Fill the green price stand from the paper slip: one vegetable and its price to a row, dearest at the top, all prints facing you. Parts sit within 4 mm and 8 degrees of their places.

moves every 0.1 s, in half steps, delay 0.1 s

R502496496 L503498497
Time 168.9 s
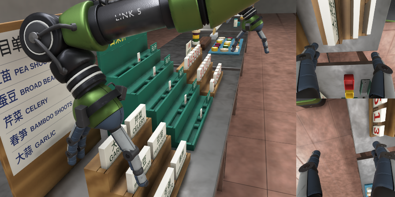C523 R616569546500600500414500550126t500425646i512574647m488574647e632477482 L477569343500600500586500450126t500575645i512426647m488426647e542485334

R502492496e496488504 L503492497e494488503
R502478496e496476504 L503480497e494476503
R503464497e497462503 L501466499e494462503
R503460497e497456503 L501462499e493456501
R503470494e497464506 L503472497e493464501
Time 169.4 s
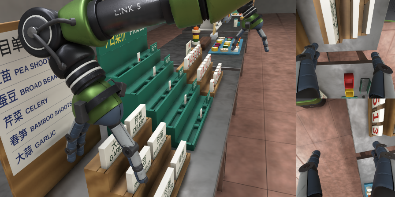C523 R616566546500600500413500550126t500425646i512574647m488574647e632475482 L477566343500600500586500450126t500575645i512426647m488426647e542483334

hold
hold
hold
L500498500501500501500
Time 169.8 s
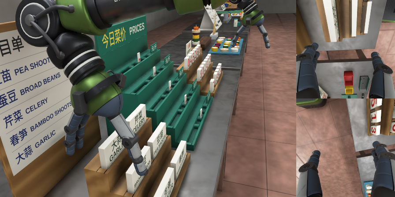C523 R616563546500600500414500550126t500425646i512574647m488574647e632471482 L477563343500600500586500450126t500575645i512426647m488426647e542479334

R496498490503500503500 L499498501503500506500
R489502480504500504500 L497502503505502511500
R481506466505500509500 L497504503508502517500
R474506453505500511500 L497506506511504520500
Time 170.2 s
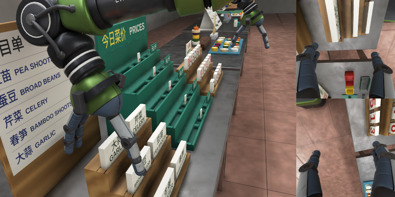C523 R615563545499600501414499550126t500425646i512574647m488574647e633474480 L476563344497600501586503450126t500575645i512426647m488426647e544481334

R471506437508498514500 L501502507512504524500
R467506424511498517500 L507498510513504526500
R463504411514498520500 L519490515513502529500
R459502401516498523500 L535484517515502527500
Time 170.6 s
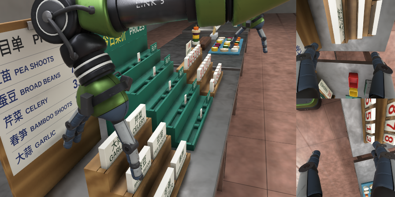C523 R610565536491600505414490549126t500425646i512574647m488574647e636487466 L476564346484598508584518448126t500575645i512426647m488426647e553488332

R458498391516498526500 L555480520513500526500
R455494386515498524500 L572480520512500522500
R457486384513500523500 L587482525512498519500
R458482386512500522500 L595488528511500517500
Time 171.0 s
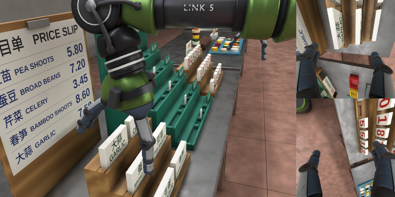C523 R602565518478596514416474547126t500425646i512574647m488574647e644499444 L483561349469594515580534450126t500575645i512426647m488426647e570497329

R459480384511500520500 L600490530511498514500
R461478386508500520500 L601492531511498512500
R461476386508502520500 L601490531510498510500
R461476389507502519500 L598488528510498507500
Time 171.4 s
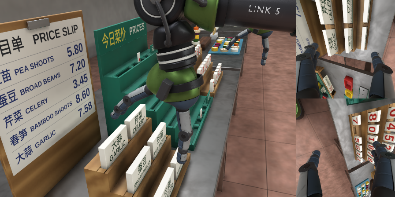C523 R594562499467592521420461545126t500425646i512574647m488574647e652503427 L499559354460589521576545453126t500575645i512426647m488426647e590503325

R465478399507500516500 L588488524508498506500
R470480413505500514500 L576490522508498506500
R479484434504500513500 L558494517505500506500
R486488450 L543496514504500504500
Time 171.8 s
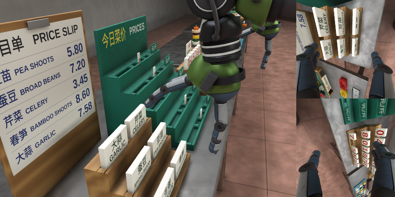C523 R588558481458587526424451543126t500425646i512574647m488574647e661504416 L515557359456587524575550457126t500575645i512426647m488426647e606504320

R492492471 L525498506
R496496487500498503500 L514498503
hold
hold
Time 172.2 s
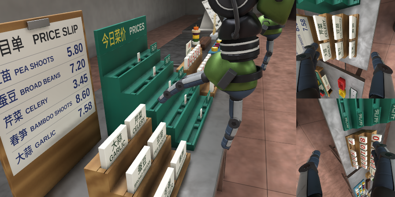C523 R586556475455585526426448543126t500425646i512574647m488574647e664504413 L520556361454585526574552458126t500575645i512426647m488426647e611504318

hold
R503498497
hold
R503498497
R504498496
L501498499
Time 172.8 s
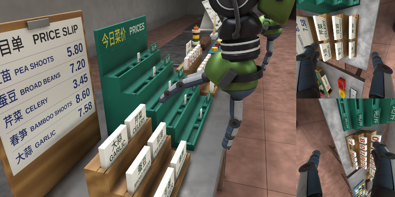C523 R586556475454585526426448542126t500425646i512574647m488574647e665504413 L521556361455585526574552458126t500575645i512426647m488426647e611504318

hold
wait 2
Lt500496500i500504500m500504500
Lt500483504i500505500m500505500
Lt500468507i500505501m500505501
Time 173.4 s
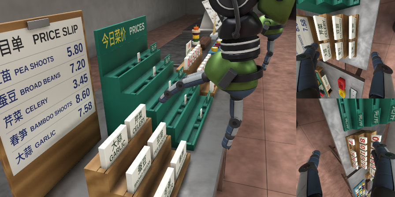C523 R586556474455585526426448542126t500425646i512574647m488574647e665504412 L521556361455585526574552458126t500574646i512427647m488427647e611504318

Lt500468505i500507501m500507501
Lt500468501i500507501m500507501
Lt500468497i500506500m500506500
Lt500469494i500506500m500506500
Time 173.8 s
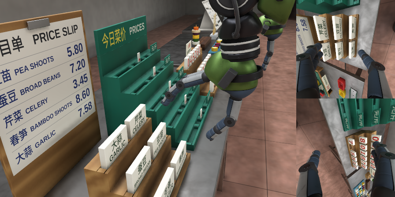C523 R586556474455585526426448542126t500425646i512574647m488574647e665504412 L520556361455585526574552458085t500538652i512436648m488436648e611504318

Lt500470490i500506499m500506499
Lt500472487i500506499m500506499
Lt500476485i500506499m500506499
Lt500483486
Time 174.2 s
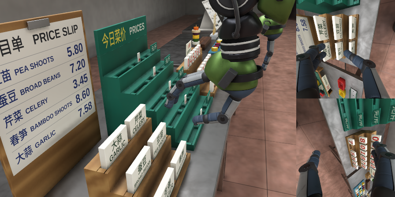C523 R586556474455585526426448542126t500425646i512574647m488574647e665504412 L520556361455585526574552458039t500499642i512444647m488444647e611504318

Lt500490489
hold
Rt500504499i500498499m500498499
Rt500509501i500496500m500496500
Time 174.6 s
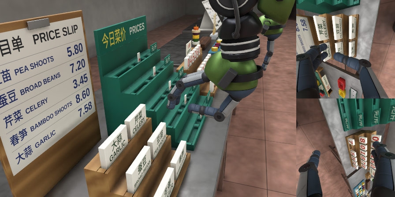C523 R586556474455585526426448542126t500425646i512574647m488574647e665504412 L520556361455585526574552458018t500482627i512447647m488447647e611504318

Rt500528506i500494501m500494501
Rt500532505i500492501m500492501
Rt500532502i500493501m500493501
Rt500532498i500493500m500493500
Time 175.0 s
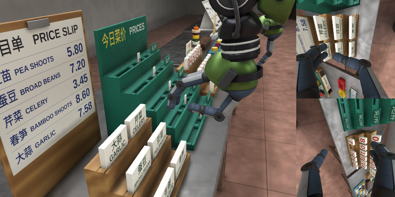C523 R586556474455585526426448542101t500450650i512567647m488567647e665504412 L520556361455585526574552458017t500482626i512447647m488447647e611504318

Rt500531494i500493500m500493500
Rt500530491i500493499m500493499
Rt500528488i500493499m500493499
Rt500526485i500495499m500495499
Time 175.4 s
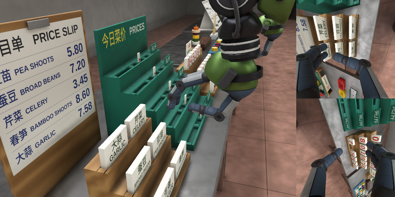C523 R586556474455585526426448542052t500489645i512558647m488558647e665504412 L520556361455585526574552458017t500482626i512447647m488447647e611504318

Rt500521485
hold
hold
hold
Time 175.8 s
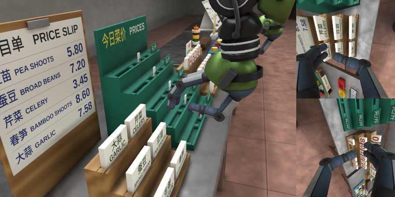C523 R586556474455585526426448542019t500516629i512553646m488553646e665504412 L520556361455585526574552458017t500482626i512447647m488447647e611504318

Rt500501499
hold
R501500501
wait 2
R501498499
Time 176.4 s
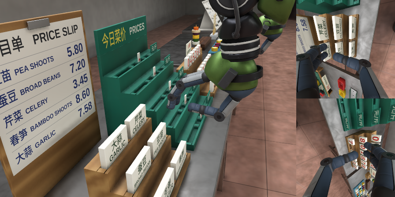C523 R586556475455585526426448542017t500518627i512553646m488553646e665504412 L520556361455585526574552458017t500482626i512447647m488447647e611504318

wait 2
B502497502
B508487509
B516473517
B524460525
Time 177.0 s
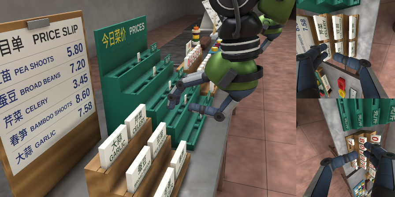C523 R585555475454585526426447542017t500518627i512552646m488552646e664504415 L520556361454585526574552459017t500482626i512447647m488447647e611504320

B529453529
L500500513 B530451530
B527456528
B521466522
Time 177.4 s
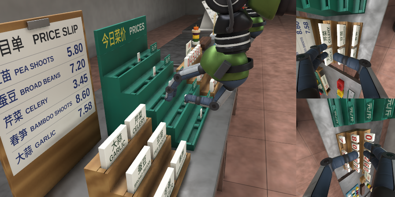C523 R575556492452585522423447536017t500518627i512553646m488553646e659504437 L520556374452585522577552464017t500482626i512447647m488447647e614504338

B513480514
hold
hold
hold
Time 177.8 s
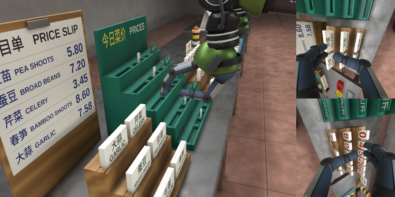C523 R568556501452585519421448532017t500518627i512553646m488553646e655504449 L519556380452585519579552468017t500482626i512447647m488447647e615504348

hold
hold
hold
hold
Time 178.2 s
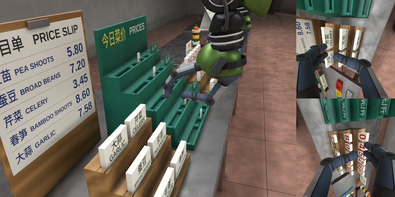C523 R569556499451585520421447532017t500518627i512553646m488553646e655504448 L519556377452585520579552468017t500482626i512447647m488447647e614504347

hold
hold
hold
hold
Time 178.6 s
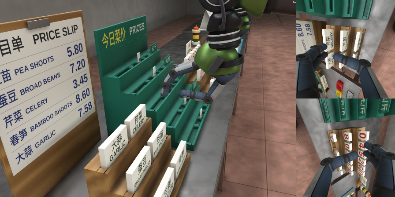C523 R569556500451585520421448532017t500518627i512553646m488553646e655504449 L519556379452585520579552468017t500482626i512447647m488447647e614504348

hold
hold
E513500
E534500
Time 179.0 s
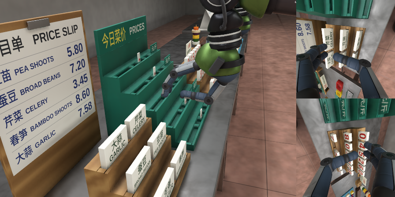C523 R569556500451585520421448532017t500518627i512553646m488553646e655504449 L519556378452585520579552468017t500482626i512447647m488447647e614504348

R503498498 E553500
E553500
E537500
hold
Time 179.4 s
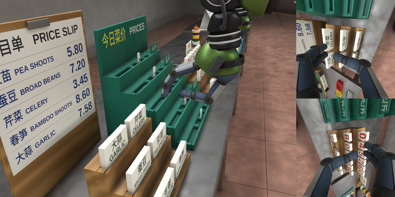C523 R569556500451585520421448532017t500518627i512553646m488553646e655504448 L519556378452585520579552468017t500482626i512447647m488447647e614504348

hold
hold
hold
hold
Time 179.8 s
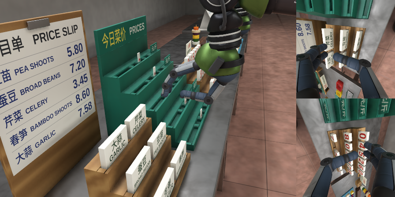C523 R569556500451585520421448532017t500518627i512553646m488553646e655504448 L519556379452585520579552468017t500482626i512447647m488447647e614504348

hold
R496512500499500498500
R490528502
R478550505498500496500
R472566505498500496500
R464570508498500496500
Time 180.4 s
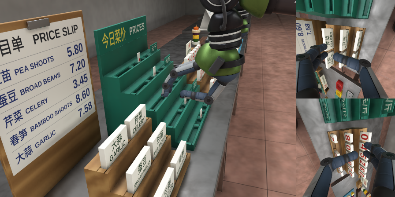C523 R567560500453586519421449533017t500518627i512553646m488553646e653504450 L519556378452585520579552468017t500482626i512447647m488447647e614504348

R463564509498500496500
R462548512498500496500
R466536512498500496500
R476532510
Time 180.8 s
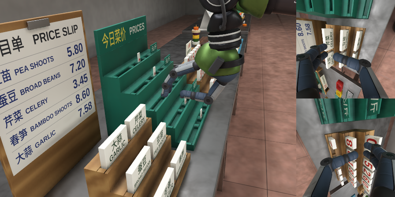C523 R560572502455587519419451533017t500518627i512553646m488553646e646504454 L519556379452585520579552468017t500482626i512447647m488447647e614504348

R487530505
R496522502
hold
hold
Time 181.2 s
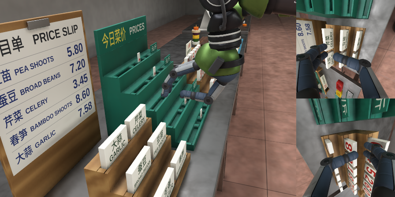C523 R557577503456588518419452533017t500518627i512553646m488553646e641504457 L519556379452585520579552468017t500482626i512447647m488447647e614504348

hold
hold
R500506500500498500500
R500516500
R500524500
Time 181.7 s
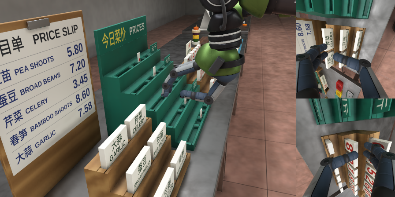C523 R557578503456588518419452533017t500518627i512553646m488553646e641504457 L519556378452585520579552468017t500482626i512447647m488447647e614504348

R500528500
R498524501
R496520500
hold
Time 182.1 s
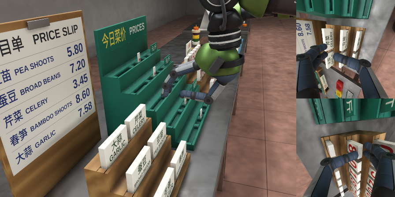C523 R557582503456588518418452533017t500518627i512553646m488553646e640504457 L519556379452585520579552468017t500482626i512447647m488447647e614504348

hold
R502500499
hold
hold
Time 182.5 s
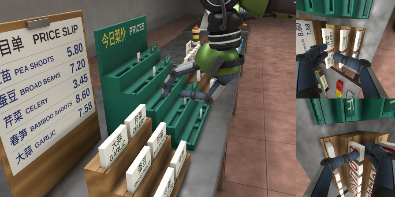C523 R556584503456588518418452533017t500518627i512553646m488553646e639504458 L519556379452585520579552468017t500482626i512447647m488447647e614504348

Ri500492501m500492501
hold
Ri500492500m500492500
Ri500492500m500492500
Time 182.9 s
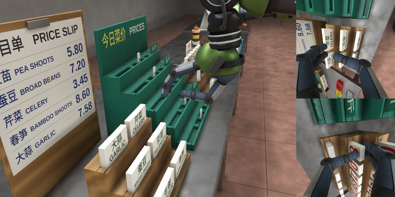C523 R556584503456588518418452533012t500518627i512547647m488547647e639504458 L519556378452585520579552468017t500482626i512447647m488447647e614504348

Ri500492500m500492500
Ri500492500m500492500
Ri500492500m500492500
Rt500501499i500492499m500492499
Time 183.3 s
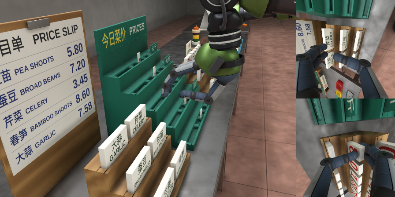C523 R556584503456588518419452533005t500518627i512540647m488540647e639504458 L519556378452585520579552468017t500482626i512447647m488447647e614504348

hold
Rt500503498
Rt500504497
Rt500505497
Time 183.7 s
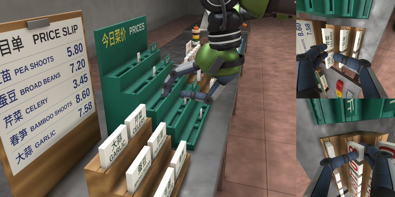C523 R556584503455588518419452533004t500518627i512539647m488539647e639504458 L519556378452585520579552468017t500482626i512447647m488447647e614504348

hold
R502498499
R502488499 L504502498
R502478499 L504506498
R500468500 L506512498
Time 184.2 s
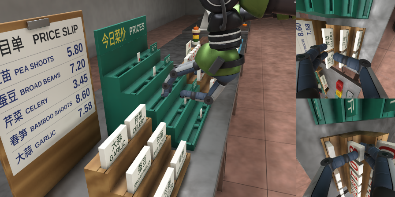C523 R556583503456588518418452533004t500518627i512540647m488540647e639504458 L519556378452585520579552468017t500482626i512447647m488447647e614504348

R504462498 L507514495499500498500
R513452495 L508518494
R526444489 L508522494
R539444484 L509526496
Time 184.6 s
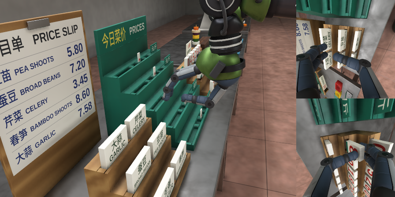C523 R557577503456588518418452533004t500519627i512540647m488540647e641504457 L520559378452586519579552468017t500482626i512447647m488447647e615504347

R544450480 L511530495
R533456475 L512534493499500498500
R511458469 L512538493
R482456456 L510542494
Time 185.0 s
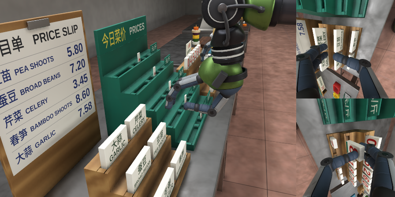C523 R563569500456588518419452533004t500519627i512540647m488540647e648504453 L521564377452586519579551468017t500482626i512447647m488447647e616504347

R456452445 L510544494
R433448432501500502500 L510544494
R417444426500500506500 L510544494
R409446421502500510500 L508540494499500498500
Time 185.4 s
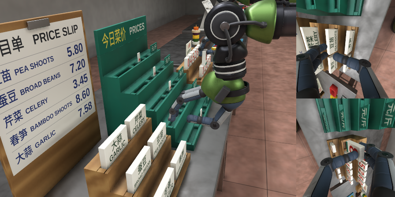C523 R557561492456588518419452533004t500519627i512540647m488540647e647504453 L523571376453586519580551467017t500482626i512447647m488447647e617504347

R404446420502500510500 L508538494
R405448422505500511500 L505532496
R403448423505500511500 L505530496
R403450423503500512500 L503526497
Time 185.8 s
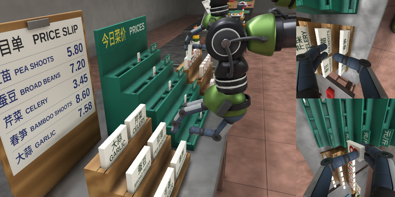C523 R541551478451585520421447532004t500519627i512540647m488540647e638504454 L524578375454587519580550467017t500482626i512447647m488447647e617504347

R403448423502500510500 L502522499
R403448423501498508500 L498516501499500498500
R404448425502498506500 L496512502
R403452428 L494508502
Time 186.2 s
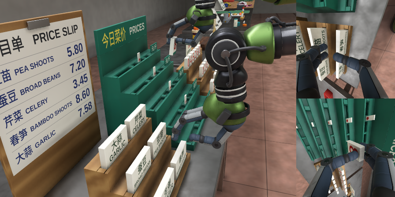C523 R523543465446582522425442531004t500519627i512540647m488540647e625501453 L524583375454587519580549467017t500482626i512447647m488447647e616504347

R403456432498500501500 L491506504
R410464444497500497500 L489508505
R420474459495500493500 L489510505
R435492479495500487500 L492512506499500498500
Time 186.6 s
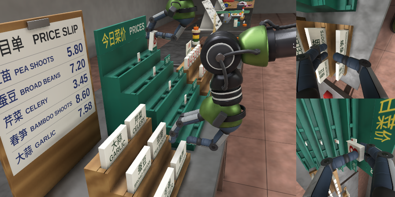C523 R506535453446581522425442531004t500519627i512540647m488540647e608495450 L522584376455587518581549467017t500482626i512447647m488447647e613504348

R449508497494500485500 L495514504
R455528512494500485500 L497514503
R459540517493500488500 L499514503
R471546514 L501512502
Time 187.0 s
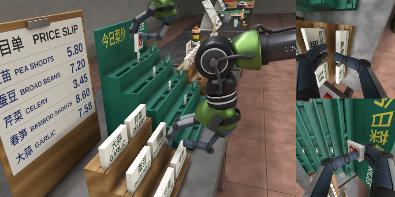C523 R496536451453586520420449532004t500519627i512540647m488540647e594486449 L520587376456588518581548467017t500482626i512447647m488447647e610504349

R486542508 L503510501
R497528503
hold
hold
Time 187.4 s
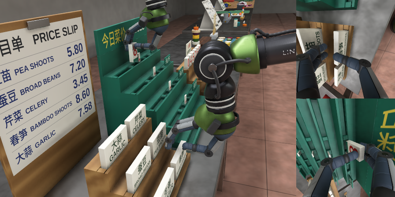C523 R492544453456588518419453534004t500519627i512540647m488540647e589481450 L520589377456588518581548467017t500482626i512447647m488447647e610504349

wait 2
R503498501
hold
R503496503
hold
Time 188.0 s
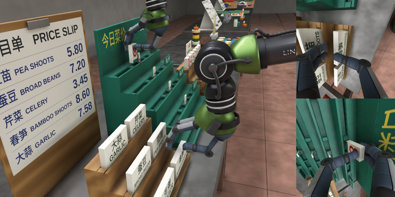C523 R491544453456588518419452533004t500519627i512540647m488540647e589481450 L520589377456588518581548467017t500482626i512447647m488447647e610504349

L503498501
hold
hold
R507502501 L501502502
R510506502500498500500 L501508502
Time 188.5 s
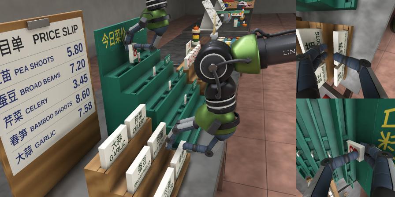C523 R492544453456588518419452533004t500519627i512540647m488540647e589482450 L520589377456588518581548467017t500482626i512447647m488447647e610504349

R510510502 L501514502
R506512504 L503520501
R505516502 L501522502
R503516501 L499522503
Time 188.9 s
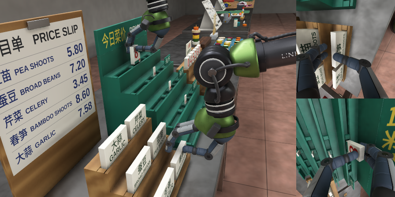C523 R493546453456588517418453533004t500519627i512540647m488540647e589482451 L520592377456588518581548467017t500482626i512447647m488447647e609504349

R502516499 L499516503
R504514500 L499512503
hold
hold
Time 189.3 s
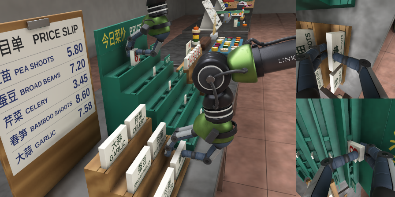C523 R492549453456588517418452533004t500519627i512540647m488540647e589482451 L520595377456588518581548467017t500482626i512447647m488447647e607504350

hold
L502498499
hold
Li500507500m500507500
Li500508500m500508500
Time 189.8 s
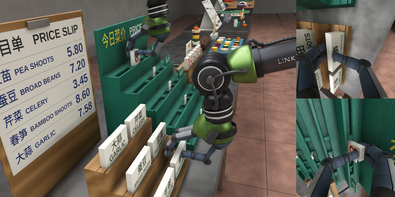C523 R493549453456588517418452533004t500519627i512540647m488540647e589482451 L520595377456588518581548467017t500482626i512447647m488447647e607504350

Li500508500m500508500
Li500508500m500508500
Li500508500m500508500
Li500507500m500507500
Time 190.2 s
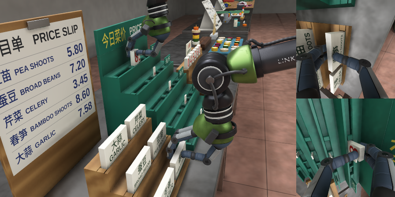C523 R493549453456588517418452533004t500519627i512540647m488540647e589482451 L519595377456588518581548467008t500482626i512456647m488456647e607504350

Li500507500m500507500
Lt500499500i500508499m500508499
hold
Lt500497499
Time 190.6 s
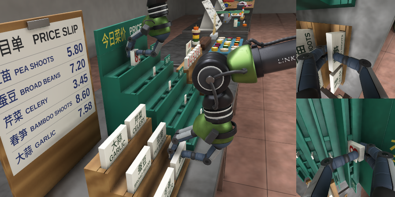C523 R493549453456588517418452533004t500519627i512540647m488540647e589482451 L519595377456588518581548467004t500482627i512461647m488461647e607504350

hold
Lt500496498
Lt500496498
hold
Rt500501500i500508500m500508500
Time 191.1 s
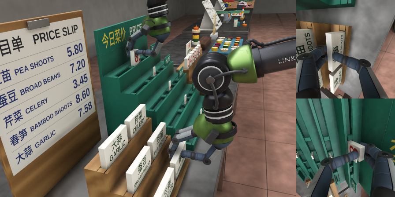C523 R493549453456588517418452533004t500519627i512540647m488540647e589482451 L520595377456588518581548467004t500481627i512460647m488460647e607504350

Rt500500499
Rt500499500i500508500m500508500
Ri500508500m500508500
Rt500500501i500504500m500505500
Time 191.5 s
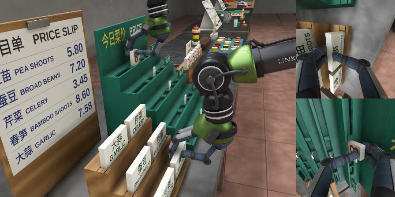C523 R493549453456588517418452533011t500519627i512547647m488547647e589482451 L520595377456588518581548467004t500481627i512460647m488460647e607504350

Rm500502499
hold
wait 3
R504488498 L501490502
R506476498 L501482502
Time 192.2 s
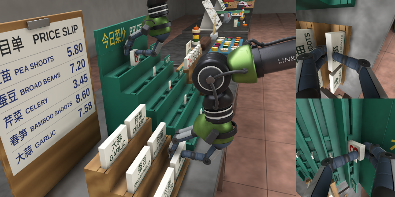C523 R493549453456588517418452533015t500519628i512551647m488551646e589482451 L520595377456588518581548467004t500481627i512460647m488460647e607504350

R506460498 L503474501
R508450499 L502468499
R516450496 L506464498
R526458496 L511458495
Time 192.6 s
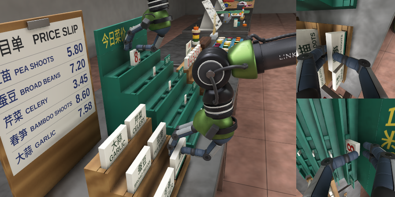C523 R493544453456588517418452533015t500519628i512551647m488551646e590483451 L520592377456588518581548467004t500481627i512460647m488460647e608504350

R538474504502500506500 L523456493
R548488521504500509500 L532458489
R558502547505500511500 L534464493
R568512571505500511500 L526466500
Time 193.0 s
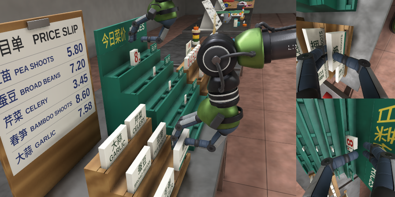C523 R498538453454587518419450532015t500519628i512551647m488551646e597488451 L522585376456588518581548467004t500481627i512460647m488460647e613504348

R576518590 L511462517
R580522603502500506500 L498456531
R577524609 L484446550
R578526611 L471438562
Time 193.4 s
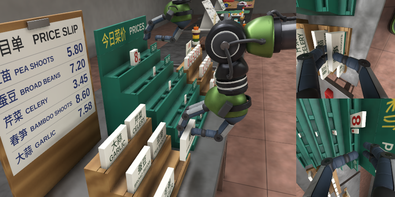C523 R510541467449584519422446531015t500519628i512551647m488551646e610495455 L525578378456588518581548467004t500481627i512460647m488460647e616504347

R578526611502502499500 L463434574
R580524610 L457432578500500500500
R580524610501502497500 L456432581
R579522608 L453434580
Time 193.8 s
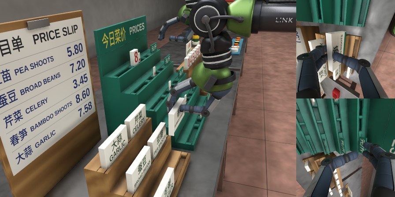C523 R523546487449584520422445531015t500519628i512551647m488551646e621500459 L519568389455588518581548467004t500481627i512460647m488460647e608504349

R579524608498500496500 L453434580502500504500
R579524608498500494500 L451436581503500507500
R580522610497500493500 L453436580505500511500
R580522610499502492500 L451438581505500513500
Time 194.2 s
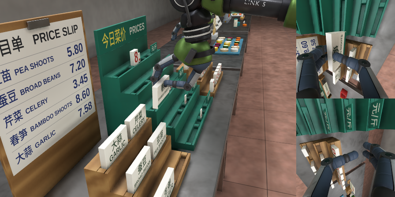C523 R537550505450585519421447532015t500519628i512551647m488551646e628501462 L511556403454587518581549467004t500481627i512460647m488460647e597504356

R579522608499502492500 L451438581505500513500
R577522609499502492500 L449438580506500510500
R577522609 L448440578506500508500
R576522609 L447446576505500507500
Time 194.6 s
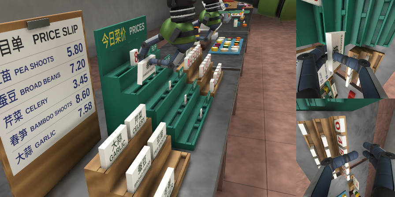C523 R550554524454587518419451533015t500519628i512551647m488551646e630501467 L502546418448583520577556469004t500481627i512460647m488460647e588501363

R571524603 L448456569
R561522596 L452466557500500500500
R544520579 L457482542498500496500
R525518561 L459498528497500493500
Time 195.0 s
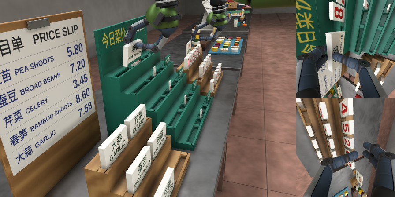C523 R562558543455588517419452533015t500519628i512551647m488551646e630499474 L492538430446581521576558470004t500481627i512460647m488460647e578497372

R502516540 L464516517495500487500
R486518523 L470528510493500483500
R483524511 L481532506494500485500
R488530503 L492530501498500490500
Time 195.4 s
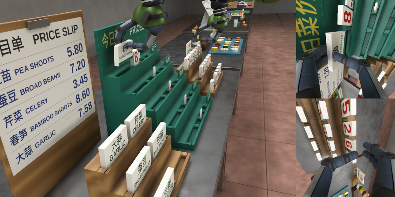C523 R564562552455588518419452533015t500519628i512551647m488551646e628497480 L486540435452586519579552468004t500481627i512460647m488460647e568491379

R496522500 L499518498
hold
L502498495500500500500
hold
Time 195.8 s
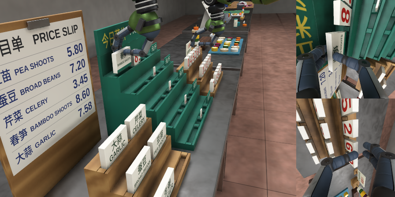C523 R562566553456588518419452533015t500519628i512551647m488551646e627496482 L484544435456588518582548467004t500481627i512460647m488460647e565489380

hold
hold
hold
hold
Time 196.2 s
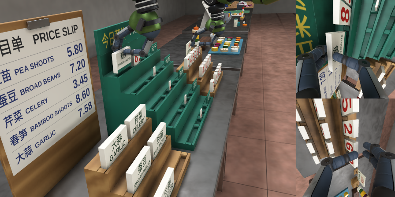C523 R563566553456588518419452533015t500519628i512551647m488551646e626496482 L485544435456588518582548467004t500481627i512460647m488460647e565488380

R500498496
R501498493 L502498495
hold
hold
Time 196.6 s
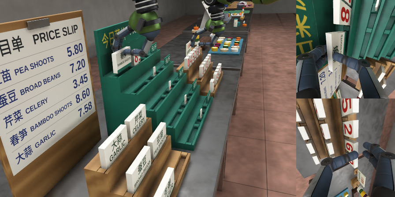C523 R562566553456588518419452533015t500519628i512551647m488551646e626496481 L485544435456588518582548467004t500481627i512460647m488460647e565489380

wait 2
R501500497 L503502497500502500500
R498506496 L504506494
R498512496 L504512494
R500518496 L502514495
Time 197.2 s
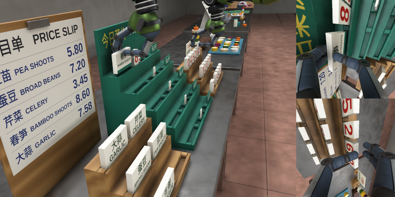C523 R562567552456588518419452533015t500519628i512551647m488551646e627496481 L485545435456588518581548467004t500481627i512460647m488460647e566489380

R501520497 L503516497
R499520498 L501516497
R498516501 L501516497
R496510500 L502516495
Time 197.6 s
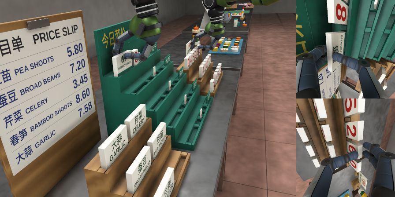C523 R562570552456588518419452533015t500519628i512551647m488551646e626496482 L485547435456588518581548466004t500481627i512460647m488459646e566489380

R497504499
hold
hold
hold
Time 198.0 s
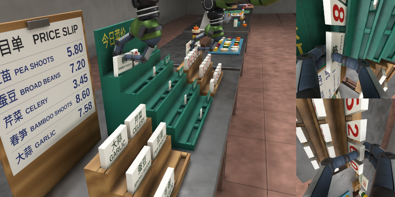C523 R562572553456588518419452533015t500519628i512551647m488551646e625496483 L485548435455588518581548466004t500480626i512459646m488459646e566489380

hold
Rt500500499i500494500m500492500 L500504494
Ri500492500
Ri500492500m500492500
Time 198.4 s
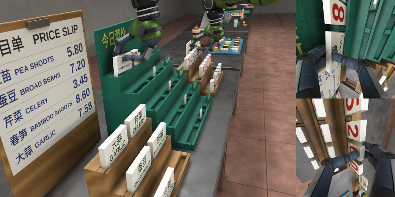C523 R562572553456588518419452533012t500519627i512548647m488547646e625496483 L485549435455588518581548466004t500480626i512459646m488459646e566489380

Ri500492500m500493500
Ri500492500m500493500
Ri500492500m500494500
Ri500492500m500493500
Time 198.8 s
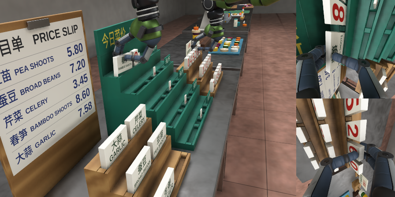C523 R562572553456588518419452533005t500518627i512540647m488541646e625496483 L485549435455588518581548466004t500480626i512459646m488459646e566489380

hold
Rt500501498
Rt500502498i500494499
hold
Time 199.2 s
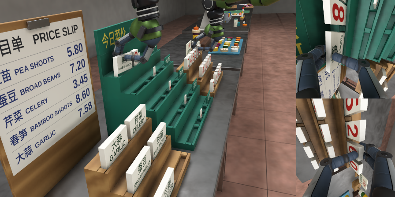C523 R562572553455588518419452533005t500518627i512539648m488539647e625496483 L485549435455588518581548466004t500480626i512459646m488459646e566489380

Rt500504497
hold
L501504491501500497500
L500506489510500494500
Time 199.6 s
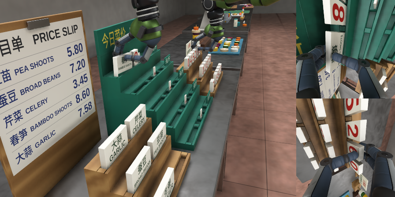C523 R562572553455588518419452533004t500518626i512539647m488540647e625496483 L485549435455588518581548466004t500480626i512459646m488459646e566489380

L500510489518498491500
L499512487516498491500
L500510489
hold
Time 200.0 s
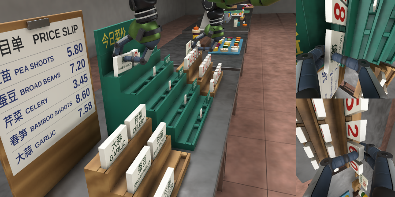C523 R562572553456588518419452533004t500518626i512539647m488540647e625496482 L485549435459587525583548470004t500480626i512459646m488459646e566489378

L501508493
L500504496502500499500
hold
Rt500501500
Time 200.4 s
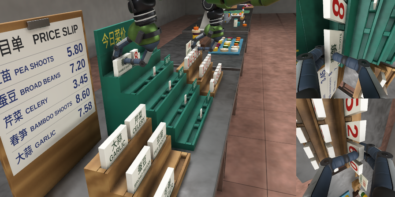C523 R561572553456588518419452533004t500518626i512539647m488540647e625496483 L485551434459588526583547470004t500480627i512459646m488459646e565490377

Lt500500499i500492500m500492500
Lt500500499
Lt500500501i500492500m500492500
Lt500500501i500494500m500493500
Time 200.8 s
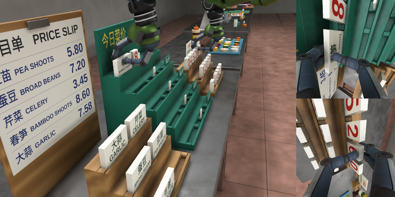C523 R561572553456588518419452533004t500518627i512539647m488540647e625496482 L485551434459588526583547470010t500480626i512453647m488453647e566490377

Rt500502499 Li500497500m500496500
Li500499500m500499500
Li500501500
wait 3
R501488497 L504492498
R501478497 L506482498
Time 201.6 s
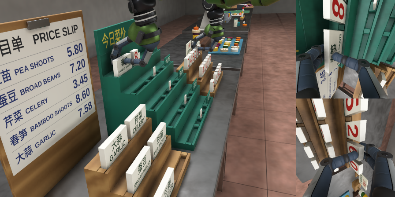C523 R562572553456588518419452533004t500518627i512539647m488540647e625496483 L485551434459588526583547470014t500480627i512450647m488449647e565490377

R501468497 L505472496
R503462497 L505466496
R512454493 L507460495i500499500
R523448488 L508458494501500502500
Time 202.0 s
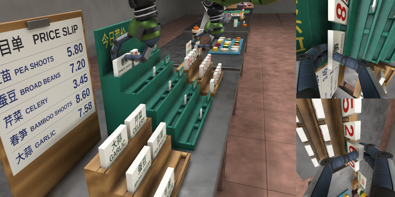C523 R561568553456588518419452533004t500518627i512539647m488540647e626496482 L485547434459588526583547470014t500480627i512450647m488449647e566490377

R532454483 L514464492500498506500
R531460476 L521474487502498510500
R519468462 L523486477503498512500
R499468446 L520496466503500512500
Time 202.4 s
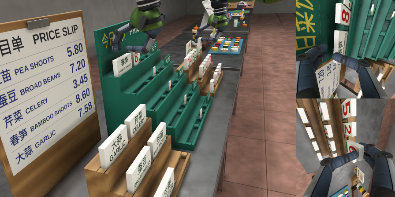C523 R566560550456588518419452533004t500518627i512539647m488540647e630498478 L487541433457586526582550471014t500480627i512449647m488449647e569492376

R473468425 L515504448501500508500
R452466410501498502500 L513512432500500504500
R436468399502498506500 L509518416499498503500
R430470393503498507500 L507522406
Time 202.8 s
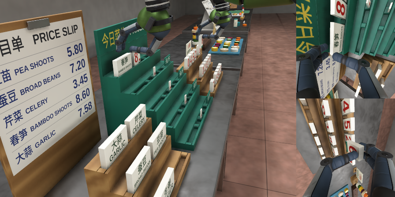C523 R563555540456588518419452533004t500518627i512539647m488540647e632501471 L490541426452584526579554472014t500480627i512449647m488449647e575496370

R425472392504500509500 L504524401498500501500
R425474392505500511500 L504526399497500499500
R424474395504500509500 L504528399495500498500
R424472395501500508500 L503528397495500498500
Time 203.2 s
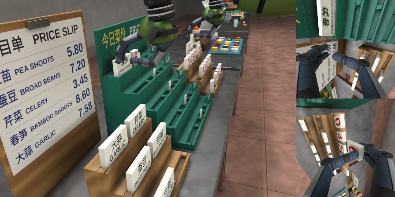C523 R550550521452585520421447532004t500518627i512539647m488540647e633502465 L491545409452584526579554471014t500480627i512449647m488449647e581500363

R422472396501500508500 L501528398495500498500
R422472394501498508500 L501528398496500495500
R422472394503498507500 L500526400496500495500
R424472395 L502526400496500495500
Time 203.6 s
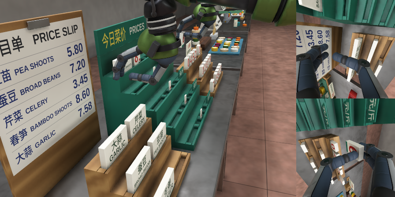C523 R536545503448582522424443531004t500518627i512539647m488540647e630502461 L491550392453585524580552470014t500480627i512449647m488449647e585501357

R424472395500500504500 L502526400494500496500
R424472395 L498526401493500494500
R420472397499500503500 L497526408
R420474401 L494526418
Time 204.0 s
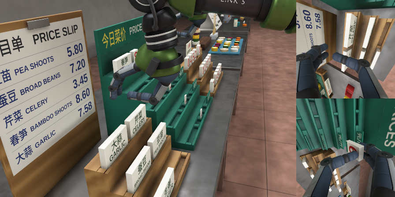C523 R523541485446581523425441530004t500518627i512539647m488540647e623500458 L491555374456587522581549468014t500480627i512449647m488449647e586502353

R422478411 L494522433496498502500
R427482424498498496500 L492520449
R437490448497498493500 L487514469
R448498474495500489500 L483512485496500502500
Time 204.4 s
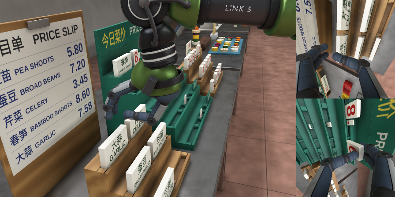C523 R509537469446581523425441530004t500518627i512539647m488540647e611496455 L489559362457588520582548468014t500480627i512449647m488449647e586502351

R454514498492500486500 L482516499
R461526510491500484500 L483520507
R472534511492500486500 L488524507
R489534509 L493522505
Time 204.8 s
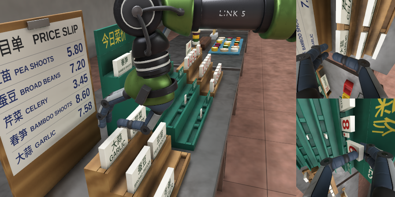C523 R500539466453586520420449532004t500518627i512539647m488540647e598489455 L486563360456588519582548467014t500480627i512449647m488449647e582501351

R499524503 L501516502
hold
hold
hold
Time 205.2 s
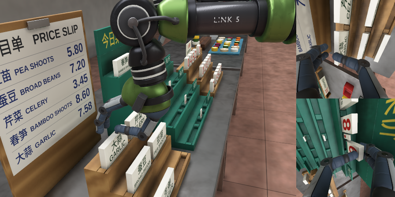C523 R497544467456588518418452533004t500518627i512539647m488540647e594486456 L484566361456588519582548467014t500480627i512449647m488449647e581501351

hold
hold
hold
hold
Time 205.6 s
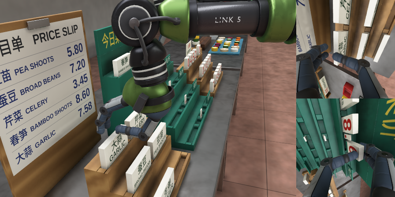C523 R498544467456588518418452533004t500518627i512539647m488540647e594486456 L485566361456588519582548467014t500480627i512449647m488449647e581501351

hold
hold
hold
R503500503 L503498501
R504500505 L503498503
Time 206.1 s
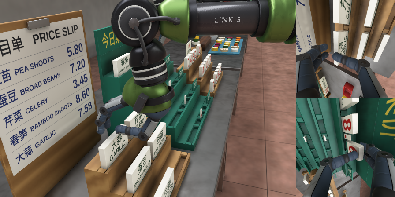C523 R498544467456588518418452533004t500518627i512539647m488540647e595486456 L485566361456588519582548467014t500480627i512449647m488449647e581501351

hold
hold
R504498500
hold
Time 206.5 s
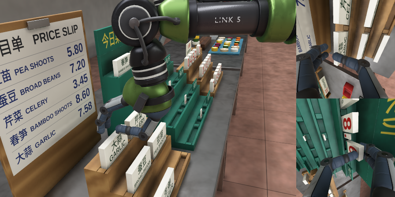C523 R498544468456588518418452533004t500518627i512539647m488540647e595486456 L485566361456588519582548467014t500480627i512449647m488449647e581501351

hold
R503500497 L503502501498500501500
R502504495498498501500 L503508501
R502508495 L503514501
R504512498 L503520501498500501500
R504514500 L500520500
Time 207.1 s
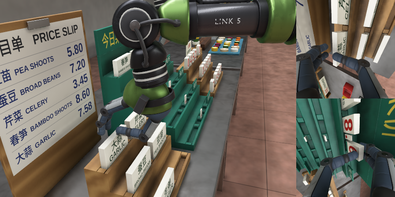C523 R498545467456588517418453532004t500518627i512539647m488540647e595486456 L485567361456588518582548467014t500480627i512449647m488449647e581501351

R504516500 L501520502
R503516501 L499516503
R503514501 L499512503
hold
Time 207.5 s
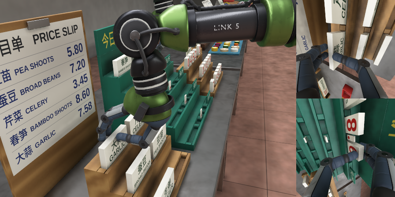C523 R498548467456588517418452532004t500518627i512539647m488540647e595486456 L485571361456588517581548467014t500480627i512449647m488449647e581500351

hold
hold
Lt500501499i500508500m500507500
Lm500508500
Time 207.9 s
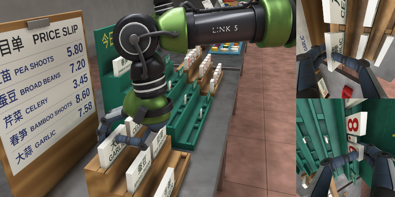C523 R498549467455588517418452532004t500518627i512539647m488540647e595486456 L484572361456588517581548467014t500480627i512449647m488449647e580500351

Lt500501500i500508500m500508500
Li500508500m500508500
Li500507500m500507500
Li500507500m500507500
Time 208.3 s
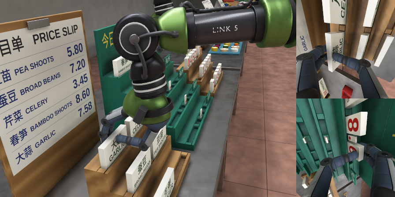C523 R498549467455588517418452532004t500518627i512539647m488540647e595486456 L484572361456588517581548467006t500481626i512458647m488458647e580500351

Li500508499m500508499
hold
Lt500499499
Lt500498499
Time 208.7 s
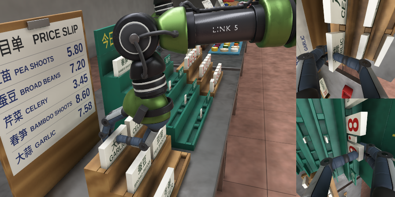C523 R498549467455588517418452532004t500518627i512539647m488540647e595486456 L484572361456588517581548467004t500482627i512461647m488461647e580500351

Lt500497498
hold
hold
Rt500501499i500508500m500508500
Rt500501498
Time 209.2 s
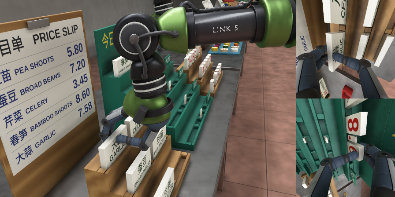C523 R498549467455588517418452532004t500518627i512539647m488540647e595486456 L484572361456588517581548467004t500482627i512461647m488461647e580500351

Ri500508500m500508500
Ri500508500m500508500
Rt500500501i500505500m500505500
Rt500499501i500502499m500502499
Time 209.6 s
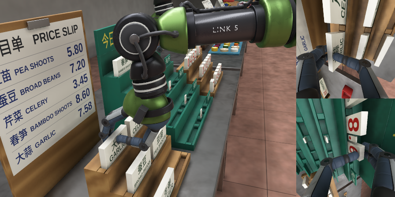C523 R498549467456588517418452532012t500519625i512549647m488549647e595486456 L484572361456588517581548467004t500482627i512461647m488461647e580500351

hold
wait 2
R506488498 L503488501
R508478499 L503476501
R508464499 L502464499
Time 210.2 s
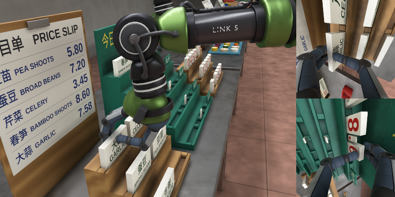C523 R498549467456588517418452532015t500518626i512550647m488551646e595486456 L484572361456588517581548467004t500482627i512461647m488461647e580500351

R506454500 L506458498
R512452497502502506500 L517452495
R521458493505502511500 L529448492
R533474497505500513500 L538452493
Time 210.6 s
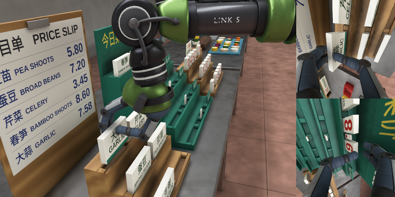C523 R499542466455588517419452533015t500518626i512550647m488551646e596487456 L485565361456588517581548467004t500482627i512461647m488461647e582501351

R544488506505500511500 L541460500
R556504525 L542468524
R567518542502500504500 L540472555
R580530558501500502500 L537472589502500504500
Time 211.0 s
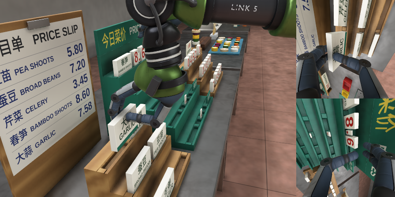C523 R505539467449584520422446531015t500518626i512550647m488551646e605493455 L491558361456588517581548467004t500482627i512461647m488461647e588502351

R587538570 L536474613503500507500
R592540577499502498500 L534474629504500509500
R594540580 L532474634505500507500
R594542580498500494500 L530476635505500507500
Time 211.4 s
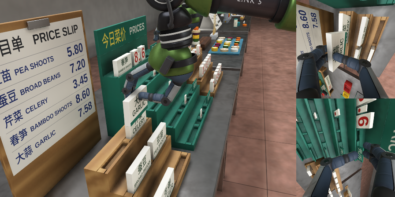C523 R519545478449584520422445531015t500518626i512550647m488551646e619499457 L497554378453586518580551467004t500482627i512461647m488461647e593503353

R591542579499500492500 L526476636
R589542578498500490500 L526478636504502505500
R585542580498502490500 L522480636
R576540575497502493500 L517482629
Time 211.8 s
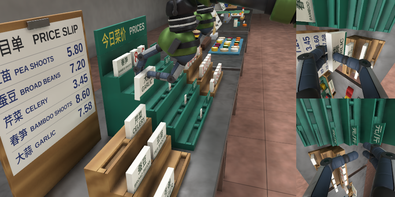C523 R535552492452586519420449532015t500518626i512550647m488551646e629502459 L502550402450584519578554468004t500482627i512461647m488461647e592503358

R564536566 L510486619502500499500
R546530553 L498492594498500496500
R525524539501500497500 L485500569497500493500
R503522527 L473514544498500490500
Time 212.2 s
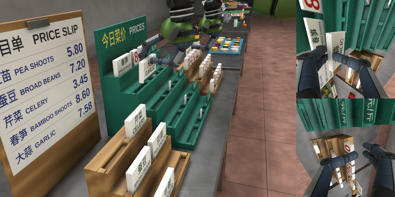C523 R546559504455588517419452534015t500518626i512550647m488551646e634503460 L503548423450584520578554468004t500482627i512461647m488461647e586500366

R485522517 L465528525497500488500
R482526509 L470538512
R488528503 L483538505
R497522499 L496526500
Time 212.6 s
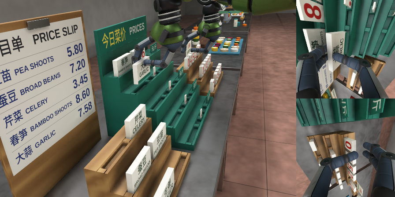C523 R545563508456588518419453533015t500518626i512550647m488551646e631502462 L498552429455588518581548467004t500482627i512461647m488461647e578496373

hold
hold
hold
hold
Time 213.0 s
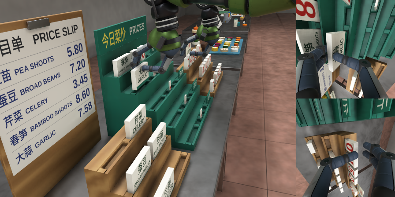C523 R545566508456588518419453533015t500518626i512550647m488551646e631502462 L497555429456588518581548467004t500482627i512461647m488461647e577496373

hold
hold
hold
R501498497 L501498497
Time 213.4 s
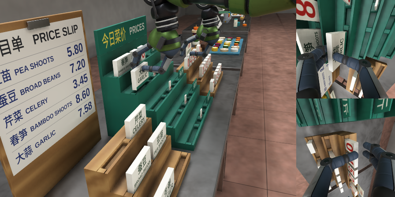C523 R544566508456588518419453533015t500518626i512550647m488551646e631502462 L497556429456588518581548467004t500482627i512461647m488461647e577496373

hold
R498498496
R499498498
hold
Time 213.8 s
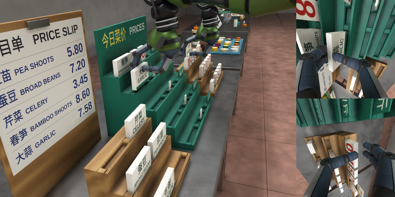C523 R544566508456588518419453533015t500518626i512550647m488551646e630502462 L497556429455588518581548467004t500482627i512461647m488461647e577496373

hold
R502502499 L502502499
R500506500501500502500 L502506499500502500500
R500514500 L502510499
R500520500 L502512499
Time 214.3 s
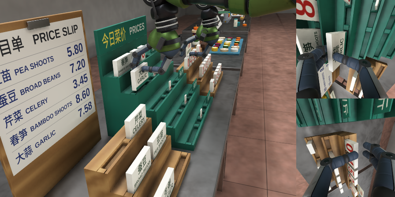C523 R544567508456588518419453533015t500518626i512550647m488551646e630502462 L497556429456588518581548467004t500482627i512461647m488461647e577496373

R500522500 L502514499
R499520498 L502516499
R497516499 L502516499
R499512498 L502512499
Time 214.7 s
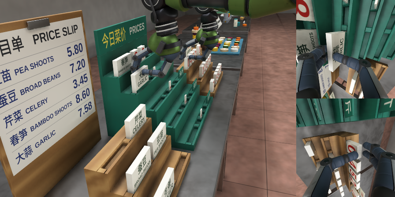C523 R544570508455588518419452533015t500518626i512550647m488551646e630501463 L497559430456588518581548466004t500482627i512461647m488461647e577496373

R500506500 L501508497
hold
hold
hold
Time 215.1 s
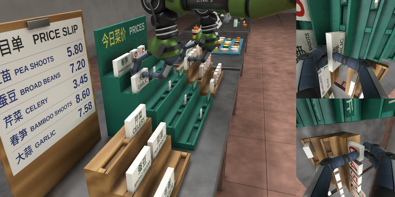C523 R543572508455588518419452533015t500518626i512550647m488551646e629501463 L497560430456588518581548466004t500482627i512461647m488460647e576496373

Ri500492500m500492500
hold
Ri500492500m500492500
Ri500492500m500493500
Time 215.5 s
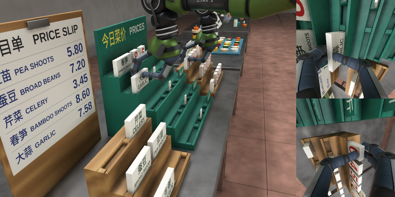C523 R543572508455588518419452533010t500518626i512545647m488545646e629501463 L497561430456588518581548466004t500482626i512460647m488460647e576496373

Ri500493500m500494500
Ri500493500m500494500
Rt500501500i500492499m500494500
Rt500502500
hold
Rt500503500
Rt500503499
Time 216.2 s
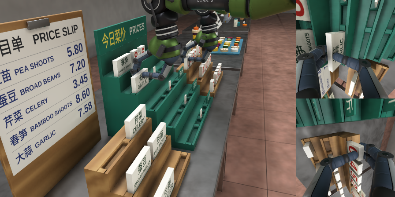C523 R543572508455588518419452533004t500519627i512540647m488540647e629501463 L497561429456588518581548466004t500482626i512460647m488460647e576496373

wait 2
Lt500499500i500492500m500492500
hold
Li500492500m500492500
Li500492499m500492499
Lt500501500i500495500m500495500
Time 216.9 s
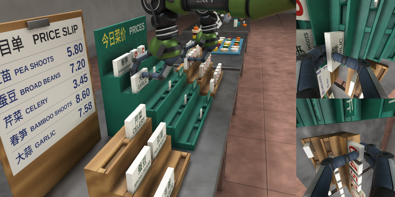C523 R543572508455588518419452533004t500519627i512540647m488541647e629501463 L497561429456588518581548466010t500481626i512453647m488453647e576496373

hold
hold
L502498499
Li500501500m500501500
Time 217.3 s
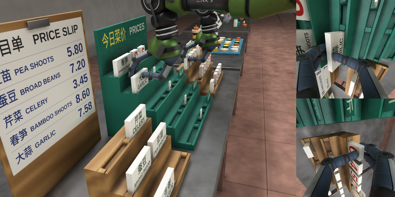C523 R543572508455588518419452533004t500519627i512540647m488541647e629501463 L497561429456588518581548466016t500482626i512448647m488448647e576496373

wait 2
R499490498 L504488498
R499480498 L506476498
R499468498 L506460498
R504464498 L507450495
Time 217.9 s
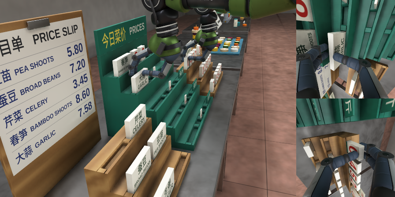C523 R543570508456588518419452533004t500519627i512540647m488541647e629501463 L497558430456588518581548466016t500482626i512449647m488449647e577496373

R511456495 L514450492i500499500m500499500
R520452492 L524458486501500502500
R529454486 L529476471502500504500
R532460483 L526492453i500499500m500499500
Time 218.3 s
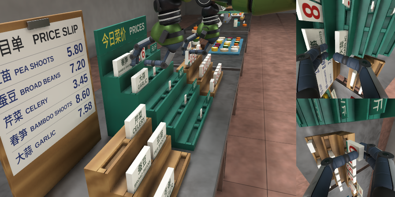C523 R545563508455588518419452533005t500519628i512540647m488541647e631502462 L500551428455588518581548466016t500482626i512448647m488448647e579497372

R522464474 L521510424502498504500
R501462465501500502500 L513520401
R474460452502500506500 L510530383500500500500
R450456443504500509500 L506534372498500496500
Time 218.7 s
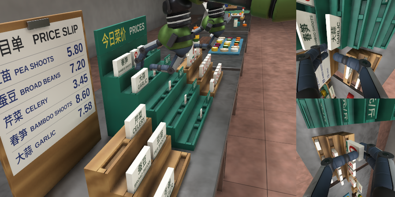C523 R548557503455587518419451533005t500519628i512540647m488541647e635503459 L503552415454587519580550467017t500482626i512448647m488448647e586501364

R430452436505500513500 L504538368
R417448430505500513500 L501538367
R412448428505500511500 L501540367497500499500
R408448430504498509500 L501540367
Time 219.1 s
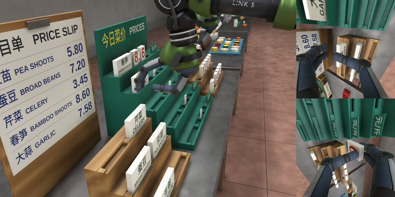C523 R535548492449584521423445532005t500519628i512540647m488541647e632502458 L503559393455587519581549467017t500482626i512448647m488448647e593503356

R407450432502498510500 L502540369
R404454436 L500540370
R407460443 L497538378500498500500
R414466453500500500500 L495536389
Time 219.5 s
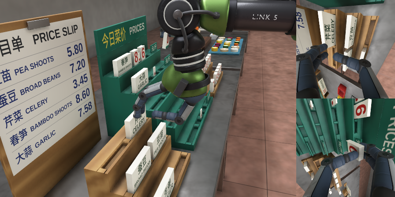C523 R519540481445581522425441530005t500519628i512540647m488541647e622500458 L503566370456588519581548467017t500482626i512448647m488448647e598504352

R429480471498500496500 L490532413
R443494489497500493500 L486526439
R454512504495500487500 L481522469
R462526512493500483500 L477522492
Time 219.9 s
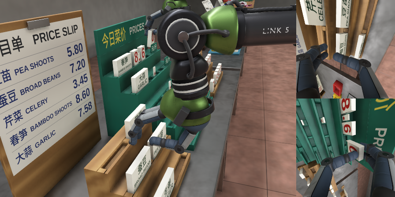C523 R506538476448583522423444531005t500519628i512540647m488541647e608494457 L501572356456588519581548467017t500482626i512448647m488448647e598504350

R475534513493500483500 L480526504
R490532506493500488500 L487530505
R499522503 L497522503
hold
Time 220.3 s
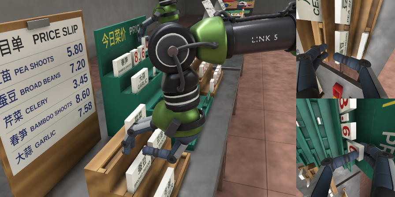C523 R502543477456588518419452533005t500519628i512540647m488541647e598488460 L497577356456588518582548467017t500482626i512448647m488448647e593503350

hold
hold
hold
L500500500
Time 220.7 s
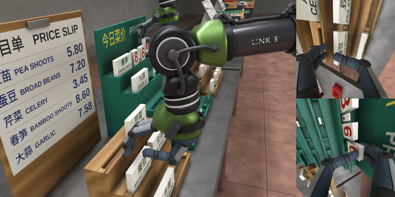C523 R502544477456588518419453533005t500519628i512540647m488541647e598488460 L498577356456588518581548467017t500482626i512448647m488448647e593503350

hold
hold
hold
hold
hold
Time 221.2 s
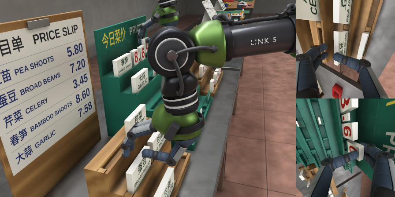C523 R502544477456588518419453533005t500519628i512540647m488541647e598488460 L497578356456588518581548467017t500482626i512448647m488448647e593503350

R504498500 L503498501
L503498503
hold
hold
hold
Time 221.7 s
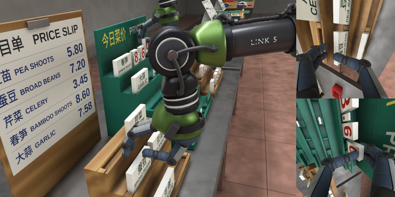C523 R502544477456588518419453533005t500519628i512540647m488541647e598488460 L497577356456588518581548467017t500482626i512448647m488448647e593503350

R504502500502500499500 L504502500
R506504500 L504508500498500501500
R506510500 L504516500
R504512500 L503520501
R504514500 L500522500
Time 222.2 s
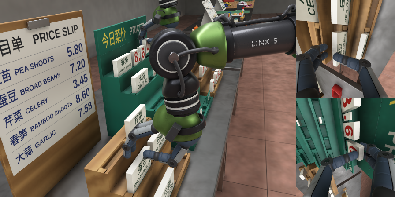C523 R502545477456588518418453533005t500519628i512540647m488541647e598488460 L498579356456588518581548467017t500482626i512448647m488448647e593503350

R503514501 L498520501
R503514501 L496516502
R503514501 L499512503
hold
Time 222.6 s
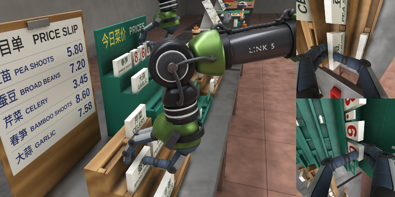C523 R503548477456588518418453533005t500519628i512540647m488541647e598488460 L497583356456588517581548467017t500482626i512448647m488448647e591503350

hold
hold
Li500508500m500508500
hold
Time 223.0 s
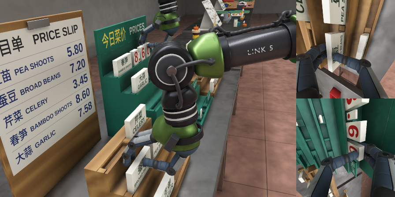C523 R502549477456588518418453533004t500519627i512540647m488541647e598488460 L497584356456588517581548467017t500482626i512448647m488448647e591503350

Li500508500m500508500
Li500508500m500508500
Li500508500m500508500
Li500507500m500507500
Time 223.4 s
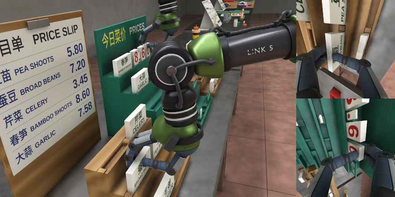C523 R502549477456588518418452533004t500519627i512540647m488541647e598488460 L497584356456588517581548467007t500482626i512457647m488457647e591503350

Li500507500m500507500
Lt500499499i500508499m500508499
Lt500498499i500507499m500507499
Lt500496499
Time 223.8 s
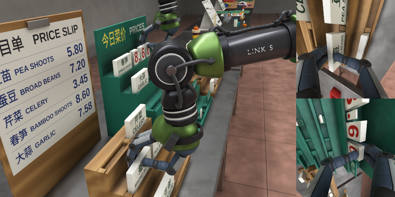C523 R502549477456588518418452533004t500519627i512540647m488541647e598488460 L497583356455588517581548467004t500483627i512461647m488461647e591503350

hold
Lt500496498
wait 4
L500498500
hold
hold
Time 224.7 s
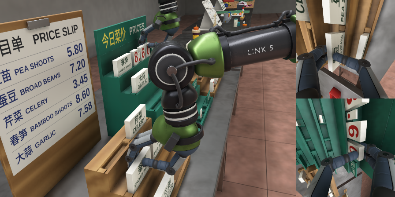C523 R502549477456588518418452533004t500519627i512540647m488541647e598488460 L497584356456588517581548467004t500481627i512460647m488460647e591503350

L501498502
hold
hold
Rt500500499i500508500m500508500
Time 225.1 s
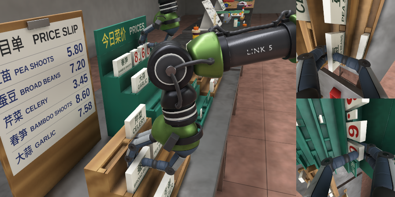C523 R502549477456588518418453533004t500519627i512540647m488541647e598488460 L497584356456588517581548467004t500481627i512460647m488460647e591503350

Rt500500499
Rt500500501i500508500m500508500
Rt500500501i500508500m500507500
R502498499i500504500m500504500
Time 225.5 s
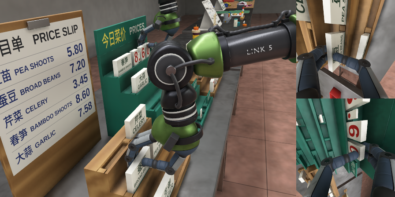C523 R503549478456588518418453533012t500519627i512548647m488549647e598488460 L497584356456588517581548467004t500481627i512460647m488460647e591503350

hold
hold
Rm500499500
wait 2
R504488500 L502488499
R506476500 L502478499
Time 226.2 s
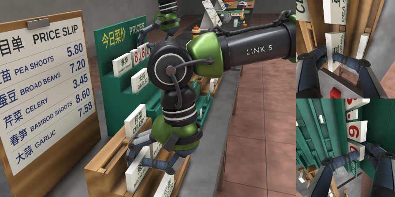C523 R502549477456588518418453533015t500519628i512551647m488551647e598488460 L497583356456588517581548467004t500481627i512460647m488460647e591503350

R508462499501500502500 L503468501
R508452499502500506500 L504464500
R514454497505500511500 L512458497
R525462492506500515500 L523452493
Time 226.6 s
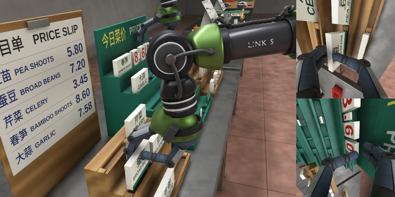C523 R503543477455587519419451533015t500519628i512551647m488551647e600489459 L497578356455588517581548467004t500481627i512460647m488460647e592503350

R538482493506500515500 L533454491
R553498498 L540460492
R570522508 L541468509
R586538519499500498500 L539472531
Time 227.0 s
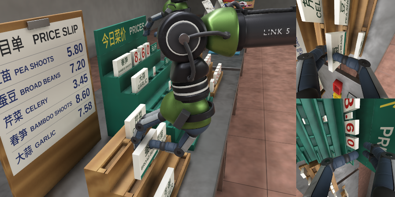C523 R510540476449583522423444531015t500519628i512551647m488551647e608494458 L502571355455588517581548467004t500481627i512460647m488460647e598504350

R599554526498500494500 L535472563
R605562530496500491500 L535474589
R608566531495500489500 L532474610
R609568533495500489500 L533474621
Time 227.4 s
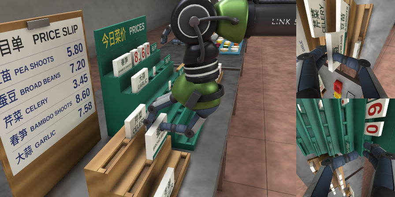C523 R526549480451585520421447532015t500519628i512551647m488551647e622500457 L508567366455588517581548467004t500481627i512460647m488460647e603504350

R609570533496500491500 L530476624
R609572533 L528476625
R609572533498500496500 L526478626
R608572531 L524478626
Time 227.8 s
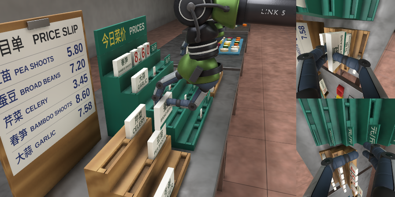C523 R545561486455588518419452533015t500519628i512551647m488551647e636503456 L512563387455588517581548467004t500481627i512460647m488460647e604504351

R606572532 L521478625
R604574533 L519480624
R594568533 L511484615
R579562530 L504492600504502498500
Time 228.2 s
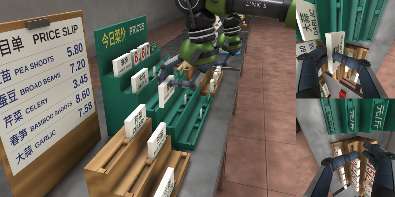C523 R563574492456588518418452533015t500519628i512551647m488551647e649504452 L516559409455588517581548467004t500481627i512460647m488460647e599504356

R556550525 L492498575
R536540520 L481508553
R509530516 L469520535
R490526513 L465532521
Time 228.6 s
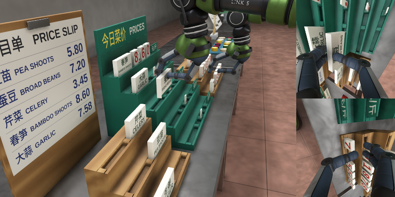C523 R572583496456588518418452533015t500519628i512551647m488551647e654504449 L514560422456588518581548467004t500481627i512460647m488460647e592502362

R482528509 L473538509
R487528505 L486538503
R496522500 L496524500
hold
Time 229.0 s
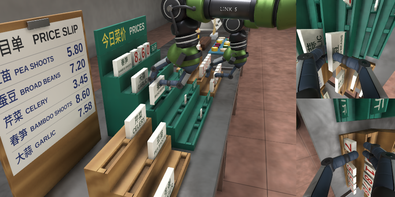C523 R569588498456588518418453533015t500519628i512551647m488551647e651504451 L510566424456588518582547467004t500481627i512460647m488460647e587501366

hold
hold
L502500499
hold
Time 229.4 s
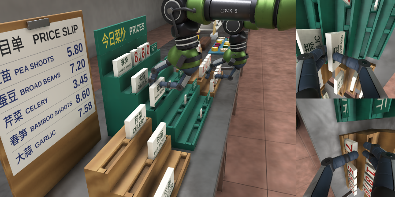C523 R569589498456588518418452533015t500519628i512551647m488551647e650504452 L510567424456588518581548467004t500481627i512460647m488460647e587501366

hold
hold
hold
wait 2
L501498497
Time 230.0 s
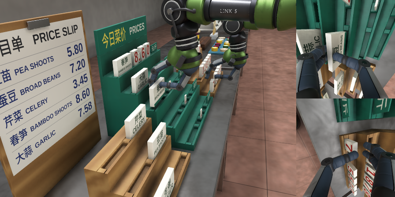C523 R569589498456588518418452533015t500519628i512551647m488551647e650504452 L510567424456588518581548467004t500481627i512460647m488460647e587501366

hold
R499500498 L501498497
hold
R501498497 L503498497
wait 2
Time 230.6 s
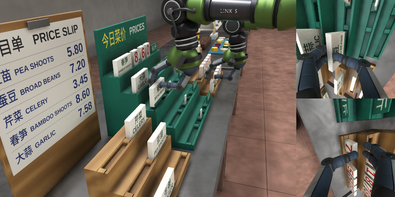C523 R569589498456588518418452533015t500519628i512551647m488551647e650504452 L510567424456588518581548467004t500481627i512460647m488460647e587501366

R502504499499500503500 L502502499
R502508499 L504506500498500501500
R502516499 L504510500
R500520500 L503512501
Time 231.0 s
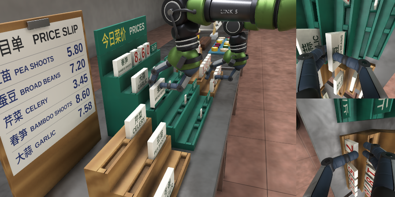C523 R569590498455588518419452533015t500519628i512551647m488551647e650504452 L510568424456588518581548467004t500481627i512460647m488460647e587501366

R500524500 L502514499
R499522498 L502516499
R497516499 L501516497
R497512499 L501512497
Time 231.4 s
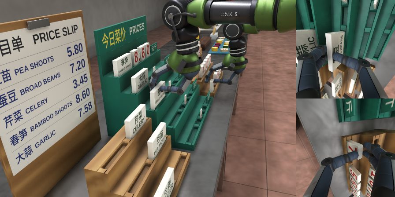C523 R569594498455588518419452533015t500519628i512551647m488551647e649504452 L510571424456588518581548466004t500481627i512460647m488460647e587500367

R498506501 L501508497
hold
hold
hold
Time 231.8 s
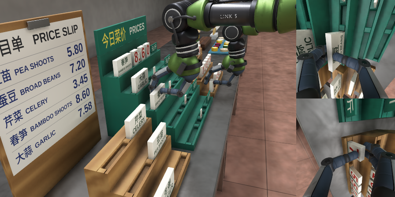C523 R568595498455588518419452533015t500519628i512551647m488551647e648504453 L510572424456588518581548466004t500481627i512460647m488460647e587500367

Rt500500499i500493500m500492500
Ri500492500
Ri500492500m500492500
Ri500492500m500492500
Ri500492500m500492500
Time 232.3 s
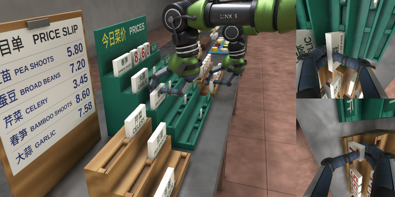C523 R568595498455588518419452533007t500519627i512543647m488542647e648504453 L510572424456588518581548466004t500481627i512460647m488460647e587500367

Rt500499500i500492500m500492500
Ri500492499m500492499
Rt500500498
Rt500501498
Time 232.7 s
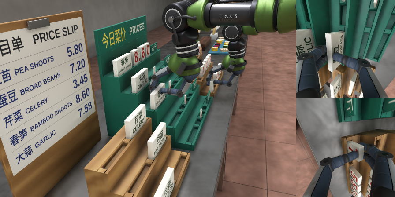C523 R568595498455588518419452533005t500517627i512539647m488539647e648504453 L510572424456588518581548466004t500481627i512460647m488460647e587500367

Rt500503498
Rt500505498i500495500
hold
hold
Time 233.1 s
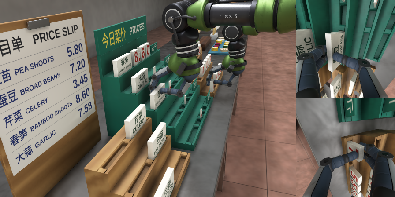C523 R568595498455588518419452533004t500518627i512539647m488539647e648504453 L510572424456588518581548466004t500481627i512460647m488460647e587500367

Rt500501499 Lt500500499i500492500m500492500
Lt500500499
Lt500500501i500492500m500492500
Rt500501498 L502498499t500500501i500492500m500492500
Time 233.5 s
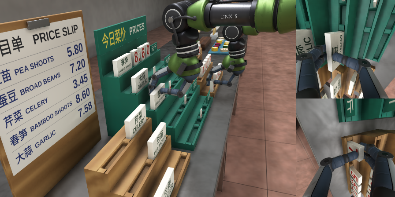C523 R569595498455588518419452533004t500518627i512540647m488539647e648504453 L510572424456588518581548466010t500481626i512454647m488454647e587500367

Rt500502498
Rt500503498 Li500497500m500497500
hold
hold
hold
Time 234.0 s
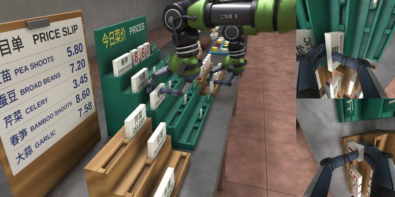C523 R568595498455588518419452533004t500518627i512539647m488539647e648504453 L510572424456588518581548466016t500481627i512448647m488448647e587500367

R502488499 L504492498
R502478499 L504486498
R502468499 L506478498
R503462497t500501499 L505474496
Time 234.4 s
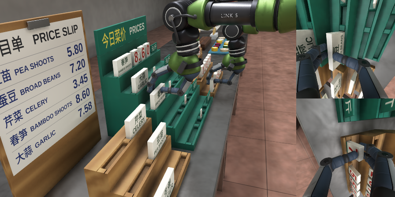C523 R569593498455588518419452533004t500518627i512539647m488539647e648504453 L510571424456588518581548466016t500481627i512448647m488448647e587501366

R512452493t500502499 L503468497
R525444487 L503464497
R539444484t500504498 L507462497
R542448481t500504497 L515466494
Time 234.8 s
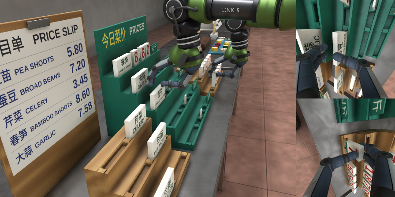C523 R571585497455588518419452533004t500518627i512539647m488539647e652504450 L511566424456588518581548466016t500481627i512448647m488448647e588501366

R531456476t500505496 L520474490
R513458469 L520482485
R484456455 L519490477
R457452442 L515496468501498502500
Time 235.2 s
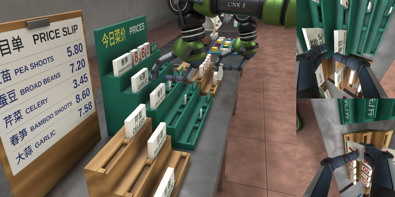C523 R575577493455588518419452533004t500518627i512540647m488540647e659504446 L514561422456588518581548466016t500481627i512448647m488448647e590502364

R432448431 L511504454
R419444425 L507508443
R409442421 L504512431500500500500
R406444420 L503516423
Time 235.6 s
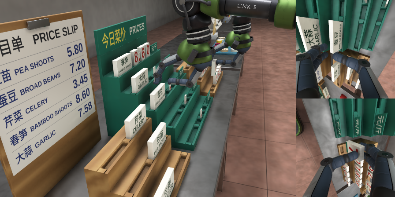C523 R564568481455588518419452533004t500519627i512540647m488540647e657504449 L515562415455588518581548467016t500481627i512448647m488448647e595503360

R404446420 L502520417
R405446422 L500520416
R405446422501500502500 L497520415
R403448423502500504500 L496522417
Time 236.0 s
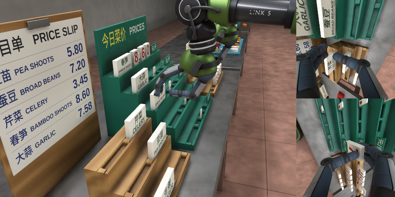C523 R547559468455588518419452533004t500519627i512540647m488540647e645504452 L515565401455588518581548467016t500481627i512448647m488448647e600504354

R403450423503500507500 L493522421
R403450423501500508500 L494522427
R402452426501500508500 L492518438
R403456432 L492516449
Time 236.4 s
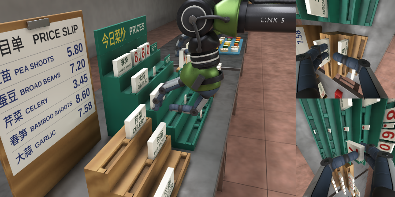C523 R530551455453586520421448532004t500519627i512540647m488540647e631502451 L514569387455588518581548467016t500481627i512448647m488448647e604504351

R410466444498498501500 L489514463
R420476459498500496500 L487512475
R435494479497500493500 L483510490500500500500
R447510498496500491500 L480510499
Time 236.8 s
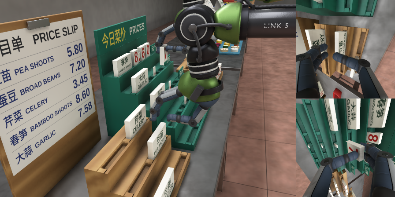C523 R514545445453586520420449532004t500519627i512540647m488540647e614497448 L511572381455588518581548467016t500481627i512448647m488448647e604504351

R455530512 L483516505
R458544519 L488520507
R471548514 L493522505
R486542508 L499520503
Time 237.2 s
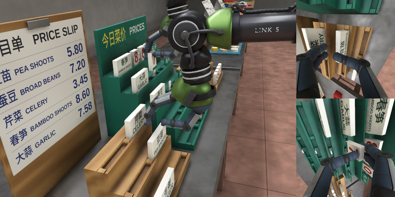C523 R506551447456588518419452533004t500519627i512540647m488540647e603492448 L508575381456588518581548467016t500481627i512448647m488448647e601504352

R497526503 L500512500
R503512501
hold
L503498501
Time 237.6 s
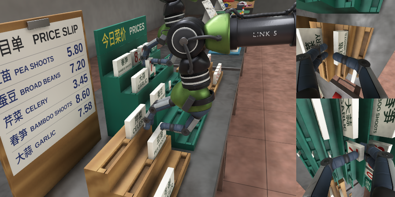C523 R504555447456588518419452533004t500519627i512540647m488540647e601490448 L508577382455588518581548467016t500481627i512448647m488448647e600504352

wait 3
R503498501
R503498503 L503498503
hold
hold
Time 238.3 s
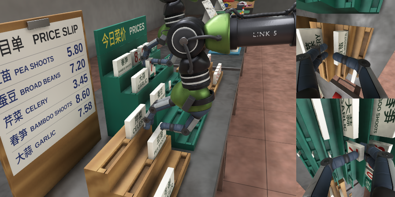C523 R504556447456588518419452533004t500519627i512540647m488540647e601491448 L508577382455588518581548467016t500481627i512448647m488448647e600504352

hold
hold
R503502503498500501500 L500502500
R505506507496498502500 L500508500
R505510507 L500516500
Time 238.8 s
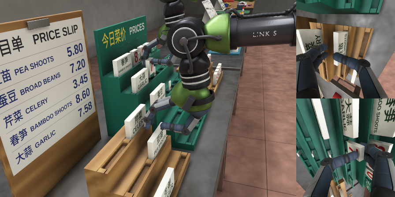C523 R505556448456588518419452533004t500519627i512540647m488540647e601491449 L508578382455588518581548467016t500481627i512448647m488448647e600504352

R503512503 L503522501
R503516501 L503522501
R502516499 L501522502
R503514501 L498518501
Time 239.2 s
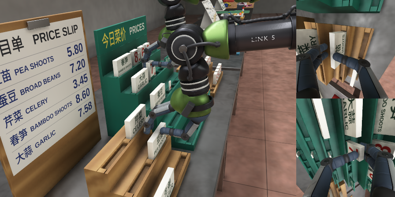C523 R505558448455588516419452533004t500519627i512540647m488540647e602491449 L508581382455588518581548467016t500481627i512448647m488448647e599504352

R503512501 L498512501
R503508501
hold
L503500501
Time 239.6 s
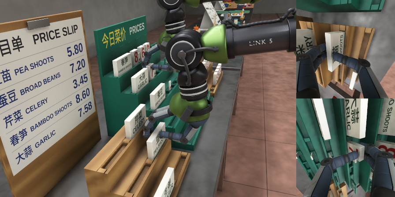C523 R505561448455588516419452533004t500519627i512540647m488540647e601491449 L507584382455588518581548467016t500481627i512448647m488448647e598504353

hold
hold
Lt500500499i500507500m500507500
Li500508500m500508500
Li500508500m500508500
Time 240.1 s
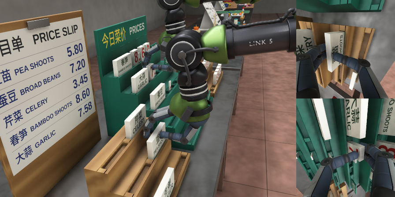C523 R505561448455588516419452533004t500519627i512540647m488540647e601491449 L507584382455588518581548467015t500481627i512449647m488449647e597504353

Li500508500m500508500
Li500508500m500508500
Li500508500m500508500
Lt500501500i500508499m500508499
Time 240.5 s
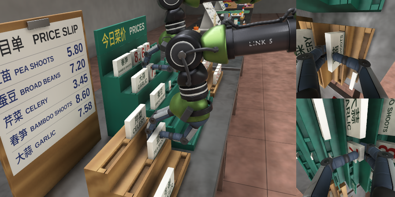C523 R505561448455588516419452533004t500519627i512540647m488540647e601491449 L507584382455588518581548467005t500481626i512459647m488459647e597504353

hold
Lt500499499
Lt500498499
Lt500497499
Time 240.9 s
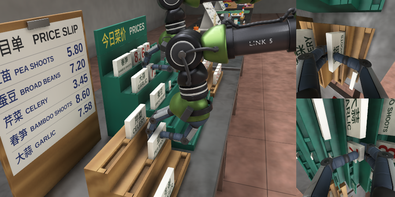C523 R505561448455588516419452533004t500519627i512540647m488540647e601491449 L507584382455588518581548467004t500483627i512461647m488461647e598504353

Lt500496499
hold
Rt500499500i500508500m500508500
hold
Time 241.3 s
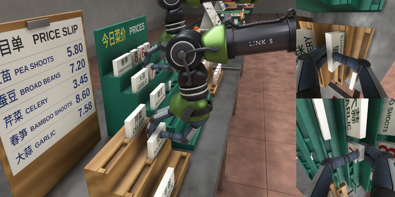C523 R505561448455588516419452533004t500519627i512540647m488540647e601491449 L507584382455588518581548467004t500481627i512460647m488460647e598504353

Ri500508500m500508500
Ri500508500m500508500
hold
Rt500501500
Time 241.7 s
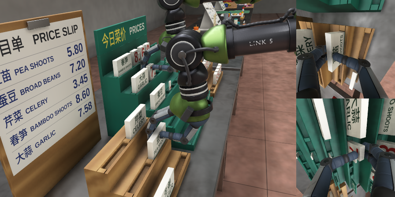C523 R505561449455588516419452533014t500518627i512549647m488549647e601491449 L507584382455588518581548467004t500481627i512460647m488460647e598504353

hold
hold
hold
hold
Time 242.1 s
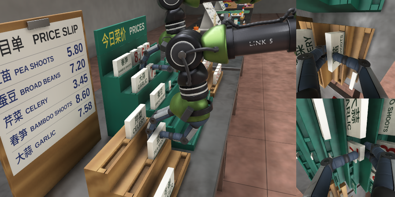C523 R505561448455588516419452533017t500519627i512552647m488552647e601491449 L507584382455588518581548467004t500481627i512460647m488460647e598504353

R506488498 L501490502
R507476497 L501484502
R507460497 L501476502
R508452499 L502474499
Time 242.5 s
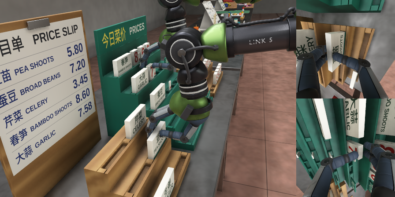C523 R505558448455588516419452533017t500519627i512552647m488552647e602491449 L507582382456588518581548467004t500481627i512460647m488460647e598504353

R514450497 L502470499
R524456496 L506468498
R534470503 L512464497
R543482519 L523462493
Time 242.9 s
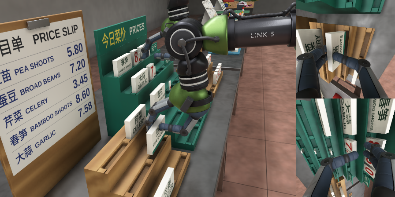C523 R508551447455588516419452533017t500519627i512552647m488552647e604492449 L507577382455588518581548467004t500481627i512460647m488460647e599504352

R551494544 L530464490
R561502568 L535468490
R565508590503500501500 L536474498
R569512604 L536480509
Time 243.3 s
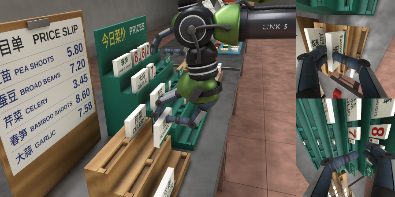C523 R516550455455588516419452533017t500519627i512552647m488552647e612496451 L512572380455588518581548467004t500481627i512460647m488460647e604504351

R570514612503502503500 L537484528
R569516614502502504500 L540488544
R569516614 L541490563
R569514614 L541492574
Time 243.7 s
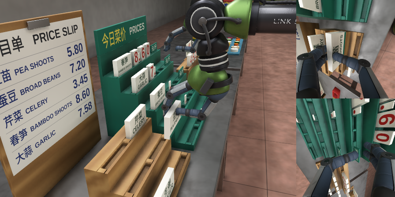C523 R528552474454587517420451533017t500519627i512552647m488552647e623500455 L518569385455588518581548467004t500481627i512460647m488460647e608504349

R569514614502500499500 L541496583
R569514614501500497500 L540498587499500498500
R568514613500500496500 L535500589
R568514613 L530500587
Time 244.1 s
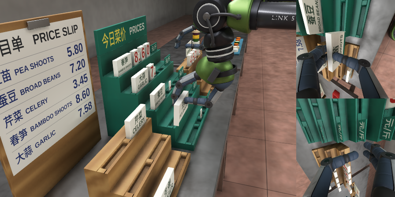C523 R539555494454587517419451533017t500519627i512552647m488552647e631502459 L525569400456588517582548467004t500481627i512460647m488460647e608504349

R568516613 L522502580
R566516613501502497500 L516506569
R560514607 L502508553
R549512599 L493510540
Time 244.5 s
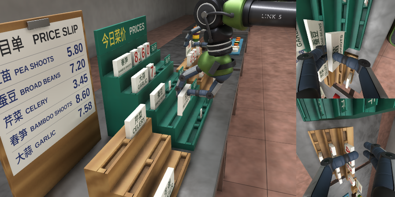C523 R551558514455588517419452533017t500519627i512552647m488552647e633502462 L528569413456588517582547467004t500481627i512460647m488460647e604504353

R535512581 L479514528
R519512561 L473520520
R497514540 L472528511
R484520524 L477532507
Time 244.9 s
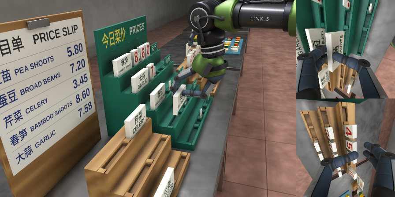C523 R556560528456588517419453534017t500519627i512552647m488552647e632501467 L525572419456588517582547467004t500481627i512460647m488460647e599504357

R483526511 L486532503
R489528505 L494526500
R496522500 L499516498
hold
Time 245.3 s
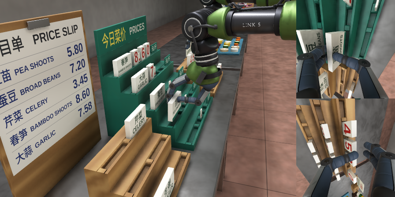C523 R553565531456588517418453534017t500519627i512552647m488552647e629500470 L522578420456588517582547467004t500481627i512460647m488460647e596503360

hold
hold
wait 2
R501498497
R500498496 L501500497
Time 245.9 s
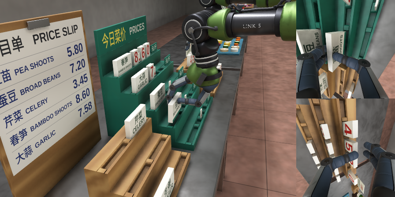C523 R553566531456588517419453533017t500519627i512552647m488552647e629500470 L522578419456588517582547467004t500481627i512460647m488460647e596503360

L500500496
hold
L501498497
hold
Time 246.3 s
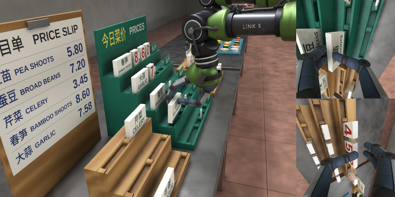C523 R553566530456588517419453533017t500519627i512552647m488552647e629500470 L522579419456588517582547467004t500481627i512460647m488460647e596503360

hold
R502502499503500501500 L504502498
R502508499 L506506498502502499500
R502516499 L506512498
R501520497 L505514496
R499522498 L503516497
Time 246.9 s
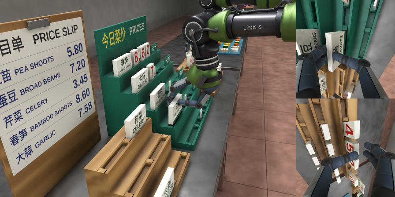C523 R553568530456588518419452533017t500519627i512552647m488552647e629500470 L523580419457588518582547467004t500481627i512460647m488460647e596503360

R499520498 L501516497
R498516501 L500514500
R498510501 L502512499
L502506499
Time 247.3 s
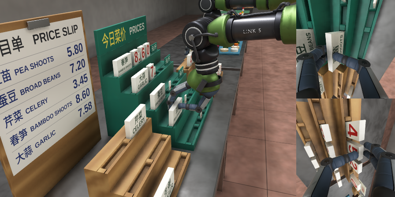C523 R553571530456588518419452533017t500519627i512552647m488552647e628500470 L523583419457588518582547467004t500481627i512460647m488460647e596503360

R501502497
R501500497 L501500497
hold
hold
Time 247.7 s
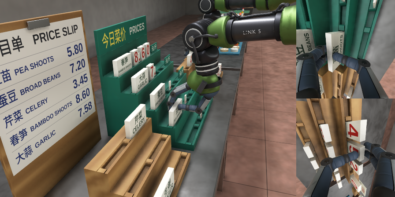C523 R552572531456588518419452533017t500519627i512552647m488552647e628500471 L523584419456588518582547467004t500481627i512460647m488460647e596503360

Ri500494500m500493500
Ri500492501m500492501
Ri500492500m500492500
Ri500492500m500492500
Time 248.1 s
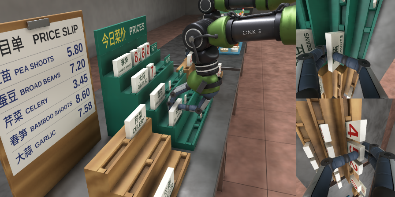C523 R552572531456588518419452533011t500519627i512547648m488546647e628500471 L523584419456588518582547466004t500481627i512460647m488460647e596503360

Ri500492500m500492500
Ri500492500m500492500
Ri500492500m500492500
Ri500492499m500492499
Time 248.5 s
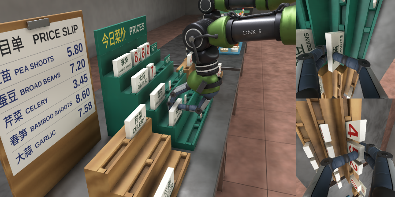C523 R552572531456588518419452533005t500518627i512540648m488540647e628500471 L523584419456588518582547466004t500481627i512460647m488460647e596503360

Rt500501498
hold
Rt500502497
Rt500504498
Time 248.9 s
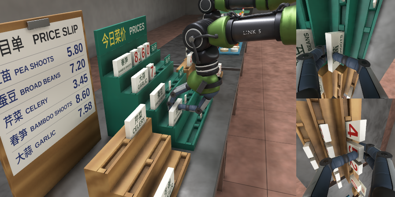C523 R552572531456588518419452533004t500517627i512538647m488539647e628500471 L523584419456588518582547466004t500481627i512460647m488460647e596503360

hold
Lt500499500i500492500m500492500
Rt500501499 Lt500500499
Lt500501500i500492500m500492500
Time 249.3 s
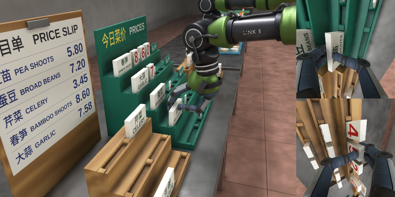C523 R552572531456588518419452533004t500518627i512539647m488539647e628500471 L523584419457588518582547466007t500480627i512456647m488456647e596503360

Lt500501500i500492499m500492499
Rt500502499 Li500494500m500494500
Rt500503499 Li500497500m500497500
Rt500504498
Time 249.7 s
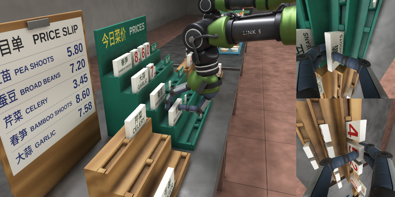C523 R552572531456588518419452533004t500518627i512539647m488539647e628500471 L523584419457588518582547467017t500481627i512447647m488447647e596503360

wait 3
R502488499 L504492498
R502476499 L506484498
R502464499 L506474498
R505460496 L505468496
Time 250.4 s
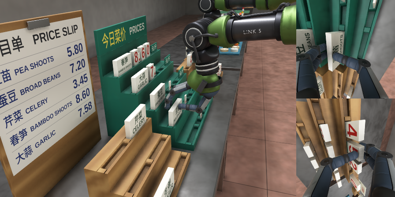C523 R552571531456588518419452533004t500518627i512539647m488539647e628500471 L523583419457588518582547467017t500481627i512447647m488447647e596503360

R514452492 L505462496
R527448487 L507460495
R533452480 L513462495
R532462472 L518468491
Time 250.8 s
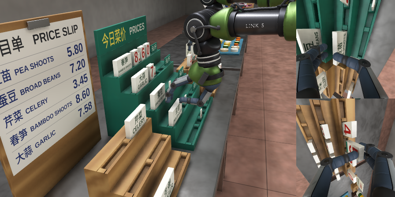C523 R554563530456588518419452533004t500518627i512539647m488539647e630501469 L524577419457588518582547467017t500481627i512447647m488447647e598503358

R514470455 L517476484
R495474435 L510480476
R470474411501500502500 L497480467
R452476394502500506500 L484480457501498502500
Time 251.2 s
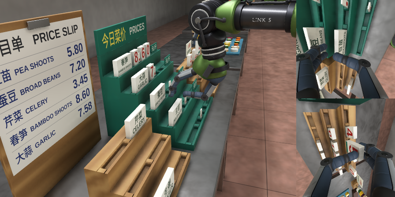C523 R557557523456588519419452533004t500518627i512539647m488539647e635502464 L526572417456588518582547466017t500481627i512447647m488447647e601504356

R438478383503498507500 L469478446
R433480380501498508500 L459476437
R429478380500498506500 L450472432
R430480382500500506500 L444472428
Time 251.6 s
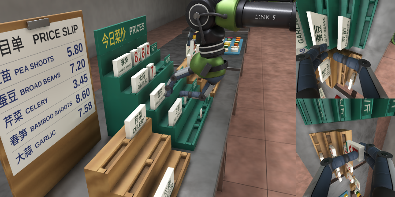C523 R548554505453586520420449532004t500518627i512539647m488539647e636503459 L522568408456588518582548467017t500481627i512447647m488447647e602504354

R430478382 L438472428
R430480382 L436474429
R428480383 L438476435
R427482385 L442480439
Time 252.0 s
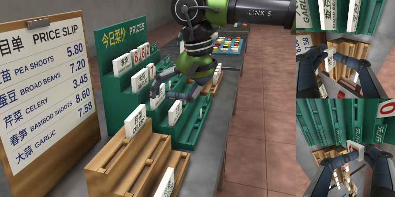C523 R535550484451585521422447532004t500518627i512539647m488539647e632503456 L511564396456588519582548467017t500481627i512447647m488447647e599504354

R426482394 L449482450
R429486408497498497500 L454488463
R436494435496498495500 L463494479
R445502462494500492500 L469502493
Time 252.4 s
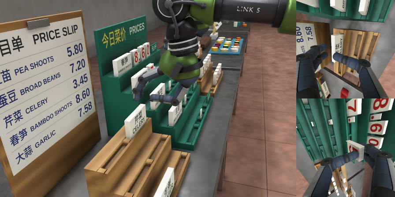C523 R522548466451585520421447532004t500518627i512539647m488539647e621500454 L502561387456588519582548467017t500481627i512447647m488447647e594503354

R452516489495500493500 L476510504
R457530507497500493500 L480520508
R470538512 L488524507
R484538509 L495522504
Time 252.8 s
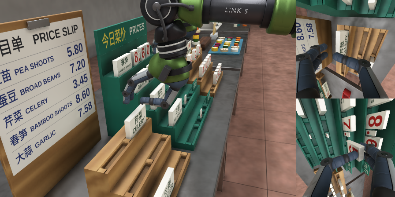C523 R513550461455587518419452533004t500518627i512539647m488539647e610495453 L496563386456588518582548467017t500481627i512447647m488447647e589502356

R496526502 L500514500
R502512499 L504506498
hold
hold
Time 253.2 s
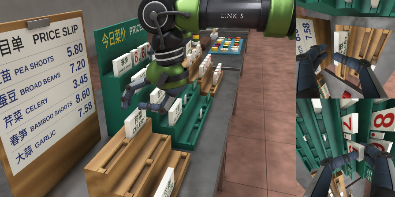C523 R510555462456588518418453533004t500518627i512539647m488539647e607494454 L495566387456588518582548467017t500481627i512447647m488447647e588502356

hold
hold
hold
hold
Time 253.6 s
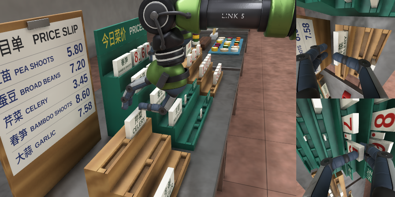C523 R510555462456588518418453533004t500518627i512539647m488539647e607494454 L495566387456588518582548467017t500481627i512447647m488447647e588502356

R505498502 L503498501
hold
L503498503
hold
L503498501
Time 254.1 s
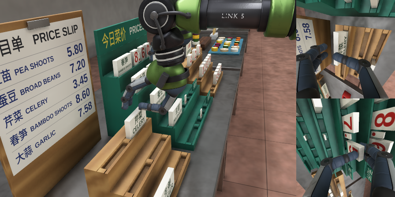C523 R511555463456588518418452533004t500518627i512539647m488539647e607494454 L495566387456588518582548467017t500481627i512447647m488447647e588502356

hold
hold
R500502496498500501500 L502502499498500501500
R500506494 L502508499
R500510494 L502516499
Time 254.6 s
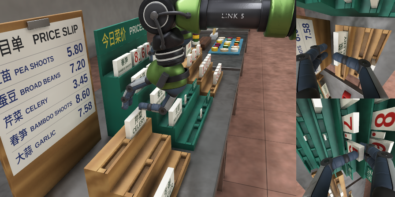C523 R511556462456588518418453533004t500518627i512539647m488539647e607494454 L495566387456588518581548467017t500481627i512447647m488447647e588502356

R501512497 L502520499
R502516499 L502522499
R503518501 L500520500
R503516501 L499516503
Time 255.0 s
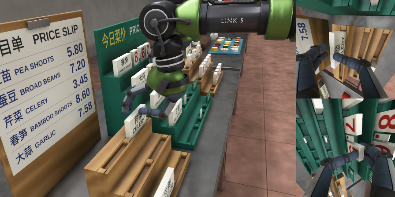C523 R510558462456588517418453533004t500518627i512539647m488539647e607494454 L495570387456588517581548467017t500481627i512447647m488447647e588502356

R503512501 L499512503
hold
R502502499
hold
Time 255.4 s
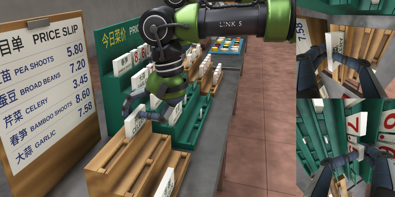C523 R510561462456588517418453533004t500518627i512539647m488539647e607494454 L495572387456588517581548467017t500481627i512447647m488447647e587502357

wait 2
Li500508500m500508500
hold
Li500508500m500508500
Li500508500m500508500
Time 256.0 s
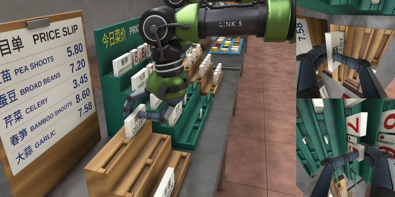C523 R510561462456588517418453533004t500518627i512539647m488539647e607494454 L495572387456588517581548467010t500481627i512454647m488454647e587502357

Li500508500m500508500
Li500507500m500507500
Lt500500499i500508499m500508499
L502500499t500499498
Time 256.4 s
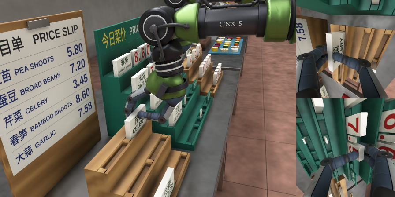C523 R510561462456588517418453533004t500518627i512539647m488539647e607494454 L495572387455588518581548467005t500482627i512460647m488460647e587502357

hold
Lt500497497
Lt500496497
hold
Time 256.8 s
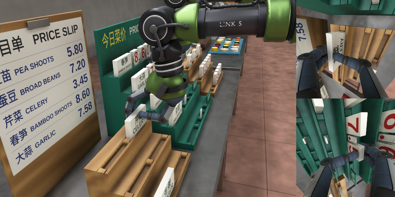C523 R510561462456588517418453533004t500518627i512539647m488539647e607494454 L495572387455588518581548467004t500482627i512461646m488461646e587502357

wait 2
Rt500500501i500508500m500508500
Rt500499500
Rt500499500i500508500m500508500
Rt500500499i500508500m500508500
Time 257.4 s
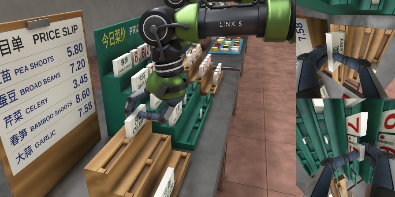C523 R510561462456588517418453533010t500518627i512545648m488546647e607494454 L495572387455588518581548467004t500482627i512460646m488460646e587502357

Rt500501500
Ri500504499
Rm500502499
hold
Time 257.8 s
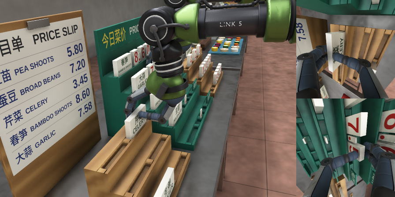C523 R510561462456588517418453533016t500519627i512552647m488552647e607494454 L495572387455588518581548467004t500482627i512460646m488460646e587502357

hold
hold
R504488500 L502490499
R508476499 L502482499
R508460499 L503474501
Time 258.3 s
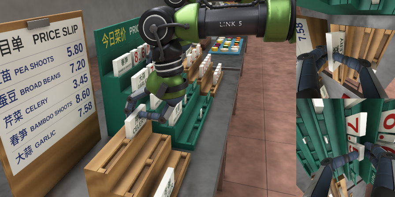C523 R510560462456588517418453533017t500519627i512552647m488553646e607494454 L495572387455588517581548467004t500482627i512461646m488461646e587502356

R510452498 L504470500
R515450494 L504464500
R524456495 L510462498
R536472503501498502500 L518458492
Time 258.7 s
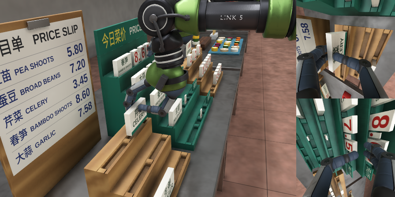C523 R512552461456588517418452533017t500519627i512552647m488553646e609495453 L495566387455588517581548467004t500482627i512460646m488460646e587502356

R546488518502500504500 L530460490
R561504542502500506500 L537466489
R572514563 L543476493
R582522583 L551492503
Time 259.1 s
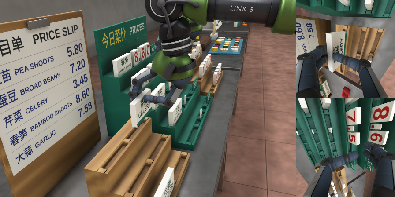C523 R520550465454587518419451532017t500519627i512552647m488553646e616498454 L500560385456588518581548467004t500482627i512460646m488460646e592503355

R585526595499500498500 L561504516
R585528601 L571518529
R584530604498500496500 L579528539
R585530601 L584538545
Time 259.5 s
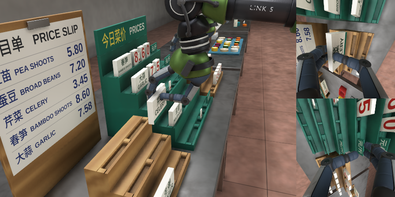C523 R534555481454587517419451533017t500519627i512552647m488553646e628502456 L510561388456588517581548467004t500482627i512460646m488460646e600504353

R585530601 L585540549
R585530601 L584544552
R584530604 L585544554
R583530602 L581548555
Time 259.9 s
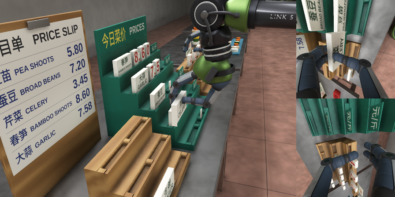C523 R548560499455588516419452533017t500519627i512552647m488553646e636503458 L524569397455588517581548467004t500482627i512460646m488461646e608504350

R583532602 L577548555502502499500
R583532602 L566546550
R581532601 L554542547
R573530598 L536534539
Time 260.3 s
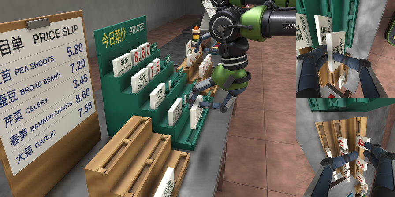C523 R562566517455588516419452533017t500519627i512552647m488553646e640504459 L537577406455588517581548467004t500482627i512461646m488461646e611504347

R565528590 L520530533
R546524574 L497524525
R528520558 L482524518
R503520538 L473528513
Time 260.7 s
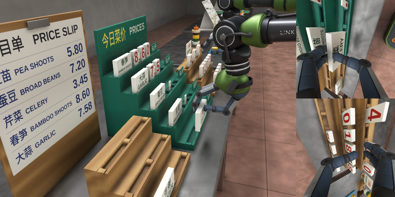C523 R572571532455588516419452533017t500519627i512552647m488553646e640503463 L539582412456588518581548467004t500482627i512461646m488461646e609504348

R487520525 L473534509
R483526511 L483534505
R489528505 L492530501
R496522500502500499500 L499520498
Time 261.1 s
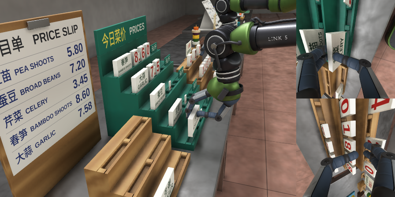C523 R571575537455588517419452533017t500519627i512552647m488553646e637502467 L535588414456588518581548466004t500482627i512461646m488461646e605504353

hold
hold
hold
hold
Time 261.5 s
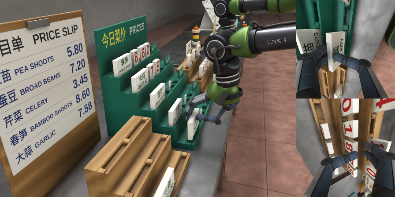C523 R571577537455588517419452532017t500519627i512552647m488553646e636502468 L535590414456588518581548466004t500482627i512461646m488461646e604504353

hold
hold
R500498496
L501498497
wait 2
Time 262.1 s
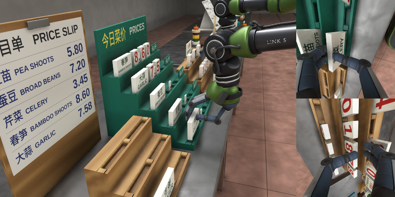C523 R570577536455588517419452532017t500519627i512552647m488553646e636502468 L535590414456588518581548467004t500482627i512461646m488461646e604504353

hold
R501502497500502500500 L500502500
R501508497 L498506501500498500500
R501516497 L498510501
R499520498 L500514500
R499522498 L501516497
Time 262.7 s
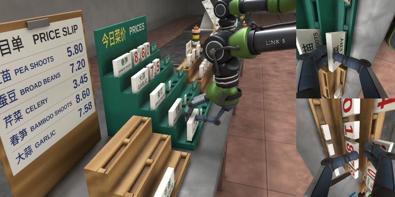C523 R570579536455588518419452533017t500519627i512552647m488553646e636502468 L534591414456588518582548467004t500482627i512461646m488461646e603504354

R497520499 L501516497
R498516501 L501516497
R498512501 L501514497
hold
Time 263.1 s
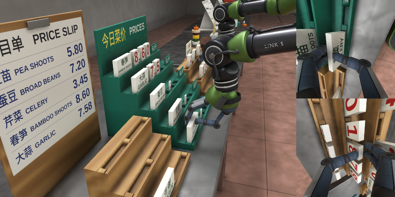C523 R570583536455588518419452533017t500519627i512552647m488553646e635501469 L534594414456588517582548467004t500482627i512461646m488461646e603504355

hold
hold
L501500497
hold
Ri500492500m500492500
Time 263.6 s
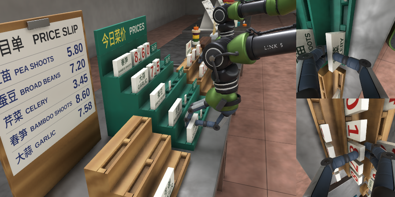C523 R570584537455588518419452533017t500519627i512552647m488553646e634501470 L534595414456588518581548467004t500482626i512460646m488460646e602504355

hold
Ri500492500m500492500
Ri500492500m500492500
Ri500492500m500493500
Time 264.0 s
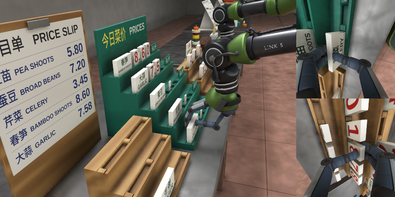C523 R570584537455588518419452533008t500519627i512544647m488545646e634501470 L534595414456588517581548467004t500482626i512460646m488460646e602504355

Ri500493500m500493500
Rt500500499i500492500m500493500
Rt500500498m500493499
Rt500500497
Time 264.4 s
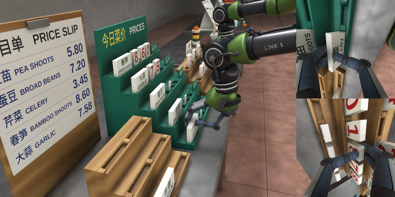C523 R570584537455588518419452533005t500518627i512540647m488540647e634501470 L534595414456588518581548467004t500482626i512460646m488460646e602504355

Rt500502496i500494499
Rt500503497
Rt500505498
hold
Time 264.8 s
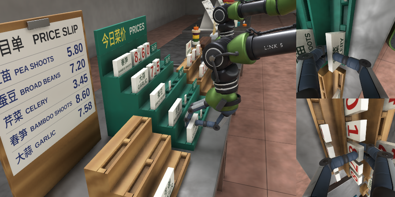C523 R569584537455588518419452533004t500517626i512538647m488539646e634501470 L534595414456588517581548467004t500482626i512460646m488460646e602504355

R501498497
Rt500500501 Lt500499500i500492500m500492500
hold
Rt500500501 Li500492500m500492500
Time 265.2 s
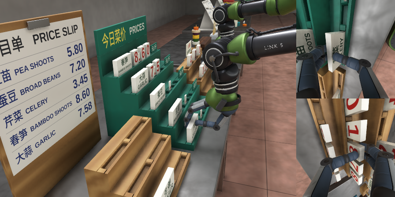C523 R570584536455588518419452533004t500518626i512540647m488540646e634501470 L534595414456588517582548467007t500481626i512457647m488457647e602504355

Li500492500m500492500
Li500495500m500495500
Rt500502499
hold
hold
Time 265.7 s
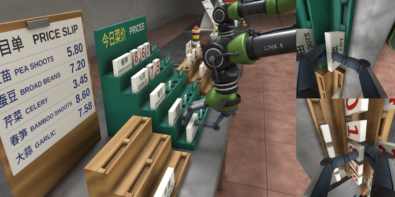C523 R569584536455588518419452533005t500518628i512539647m488540646e634501470 L534595414456588517582548467015t500481626i512449647m488449647e602504355

hold
Li500499500
Lm500499500
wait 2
R501488497 L504494498
R501476497 L506488498
R501466497 L506482498
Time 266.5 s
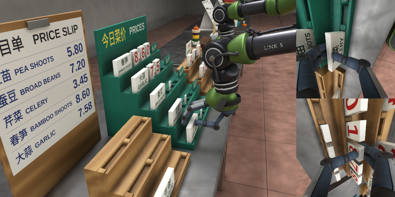C523 R569583536455588518419452533005t500518628i512539647m488540646e634501470 L534595414456588517582548467016t500481626i512448647m488448647e602504355

R503462497 L505478496
R513456495 L503472497
R524450490 L503466497501500502500
R533452484 L505464496
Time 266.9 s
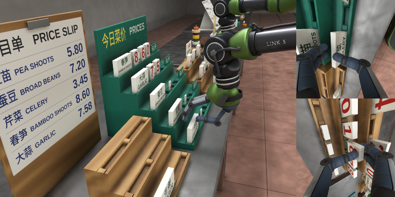C523 R570576536455588518419452533005t500518628i512539647m488540646e636502468 L535591414456588518582548467016t500481626i512448647m488448647e604504354

R531460476 L508466494
R515466463 L516472491501500502500
R494466448 L520478490
R468464427 L519482483501500502500
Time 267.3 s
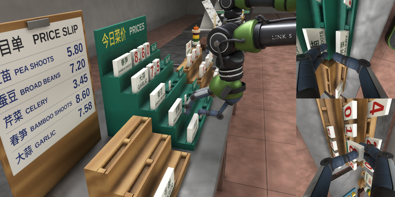C523 R575569532455588518419452533005t500518628i512539647m488540646e641503463 L537585413455587518581549467016t500481626i512448647m488448647e606504351

R447460414 L515484474501500502500
R432462403 L513484462
R424460399500500500500 L511482452502500504500
R419462399 L509478442
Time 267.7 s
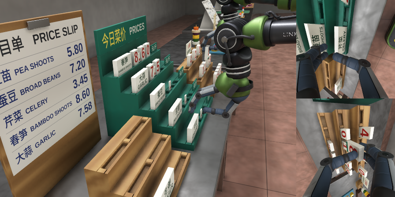C523 R565563517456588518419452533005t500518628i512539647m488540646e643504458 L539583409454587518581549468016t500481626i512448647m488448647e610504347

R418462400 L506476435
R418464400500500504500 L503474429501500502500
R416464401501500508500 L502474426
R418466400501500508500 L500474422501500502500
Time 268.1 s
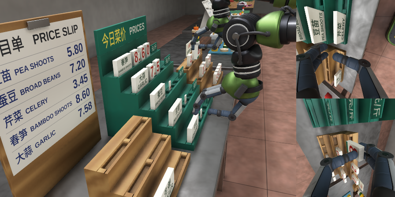C523 R551557500455587519419451533005t500518628i512539647m488540646e639504457 L540578398453586519580551468016t500481626i512448647m488448647e618504342

R416466401503498507500 L499474420
R414466401500498506500 L499474420501500502500
R413468404500500506500 L500474422
R415470414500500504500 L498474423500500504500
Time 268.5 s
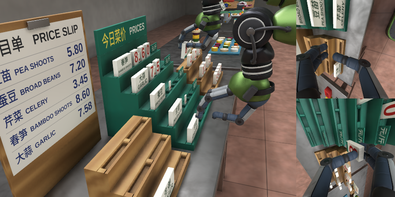C523 R536551483452585520421448532005t500517628i512539647m488540646e633503456 L540574384452586520580552468016t500481626i512448647m488448647e626502339

R420476427500500500500 L499476425
R432486450498498496500 L498478432
R441498472496500495500 L500480437
R450516495495500493500 L498482449501500502500
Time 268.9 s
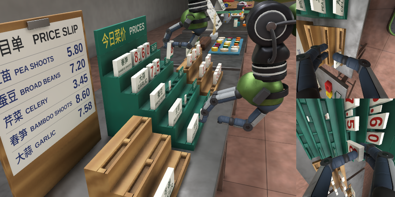C523 R522548471452585520421448532005t500517628i512539647m488540646e622500455 L539570372451585520579553468016t500481626i512448647m488448647e634500341

R458528509494500492500 L500484457
R472538511 L502488469
R486536508 L502492478
R497526503 L501496487
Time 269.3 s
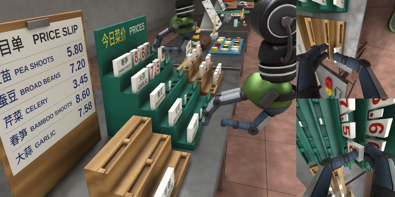C523 R515553472456588518419453534005t500517628i512539647m488540646e611496457 L538568365451584521578554468016t500481626i512448647m488448647e637500345

hold
hold
L502498499
hold
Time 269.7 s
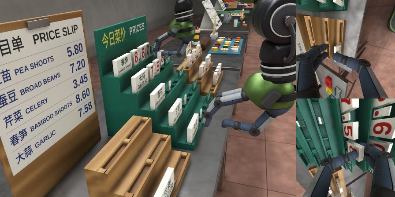C523 R515555472456588518419452534005t500517628i512539647m488540646e611496457 L538567363451584521578554468016t500481626i512448647m488448647e637500345

hold
hold
hold
R504498500 L503498501
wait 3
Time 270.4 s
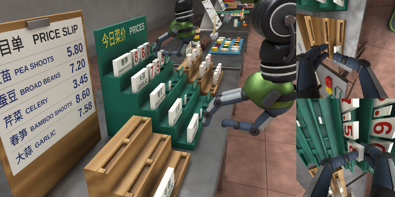C523 R515555472456588518419452534005t500517628i512539647m488540646e611496457 L538567364451584521578554468016t500481626i512448647m488448647e637500345

R502502499
R504506498502498499500
R504512498
R504514498
R502516499
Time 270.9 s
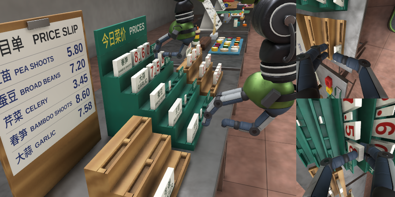C523 R515557472456588518418453533005t500517628i512539647m488540646e611496457 L538567364451584521578553468016t500481626i512448647m488448647e637500345

R502516499
R502514499
R503514501
hold
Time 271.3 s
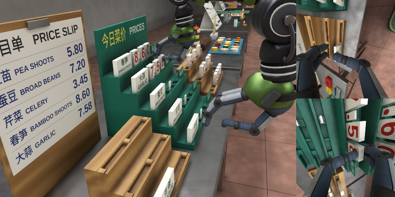C523 R515560472456588518418453533005t500517628i512539647m488540646e611496457 L538567364451584521578553468016t500481626i512448647m488448647e637500345

hold
hold
Rt500502498i500508500m500508500
Rt500502496
Rt500503496i500508500m500508500
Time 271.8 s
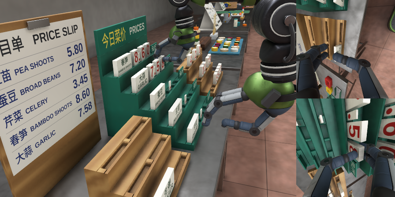C523 R515561472456588518418452532006t500518628i512541647m488541646e611496457 L538567364451584521578554468016t500481626i512448647m488448647e637500345

R502498499t500501499i500508500m500508500
Rt500499501m500505500
Rt500499502m500504500
hold
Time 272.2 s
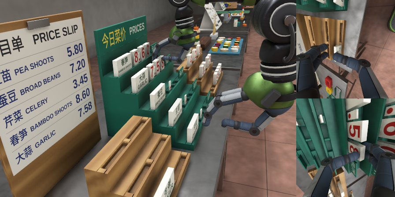C523 R515561472456588518418453533015t500519625i512551647m488551646e611496457 L538567364451584521578554468016t500481626i512448647m488448647e637500345

Rt500499501m500501500
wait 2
R504488498
R507476497
R507460497
R508452499
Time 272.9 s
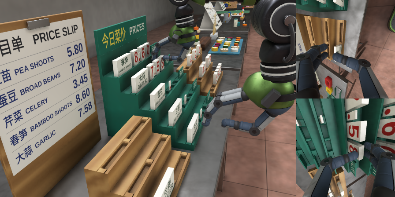C523 R515559472456588518418452532017t500518626i512552647m488552646e611496457 L538567364451584521578553468016t500481626i512448647m488448647e637500345

R514450497501500502500
R524458495502500504500
R538474502502500506500
R548490517
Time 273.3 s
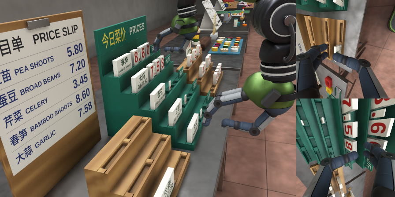C523 R517551472455588518419452532017t500518626i512552647m488552646e614497456 L538567364451584521578553468016t500481626i512448647m488448647e637500345

R561504542
R570514564
R580522584 L503500501
R585526595
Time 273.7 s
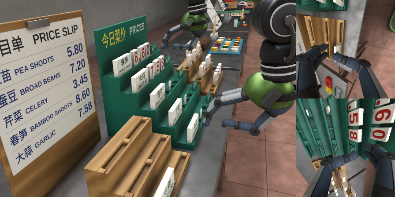C523 R526551477454587519420450532017t500518626i512552647m488552646e623500457 L538567364451584521578554468016t500481626i512448647m488448647e637500345

R585526601498502496500
R583528602498502494500
R583528602
R583530602
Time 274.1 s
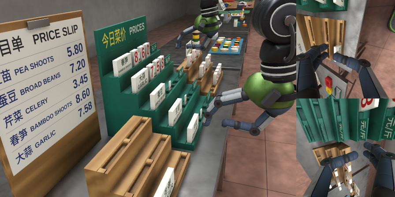C523 R541556494455587518419451533017t500518626i512552647m488552646e632502459 L539567364451584521578554468016t500481626i512448647m488448647e637500345

R583530602
R585532601
R584530604
R584530604
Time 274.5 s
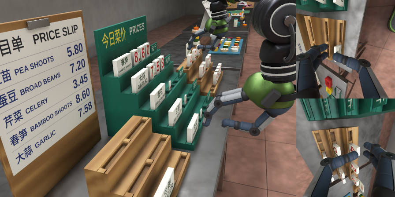C523 R555561512456588518419452533017t500518626i512552647m488552646e637503460 L539567364451584521578554468016t500481626i512448647m488448647e637500345

R582530605
R581532601
R573530598
R563528591
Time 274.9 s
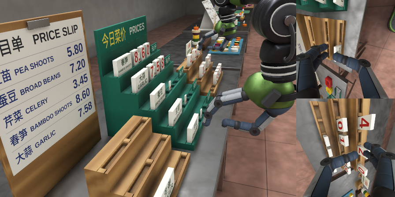C523 R569567530456588517419452533017t500518626i512552647m488552646e639503464 L539567364451584521578554468016t500481626i512448647m488448647e637500345

R546522574
R528520558
R505518537
R488520524
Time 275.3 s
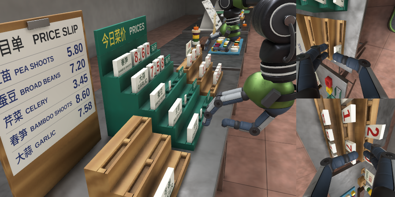C523 R577571544456588518419452533017t500518626i512552647m488552646e637502470 L539567364451584520578554468016t500481626i512448647m488448647e637500345

R483526511500500500500
R487530505
R494522500
hold
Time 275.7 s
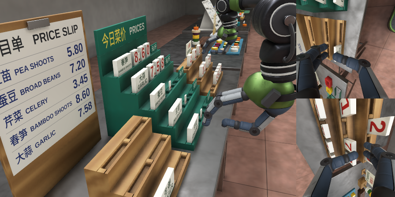C523 R575576547456588518419452533017t500518626i512552647m488552646e634500474 L539567364451584520578553468016t500481626i512448647m488448647e637500345

hold
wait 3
R501500497
hold
hold
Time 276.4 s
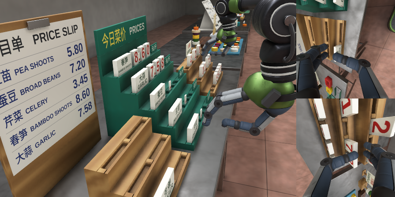C523 R575577548456588518419452533017t500518626i512552647m488552646e634500475 L539567364451584520578554468016t500481626i512448647m488448647e637500345

R501498497
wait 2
R501506497
R500514500
R500524500
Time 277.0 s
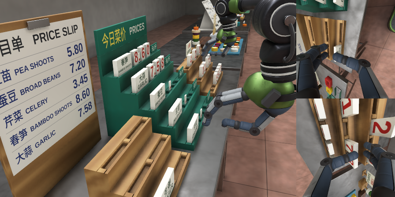C523 R575578547456588518419452533017t500518626i512552647m488552646e634500475 L539567364451584520578554468016t500481626i512448647m488448647e637500345

R498526501
R499524498
R497518499
hold
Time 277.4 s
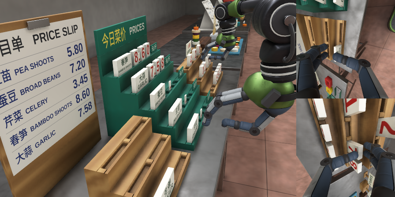C523 R574583548456588518419452533017t500518626i512552647m488552646e633499476 L539567364451584520578553468016t500481626i512448647m488448647e637500345

R500504500
hold
hold
hold
Ri500493500m500492500
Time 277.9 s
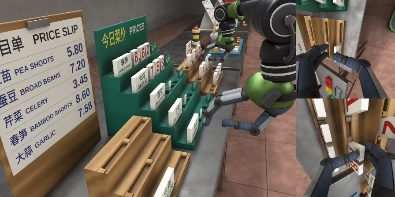C523 R574584548456588518419452533017t500518626i512552647m488552646e632499477 L539567364451584520578554468016t500481626i512448647m488448647e637500345

Ri500492500
Ri500492500m500492500
Ri500492500m500492500
Ri500492500m500493500
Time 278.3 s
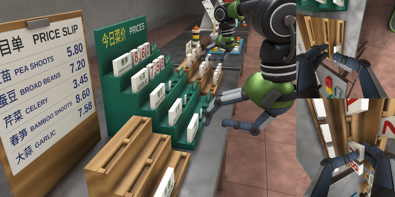C523 R574584548456588518419452533009t500518626i512544647m488544646e632499477 L539567364451584520578553468016t500481626i512448647m488448647e637500345

Ri500492500m500493500
Ri500492499m500493500
Rt500501500m500493500
Rt500502499
Rt500503499
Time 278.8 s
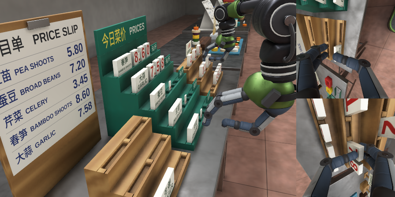C523 R574583548456588518419452533005t500518627i512539647m488539647e632499477 L539567364451584520578554468016t500481626i512448647m488448647e637500345

Rt500504498
hold
hold
R499488498
R499478498
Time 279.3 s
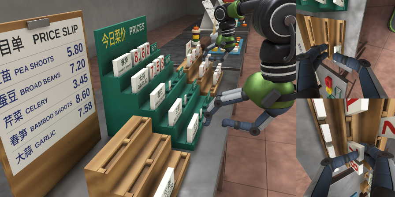C523 R574584548456588518419452533004t500519627i512540647m488540647e632499477 L539567364451584520578554468016t500481626i512448647m488448647e637500345

R499466498
R504460498
R515450494
R528442489
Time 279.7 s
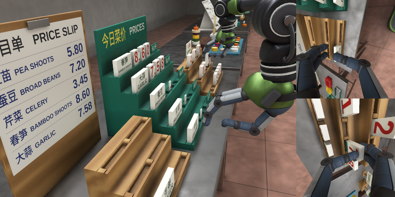C523 R574578548456588518419452533004t500519627i512540647m488540647e633500476 L539567364451584520578553468016t500481626i512448647m488448647e637500345

R542438481
R549442478
R542452472
R527462465
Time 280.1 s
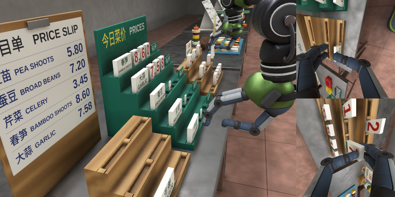C523 R581568545456588518419452533004t500519627i512540647m488540647e638502470 L539567364451584520578554468016t500481626i512448647m488448647e637500345

R503470445
R483474423
R464476402
R453478387
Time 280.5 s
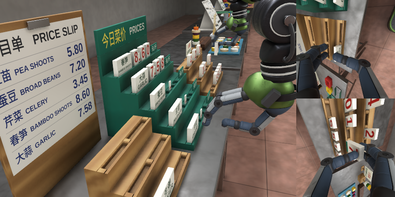C523 R581563535456588518419452533004t500519627i512540647m488540647e642503463 L539567364451585520578553468016t500481626i512448647m488448647e637500345

R444482380
R441484377
R439486378
R438486381
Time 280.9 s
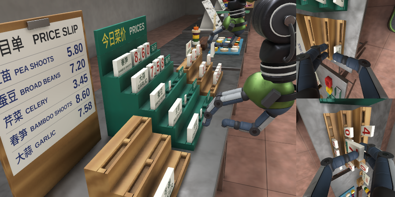C523 R571560515456588518419453533004t500519627i512540647m488540647e646504455 L539567364451584520578553468016t500481626i512448647m488448647e637500345

R438486381501500502500
R438488381502500504500
R438486381502498506500
R437486379500498506500
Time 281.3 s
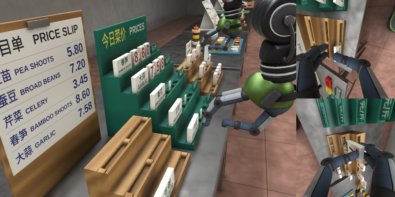C523 R560558494456587520419452533004t500519627i512540647m488540647e649504452 L539567364451584520578553468016t500481626i512448647m488448647e637500345

R438486381
R436486382
R436486382499500503500
R435488380
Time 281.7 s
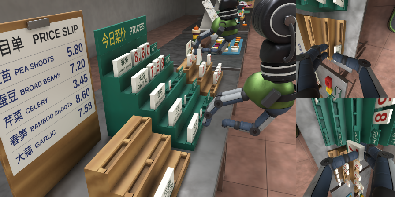C523 R549556474454586520420450532004t500519627i512540647m488540647e646504452 L539567364451584520578554468016t500481626i512448647m488448647e637500345

R435486380
R436488382497498499500
R436490388497498497500
R436492397496498495500
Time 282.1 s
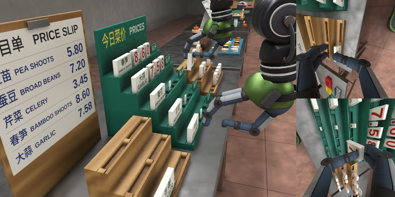C523 R538554453454586520420450532004t500519627i512540647m488540647e637503451 L539567364451584520578553468016t500481626i512448647m488448647e637500345

R440500419496500495500
R447506444
R453518474
R454528499
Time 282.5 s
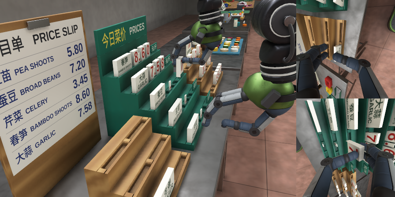C523 R527554440456588519419452533004t500519627i512540647m488540647e624501448 L538567364451585521578553468016t500481626i512448647m488448647e637500345

R452544515
R455554521
R467554516
R482546509
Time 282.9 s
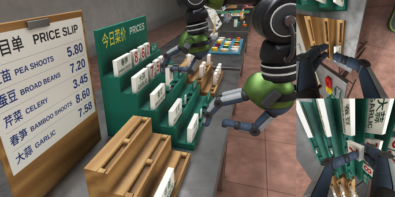C523 R519562442456588518418453533004t500519627i512540647m488540647e615498447 L539567364451584521578554468016t500481626i512448647m488448647e637500345

R496528502
hold
hold
hold
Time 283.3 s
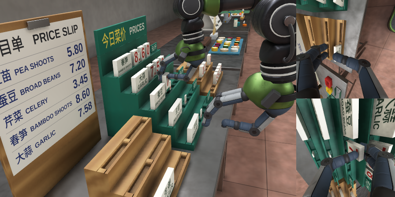C523 R517567442456588518419452533004t500519627i512540647m488540647e612496447 L538567364451584521578553468016t500481626i512448647m488448647e637500345

hold
hold
hold
hold
R503498503
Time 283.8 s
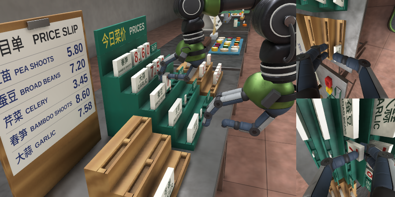C523 R517567442456588518419452533004t500519627i512540647m488540647e612496447 L538567364451584521578553468016t500481626i512448647m488448647e637500345

hold
hold
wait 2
R503502503
R504506505
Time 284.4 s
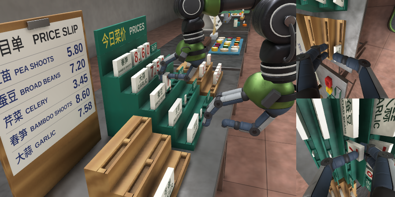C523 R517567443456588518419452533004t500519627i512540647m488540647e613496447 L539567364451584521578554468016t500481626i512448647m488448647e637500345

R505510507
R504514505
R503516501
R502516499
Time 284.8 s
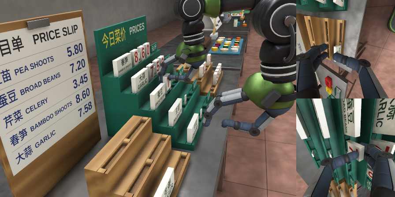C523 R518569443456588518419452533004t500519627i512540647m488540647e613497448 L539567364451584521578554468016t500481626i512448647m488448647e637500345

R502514499
R503512501
R503508501
hold
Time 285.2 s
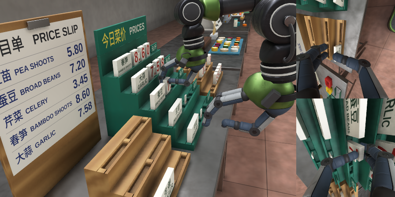C523 R518572443456588518419452533004t500519627i512540647m488540647e612496448 L538567364451584521578553468016t500481626i512448647m488448647e637500345

hold
hold
Rt500499500i500508500m500508500
Rt500499500
Rt500500501i500508500m500508500
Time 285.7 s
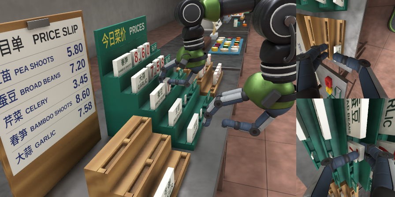C523 R518572443456588518419452533005t500519627i512541647m488541647e612496448 L539567364451584521578554468016t500481626i512448647m488448647e637500345

Ri500508499m500508499
Rt500501500i500506500
hold
Ri500501500m500501500
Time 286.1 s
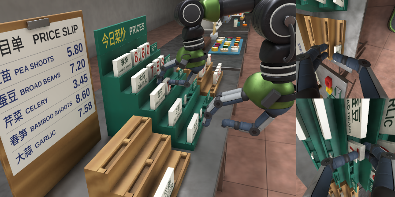C523 R518572443456588518419452533015t500519628i512551646m488551647e612496448 L538567364451584521578554468016t500481626i512448647m488448647e637500345

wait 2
R504488498
R506476498
R506460498
R506452500
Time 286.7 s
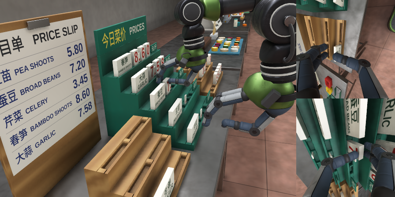C523 R518571443456588518419452533016t500519627i512552647m488552646e613496448 L538567364451584521578553468016t500481626i512448647m488448647e637500345

R514450497
R522456495
R531468502
R537480517
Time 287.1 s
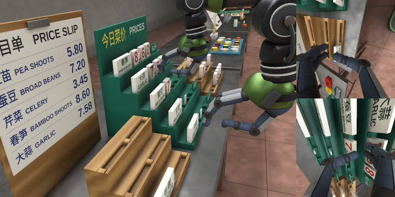C523 R520563443456588518419452533016t500519627i512552647m488552646e616498448 L539567364451584521578553468016t500481626i512448647m488448647e637500345

R542488545
R548492569
R550494596
R554496610
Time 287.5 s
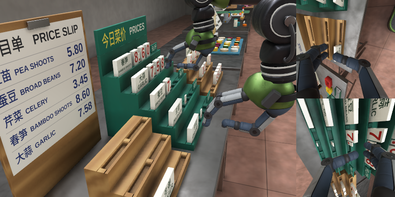C523 R526560449456588518419452533016t500519627i512552647m488552646e623500450 L539567364451584521578554468016t500481626i512448647m488448647e637500345

R554498620
R553498623
R553498623
R550498622
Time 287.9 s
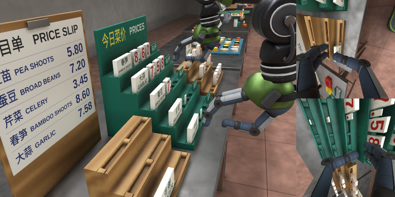C523 R535560468456588517419452533016t500519627i512552647m488552646e631502454 L539567364451584521578554468016t500481626i512448647m488448647e637500345

R552500621
R550498622 L502498499
R550498622502500499500
R550498622
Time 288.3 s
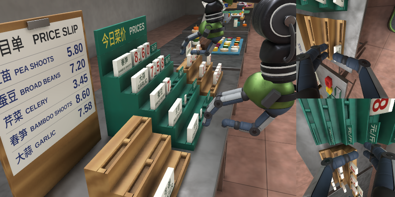C523 R544560489456588517419452533016t500519627i512552647m488552646e635503457 L539567364451584521578554468016t500481626i512448647m488448647e637500345

R550500622
R552500621
R550500622
R548498621
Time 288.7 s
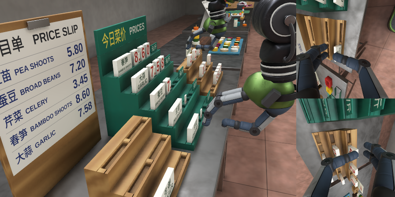C523 R552560511456588517418453533016t500519627i512552647m488552646e635503461 L539567364451584521578554468016t500481626i512448647m488448647e637500345

R544500616
R535500607
R525502587
R510504567
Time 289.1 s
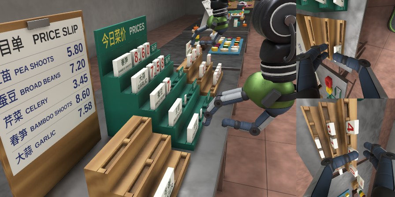C523 R559560531456588517418452533016t500519627i512552647m488552646e633501468 L539567364451584521578554468016t500481626i512448647m488448647e637500345

R494510544
R482518525
R481524512
R488528503
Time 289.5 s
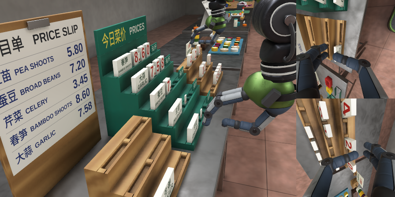C523 R559562541456588518418452533016t500519627i512552647m488552646e629499474 L539567364451584520578554468016t500481626i512448647m488448647e637500345

R496522500
hold
hold
hold
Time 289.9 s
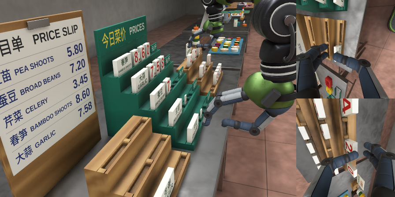C523 R558566542456588518418453533016t500519627i512552647m488552646e627498475 L539567364451584520578553468016t500481626i512448647m488448647e637500345

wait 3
R501498497
hold
hold
R501506497
R501514497499500503500
R501524497
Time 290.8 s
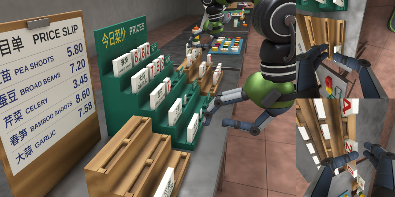C523 R558566541456588518418452533016t500519627i512552647m488552646e627498475 L539567364451584520578554468016t500481626i512448647m488448647e637500345

R499526498
R497524499
R496518502
R498510501
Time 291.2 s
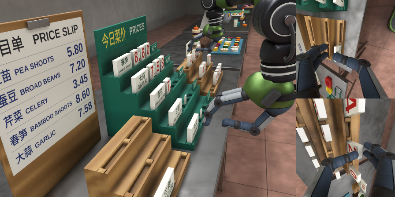C523 R557571541455588517419452533016t500519627i512552647m488552646e627498476 L539567364451584520578554468016t500481626i512448647m488448647e637500345

hold
hold
hold
Rt500499499i500492500m500492500
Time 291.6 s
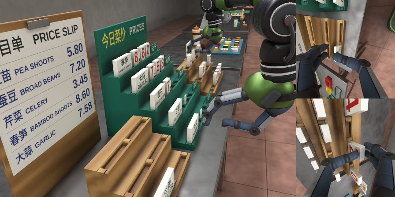C523 R557572542455588518419452533016t500519627i512552647m488552646e626498476 L539567364451584520578554468016t500481626i512448647m488448647e637500345

hold
Ri500492500m500492500
Ri500492500m500492500
Ri500493500m500493500
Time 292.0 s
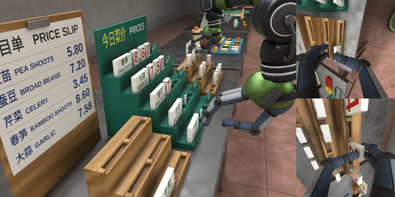C523 R557572542455588518419452533009t500518626i512544647m488544646e626498476 L539567364451584520578553468016t500481626i512448647m488448647e637500345

Ri500493500m500493500
Rt500501500i500493500m500493500
Ri500493499m500493499
Rt500502499
Rt500503499
Rt500504498
Rt500504498
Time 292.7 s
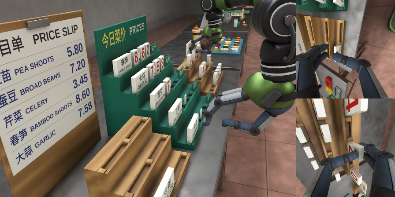C523 R557572542455588518419452533004t500518627i512539647m488539647e626498476 L539567364451584520578554468016t500481626i512448647m488448647e637500345

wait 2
R499488498
R501476497
R502466499
R504460498
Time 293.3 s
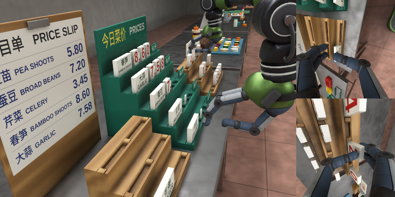C523 R557571541455588518419452533004t500519627i512540647m488540646e627498476 L539567364451584520578553468016t500481626i512448647m488448647e637500345

R513454495
R525450487
R535454479
R533462471
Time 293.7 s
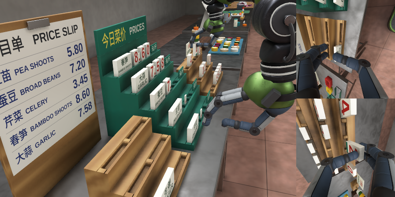C523 R558563541455588518419452533004t500519627i512540647m488540646e629499474 L539567364451584520578553468016t500481626i512448647m488448647e637500345

R521474452
R504480431
R486488404
R472490386
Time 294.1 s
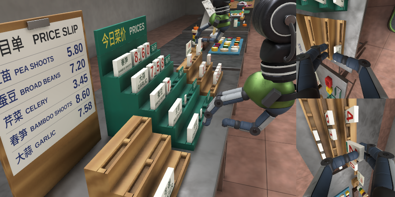C523 R562558534455588518419452533004t500519627i512540647m488540646e634501468 L539567364451584520578554468016t500481626i512448647m488448647e637500345

R461494375
R454496372501500502500
R451498371
R451500371
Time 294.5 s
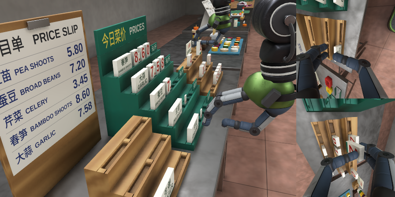C523 R556557514455588518419452533004t500519627i512540647m488540646e638503460 L539567364451584520578553468016t500481626i512448647m488448647e637500345

R451498371
R451500371
R452498373
R452498373499498498500
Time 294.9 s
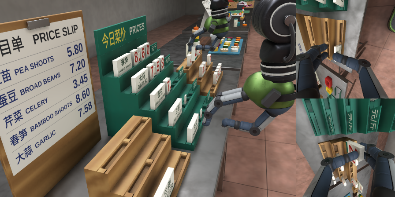C523 R548557492455587519419451533004t500519627i512540647m488540646e639504456 L539567364451584520578553468016t500481626i512448647m488448647e637500345

R450498374
R446502375
R444504387498500501500
R447506403
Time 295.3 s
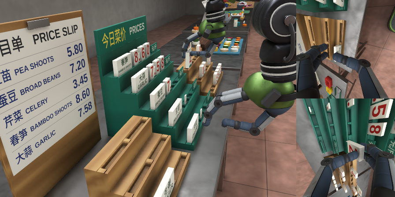C523 R538557470456588519418452532004t500519627i512540647m488540646e634503454 L539567364451584520578553468016t500481626i512448647m488448647e637500345

R451508434
R453512461
R457524490
R459534506
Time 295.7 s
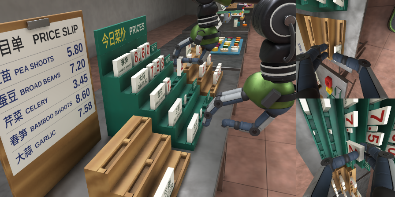C523 R529559456456588519419452533004t500519627i512540647m488540646e626501452 L538567364451584521578553468016t500481626i512448647m488448647e637500345

R472540511
R486538508
R497526503
hold
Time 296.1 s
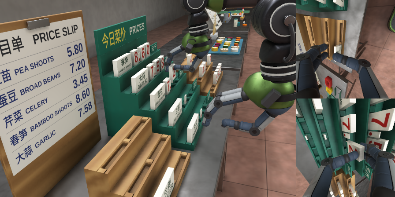C523 R523565457456588518418452533004t500519627i512540647m488540646e620499452 L538567364451585520578553468016t500481626i512448647m488448647e637500345

R502502499500500500500
hold
hold
hold
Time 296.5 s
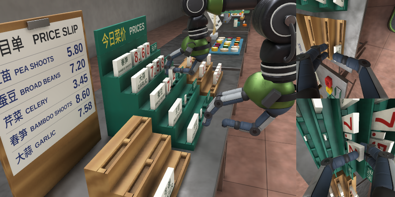C523 R523567457456588518418452533004t500519627i512540647m488540646e619499452 L539567364451584521578554468016t500481626i512448647m488448647e637500345

hold
R503498501
R503498503
hold
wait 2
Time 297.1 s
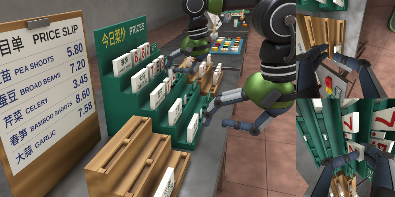C523 R523567457456588518418452533004t500519627i512540647m488540646e619499452 L539567364451584521578554468016t500481626i512448647m488448647e637500345

R501502497498500501500
R500506494496498502500
R500510494
R500512496
R502514499
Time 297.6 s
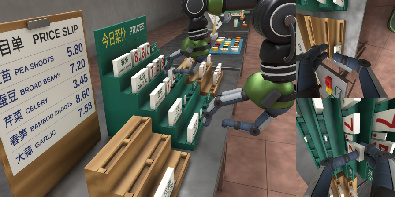C523 R523568457456588517418453533004t500519627i512540647m488540646e619499452 L539567364451584521578553468016t500481626i512448647m488448647e637500345

R502516499
R503516501
R503512501
R503508501
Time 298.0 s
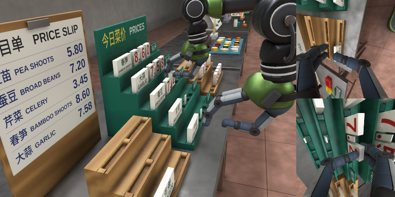C523 R523571457455588516418452533004t500519627i512540647m488540646e619499452 L539567364451584521578554468016t500481626i512448647m488448647e637500345

hold
hold
hold
Rt500500499i500508500m500508500
Rt500500499
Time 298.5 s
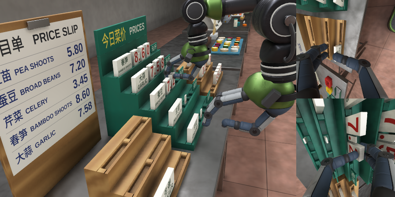C523 R523572457455588516418452533005t500519627i512541646m488541646e619499452 L539567364451584521578554468016t500481626i512448647m488448647e637500345

Rt500500501i500508500m500508500
Rt500500501i500508500m500508500
hold
Ri500503500m500503500
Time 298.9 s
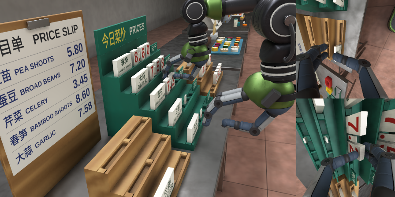C523 R523572457455588517418452533015t500519627i512551647m488551647e619499452 L539567364451584521578553468016t500481626i512448647m488448647e637500345

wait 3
R504488498
R506478498
R506462498
R506452498
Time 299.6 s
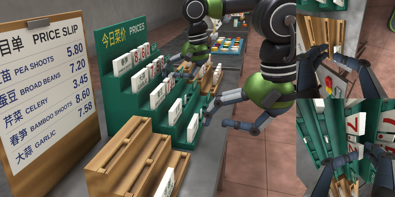C523 R523571457455588516418452533016t500519627i512552647m488552647e619499452 L538567364451584521578553468016t500481626i512448647m488448647e637500345

R514450497
R524456495
R533472501
R540484514
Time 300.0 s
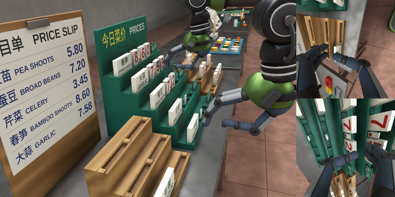C523 R525563456455588516418452533016t500519627i512552647m488552647e622500452 L538567364451584521578553468016t500481626i512448647m488448647e637500345

R549496536
R559504558
R568512580
R574516595502502499500
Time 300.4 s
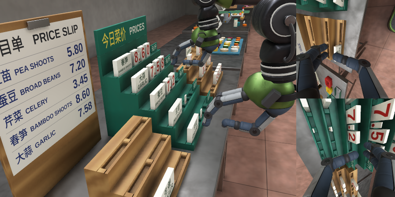C523 R533561461455588516418452533016t500519627i512552647m488552647e629502453 L539567364451584521578554468016t500481626i512448647m488448647e637500345

R576518605
R575520608
R573520608
R572522607
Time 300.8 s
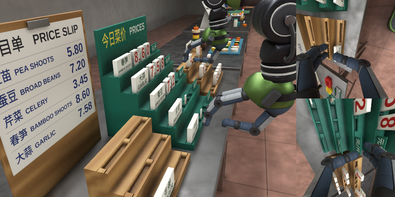C523 R545564478456588517419452533016t500519627i512552647m488552647e639504454 L539567364451584521578554468016t500481626i512448647m488448647e637500345

R570520607
R568522606
R562520602
R553520593
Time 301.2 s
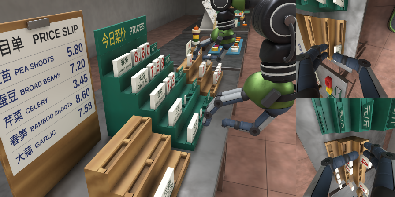C523 R557568497455588517419452533016t500519627i512552647m488552647e644504455 L539567364451584521578554468016t500481626i512448647m488448647e637500345

R538518575
R519516557
R498516538
R484520524
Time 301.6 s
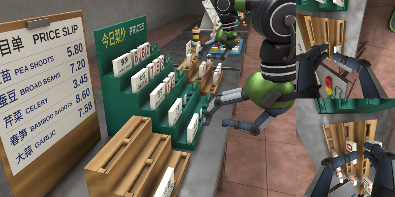C523 R564572511456588517419453533016t500519627i512552647m488552647e643504457 L539567364451584521578554468016t500481626i512448647m488448647e637500345

R483526511502502499500
R489528505
R496522500
hold
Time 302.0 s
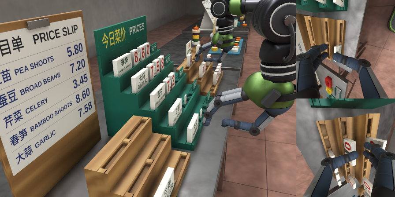C523 R561576514456588518419453534016t500519627i512552647m488552647e640504459 L538567364451585520578553468016t500481626i512448647m488448647e637500345

hold
hold
R502498499
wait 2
R504506498501498502500
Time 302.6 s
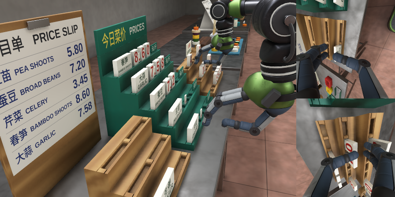C523 R561578514456588518419453534016t500519627i512552647m488552647e639503460 L539567364451584520578553468016t500481626i512448647m488448647e637500345

R504514498
R504524498
R500526500
R498524501
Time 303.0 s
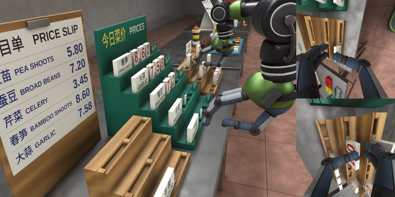C523 R561580514455588518419452533016t500519627i512552647m488552647e640503460 L539567364451584520578554468016t500481626i512448647m488448647e637500345

R496518502
R498510501
hold
hold
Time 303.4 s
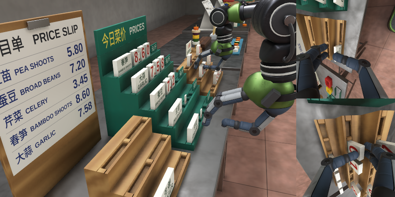C523 R561583515455588518419452533016t500519627i512552647m488552647e638503461 L538567364451585520578553468016t500481626i512448647m488448647e637500345

hold
Rt500499499i500492500m500492500
hold
Ri500492500m500492500
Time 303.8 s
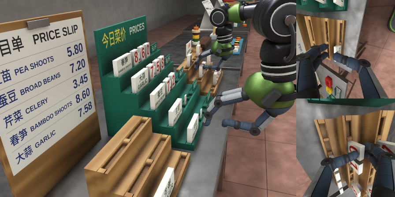C523 R561583515455588518419452533013t500519627i512549647m488548647e638503461 L539567364451584520578554468016t500481626i512448647m488448647e637500345

Ri500492500m500492500
Ri500492500m500492500
Ri500493500m500493500
Rt500501500i500493499m500493499
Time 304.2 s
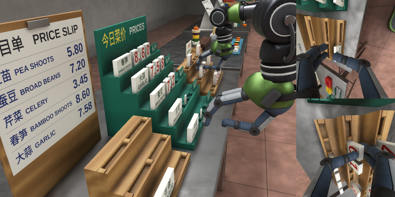C523 R561583515455588518419452533005t500518626i512540647m488540647e638503461 L539567364451584520578553468016t500481626i512448647m488448647e637500345

Ri500492499m500492499
Rt500502500
Rt500503500
Rt500504499
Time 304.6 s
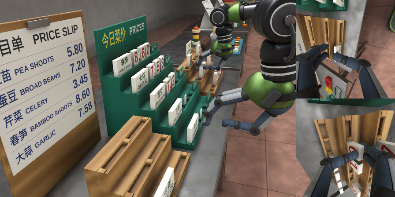C523 R561583515455588518419452533004t500518627i512539647m488539647e638503461 L539567364451584520578554468016t500481626i512448647m488448647e637500345

hold
hold
R502490499
R502480499
R502470499
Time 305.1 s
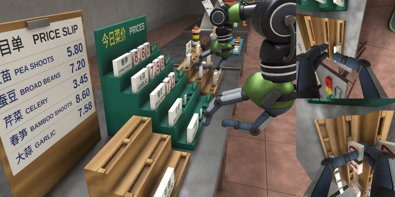C523 R561583514455588518419452533004t500519628i512540647m488540647e638503460 L539567364451584520578553468016t500481626i512448647m488448647e637500345

R504464498
R511456495
R520450492
R529454486
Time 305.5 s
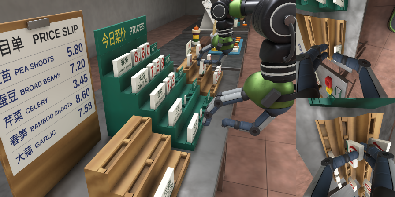C523 R562576514455588518419452533004t500519628i512540647m488540647e640504459 L539567364451584520578553468016t500481626i512448647m488448647e637500345

R532462478
R521468467
R506472452
R481470432
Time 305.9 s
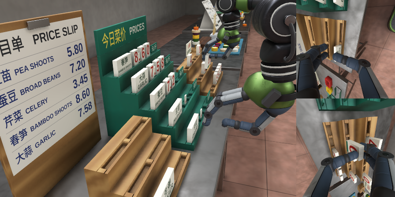C523 R566570510455588518419452533004t500519628i512540647m488540647e645504455 L539567364451584520578554468016t500481626i512448647m488448647e637500345

R463470416
R445470404
R438472396
R430472395
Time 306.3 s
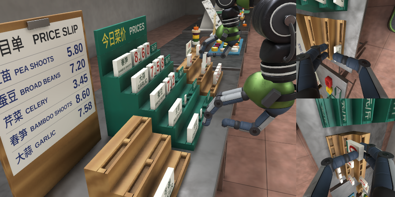C523 R559565496455588518419452533004t500519628i512540647m488540647e647504453 L539567364451584520578553468016t500481626i512448647m488448647e637500345

R429474395
R425474397
R425478401
R425480412
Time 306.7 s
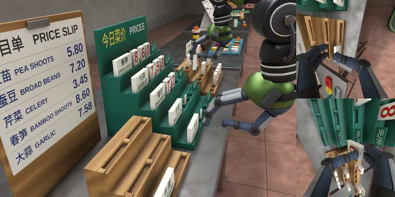C523 R546561478456588519419452533004t500519628i512540647m488540647e642504454 L539567364451584520578553468016t500481626i512448647m488448647e637500345

R431488427497500499500
R439496452
R449506476
R455520497
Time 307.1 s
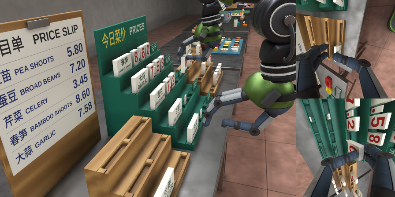C523 R534559466456588518418453533004t500519628i512540647m488540647e631503454 L538567364451585520578553468016t500481626i512448647m488448647e637500345

R461532510
R474538511
R488536507
R496524502
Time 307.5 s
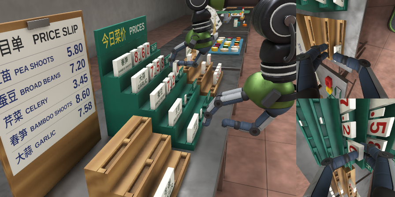C523 R528565467456588518418453533004t500519628i512540647m488540647e624501454 L539567364451584520578553468016t500481626i512448647m488448647e637500345

hold
R502502499
hold
hold
R504504498
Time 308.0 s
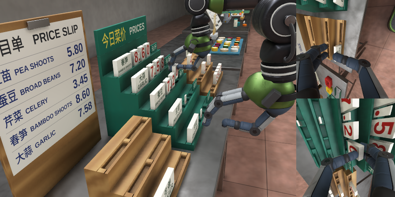C523 R527567467456588518418453533004t500519628i512540647m488540647e623500454 L539567364451584521578554468016t500481626i512448647m488448647e637500345

R504508498
R506512498
R504514498
R504516498
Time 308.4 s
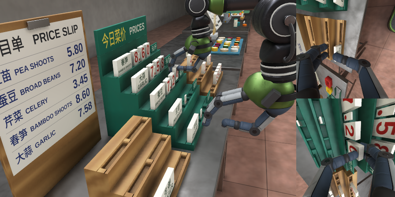C523 R528569467456588518418453533004t500519628i512540647m488540647e623500454 L539567364451584521578553468016t500481626i512448647m488448647e637500345

R502518499
R502516499
R503514501
R503508501
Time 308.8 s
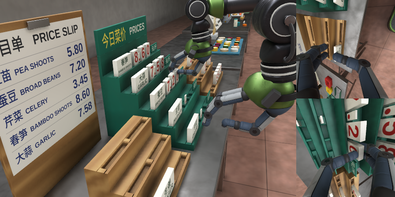C523 R528572467456588518418453533004t500519628i512540647m488540647e623500454 L539567364451584521578554468016t500481626i512448647m488448647e637500345

hold
hold
hold
Rt500499500i500508500m500508500
Rt500499500
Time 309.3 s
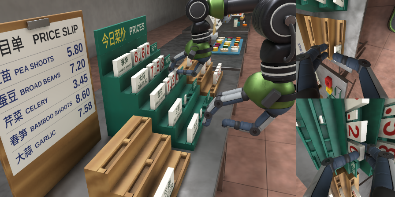C523 R527572467455588518419452533004t500520627i512541647m488541647e623500454 L539567364451584521578554468016t500481626i512448647m488448647e637500345

Rt500500501i500508500m500508500
Ri500508499m500508499
R502498499t500501500i500505500m500505500
hold
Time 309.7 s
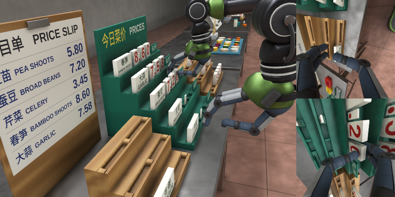C523 R528573467456588518418453533014t500520627i512551646m488551646e623500454 L538567364451585521578553468016t500481626i512448647m488448647e637500345

hold
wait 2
R504488498
R506476498
R506460498
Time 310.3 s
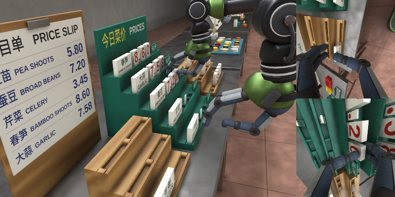C523 R528572467456588518418453533016t500520627i512553647m488553647e623500454 L539567364451584521578553468016t500481626i512448647m488448647e637500345

R508450499
R516450496
R526458494
R538474502
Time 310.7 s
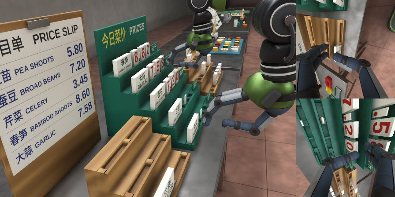C523 R529564467456588518418453533016t500520627i512553647m488553647e625501454 L539567364451584521578554468016t500481626i512448647m488448647e637500345

R550490516
R566508540
R578520559
R586530577
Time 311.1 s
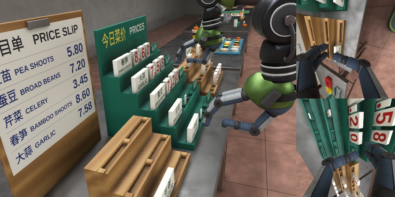C523 R538563470456588517418453533016t500520627i512553647m488553647e632503454 L539567364451584521578553468016t500481626i512448647m488448647e637500345

R591534588
R593536594
R593538594
R593538594
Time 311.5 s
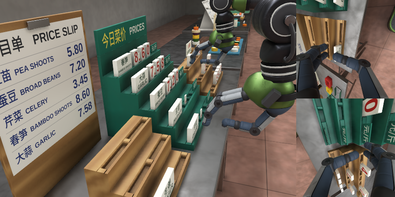C523 R553569485456588517418453533016t500520627i512553647m488553647e644504454 L539567364451584521578554468016t500481626i512448647m488448647e637500345

R591540594
R591540594
R588540593
R583538591
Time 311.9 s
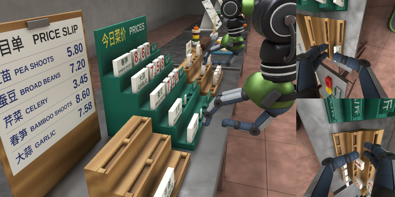C523 R569576502456588517419452533016t500520627i512553647m488553647e650504452 L539567364451584521578554468016t500481626i512448647m488448647e637500345

R572536585502500499500
R553530571
R532526556
R506524536
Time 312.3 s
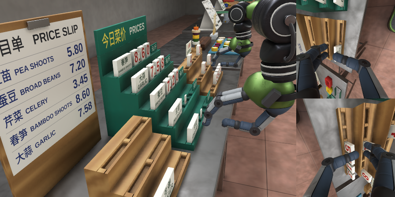C523 R580582516455588517418452533016t500520627i512553647m488553647e650504452 L539567364451584521578554468016t500481626i512448647m488448647e637500345

R488524524
R484526513
R487530505
R494522500
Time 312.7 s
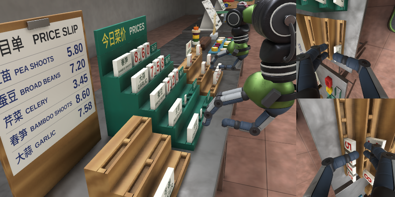C523 R579587520456588517418453533016t500520627i512553647m488553647e646504456 L539567364451584520578553468016t500481626i512448647m488448647e637500345

hold
hold
R502498499
hold
hold
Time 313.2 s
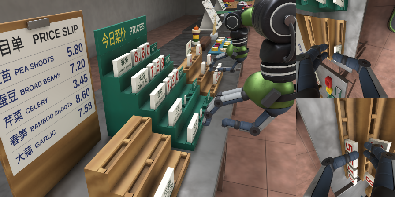C523 R578589520456588517418453533016t500520627i512553647m488553647e645504457 L539567364451584520578554468016t500481626i512448647m488448647e637500345

R502508499501500502500
R502516499
R502524499
R500526500
R498524501
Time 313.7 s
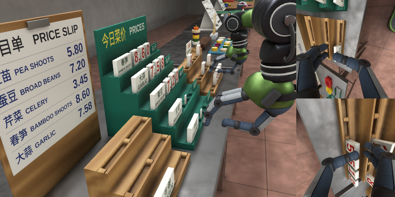C523 R578591520455588518419452533016t500520627i512553647m488553647e645504457 L539567364451584520578553468016t500481626i512448647m488448647e637500345

R496518502
R498510501
R500504500
hold
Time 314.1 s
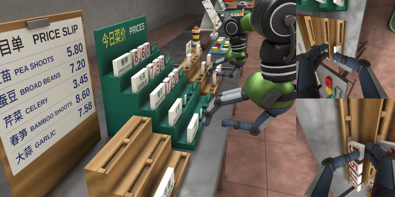C523 R578595521455588518419452533016t500520627i512553647m488553647e643504459 L539567364451584520578553468016t500481626i512448647m488448647e637500345

hold
hold
Rt500498499i500492500m500492500
hold
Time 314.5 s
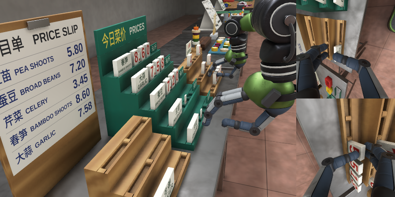C523 R578595521455588518419452533016t500520627i512553647m488553647e643504459 L539567364451584520578554468016t500481626i512448647m488448647e637500345

Ri500492500m500492500
Ri500492500m500492500
Ri500492500m500492500
Ri500492500m500492500
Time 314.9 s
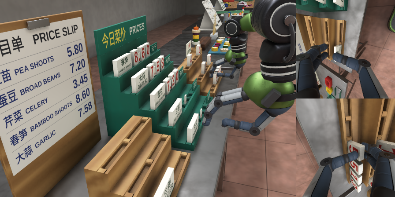C523 R578595521455588518419452533007t500518626i512542647m488542647e643504459 L539567364451584520578553468016t500481626i512448647m488448647e637500345

Ri500493500m500493500
Rt500501500i500492499m500492499
Rt500502500
Rt500503500
Rt500504500
hold
Ri500494499m500494499
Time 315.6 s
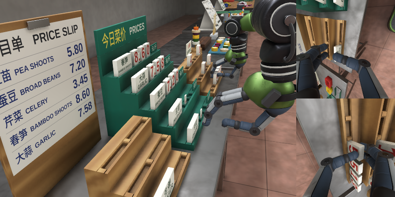C523 R578595521455588518419452533004t500519627i512540647m488540647e643504459 L539567364451584520578554468016t500481626i512448647m488448647e637500345

R500498500
R500490500
R500478500
R499468498
R501462497
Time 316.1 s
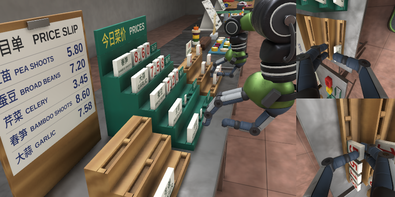C523 R578594521455588518419452533004t500520627i512541647m488541647e643504459 L539567364451584520578553468016t500481626i512448647m488448647e637500345

R512454493
R524446490
R537444485
R544450480
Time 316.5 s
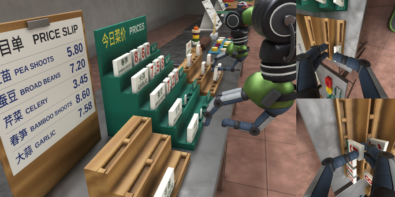C523 R579586520455588518419452533005t500519628i512541647m488541647e646504456 L539567364451585520578553468016t500481626i512448647m488448647e637500345

R538460471
R523466462
R500472444
R479474422
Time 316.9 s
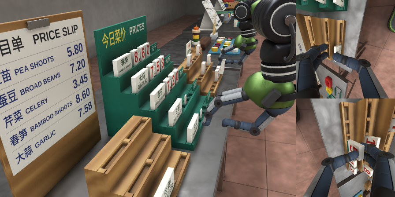C523 R585579516455588518419452533005t500519628i512541647m488541647e653504449 L539567364451584520578554468016t500481626i512448647m488448647e637500345

R460478404
R449478391
R442480386
R437482385
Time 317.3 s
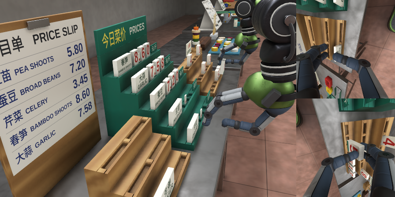C523 R580575501456588518419452533005t500519628i512541647m488541647e658504445 L539567364451584520578554468016t500481626i512448647m488448647e637500345

R437484385
R435484384498500501500
R435484384
R435484384
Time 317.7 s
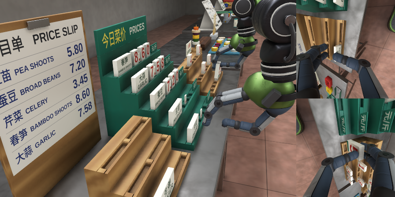C523 R569572481456588519419452533005t500519628i512541647m488541647e660504448 L539567364451584520578554468016t500481626i512448647m488448647e637500345

R435484384
R435484384
R433484385
R432486387
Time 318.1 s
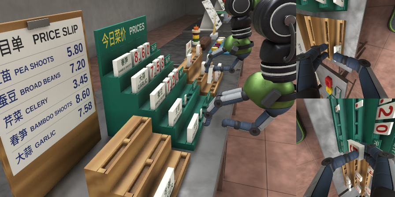C523 R558569461456588519419452533005t500519628i512541647m488541647e654504451 L539567364451584520578553468016t500481626i512448647m488448647e637500345

R431488390
R432492398
R435496416
R442504439
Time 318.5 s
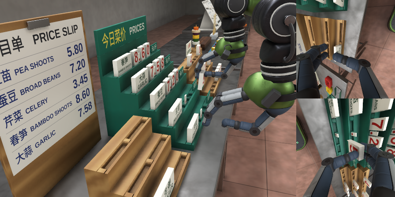C523 R545567443456588519419452533005t500519628i512541647m488541647e641504450 L539567364451584520578553468016t500481626i512448647m488448647e637500345

R450512469
R456522494
R457536511
R459546517
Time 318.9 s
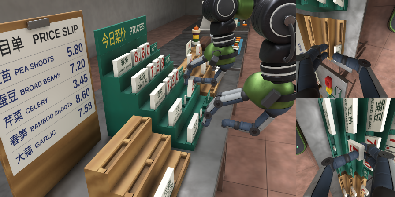C523 R536569435456588518419452533005t500519628i512541647m488541647e630502448 L538567364451584521578553468016t500481626i512448647m488448647e637500345

R471548514
R484542509500500500500
R496526502
hold
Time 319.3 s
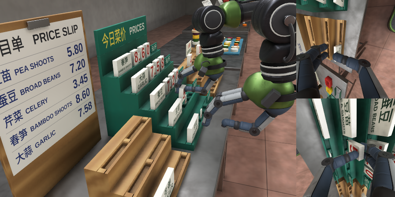C523 R530577437456588518419452533005t500519628i512541647m488541647e623500447 L538567364451585521578553468016t500481626i512448647m488448647e637500345

hold
R503498501
hold
hold
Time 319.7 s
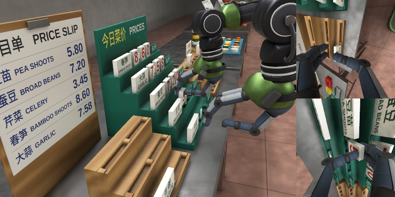C523 R530579437456588518419452533005t500519628i512541647m488541647e623500447 L539567364451584521578554468016t500481626i512448647m488448647e637500345

hold
R505500502
R510500504498500501500
R511500506
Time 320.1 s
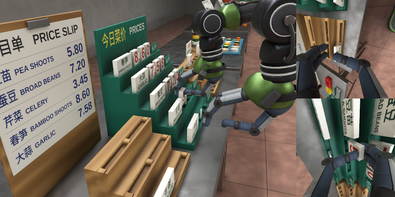C523 R530579437456588518419452533005t500519628i512541647m488541647e623500447 L538567364451584521578553468016t500481626i512448647m488448647e637500345

R508502503
R505506502
R503510501
R503514501
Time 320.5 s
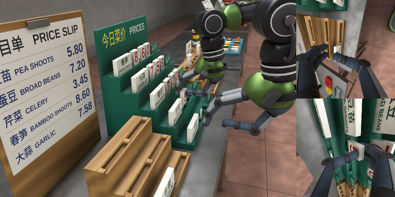C523 R531580438456588517419452533005t500519628i512541647m488541647e624501447 L539567364451584521578554468016t500481626i512448647m488448647e637500345

R502516499
R502516499
R502514499
hold
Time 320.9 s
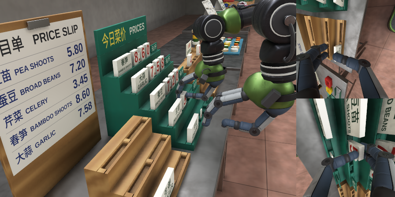C523 R531583438456588517419452533005t500519628i512541647m488541647e623500447 L538567364451584521578553468016t500481626i512448647m488448647e637500345

hold
hold
Rt500500499i500508500m500508500
Rt500499500
Rt500500501i500508500m500508500
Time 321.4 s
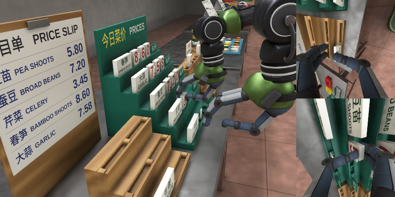C523 R531583438456588517419452533006t500520628i512542647m488542647e623500447 L539567364451584521578554468016t500481626i512448647m488448647e637500345

Rt500500501i500507500m500507500
hold
hold
Ri500501500m500501500
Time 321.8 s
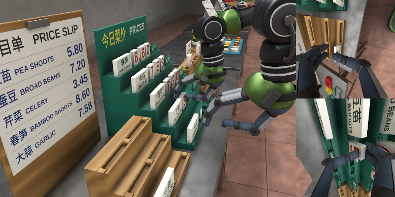C523 R531584438456588517419452533016t500519628i512552647m488552647e623500447 L539567364451584521578554468016t500481626i512448647m488448647e637500345

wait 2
R504488500
R506478500
R508462499
R507452497
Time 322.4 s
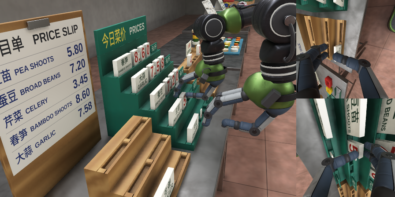C523 R531581438456588517419452533016t500519628i512553647m488553647e624500447 L538567364451584521578553468016t500481626i512448647m488448647e637500345

R515450494
R522456495
R532468504
R536480520
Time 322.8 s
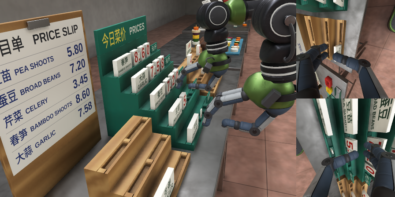C523 R534574437456588517419452533016t500519628i512553647m488553647e627502448 L539567364451584521578553468016t500481626i512448647m488448647e637500345

R543488547
R547492572
R551494598
R553496612
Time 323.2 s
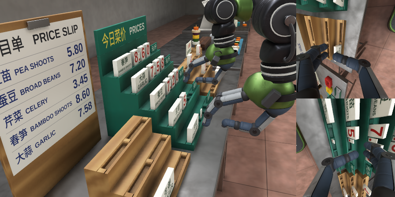C523 R541571445456588517419452533016t500519628i512553647m488553647e635503450 L539567364451584521578554468016t500481626i512448647m488448647e637500345

R554498620
R553498623
R552498621
R550500622
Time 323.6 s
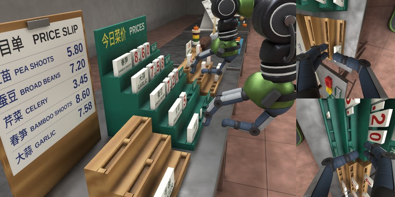C523 R550571466455588517419453534016t500519628i512553647m488553647e644504452 L539567364451584521578554468016t500481626i512448647m488448647e637500345

R550500622
R551500624
R551498624
R551498624
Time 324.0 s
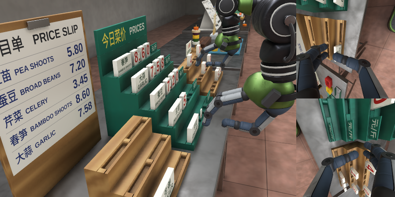C523 R558571487455588516419452534016t500519628i512553647m488553647e648504452 L539567364451584521578554468016t500481626i512448647m488448647e637500345

R551500624
R550500622
R550500622
R550498622
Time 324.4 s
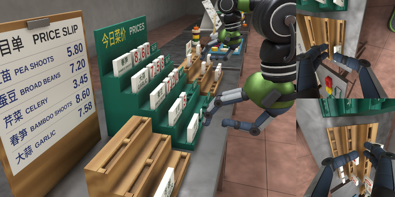C523 R567571509455588516419452534016t500519628i512553647m488553647e647504454 L539567364451584521578554468016t500481626i512448647m488448647e637500345

R549498625
R551498624504500498500
R549498623
R549500623
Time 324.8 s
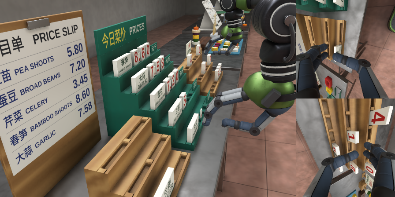C523 R575571530455588517419452533016t500519628i512553647m488553647e642504461 L539567364451584521578554468016t500481626i512448647m488448647e637500345

R542500617
R536500608
R523502588
R510504567
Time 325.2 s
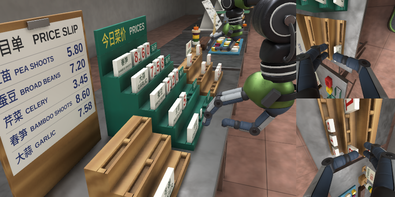C523 R582572551455588517419452533016t500519628i512553647m488553647e637501472 L539567364451584520578553468016t500481626i512448647m488448647e637500345

R494510544
R483516527
R481524512
R486528503
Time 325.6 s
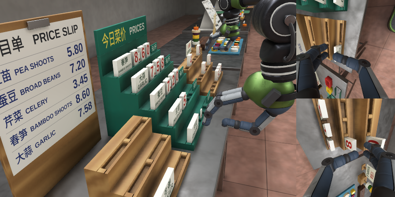C523 R581574559456588518418452533016t500519628i512553647m488553647e634498481 L539567364451584520578554468016t500481626i512448647m488448647e637500345

R496520500
R499510498
hold
R501498497
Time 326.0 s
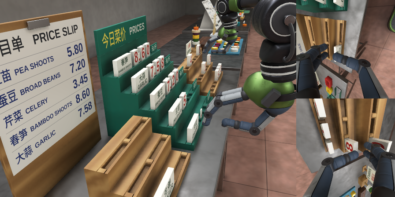C523 R580578559456588518418452533016t500519628i512553647m488553647e632497483 L539567364451584520578554468016t500481626i512448647m488448647e637500345

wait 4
R501498497
hold
hold
R500506496
R498514496501500502500
R498524496
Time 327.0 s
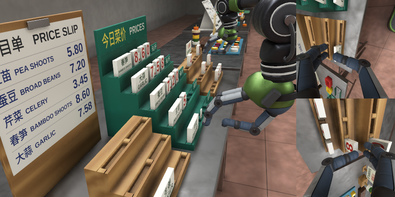C523 R579578559456588518418452533016t500519628i512553647m488553647e632497483 L539567364451584520578554468016t500481626i512448647m488448647e637500345

R499526498
R497524499
R496518500
hold
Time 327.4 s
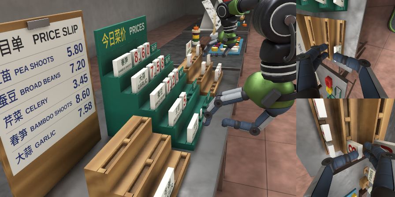C523 R579582559455588518419452533016t500519628i512553647m488553647e631497484 L539567364451584520578554468016t500481626i512448647m488448647e637500345

hold
hold
R502498499
hold
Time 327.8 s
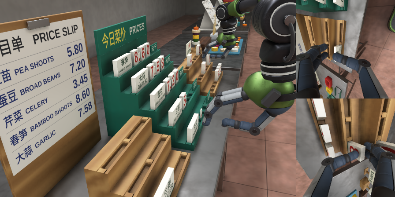C523 R578584559455588518419452533016t500519628i512553647m488553647e631496485 L539567364451584520578554468016t500481626i512448647m488448647e637500345

Rt500499498i500494500m500494500
Ri500492500m500492500
Ri500492500m500492500
Ri500492500m500492500
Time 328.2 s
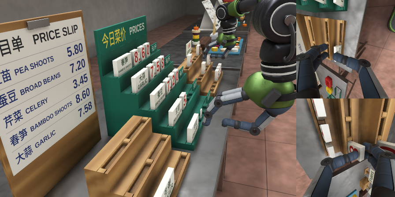C523 R578584559455588518419452533011t500519627i512547647m488547647e631496485 L539567364451584520578553468016t500481626i512448647m488448647e637500345

Ri500492500m500492500
Ri500492500m500492500
Ri500492499m500492499
Ri500492499m500492499
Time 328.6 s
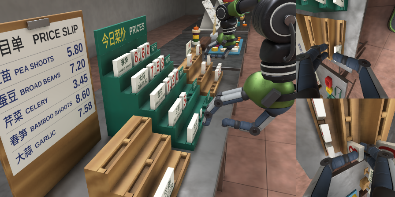C523 R578584559455588518419452533005t500518627i512540647m488540647e631496485 L539567364451584520578554468016t500481626i512448647m488448647e637500345

Rt500501499
Rt500502499
Rt500503499
Rt500504499
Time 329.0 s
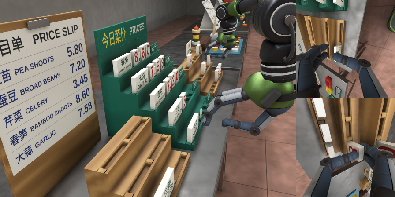C523 R578584559455587518419452533004t500518627i512539647m488539647e631496485 L539567364451584520578554468016t500481626i512448647m488448647e637500345

hold
hold
R501488497
R501476497
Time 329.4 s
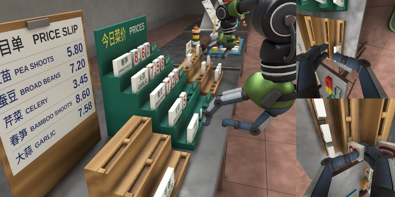C523 R579584559455588518419452533004t500519627i512540647m488540647e631496485 L539567364451584520578554468016t500481626i512448647m488448647e637500345

R499466498
R503462497
R515454494
R526448489
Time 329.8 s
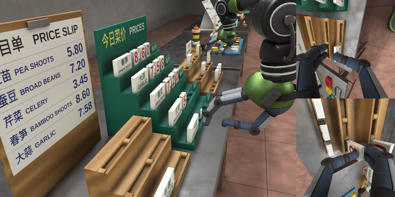C523 R579578559455588518419452533004t500519628i512540647m488540647e632497483 L539567364451584520578553468016t500481626i512448647m488448647e637500345

R533452480
R533462471
R521474450
R503482429
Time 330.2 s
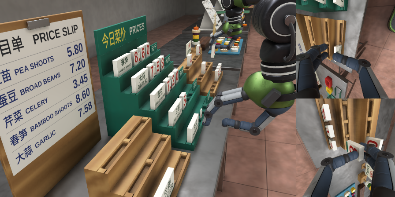C523 R584571555455588518419452533004t500519628i512540647m488540647e636500477 L539567364451584520578554468016t500481626i512448647m488448647e637500345

R484488403
R470490385
R461494373
R455496371
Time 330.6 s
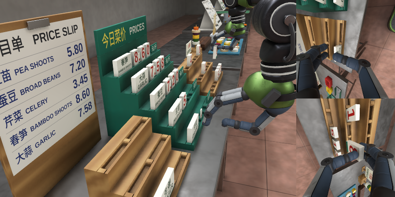C523 R581569539455588518419452533004t500519628i512540647m488540647e640503466 L539567364451584520578553468016t500481626i512448647m488448647e637500345

R453498370498500501500
R451498371
R451498371
R451500371
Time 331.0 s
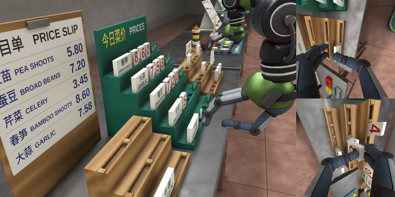C523 R572568517456588518419452533004t500519628i512540647m488540647e646504456 L539567364451584520578553468016t500481626i512448647m488448647e637500345

R451500371
R451500371
R451498371
R451498371
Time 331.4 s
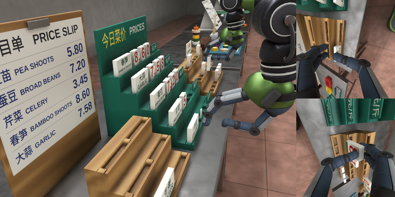C523 R564569495456588519419452533004t500519628i512540647m488540647e650504451 L539567364451584520578553468016t500481626i512448647m488448647e637500345

R451498371
R449500372
R447500372
R444502376
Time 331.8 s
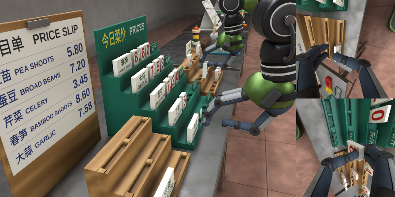C523 R555569473456588519419452533004t500519628i512540647m488540647e650504452 L539567364451584520578554468016t500481626i512448647m488448647e637500345

R444504387
R443506404
R448510433497500499500
R453514461
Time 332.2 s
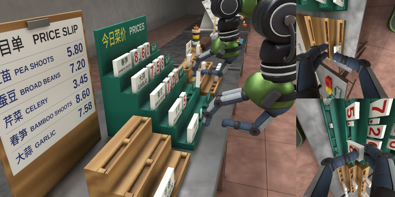C523 R545570454456588519419452533004t500519628i512540647m488540647e643504452 L539567364451584520578553468016t500481626i512448647m488448647e637500345

R456524488
R458532504
R470538510
R484538509
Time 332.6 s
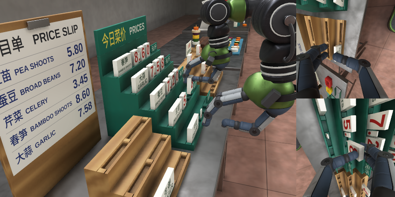C523 R537574451456588518419453534004t500519628i512540647m488540647e634503451 L538567364451584521578553468016t500481626i512448647m488448647e637500345

R497528503
hold
hold
hold
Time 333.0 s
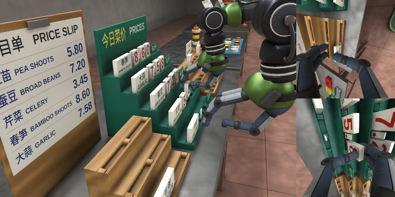C523 R536579452456588518419453534004t500519628i512540647m488540647e630502451 L539567364451584521578553468016t500481626i512448647m488448647e637500345

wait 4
R501498502
hold
hold
R502502499
R500504496500498500500
R500508496
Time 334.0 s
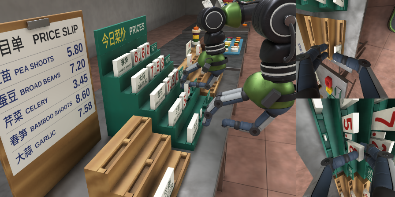C523 R536579452456588518419453534004t500519628i512540647m488540647e630502451 L539567364451584521578554468016t500481626i512448647m488448647e637500345

R501512497
R502516499
R502516499
R502516499
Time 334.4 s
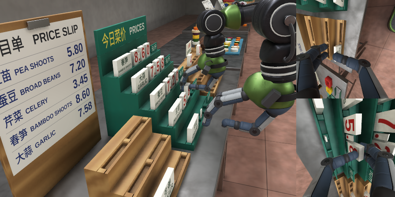C523 R536581452456588517418453533004t500519628i512540647m488540647e629502451 L539567364451584521578553468016t500481626i512448647m488448647e637500345

R502512499
R502508499
hold
hold
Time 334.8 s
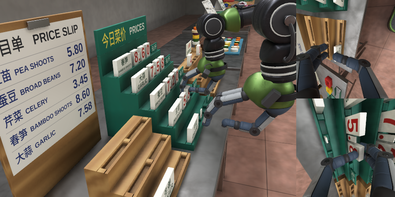C523 R535583452456588517418453533004t500519628i512540647m488540647e629502451 L539567364451584521578554468016t500481626i512448647m488448647e637500345

hold
Rt500500499i500508500m500508500
Rt500500499
R503498501t500500501i500508500m500508500
Rt500500501i500508500m500508500
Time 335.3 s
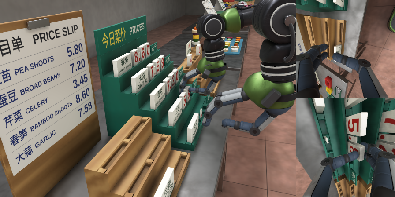C523 R536583451456588517418453533009t500519627i512545647m488545647e629502451 L539567364451584521578554468016t500481626i512448647m488448647e637500345

hold
hold
hold
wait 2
R504488498
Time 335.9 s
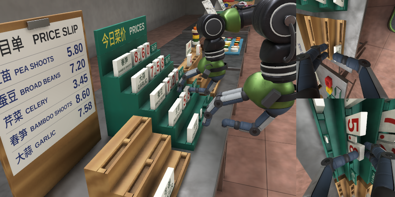C523 R536583452456588517418453533016t500519628i512552647m488552647e629502451 L539567364451584521578554468016t500481626i512448647m488448647e637500345

R506476498
R507460497
R507448497
R516448496
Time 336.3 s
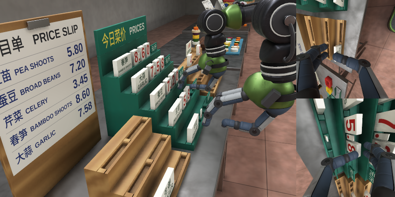C523 R536579451456588517418453533017t500519628i512552647m488552647e630502451 L538567364451584521578553468016t500481626i512448647m488448647e637500345

R524456496
R534470510
R536478530
R539482562
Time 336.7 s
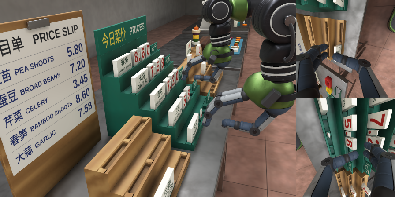C523 R540572452456588517418453533017t500519628i512552647m488552647e635503451 L539567364451584521578553468016t500481626i512448647m488448647e637500345

R539482590
R542484612
R541484626
R542486632
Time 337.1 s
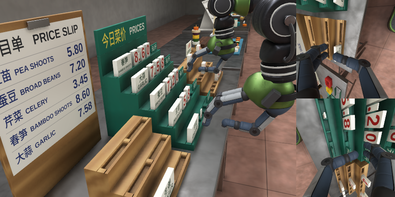C523 R547569467456588517418453533017t500519628i512552647m488552647e642504452 L539567364451584521578554468016t500481626i512448647m488448647e637500345

R539484635
R541486635
R541486635
R538486634
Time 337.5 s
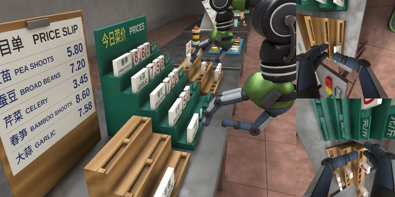C523 R553567490456588516418453533017t500519628i512552647m488552647e644504454 L539567364451584521578554468016t500481626i512448647m488448647e637500345

R538484634
R538484634
R539486635
R538486634
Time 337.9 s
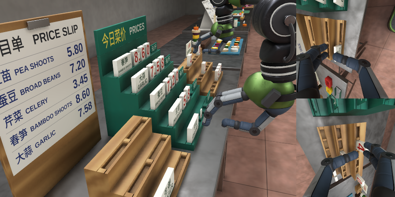C523 R560564514455588516418453533017t500519628i512552647m488552647e640504458 L539567364451584521578554468016t500481626i512448647m488448647e637500345

R538484634
R538484634503502501500
R538484634
R535486631
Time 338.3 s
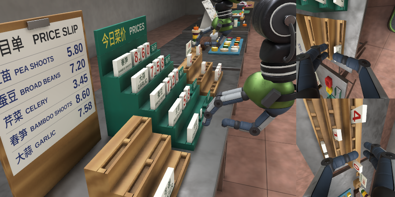C523 R566562537455588517419452533017t500519628i512552647m488552647e635502468 L539567364451584521578554468016t500481626i512448647m488448647e637500345

R529488622
R519492605
R507496584
R492504555
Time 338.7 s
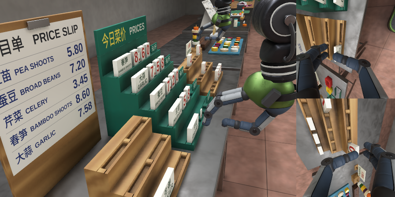C523 R570561558455588517419452533017t500519628i512552647m488552647e630497481 L539567364451584520578554468016t500481626i512448647m488448647e637500345

R481512532
R479524513
R484528504
R496522500
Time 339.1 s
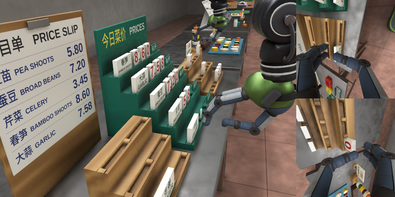C523 R567564564455588517419452533017t500519628i512552647m488553647e626493488 L539567364451584520578553468016t500481626i512448647m488448647e637500345

R499510498
hold
hold
hold
hold
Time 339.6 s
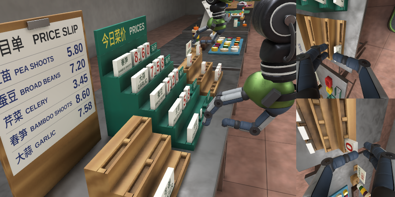C523 R567566564455588518419452533017t500519628i512552647m488553647e625493489 L539567364451584520578554468016t500481626i512448647m488448647e637500345

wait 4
R500506496
R500514496
R500522496499500498500
R499524498
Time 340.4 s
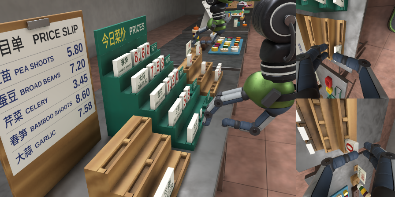C523 R567567564455588518419452533017t500519628i512552647m488553647e625493489 L539567364451584520578554468016t500481626i512448647m488448647e637500345

R497522499
R497518499
R497510499
hold
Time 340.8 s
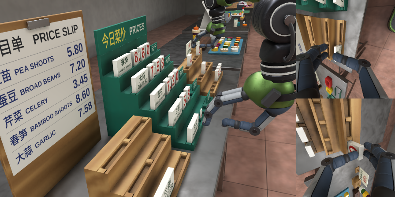C523 R566571564456588517418453533017t500519628i512552647m488553647e624492491 L539567364451584520578553468016t500481626i512448647m488448647e637500345

hold
hold
Rt500500499i500494500m500494500
Ri500492501m500492501
Ri500492500m500492500
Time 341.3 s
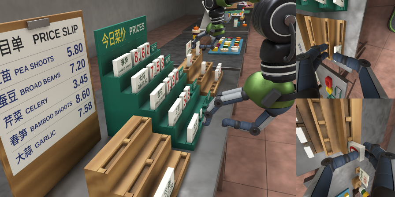C523 R566572564456588517418453533014t500519627i512550647m488550647e623491491 L539567364451584520578554468016t500481626i512448647m488448647e637500345

Ri500492500m500492500
Ri500492500m500492500
Ri500492500m500492500
Ri500492500m500492500
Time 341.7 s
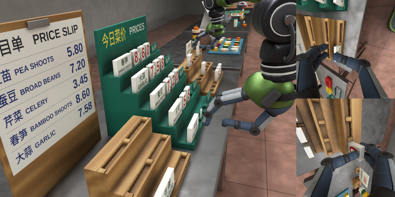C523 R566572564456588518418453533005t500519627i512541648m488541648e623491491 L539567364451584520578553468016t500481626i512448647m488448647e637500345

Rt500500499i500492499m500492499
Rt500500498
hold
Rt500502498
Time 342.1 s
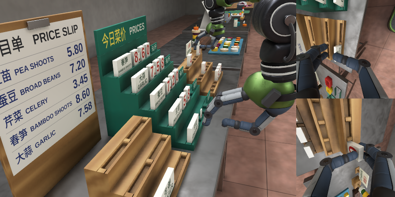C523 R566572564456588518418453533004t500517627i512538647m488538647e623491491 L539567364451584520578554468016t500481626i512448647m488448647e637500345

Rt500504498
hold
R504496498
R502488499t500501500
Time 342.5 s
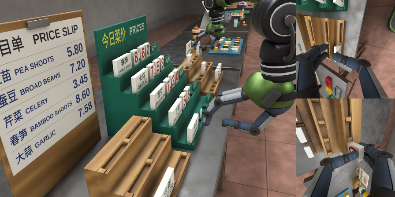C523 R566572564456588518418453533004t500518627i512539647m488539647e623491491 L539567364451584520578554468016t500481626i512448647m488448647e637500345

R502476499
R501466497t500503498
R503460497
R514452492t500504497
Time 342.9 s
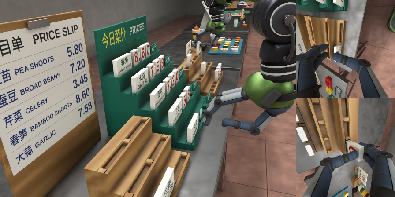C523 R566568564456588518418453533004t500518627i512539647m488539647e624492490 L539567364451584520578553468016t500481626i512448647m488448647e637500345

R527448487t500505496
R535454479
R535464468
R524478447
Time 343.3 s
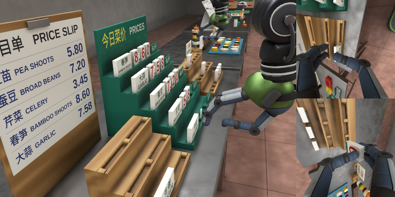C523 R570561562456588518418453533004t500518627i512539647m488539647e627495486 L539567364451584520578553468016t500481626i512448647m488448647e637500345

R511488422
R493498395
R484504377
R475510365
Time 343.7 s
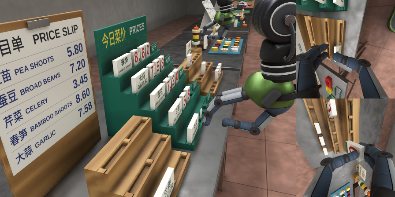C523 R571559548456588518418453533004t500519627i512539647m488539647e632499477 L539567364451584520578553468016t500481626i512448647m488448647e637500345

R471512363
R469514363
R468514364
R468514366
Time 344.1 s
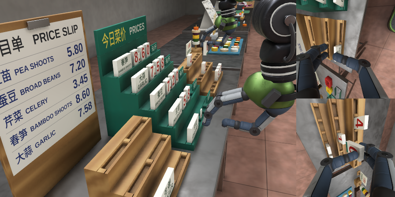C523 R566561525456588518418453533004t500519627i512539647m488539647e639503463 L539567364451584520578553468016t500481626i512448647m488448647e637500345

R468514364
R468514364501498502500
R468514364
R468514366
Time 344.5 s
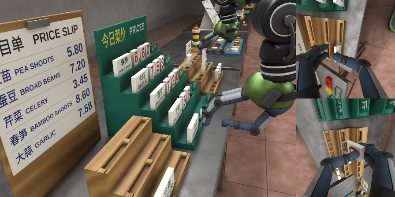C523 R560564502456588519418453533004t500519627i512539647m488539647e645504455 L539567364451585520578553468016t500481626i512448647m488448647e637500345

R468514366
R467516367498500501500
R465516367
R460516378
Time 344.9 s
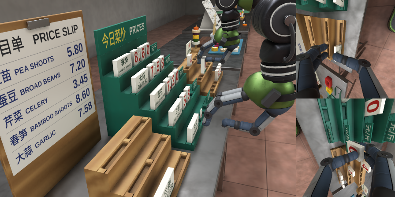C523 R554566479456588519418452533004t500519627i512539647m488539647e648504452 L539567364451584520578553468016t500481626i512448647m488448647e637500345

R459518396
R459518426
R458520457
R458526487
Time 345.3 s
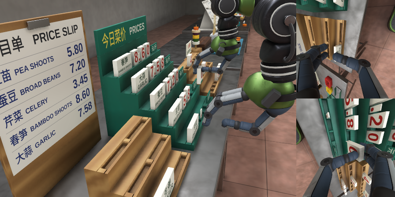C523 R547570462456588519418452533004t500519627i512539647m488539647e644504452 L539567364451584520578553468016t500481626i512448647m488448647e637500345

R460536503
R470540510
R483538507
R495526504
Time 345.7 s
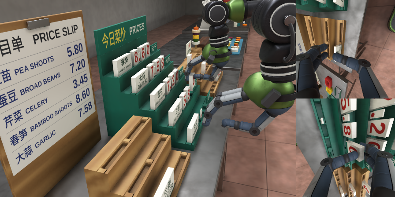C523 R541576462456588518418452533004t500519627i512539647m488539647e636503452 L538567364451585520578553468016t500481626i512448647m488448647e637500345

hold
hold
hold
hold
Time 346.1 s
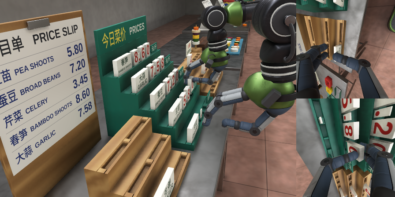C523 R540578462456588518418452533004t500519627i512539647m488539647e635503453 L539567364451584521578554468016t500481626i512448647m488448647e637500345

hold
hold
hold
R503500501
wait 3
R500502500498500501500
R497506499
R497510499
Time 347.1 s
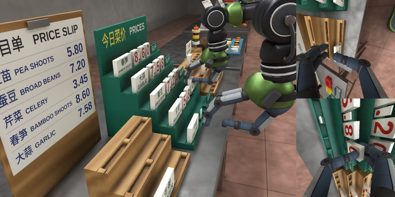C523 R540579462456588518419452533004t500519627i512539647m488539647e635503453 L539567364451584521578554468016t500481626i512448647m488448647e637500345

R499514498
R500516500
R502516499
R502516499
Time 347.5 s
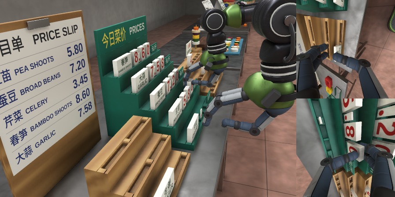C523 R540581462456588517419452533004t500519627i512539647m488539647e634503453 L539567364451584521578553468016t500481626i512448647m488448647e637500345

R502514499
hold
hold
hold
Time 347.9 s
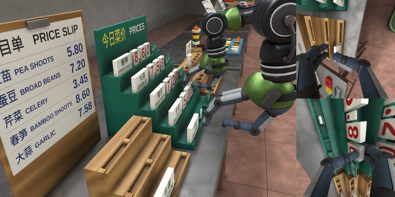C523 R539584462456588517419452533004t500519626i512540647m488540647e633503453 L539567364451584521578554468016t500481626i512448647m488448647e637500345

Rt500499500i500508500m500508500
hold
Ri500508500m500508500
Ri500508500m500508500
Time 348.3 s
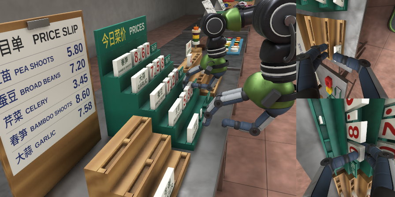C523 R540584462456588517419452533009t500519626i512545647m488545647e633503453 L539567364451584521578553468016t500481626i512448647m488448647e637500345

hold
Rt500501500i500504499m500504499
hold
hold
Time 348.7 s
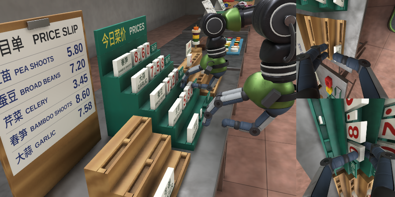C523 R540584462456588517419452533017t500518626i512552647m488552647e633503453 L539567364451584521578554468016t500481626i512448647m488448647e637500345

hold
hold
R504488500
R506476500
R506462500
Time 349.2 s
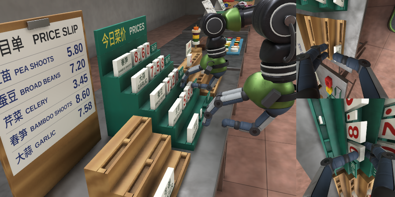C523 R540584462456588517419452533017t500519626i512553647m488553646e633503453 L539567364451584521578553468016t500481626i512448647m488448647e637500345

R507452497
R513452495
R523458493
R533470501
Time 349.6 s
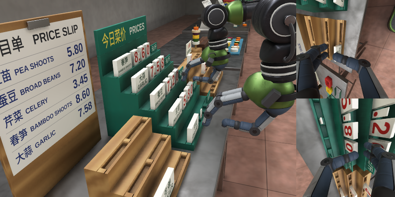C523 R541576462456588517419452533017t500519626i512553647m488553646e636503452 L539567364451584521578554468016t500481626i512448647m488448647e637500345

R539482516
R550494542
R557500565
R565506588
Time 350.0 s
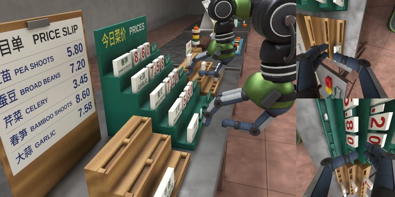C523 R547572464456588517419452533017t500519626i512553647m488553646e642504452 L539567364451584521578554468016t500481626i512448647m488448647e637500345

R568510602
R567512611
R568512613
R566512613
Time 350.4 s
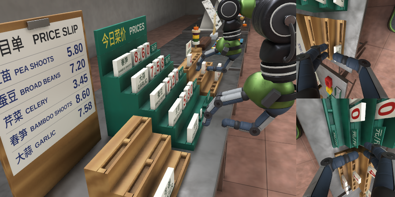C523 R558574480455588517419452533017t500519626i512553647m488553646e650504452 L539567364451584521578554468016t500481626i512448647m488448647e637500345

R566512613
R564514614
R567514615
R567514615
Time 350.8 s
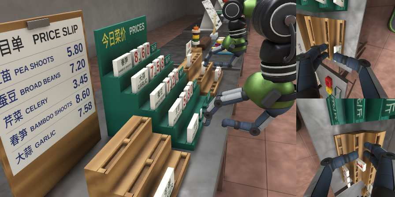C523 R569576500455588517419452533017t500519626i512553647m488553646e651504451 L539567364451584521578554468016t500481626i512448647m488448647e637500345

R567512615
R564512614
R564512614
R564514614
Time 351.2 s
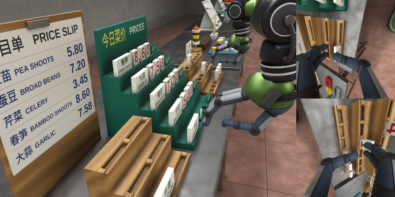C523 R580579520455588517419452533017t500519626i512553647m488553646e648504454 L539567364451584521578554468016t500481626i512448647m488448647e637500345

R563514615
R558514608
R548512599
R534512581
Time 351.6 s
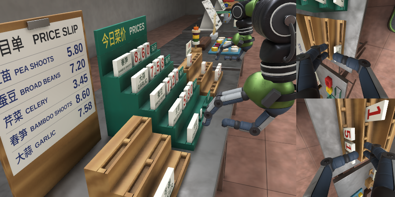C523 R591581540455588517419452533017t500519626i512553647m488553646e643503464 L539567364451584521578554468016t500481626i512448647m488448647e637500345

R517510562
R499514539
R484518524
R483524511
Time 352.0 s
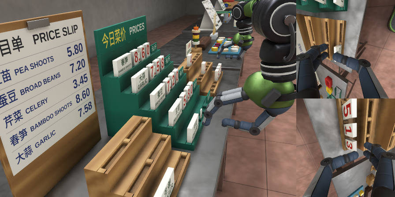C523 R595584552455588517419452533017t500519626i512553647m488553646e640501474 L539567364451584520578554468016t500481626i512448647m488448647e637500345

R487528505
R496522500
hold
hold
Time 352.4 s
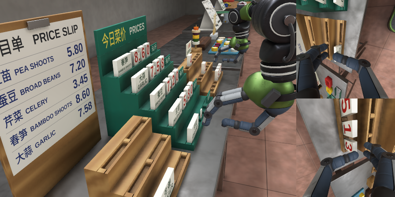C523 R592589554456588517419452533017t500519626i512553647m488553646e638500478 L539567364451584520578553468016t500481626i512448647m488448647e637500345

hold
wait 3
R500498496
hold
hold
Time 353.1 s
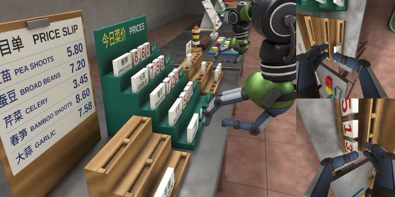C523 R592589554456588517419452533017t500519626i512553647m488553646e637500478 L539567364451585520578553468016t500481626i512448647m488448647e637500345

hold
hold
R499506498
R499514498503500501500
R499524498
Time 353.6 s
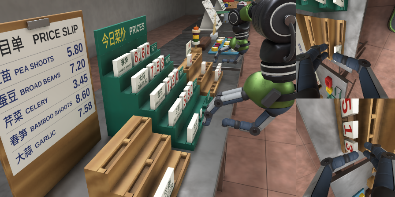C523 R592589554456588517419452533017t500519626i512553647m488553646e637500478 L539567364451584520578554468016t500481626i512448647m488448647e637500345

R499526498
R499524498
R497518499
R498510501
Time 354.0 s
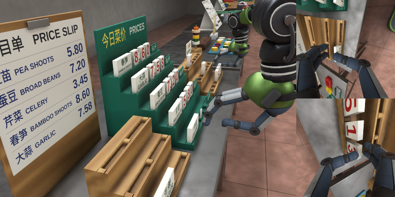C523 R591594554455588518419452533017t500519626i512553647m488553646e637499479 L539567364451584520578553468016t500481626i512448647m488448647e637500345

hold
hold
hold
Ri500493500m500492500
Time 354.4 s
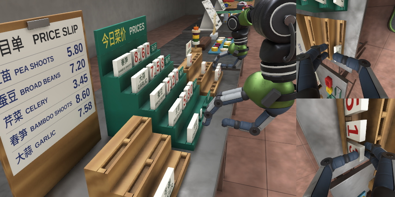C523 R591595554455588518419452533017t500519626i512553647m488553646e636499480 L539567364451584520578554468016t500481626i512448647m488448647e637500345

Ri500492500
Ri500492500m500492500
Ri500492500m500492500
Ri500492500m500492500
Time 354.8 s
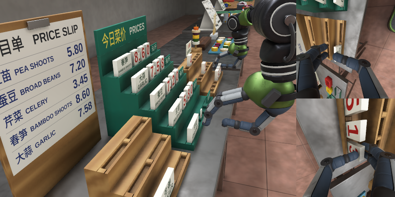C523 R591595554455588518419452533009t500519626i512545646m488545646e636499480 L539567364451584520578554468016t500481626i512448647m488448647e637500345

Ri500493500m500493500
Ri500493500m500493500
R501500497i500492499m500493499
Ri500493499
hold
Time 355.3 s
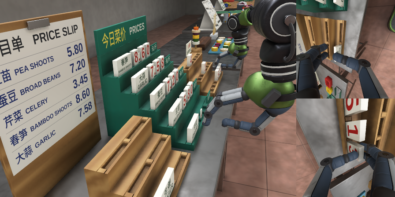C523 R591595554455587518419451533004t500518627i512540647m488540646e636499480 L539567364451584520578554468016t500481626i512448647m488448647e637500345

R501500497
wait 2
R501490497
R501478497
R501468497
R504460498
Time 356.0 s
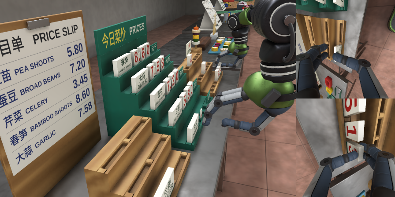C523 R591593554455588518419452533005t500518627i512539646m488539646e636499479 L539567364451584520578553468016t500481626i512448647m488448647e637500345

R513450495
R526440489
R541438483
R548442476
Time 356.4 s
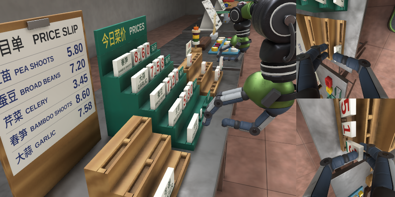C523 R593585553455588518419452533005t500518627i512539646m488539646e639501475 L539567364451584520578553468016t500481626i512448647m488448647e637500345

R544452471
R530464462
R509474444
R491482421
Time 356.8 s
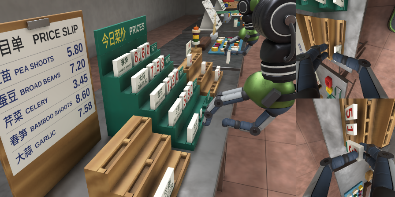C523 R600577548455587518419452533005t500518627i512539646m488539646e644503466 L539567364451584520578554468016t500481626i512448647m488448647e637500345

R475486398
R464490383
R459494374
R455496371498500501500
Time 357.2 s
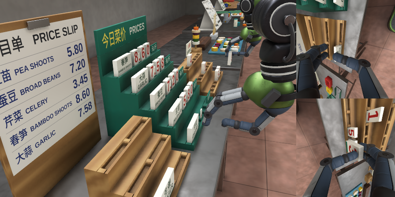C523 R596575531456588519419452533005t500518627i512539646m488539646e649504454 L539567364451585520578553468016t500481626i512448647m488448647e637500345

R454498372
R453500375
R451500375
R450500374
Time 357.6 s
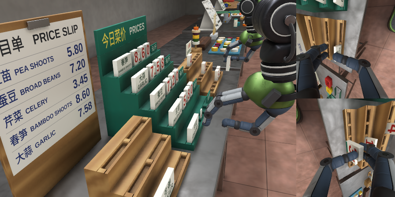C523 R587575509456588518419452533005t500518627i512539646m488539646e657504445 L539567364451584520578554468016t500481626i512448647m488448647e637500345

R452500373
R452500373
R452500373
R450500374
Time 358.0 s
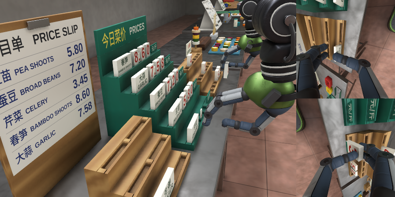C523 R579575487456588519419452533005t500518627i512539646m488539646e664503444 L539567364451584520578554468016t500481626i512448647m488448647e637500345

R450500374
R450500374
R448500374
R447500372
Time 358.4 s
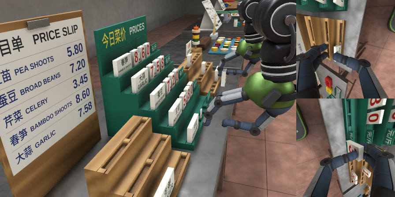C523 R570575465456588519419452533005t500518627i512539646m488539646e666503449 L539567364451584520578554468016t500481626i512448647m488448647e637500345

R447500372
R445500373
R444504380
R444508391
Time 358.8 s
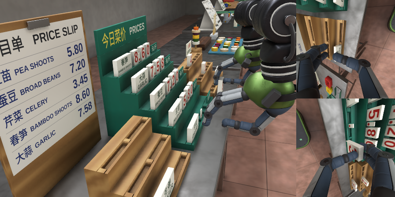C523 R561575444456588519419452533005t500518627i512539646m488539646e657504453 L539567364451584520578554468016t500481626i512448647m488448647e637500345

R448512416
R452516442497500499500
R454524473
R455532497
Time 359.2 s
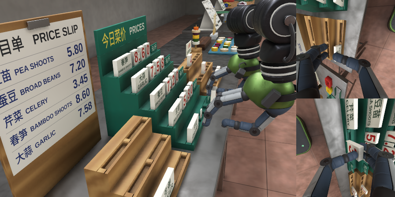C523 R552577430456588518419452533005t500518627i512539646m488539646e645504450 L538567364451584521578553468016t500481626i512448647m488448647e637500345

R453544513
R454554519
R465554515
R482546508
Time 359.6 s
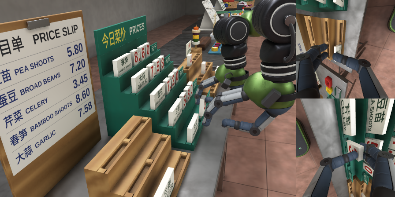C523 R544585431456588518419453534005t500518627i512539646m488539646e635503448 L539567364451584521578554468016t500481626i512448647m488448647e637500345

R494526502
R503512501
hold
hold
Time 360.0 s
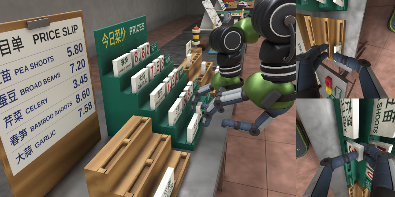C523 R542590432456588518419453534005t500518627i512539646m488539646e631502447 L538567364451584521578553468016t500481626i512448647m488448647e637500345

hold
hold
hold
hold
R503498501
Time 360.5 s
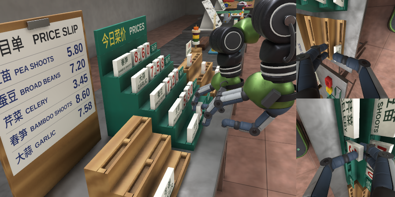C523 R542590432456588518419453534005t500518627i512539646m488539646e631502447 L538567364451585521578553468016t500481626i512448647m488448647e637500345

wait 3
R503500503
R502502506500498500500
R504508505
R503512501
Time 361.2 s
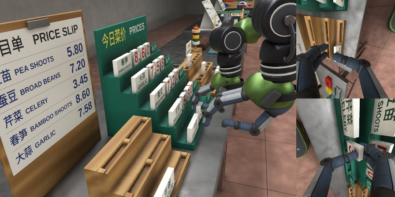C523 R542590433456588518418453533005t500518627i512539646m488539646e631502447 L538567364451584521578553468016t500481626i512448647m488448647e637500345

R502514499
R502514499
R503514501
R503514501
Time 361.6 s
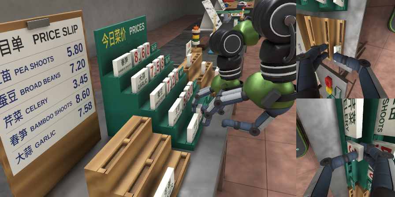C523 R542593433456588517418453533005t500518627i512539646m488539646e630502447 L538567364451584521578553468016t500481626i512448647m488448647e637500345

hold
hold
hold
Ri500508500m500508500
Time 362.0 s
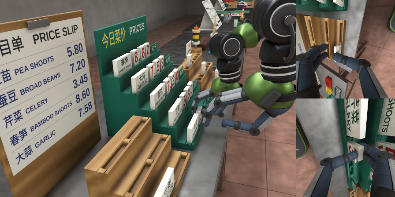C523 R542595433456588517418453533005t500518627i512539646m488539646e630502447 L538567364451584521578553468016t500481626i512448647m488448647e637500345

Rt500502498
Rt500503498i500508500m500508500
Rt500501500i500508500m500508500
Rt500500501
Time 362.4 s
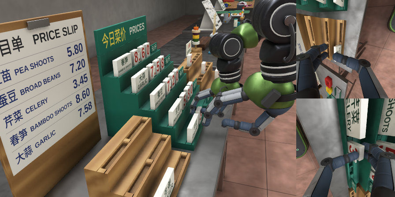C523 R543595433456588517418453533010t500520625i512547647m488547646e630502447 L538567364451584521578553468016t500481626i512448647m488448647e637500345

Rt500499501i500504500m500504500
hold
Rt500499500
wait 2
R504488498
R506476498
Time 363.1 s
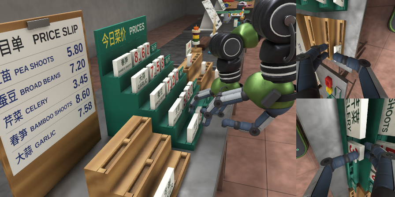C523 R543595433456588517418453533016t500519626i512552647m488552647e630502447 L538567364451584521578553468016t500481626i512448647m488448647e637500345

R507460497
R508450499
R516450496
R524456495
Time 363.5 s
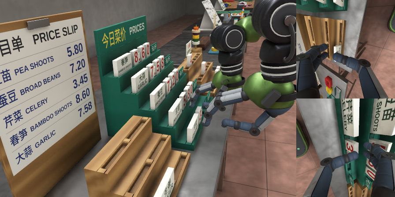C523 R543588433456588517418453533017t500519626i512552647m488552647e633503447 L539567364451584521578554468016t500481626i512448647m488448647e637500345

R528466506
R528472525
R524472557
R522470584
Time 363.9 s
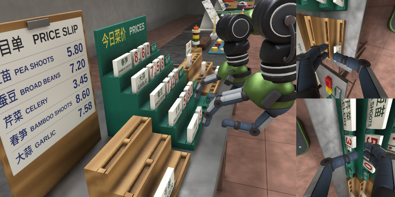C523 R548582434456588517418453533017t500519626i512552647m488552647e639504449 L539567364451584521578554468016t500481626i512448647m488448647e637500345

R516466608
R516464623
R513464631
R511464632503502501500
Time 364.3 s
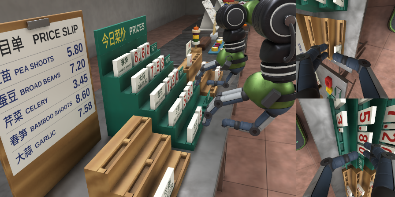C523 R550576453456588517418453533017t500519626i512552647m488552647e645504451 L539567364451584521578554468016t500481626i512448647m488448647e637500345

R509464632
R511464632
R511464632
R509464632
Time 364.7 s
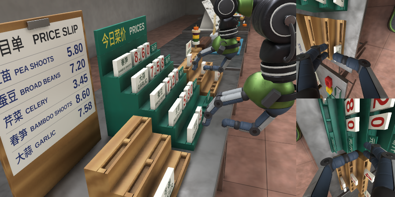C523 R552570476456588517419452533017t500519626i512552647m488552647e646504452 L539567364451584521578554468016t500481626i512448647m488448647e637500345

R509464632
R507466633
R506468630
R503470622
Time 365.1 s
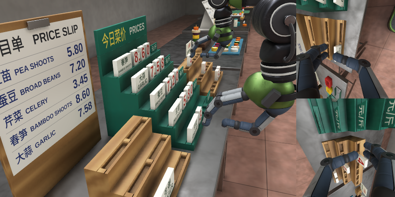C523 R553565499455588517419452533017t500519626i512552647m488552647e642504455 L539567364451584521578554468016t500481626i512448647m488448647e637500345

R497476603
R492484581
R483498553
R476510531
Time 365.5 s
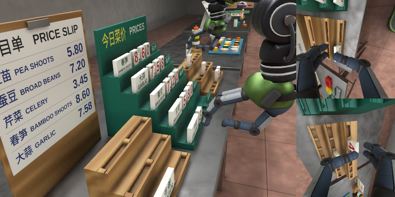C523 R552561516456588517419452533017t500519626i512552647m488552647e635502462 L539567364451584520578553468016t500481626i512448647m488448647e637500345

R478524515
R485530506
R496524500
hold
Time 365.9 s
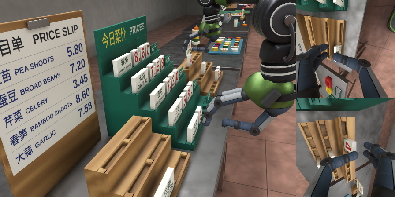C523 R549565519456588518419452533017t500519626i512552647m488552647e630501466 L539567364451584520578553468016t500481626i512448647m488448647e637500345

hold
R502498499
hold
hold
R502506499
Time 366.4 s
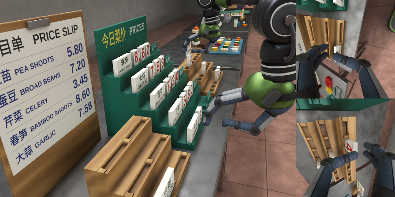C523 R549566519456588518419452533017t500519626i512552647m488552647e630501466 L539567364451584520578554468016t500481626i512448647m488448647e637500345

R502516499
R502524499
R502526499
R500524500
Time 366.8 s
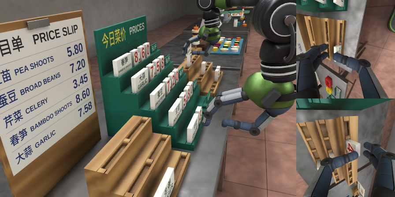C523 R549569519456588518419452533017t500519626i512552647m488552647e630501466 L539567364451584520578554468016t500481626i512448647m488448647e637500345

R498518501
hold
hold
hold
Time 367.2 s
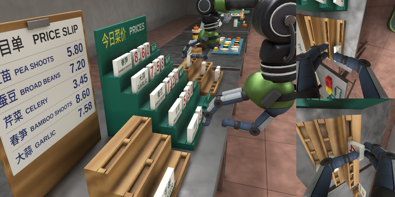C523 R548572520456588518419452533017t500519626i512552647m488552647e629501467 L539567364451584520578553468016t500481626i512448647m488448647e637500345

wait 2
R502500499i500492500m500492500
hold
Ri500492500m500492500
Ri500492500m500492500
Ri500492500m500493500
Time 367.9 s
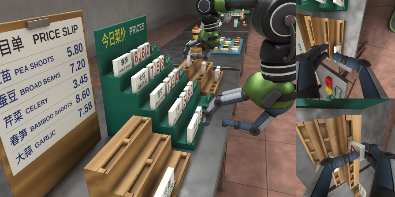C523 R548572520456588518419452533009t500519626i512545647m488545647e629501467 L539567364451584520578553468016t500481626i512448647m488448647e637500345

Ri500493500m500493500
Ri500493500m500493500
Ri500492499m500493499
Rt500502499i500493499
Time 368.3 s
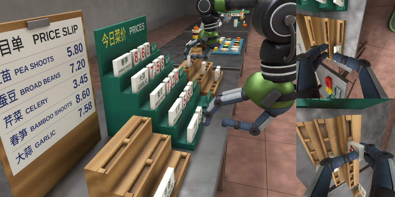C523 R548572520456588518419452533005t500518627i512539647m488539647e629501467 L539567364451584520578554468016t500481626i512448647m488448647e637500345

hold
Rt500503498
Rt500504498
hold
R501498497
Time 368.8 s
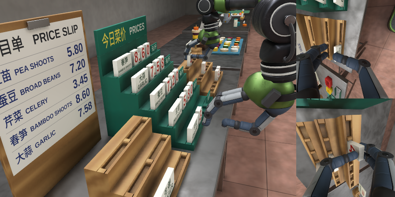C523 R548572520456588518419452533004t500518627i512539647m488540647e629501467 L539567364451584520578553468016t500481626i512448647m488448647e637500345

R501488497
R502478499
R500466500
R502460499
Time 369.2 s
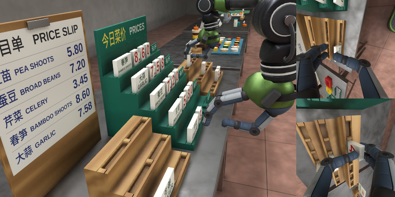C523 R548571519456588518419452533004t500519627i512540647m488540646e629501466 L539567364451584520578553468016t500481626i512448647m488448647e637500345

R513454495
R526450489
R535456481
R539466473
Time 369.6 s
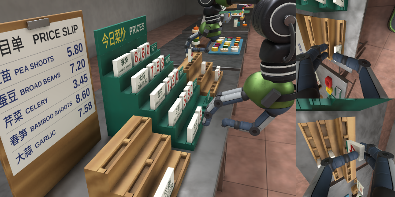C523 R550564519456588518419452533004t500519627i512540647m488540646e631501465 L539567364451584520578553468016t500481626i512448647m488448647e637500345

R533484454
R528498432
R521514405
R516524387
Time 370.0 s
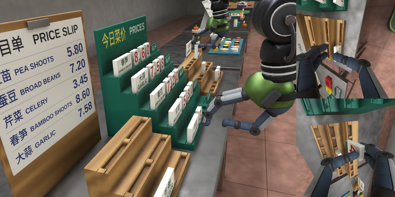C523 R556560512456588518419452533004t500519627i512540647m488540646e638503460 L539567364451584520578554468016t500481626i512448647m488448647e637500345

R509532375
R507536370
R505538370
R503538371
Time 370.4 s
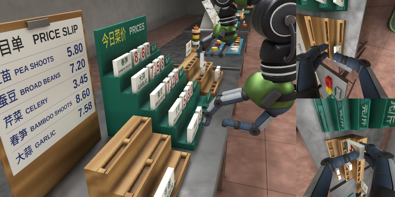C523 R557565492456588519419452533004t500519627i512540647m488540646e647504453 L539567364451584520578554468016t500481626i512448647m488448647e637500345

R503538371
R503540371
R499540371
R496542374
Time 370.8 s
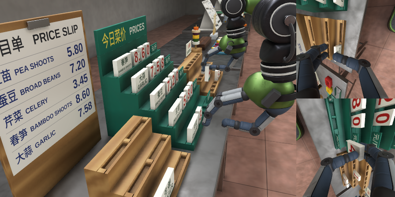C523 R557572470456588519419452533004t500519627i512540647m488540646e652504451 L539567364451584520578553468016t500481626i512448647m488448647e637500345

R493540388
R488538408
R478532437
R473528466
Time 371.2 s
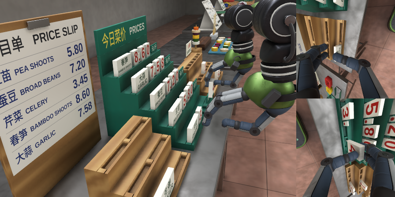C523 R556579450456588519419452533004t500519627i512540647m488540646e651504452 L539567364451584520578554468016t500481626i512448647m488448647e637500345

R466532490
R464536506
R472540510
R486538508
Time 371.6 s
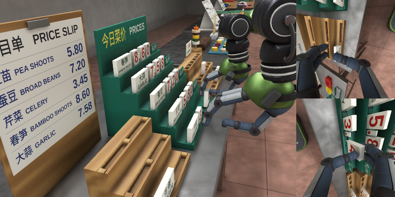C523 R551585446456588518419452533004t500519627i512540647m488540646e644504451 L539567364451584521578554468016t500481626i512448647m488448647e637500345

R494526502
hold
hold
hold
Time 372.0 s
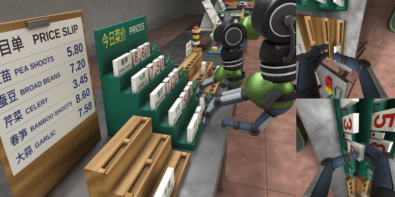C523 R548590447456588518419452533004t500519627i512540647m488540646e640504451 L538567364451585521578553468016t500481626i512448647m488448647e637500345

hold
R500502500498498501500
R500508500
R500512500
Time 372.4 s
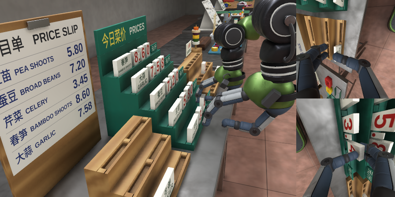C523 R548590447456588517418452533004t500519627i512540647m488540646e640504451 L539567364451584521578553468016t500481626i512448647m488448647e637500345

R500516500
R502518499
R502520499
R502520499
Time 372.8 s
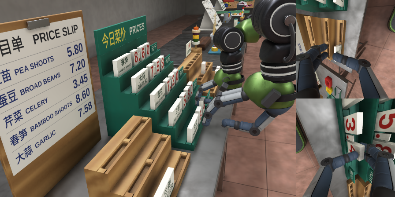C523 R548593447455588517418452533004t500519627i512540647m488540646e638504450 L539567364451584521578553468016t500481626i512448647m488448647e637500345

R502516499
R504510498
hold
hold
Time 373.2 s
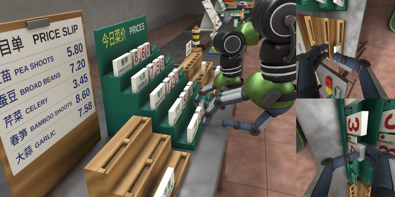C523 R548595447455588517419452533004t500520626i512541647m488541646e637503450 L539567364451584521578554468016t500481626i512448647m488448647e637500345

hold
Rt500499500i500508500m500508500
R503502501t500499500
Rt500500501i500508500m500508500
Ri500508499m500508499
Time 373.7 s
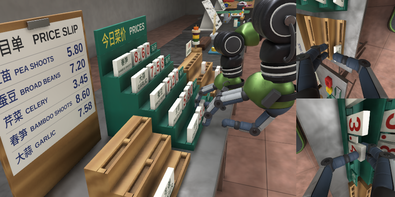C523 R548596447455588517419452533009t500519626i512546647m488546647e637504450 L539567364451584521578554468016t500481626i512448647m488448647e637500345

Ri500506500m500505500
Rt500500499i500503500
hold
hold
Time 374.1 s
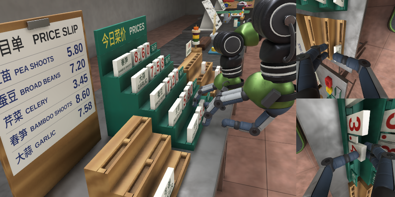C523 R548596447455588517418452533016t500520627i512553647m488553646e637504450 L539567364451584521578553468016t500481626i512448647m488448647e637500345

hold
R504488498
R506476498
R507460497
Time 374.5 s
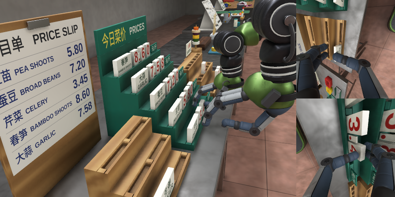C523 R548595447455588517418452533016t500519626i512553647m488553646e637504450 L538567364451584521578553468016t500481626i512448647m488448647e637500345

R510450498
R516450496
R524458495
R535472507
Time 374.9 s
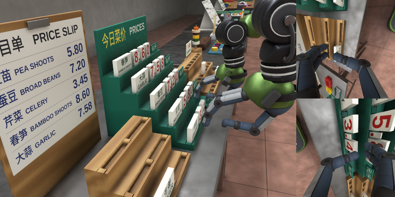C523 R550587446455588517418452533016t500519626i512553647m488553646e642504451 L539567364451584521578553468016t500481626i512448647m488448647e637500345

R539480527
R548488558
R553492586
R556494609
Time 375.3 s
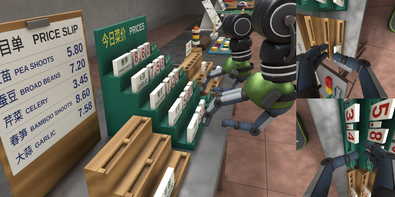C523 R556584452455588517418452533016t500519626i512553647m488553646e649504452 L539567364451584521578554468016t500481626i512448647m488448647e637500345

R556496620
R556496626
R555498627
R553498629
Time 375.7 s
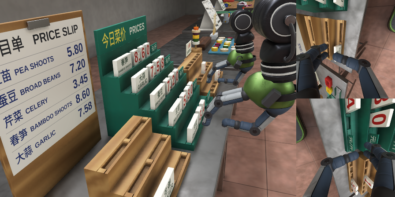C523 R566583472455588516418452533016t500519626i512553647m488553646e657504450 L539567364451584521578554468016t500481626i512448647m488448647e637500345

R553500629
R553500629
R553498629
R553498629504502498500
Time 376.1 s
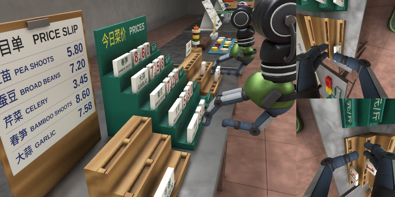C523 R575583494455588516419452533016t500519626i512553647m488553646e657504448 L539567364451584521578554468016t500481626i512448647m488448647e637500345

R552498630
R546500628
R541502619
R529502603
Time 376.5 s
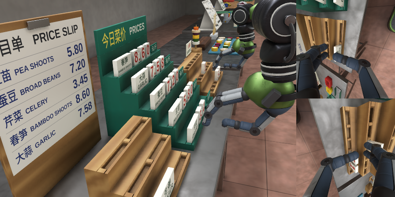C523 R583583516455588517419452533016t500519626i512553647m488553646e651504450 L539567364451584521578554468016t500481626i512448647m488448647e637500345

R516504580
R496508554
R483516531
R480524515
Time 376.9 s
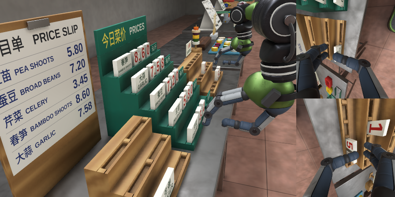C523 R585584530455588517419452533016t500519626i512553647m488553646e646504458 L539567364451584520578554468016t500481626i512448647m488448647e637500345

R487530505
R494522502
hold
hold
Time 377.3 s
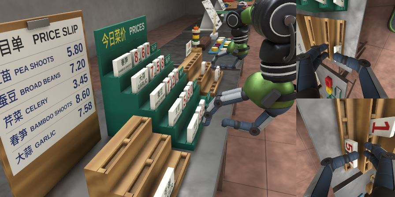C523 R583589531456588518418452533016t500519626i512553647m488553646e642504462 L539567364451584520578553468016t500481626i512448647m488448647e637500345

hold
hold
R501508497
R500518500
R500526500
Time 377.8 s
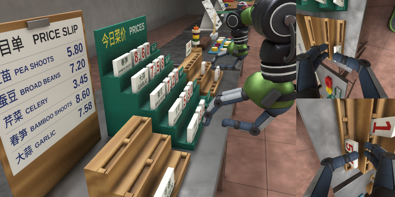C523 R583590531456588518418452533016t500519626i512553647m488553646e642503462 L539567364451584520578554468016t500481626i512448647m488448647e637500345

R498528501
R498526501
R498520501
R498510501
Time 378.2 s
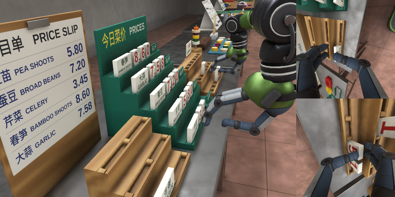C523 R582595532456588518418452533016t500519626i512553647m488553646e641503464 L539567364451584520578553468016t500481626i512448647m488448647e637500345

hold
hold
hold
Rt500499501i500492501m500492501
hold
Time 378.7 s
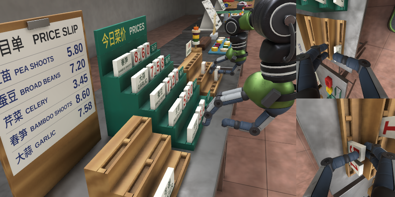C523 R582596532456588518418452533016t500519626i512553647m488553646e640503465 L539567364451584520578553468016t500481626i512448647m488448647e637500345

Ri500492500m500492500
Ri500492500m500492500
Ri500492500m500492500
Ri500492500m500492500
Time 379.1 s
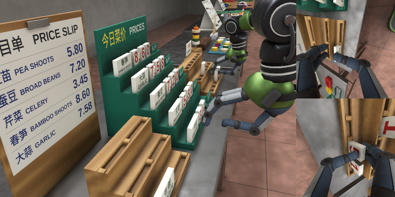C523 R582596532456588518418452533008t500519627i512543647m488544647e640503465 L539567364451584520578553468016t500481626i512448647m488448647e637500345

R501500497i500492500m500492500
Ri500492499m500492499
Rt500501498
Rt500502498
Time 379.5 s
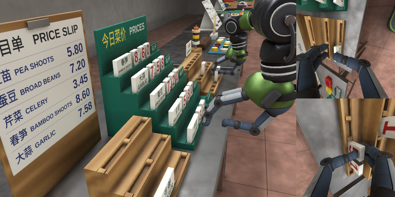C523 R582596532456588518419452533004t500517627i512539647m488539647e640503465 L539567364451584520578554468016t500481626i512448647m488448647e637500345

Rt500503498
Rt500504498
Rt500505498
R502498499
R502488499
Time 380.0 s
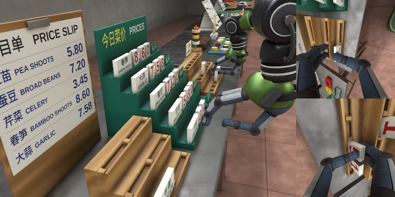C523 R582596532456588518419452533004t500519627i512540647m488540647e640503465 L539567364451584520578554468016t500481626i512448647m488448647e637500345

R502478499
R502466499
R504460498
R514452492i500493499
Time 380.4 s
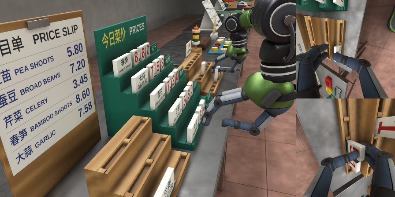C523 R582592532456588518418452533004t500519627i512540647m488540647e641503464 L539567364451585520578553468016t500481626i512448647m488448647e637500345

R527450487
R533454480
R532464472
R519474451
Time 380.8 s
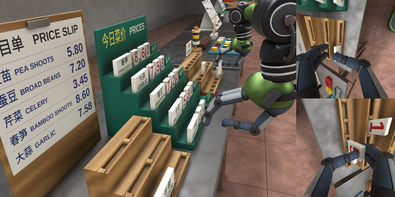C523 R586584530456588518418452533004t500519627i512540647m488540647e645504459 L539567364451584520578554468016t500481626i512448647m488448647e637500345

R503482429
R486488402
R472490384
R461494373
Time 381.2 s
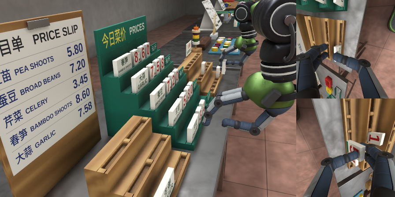C523 R586581517456588518418453533004t500519627i512540647m488540647e651504451 L539567364451584520578553468016t500481626i512448647m488448647e637500345

R455496369
R453498370
R450500369
R451500371
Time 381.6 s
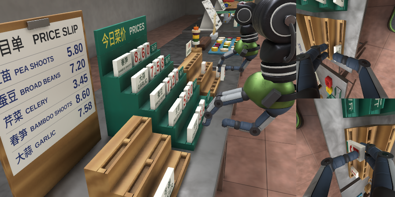C523 R578580495456588519418452533004t500519627i512540647m488540647e659504446 L539567364451584520578554468016t500481626i512448647m488448647e637500345

R450500369498500501500
R448500370
R445502373
R444504385
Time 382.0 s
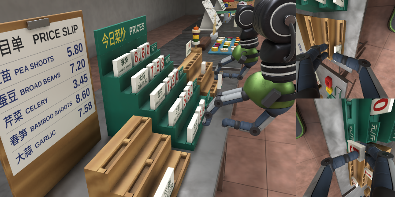C523 R569580473456588519418452533004t500519627i512540647m488540647e662504448 L539567364451584520578554468016t500481626i512448647m488448647e637500345

R444506400
R445510430
R450514458
R453524487
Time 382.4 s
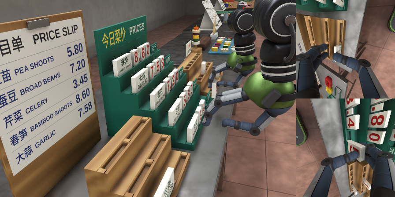C523 R560582457456588519418452533004t500519627i512540647m488540647e655504451 L539567364451584520578554468016t500481626i512448647m488448647e637500345

R458534502498500501500
R469540509
R483540507
R495526504
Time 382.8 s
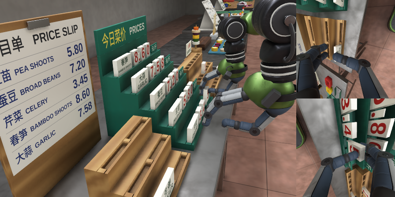C523 R553588457456588518419453533004t500519627i512540647m488540647e646504452 L539567364451584520578553468016t500481626i512448647m488448647e637500345

hold
hold
hold
hold
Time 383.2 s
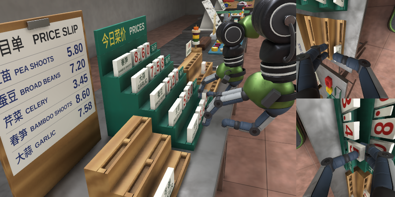C523 R552590457456588518419452533004t500519627i512540647m488540647e644504452 L539567364451584521578553468016t500481626i512448647m488448647e637500345

R503504501
R501508502
R501512502500498500500
R503514501
R502516499
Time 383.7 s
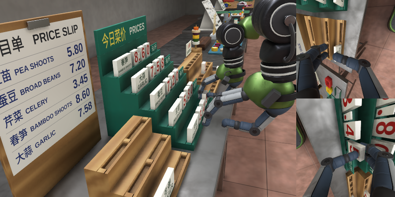C523 R552592457456588518418453533004t500519627i512540647m488540647e643504452 L539567364451584521578553468016t500481626i512448647m488448647e637500345

R502518499
R502518499
R502516499
hold
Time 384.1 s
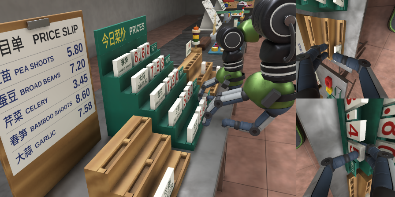C523 R552595457456588518418453533004t500519627i512540647m488540647e642504452 L539567364451584521578554468016t500481626i512448647m488448647e637500345

hold
hold
hold
Rt500499500i500508500m500508500
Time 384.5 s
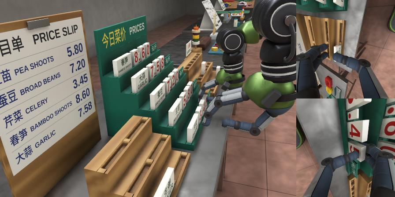C523 R552596457456588518418452533004t500520627i512541647m488541647e642504452 L539567364451584521578554468016t500481626i512448647m488448647e637500345

Rt500499500
Rt500500501i500508500m500508500
Ri500508499m500508499
Rt500501500m500506500
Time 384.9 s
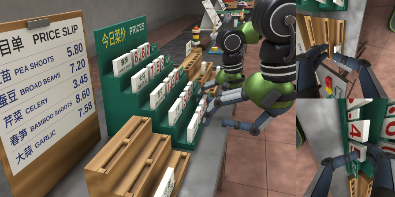C523 R552596457456588518418453533012t500519627i512549647m488549647e642504452 L538567364451584521578553468016t500481626i512448647m488448647e637500345

Ri500503500m500503500
hold
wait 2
R504488498
R506476498
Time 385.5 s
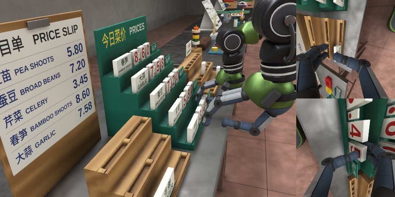C523 R552596457456588518418453533016t500520627i512553647m488553647e642504452 L539567364451584521578553468016t500481626i512448647m488448647e637500345

R506460498
R507450497
R516450496501500502500
R528456495502500504500
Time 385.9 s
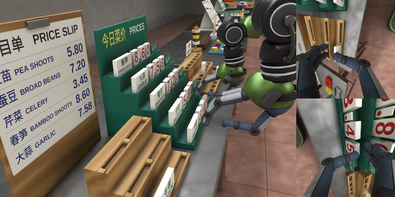C523 R553589457456588518418453533016t500520627i512553647m488553647e645504452 L539567364451584521578553468016t500481626i512448647m488448647e637500345

R542462502502500506500
R554464516
R570460538502502506500
R582452557
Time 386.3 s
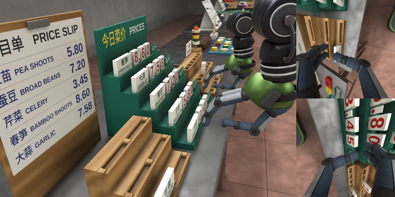C523 R560583458454587518419450532016t500520627i512553647m488553647e654504452 L539567364451584521578553468016t500481626i512448647m488448647e637500345

R590446571502502506500
R590444577502500506500
R585448575502500506500
R573456567
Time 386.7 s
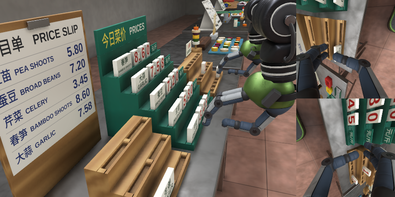C523 R575574470451585519421447532016t500520627i512553647m488553647e670502448 L539567364451584521578554468016t500481626i512448647m488448647e637500345

R556466552
R541476537503502501500
R522486521
hold
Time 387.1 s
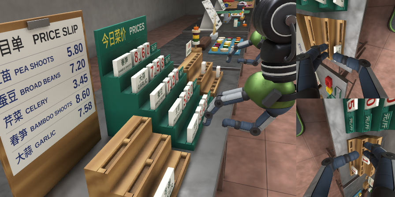C523 R585568479450584520422446532016t500520627i512553647m488553647e677500440 L539567364451584521578554468016t500481626i512448647m488448647e637500345

hold
hold
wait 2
R502498499t500484510i500481500m500481500 Lt500516510i500519500m500519500
Rt500448519i500489500m500489500 Lt500553519i500510500m500510500
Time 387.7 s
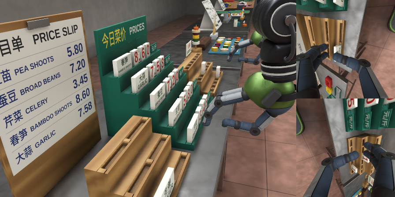C523 R585568480450584520422446532016t500519627i512552647m488552647e678500440 L539567364451584521578554468016t500481627i512449647m488449647e637500345

Rt500433516i500502499m500502499 Lt500559517i500498500m500498500
Rt500445508i500517499m500517499 Lt500557509i500482500m500482500
Rt500455500i500524500m500524500 Lt500545501i500476500m500476500
Rt500467499i500524500m500525500 Lt500535499i500479500m500479500
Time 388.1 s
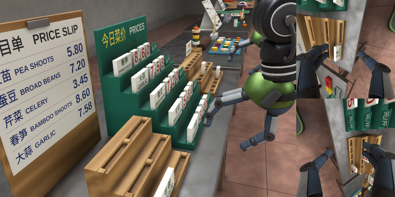C523 R585567479450584520422446532084t500452647i512553647m488553647e678499439 L539567364451584521578554468083t500547647i512447647m488447647e637500345

Li500487500m500487500
Ri500508499 Li500491499m500491499
Ri500502500
hold
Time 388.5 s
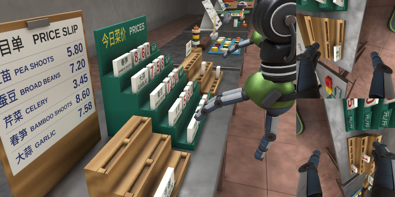C523 R585567479450584520422446532126t500425646i512573646m488574647e678499439 L539567364451584521578554468126t500575646i512428647m488428647e637500345

hold
hold
hold
hold
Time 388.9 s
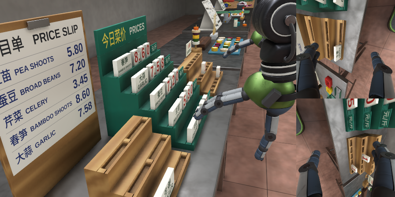C523 R585567479450584520422446532126t500425646i512574647m488574647e678499439 L539567364451584521578554468126t500575646i512426647m488426646e637500345

hold
hold
hold
hold
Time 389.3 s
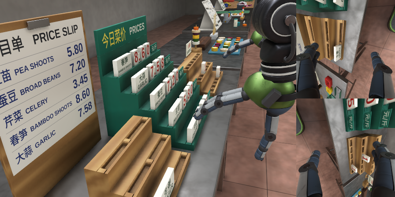C523 R585567479450584520422446532126t500425646i512574647m488574647e678499439 L539567364451584521578554468126t500575646i512426647m488426646e637500345

done
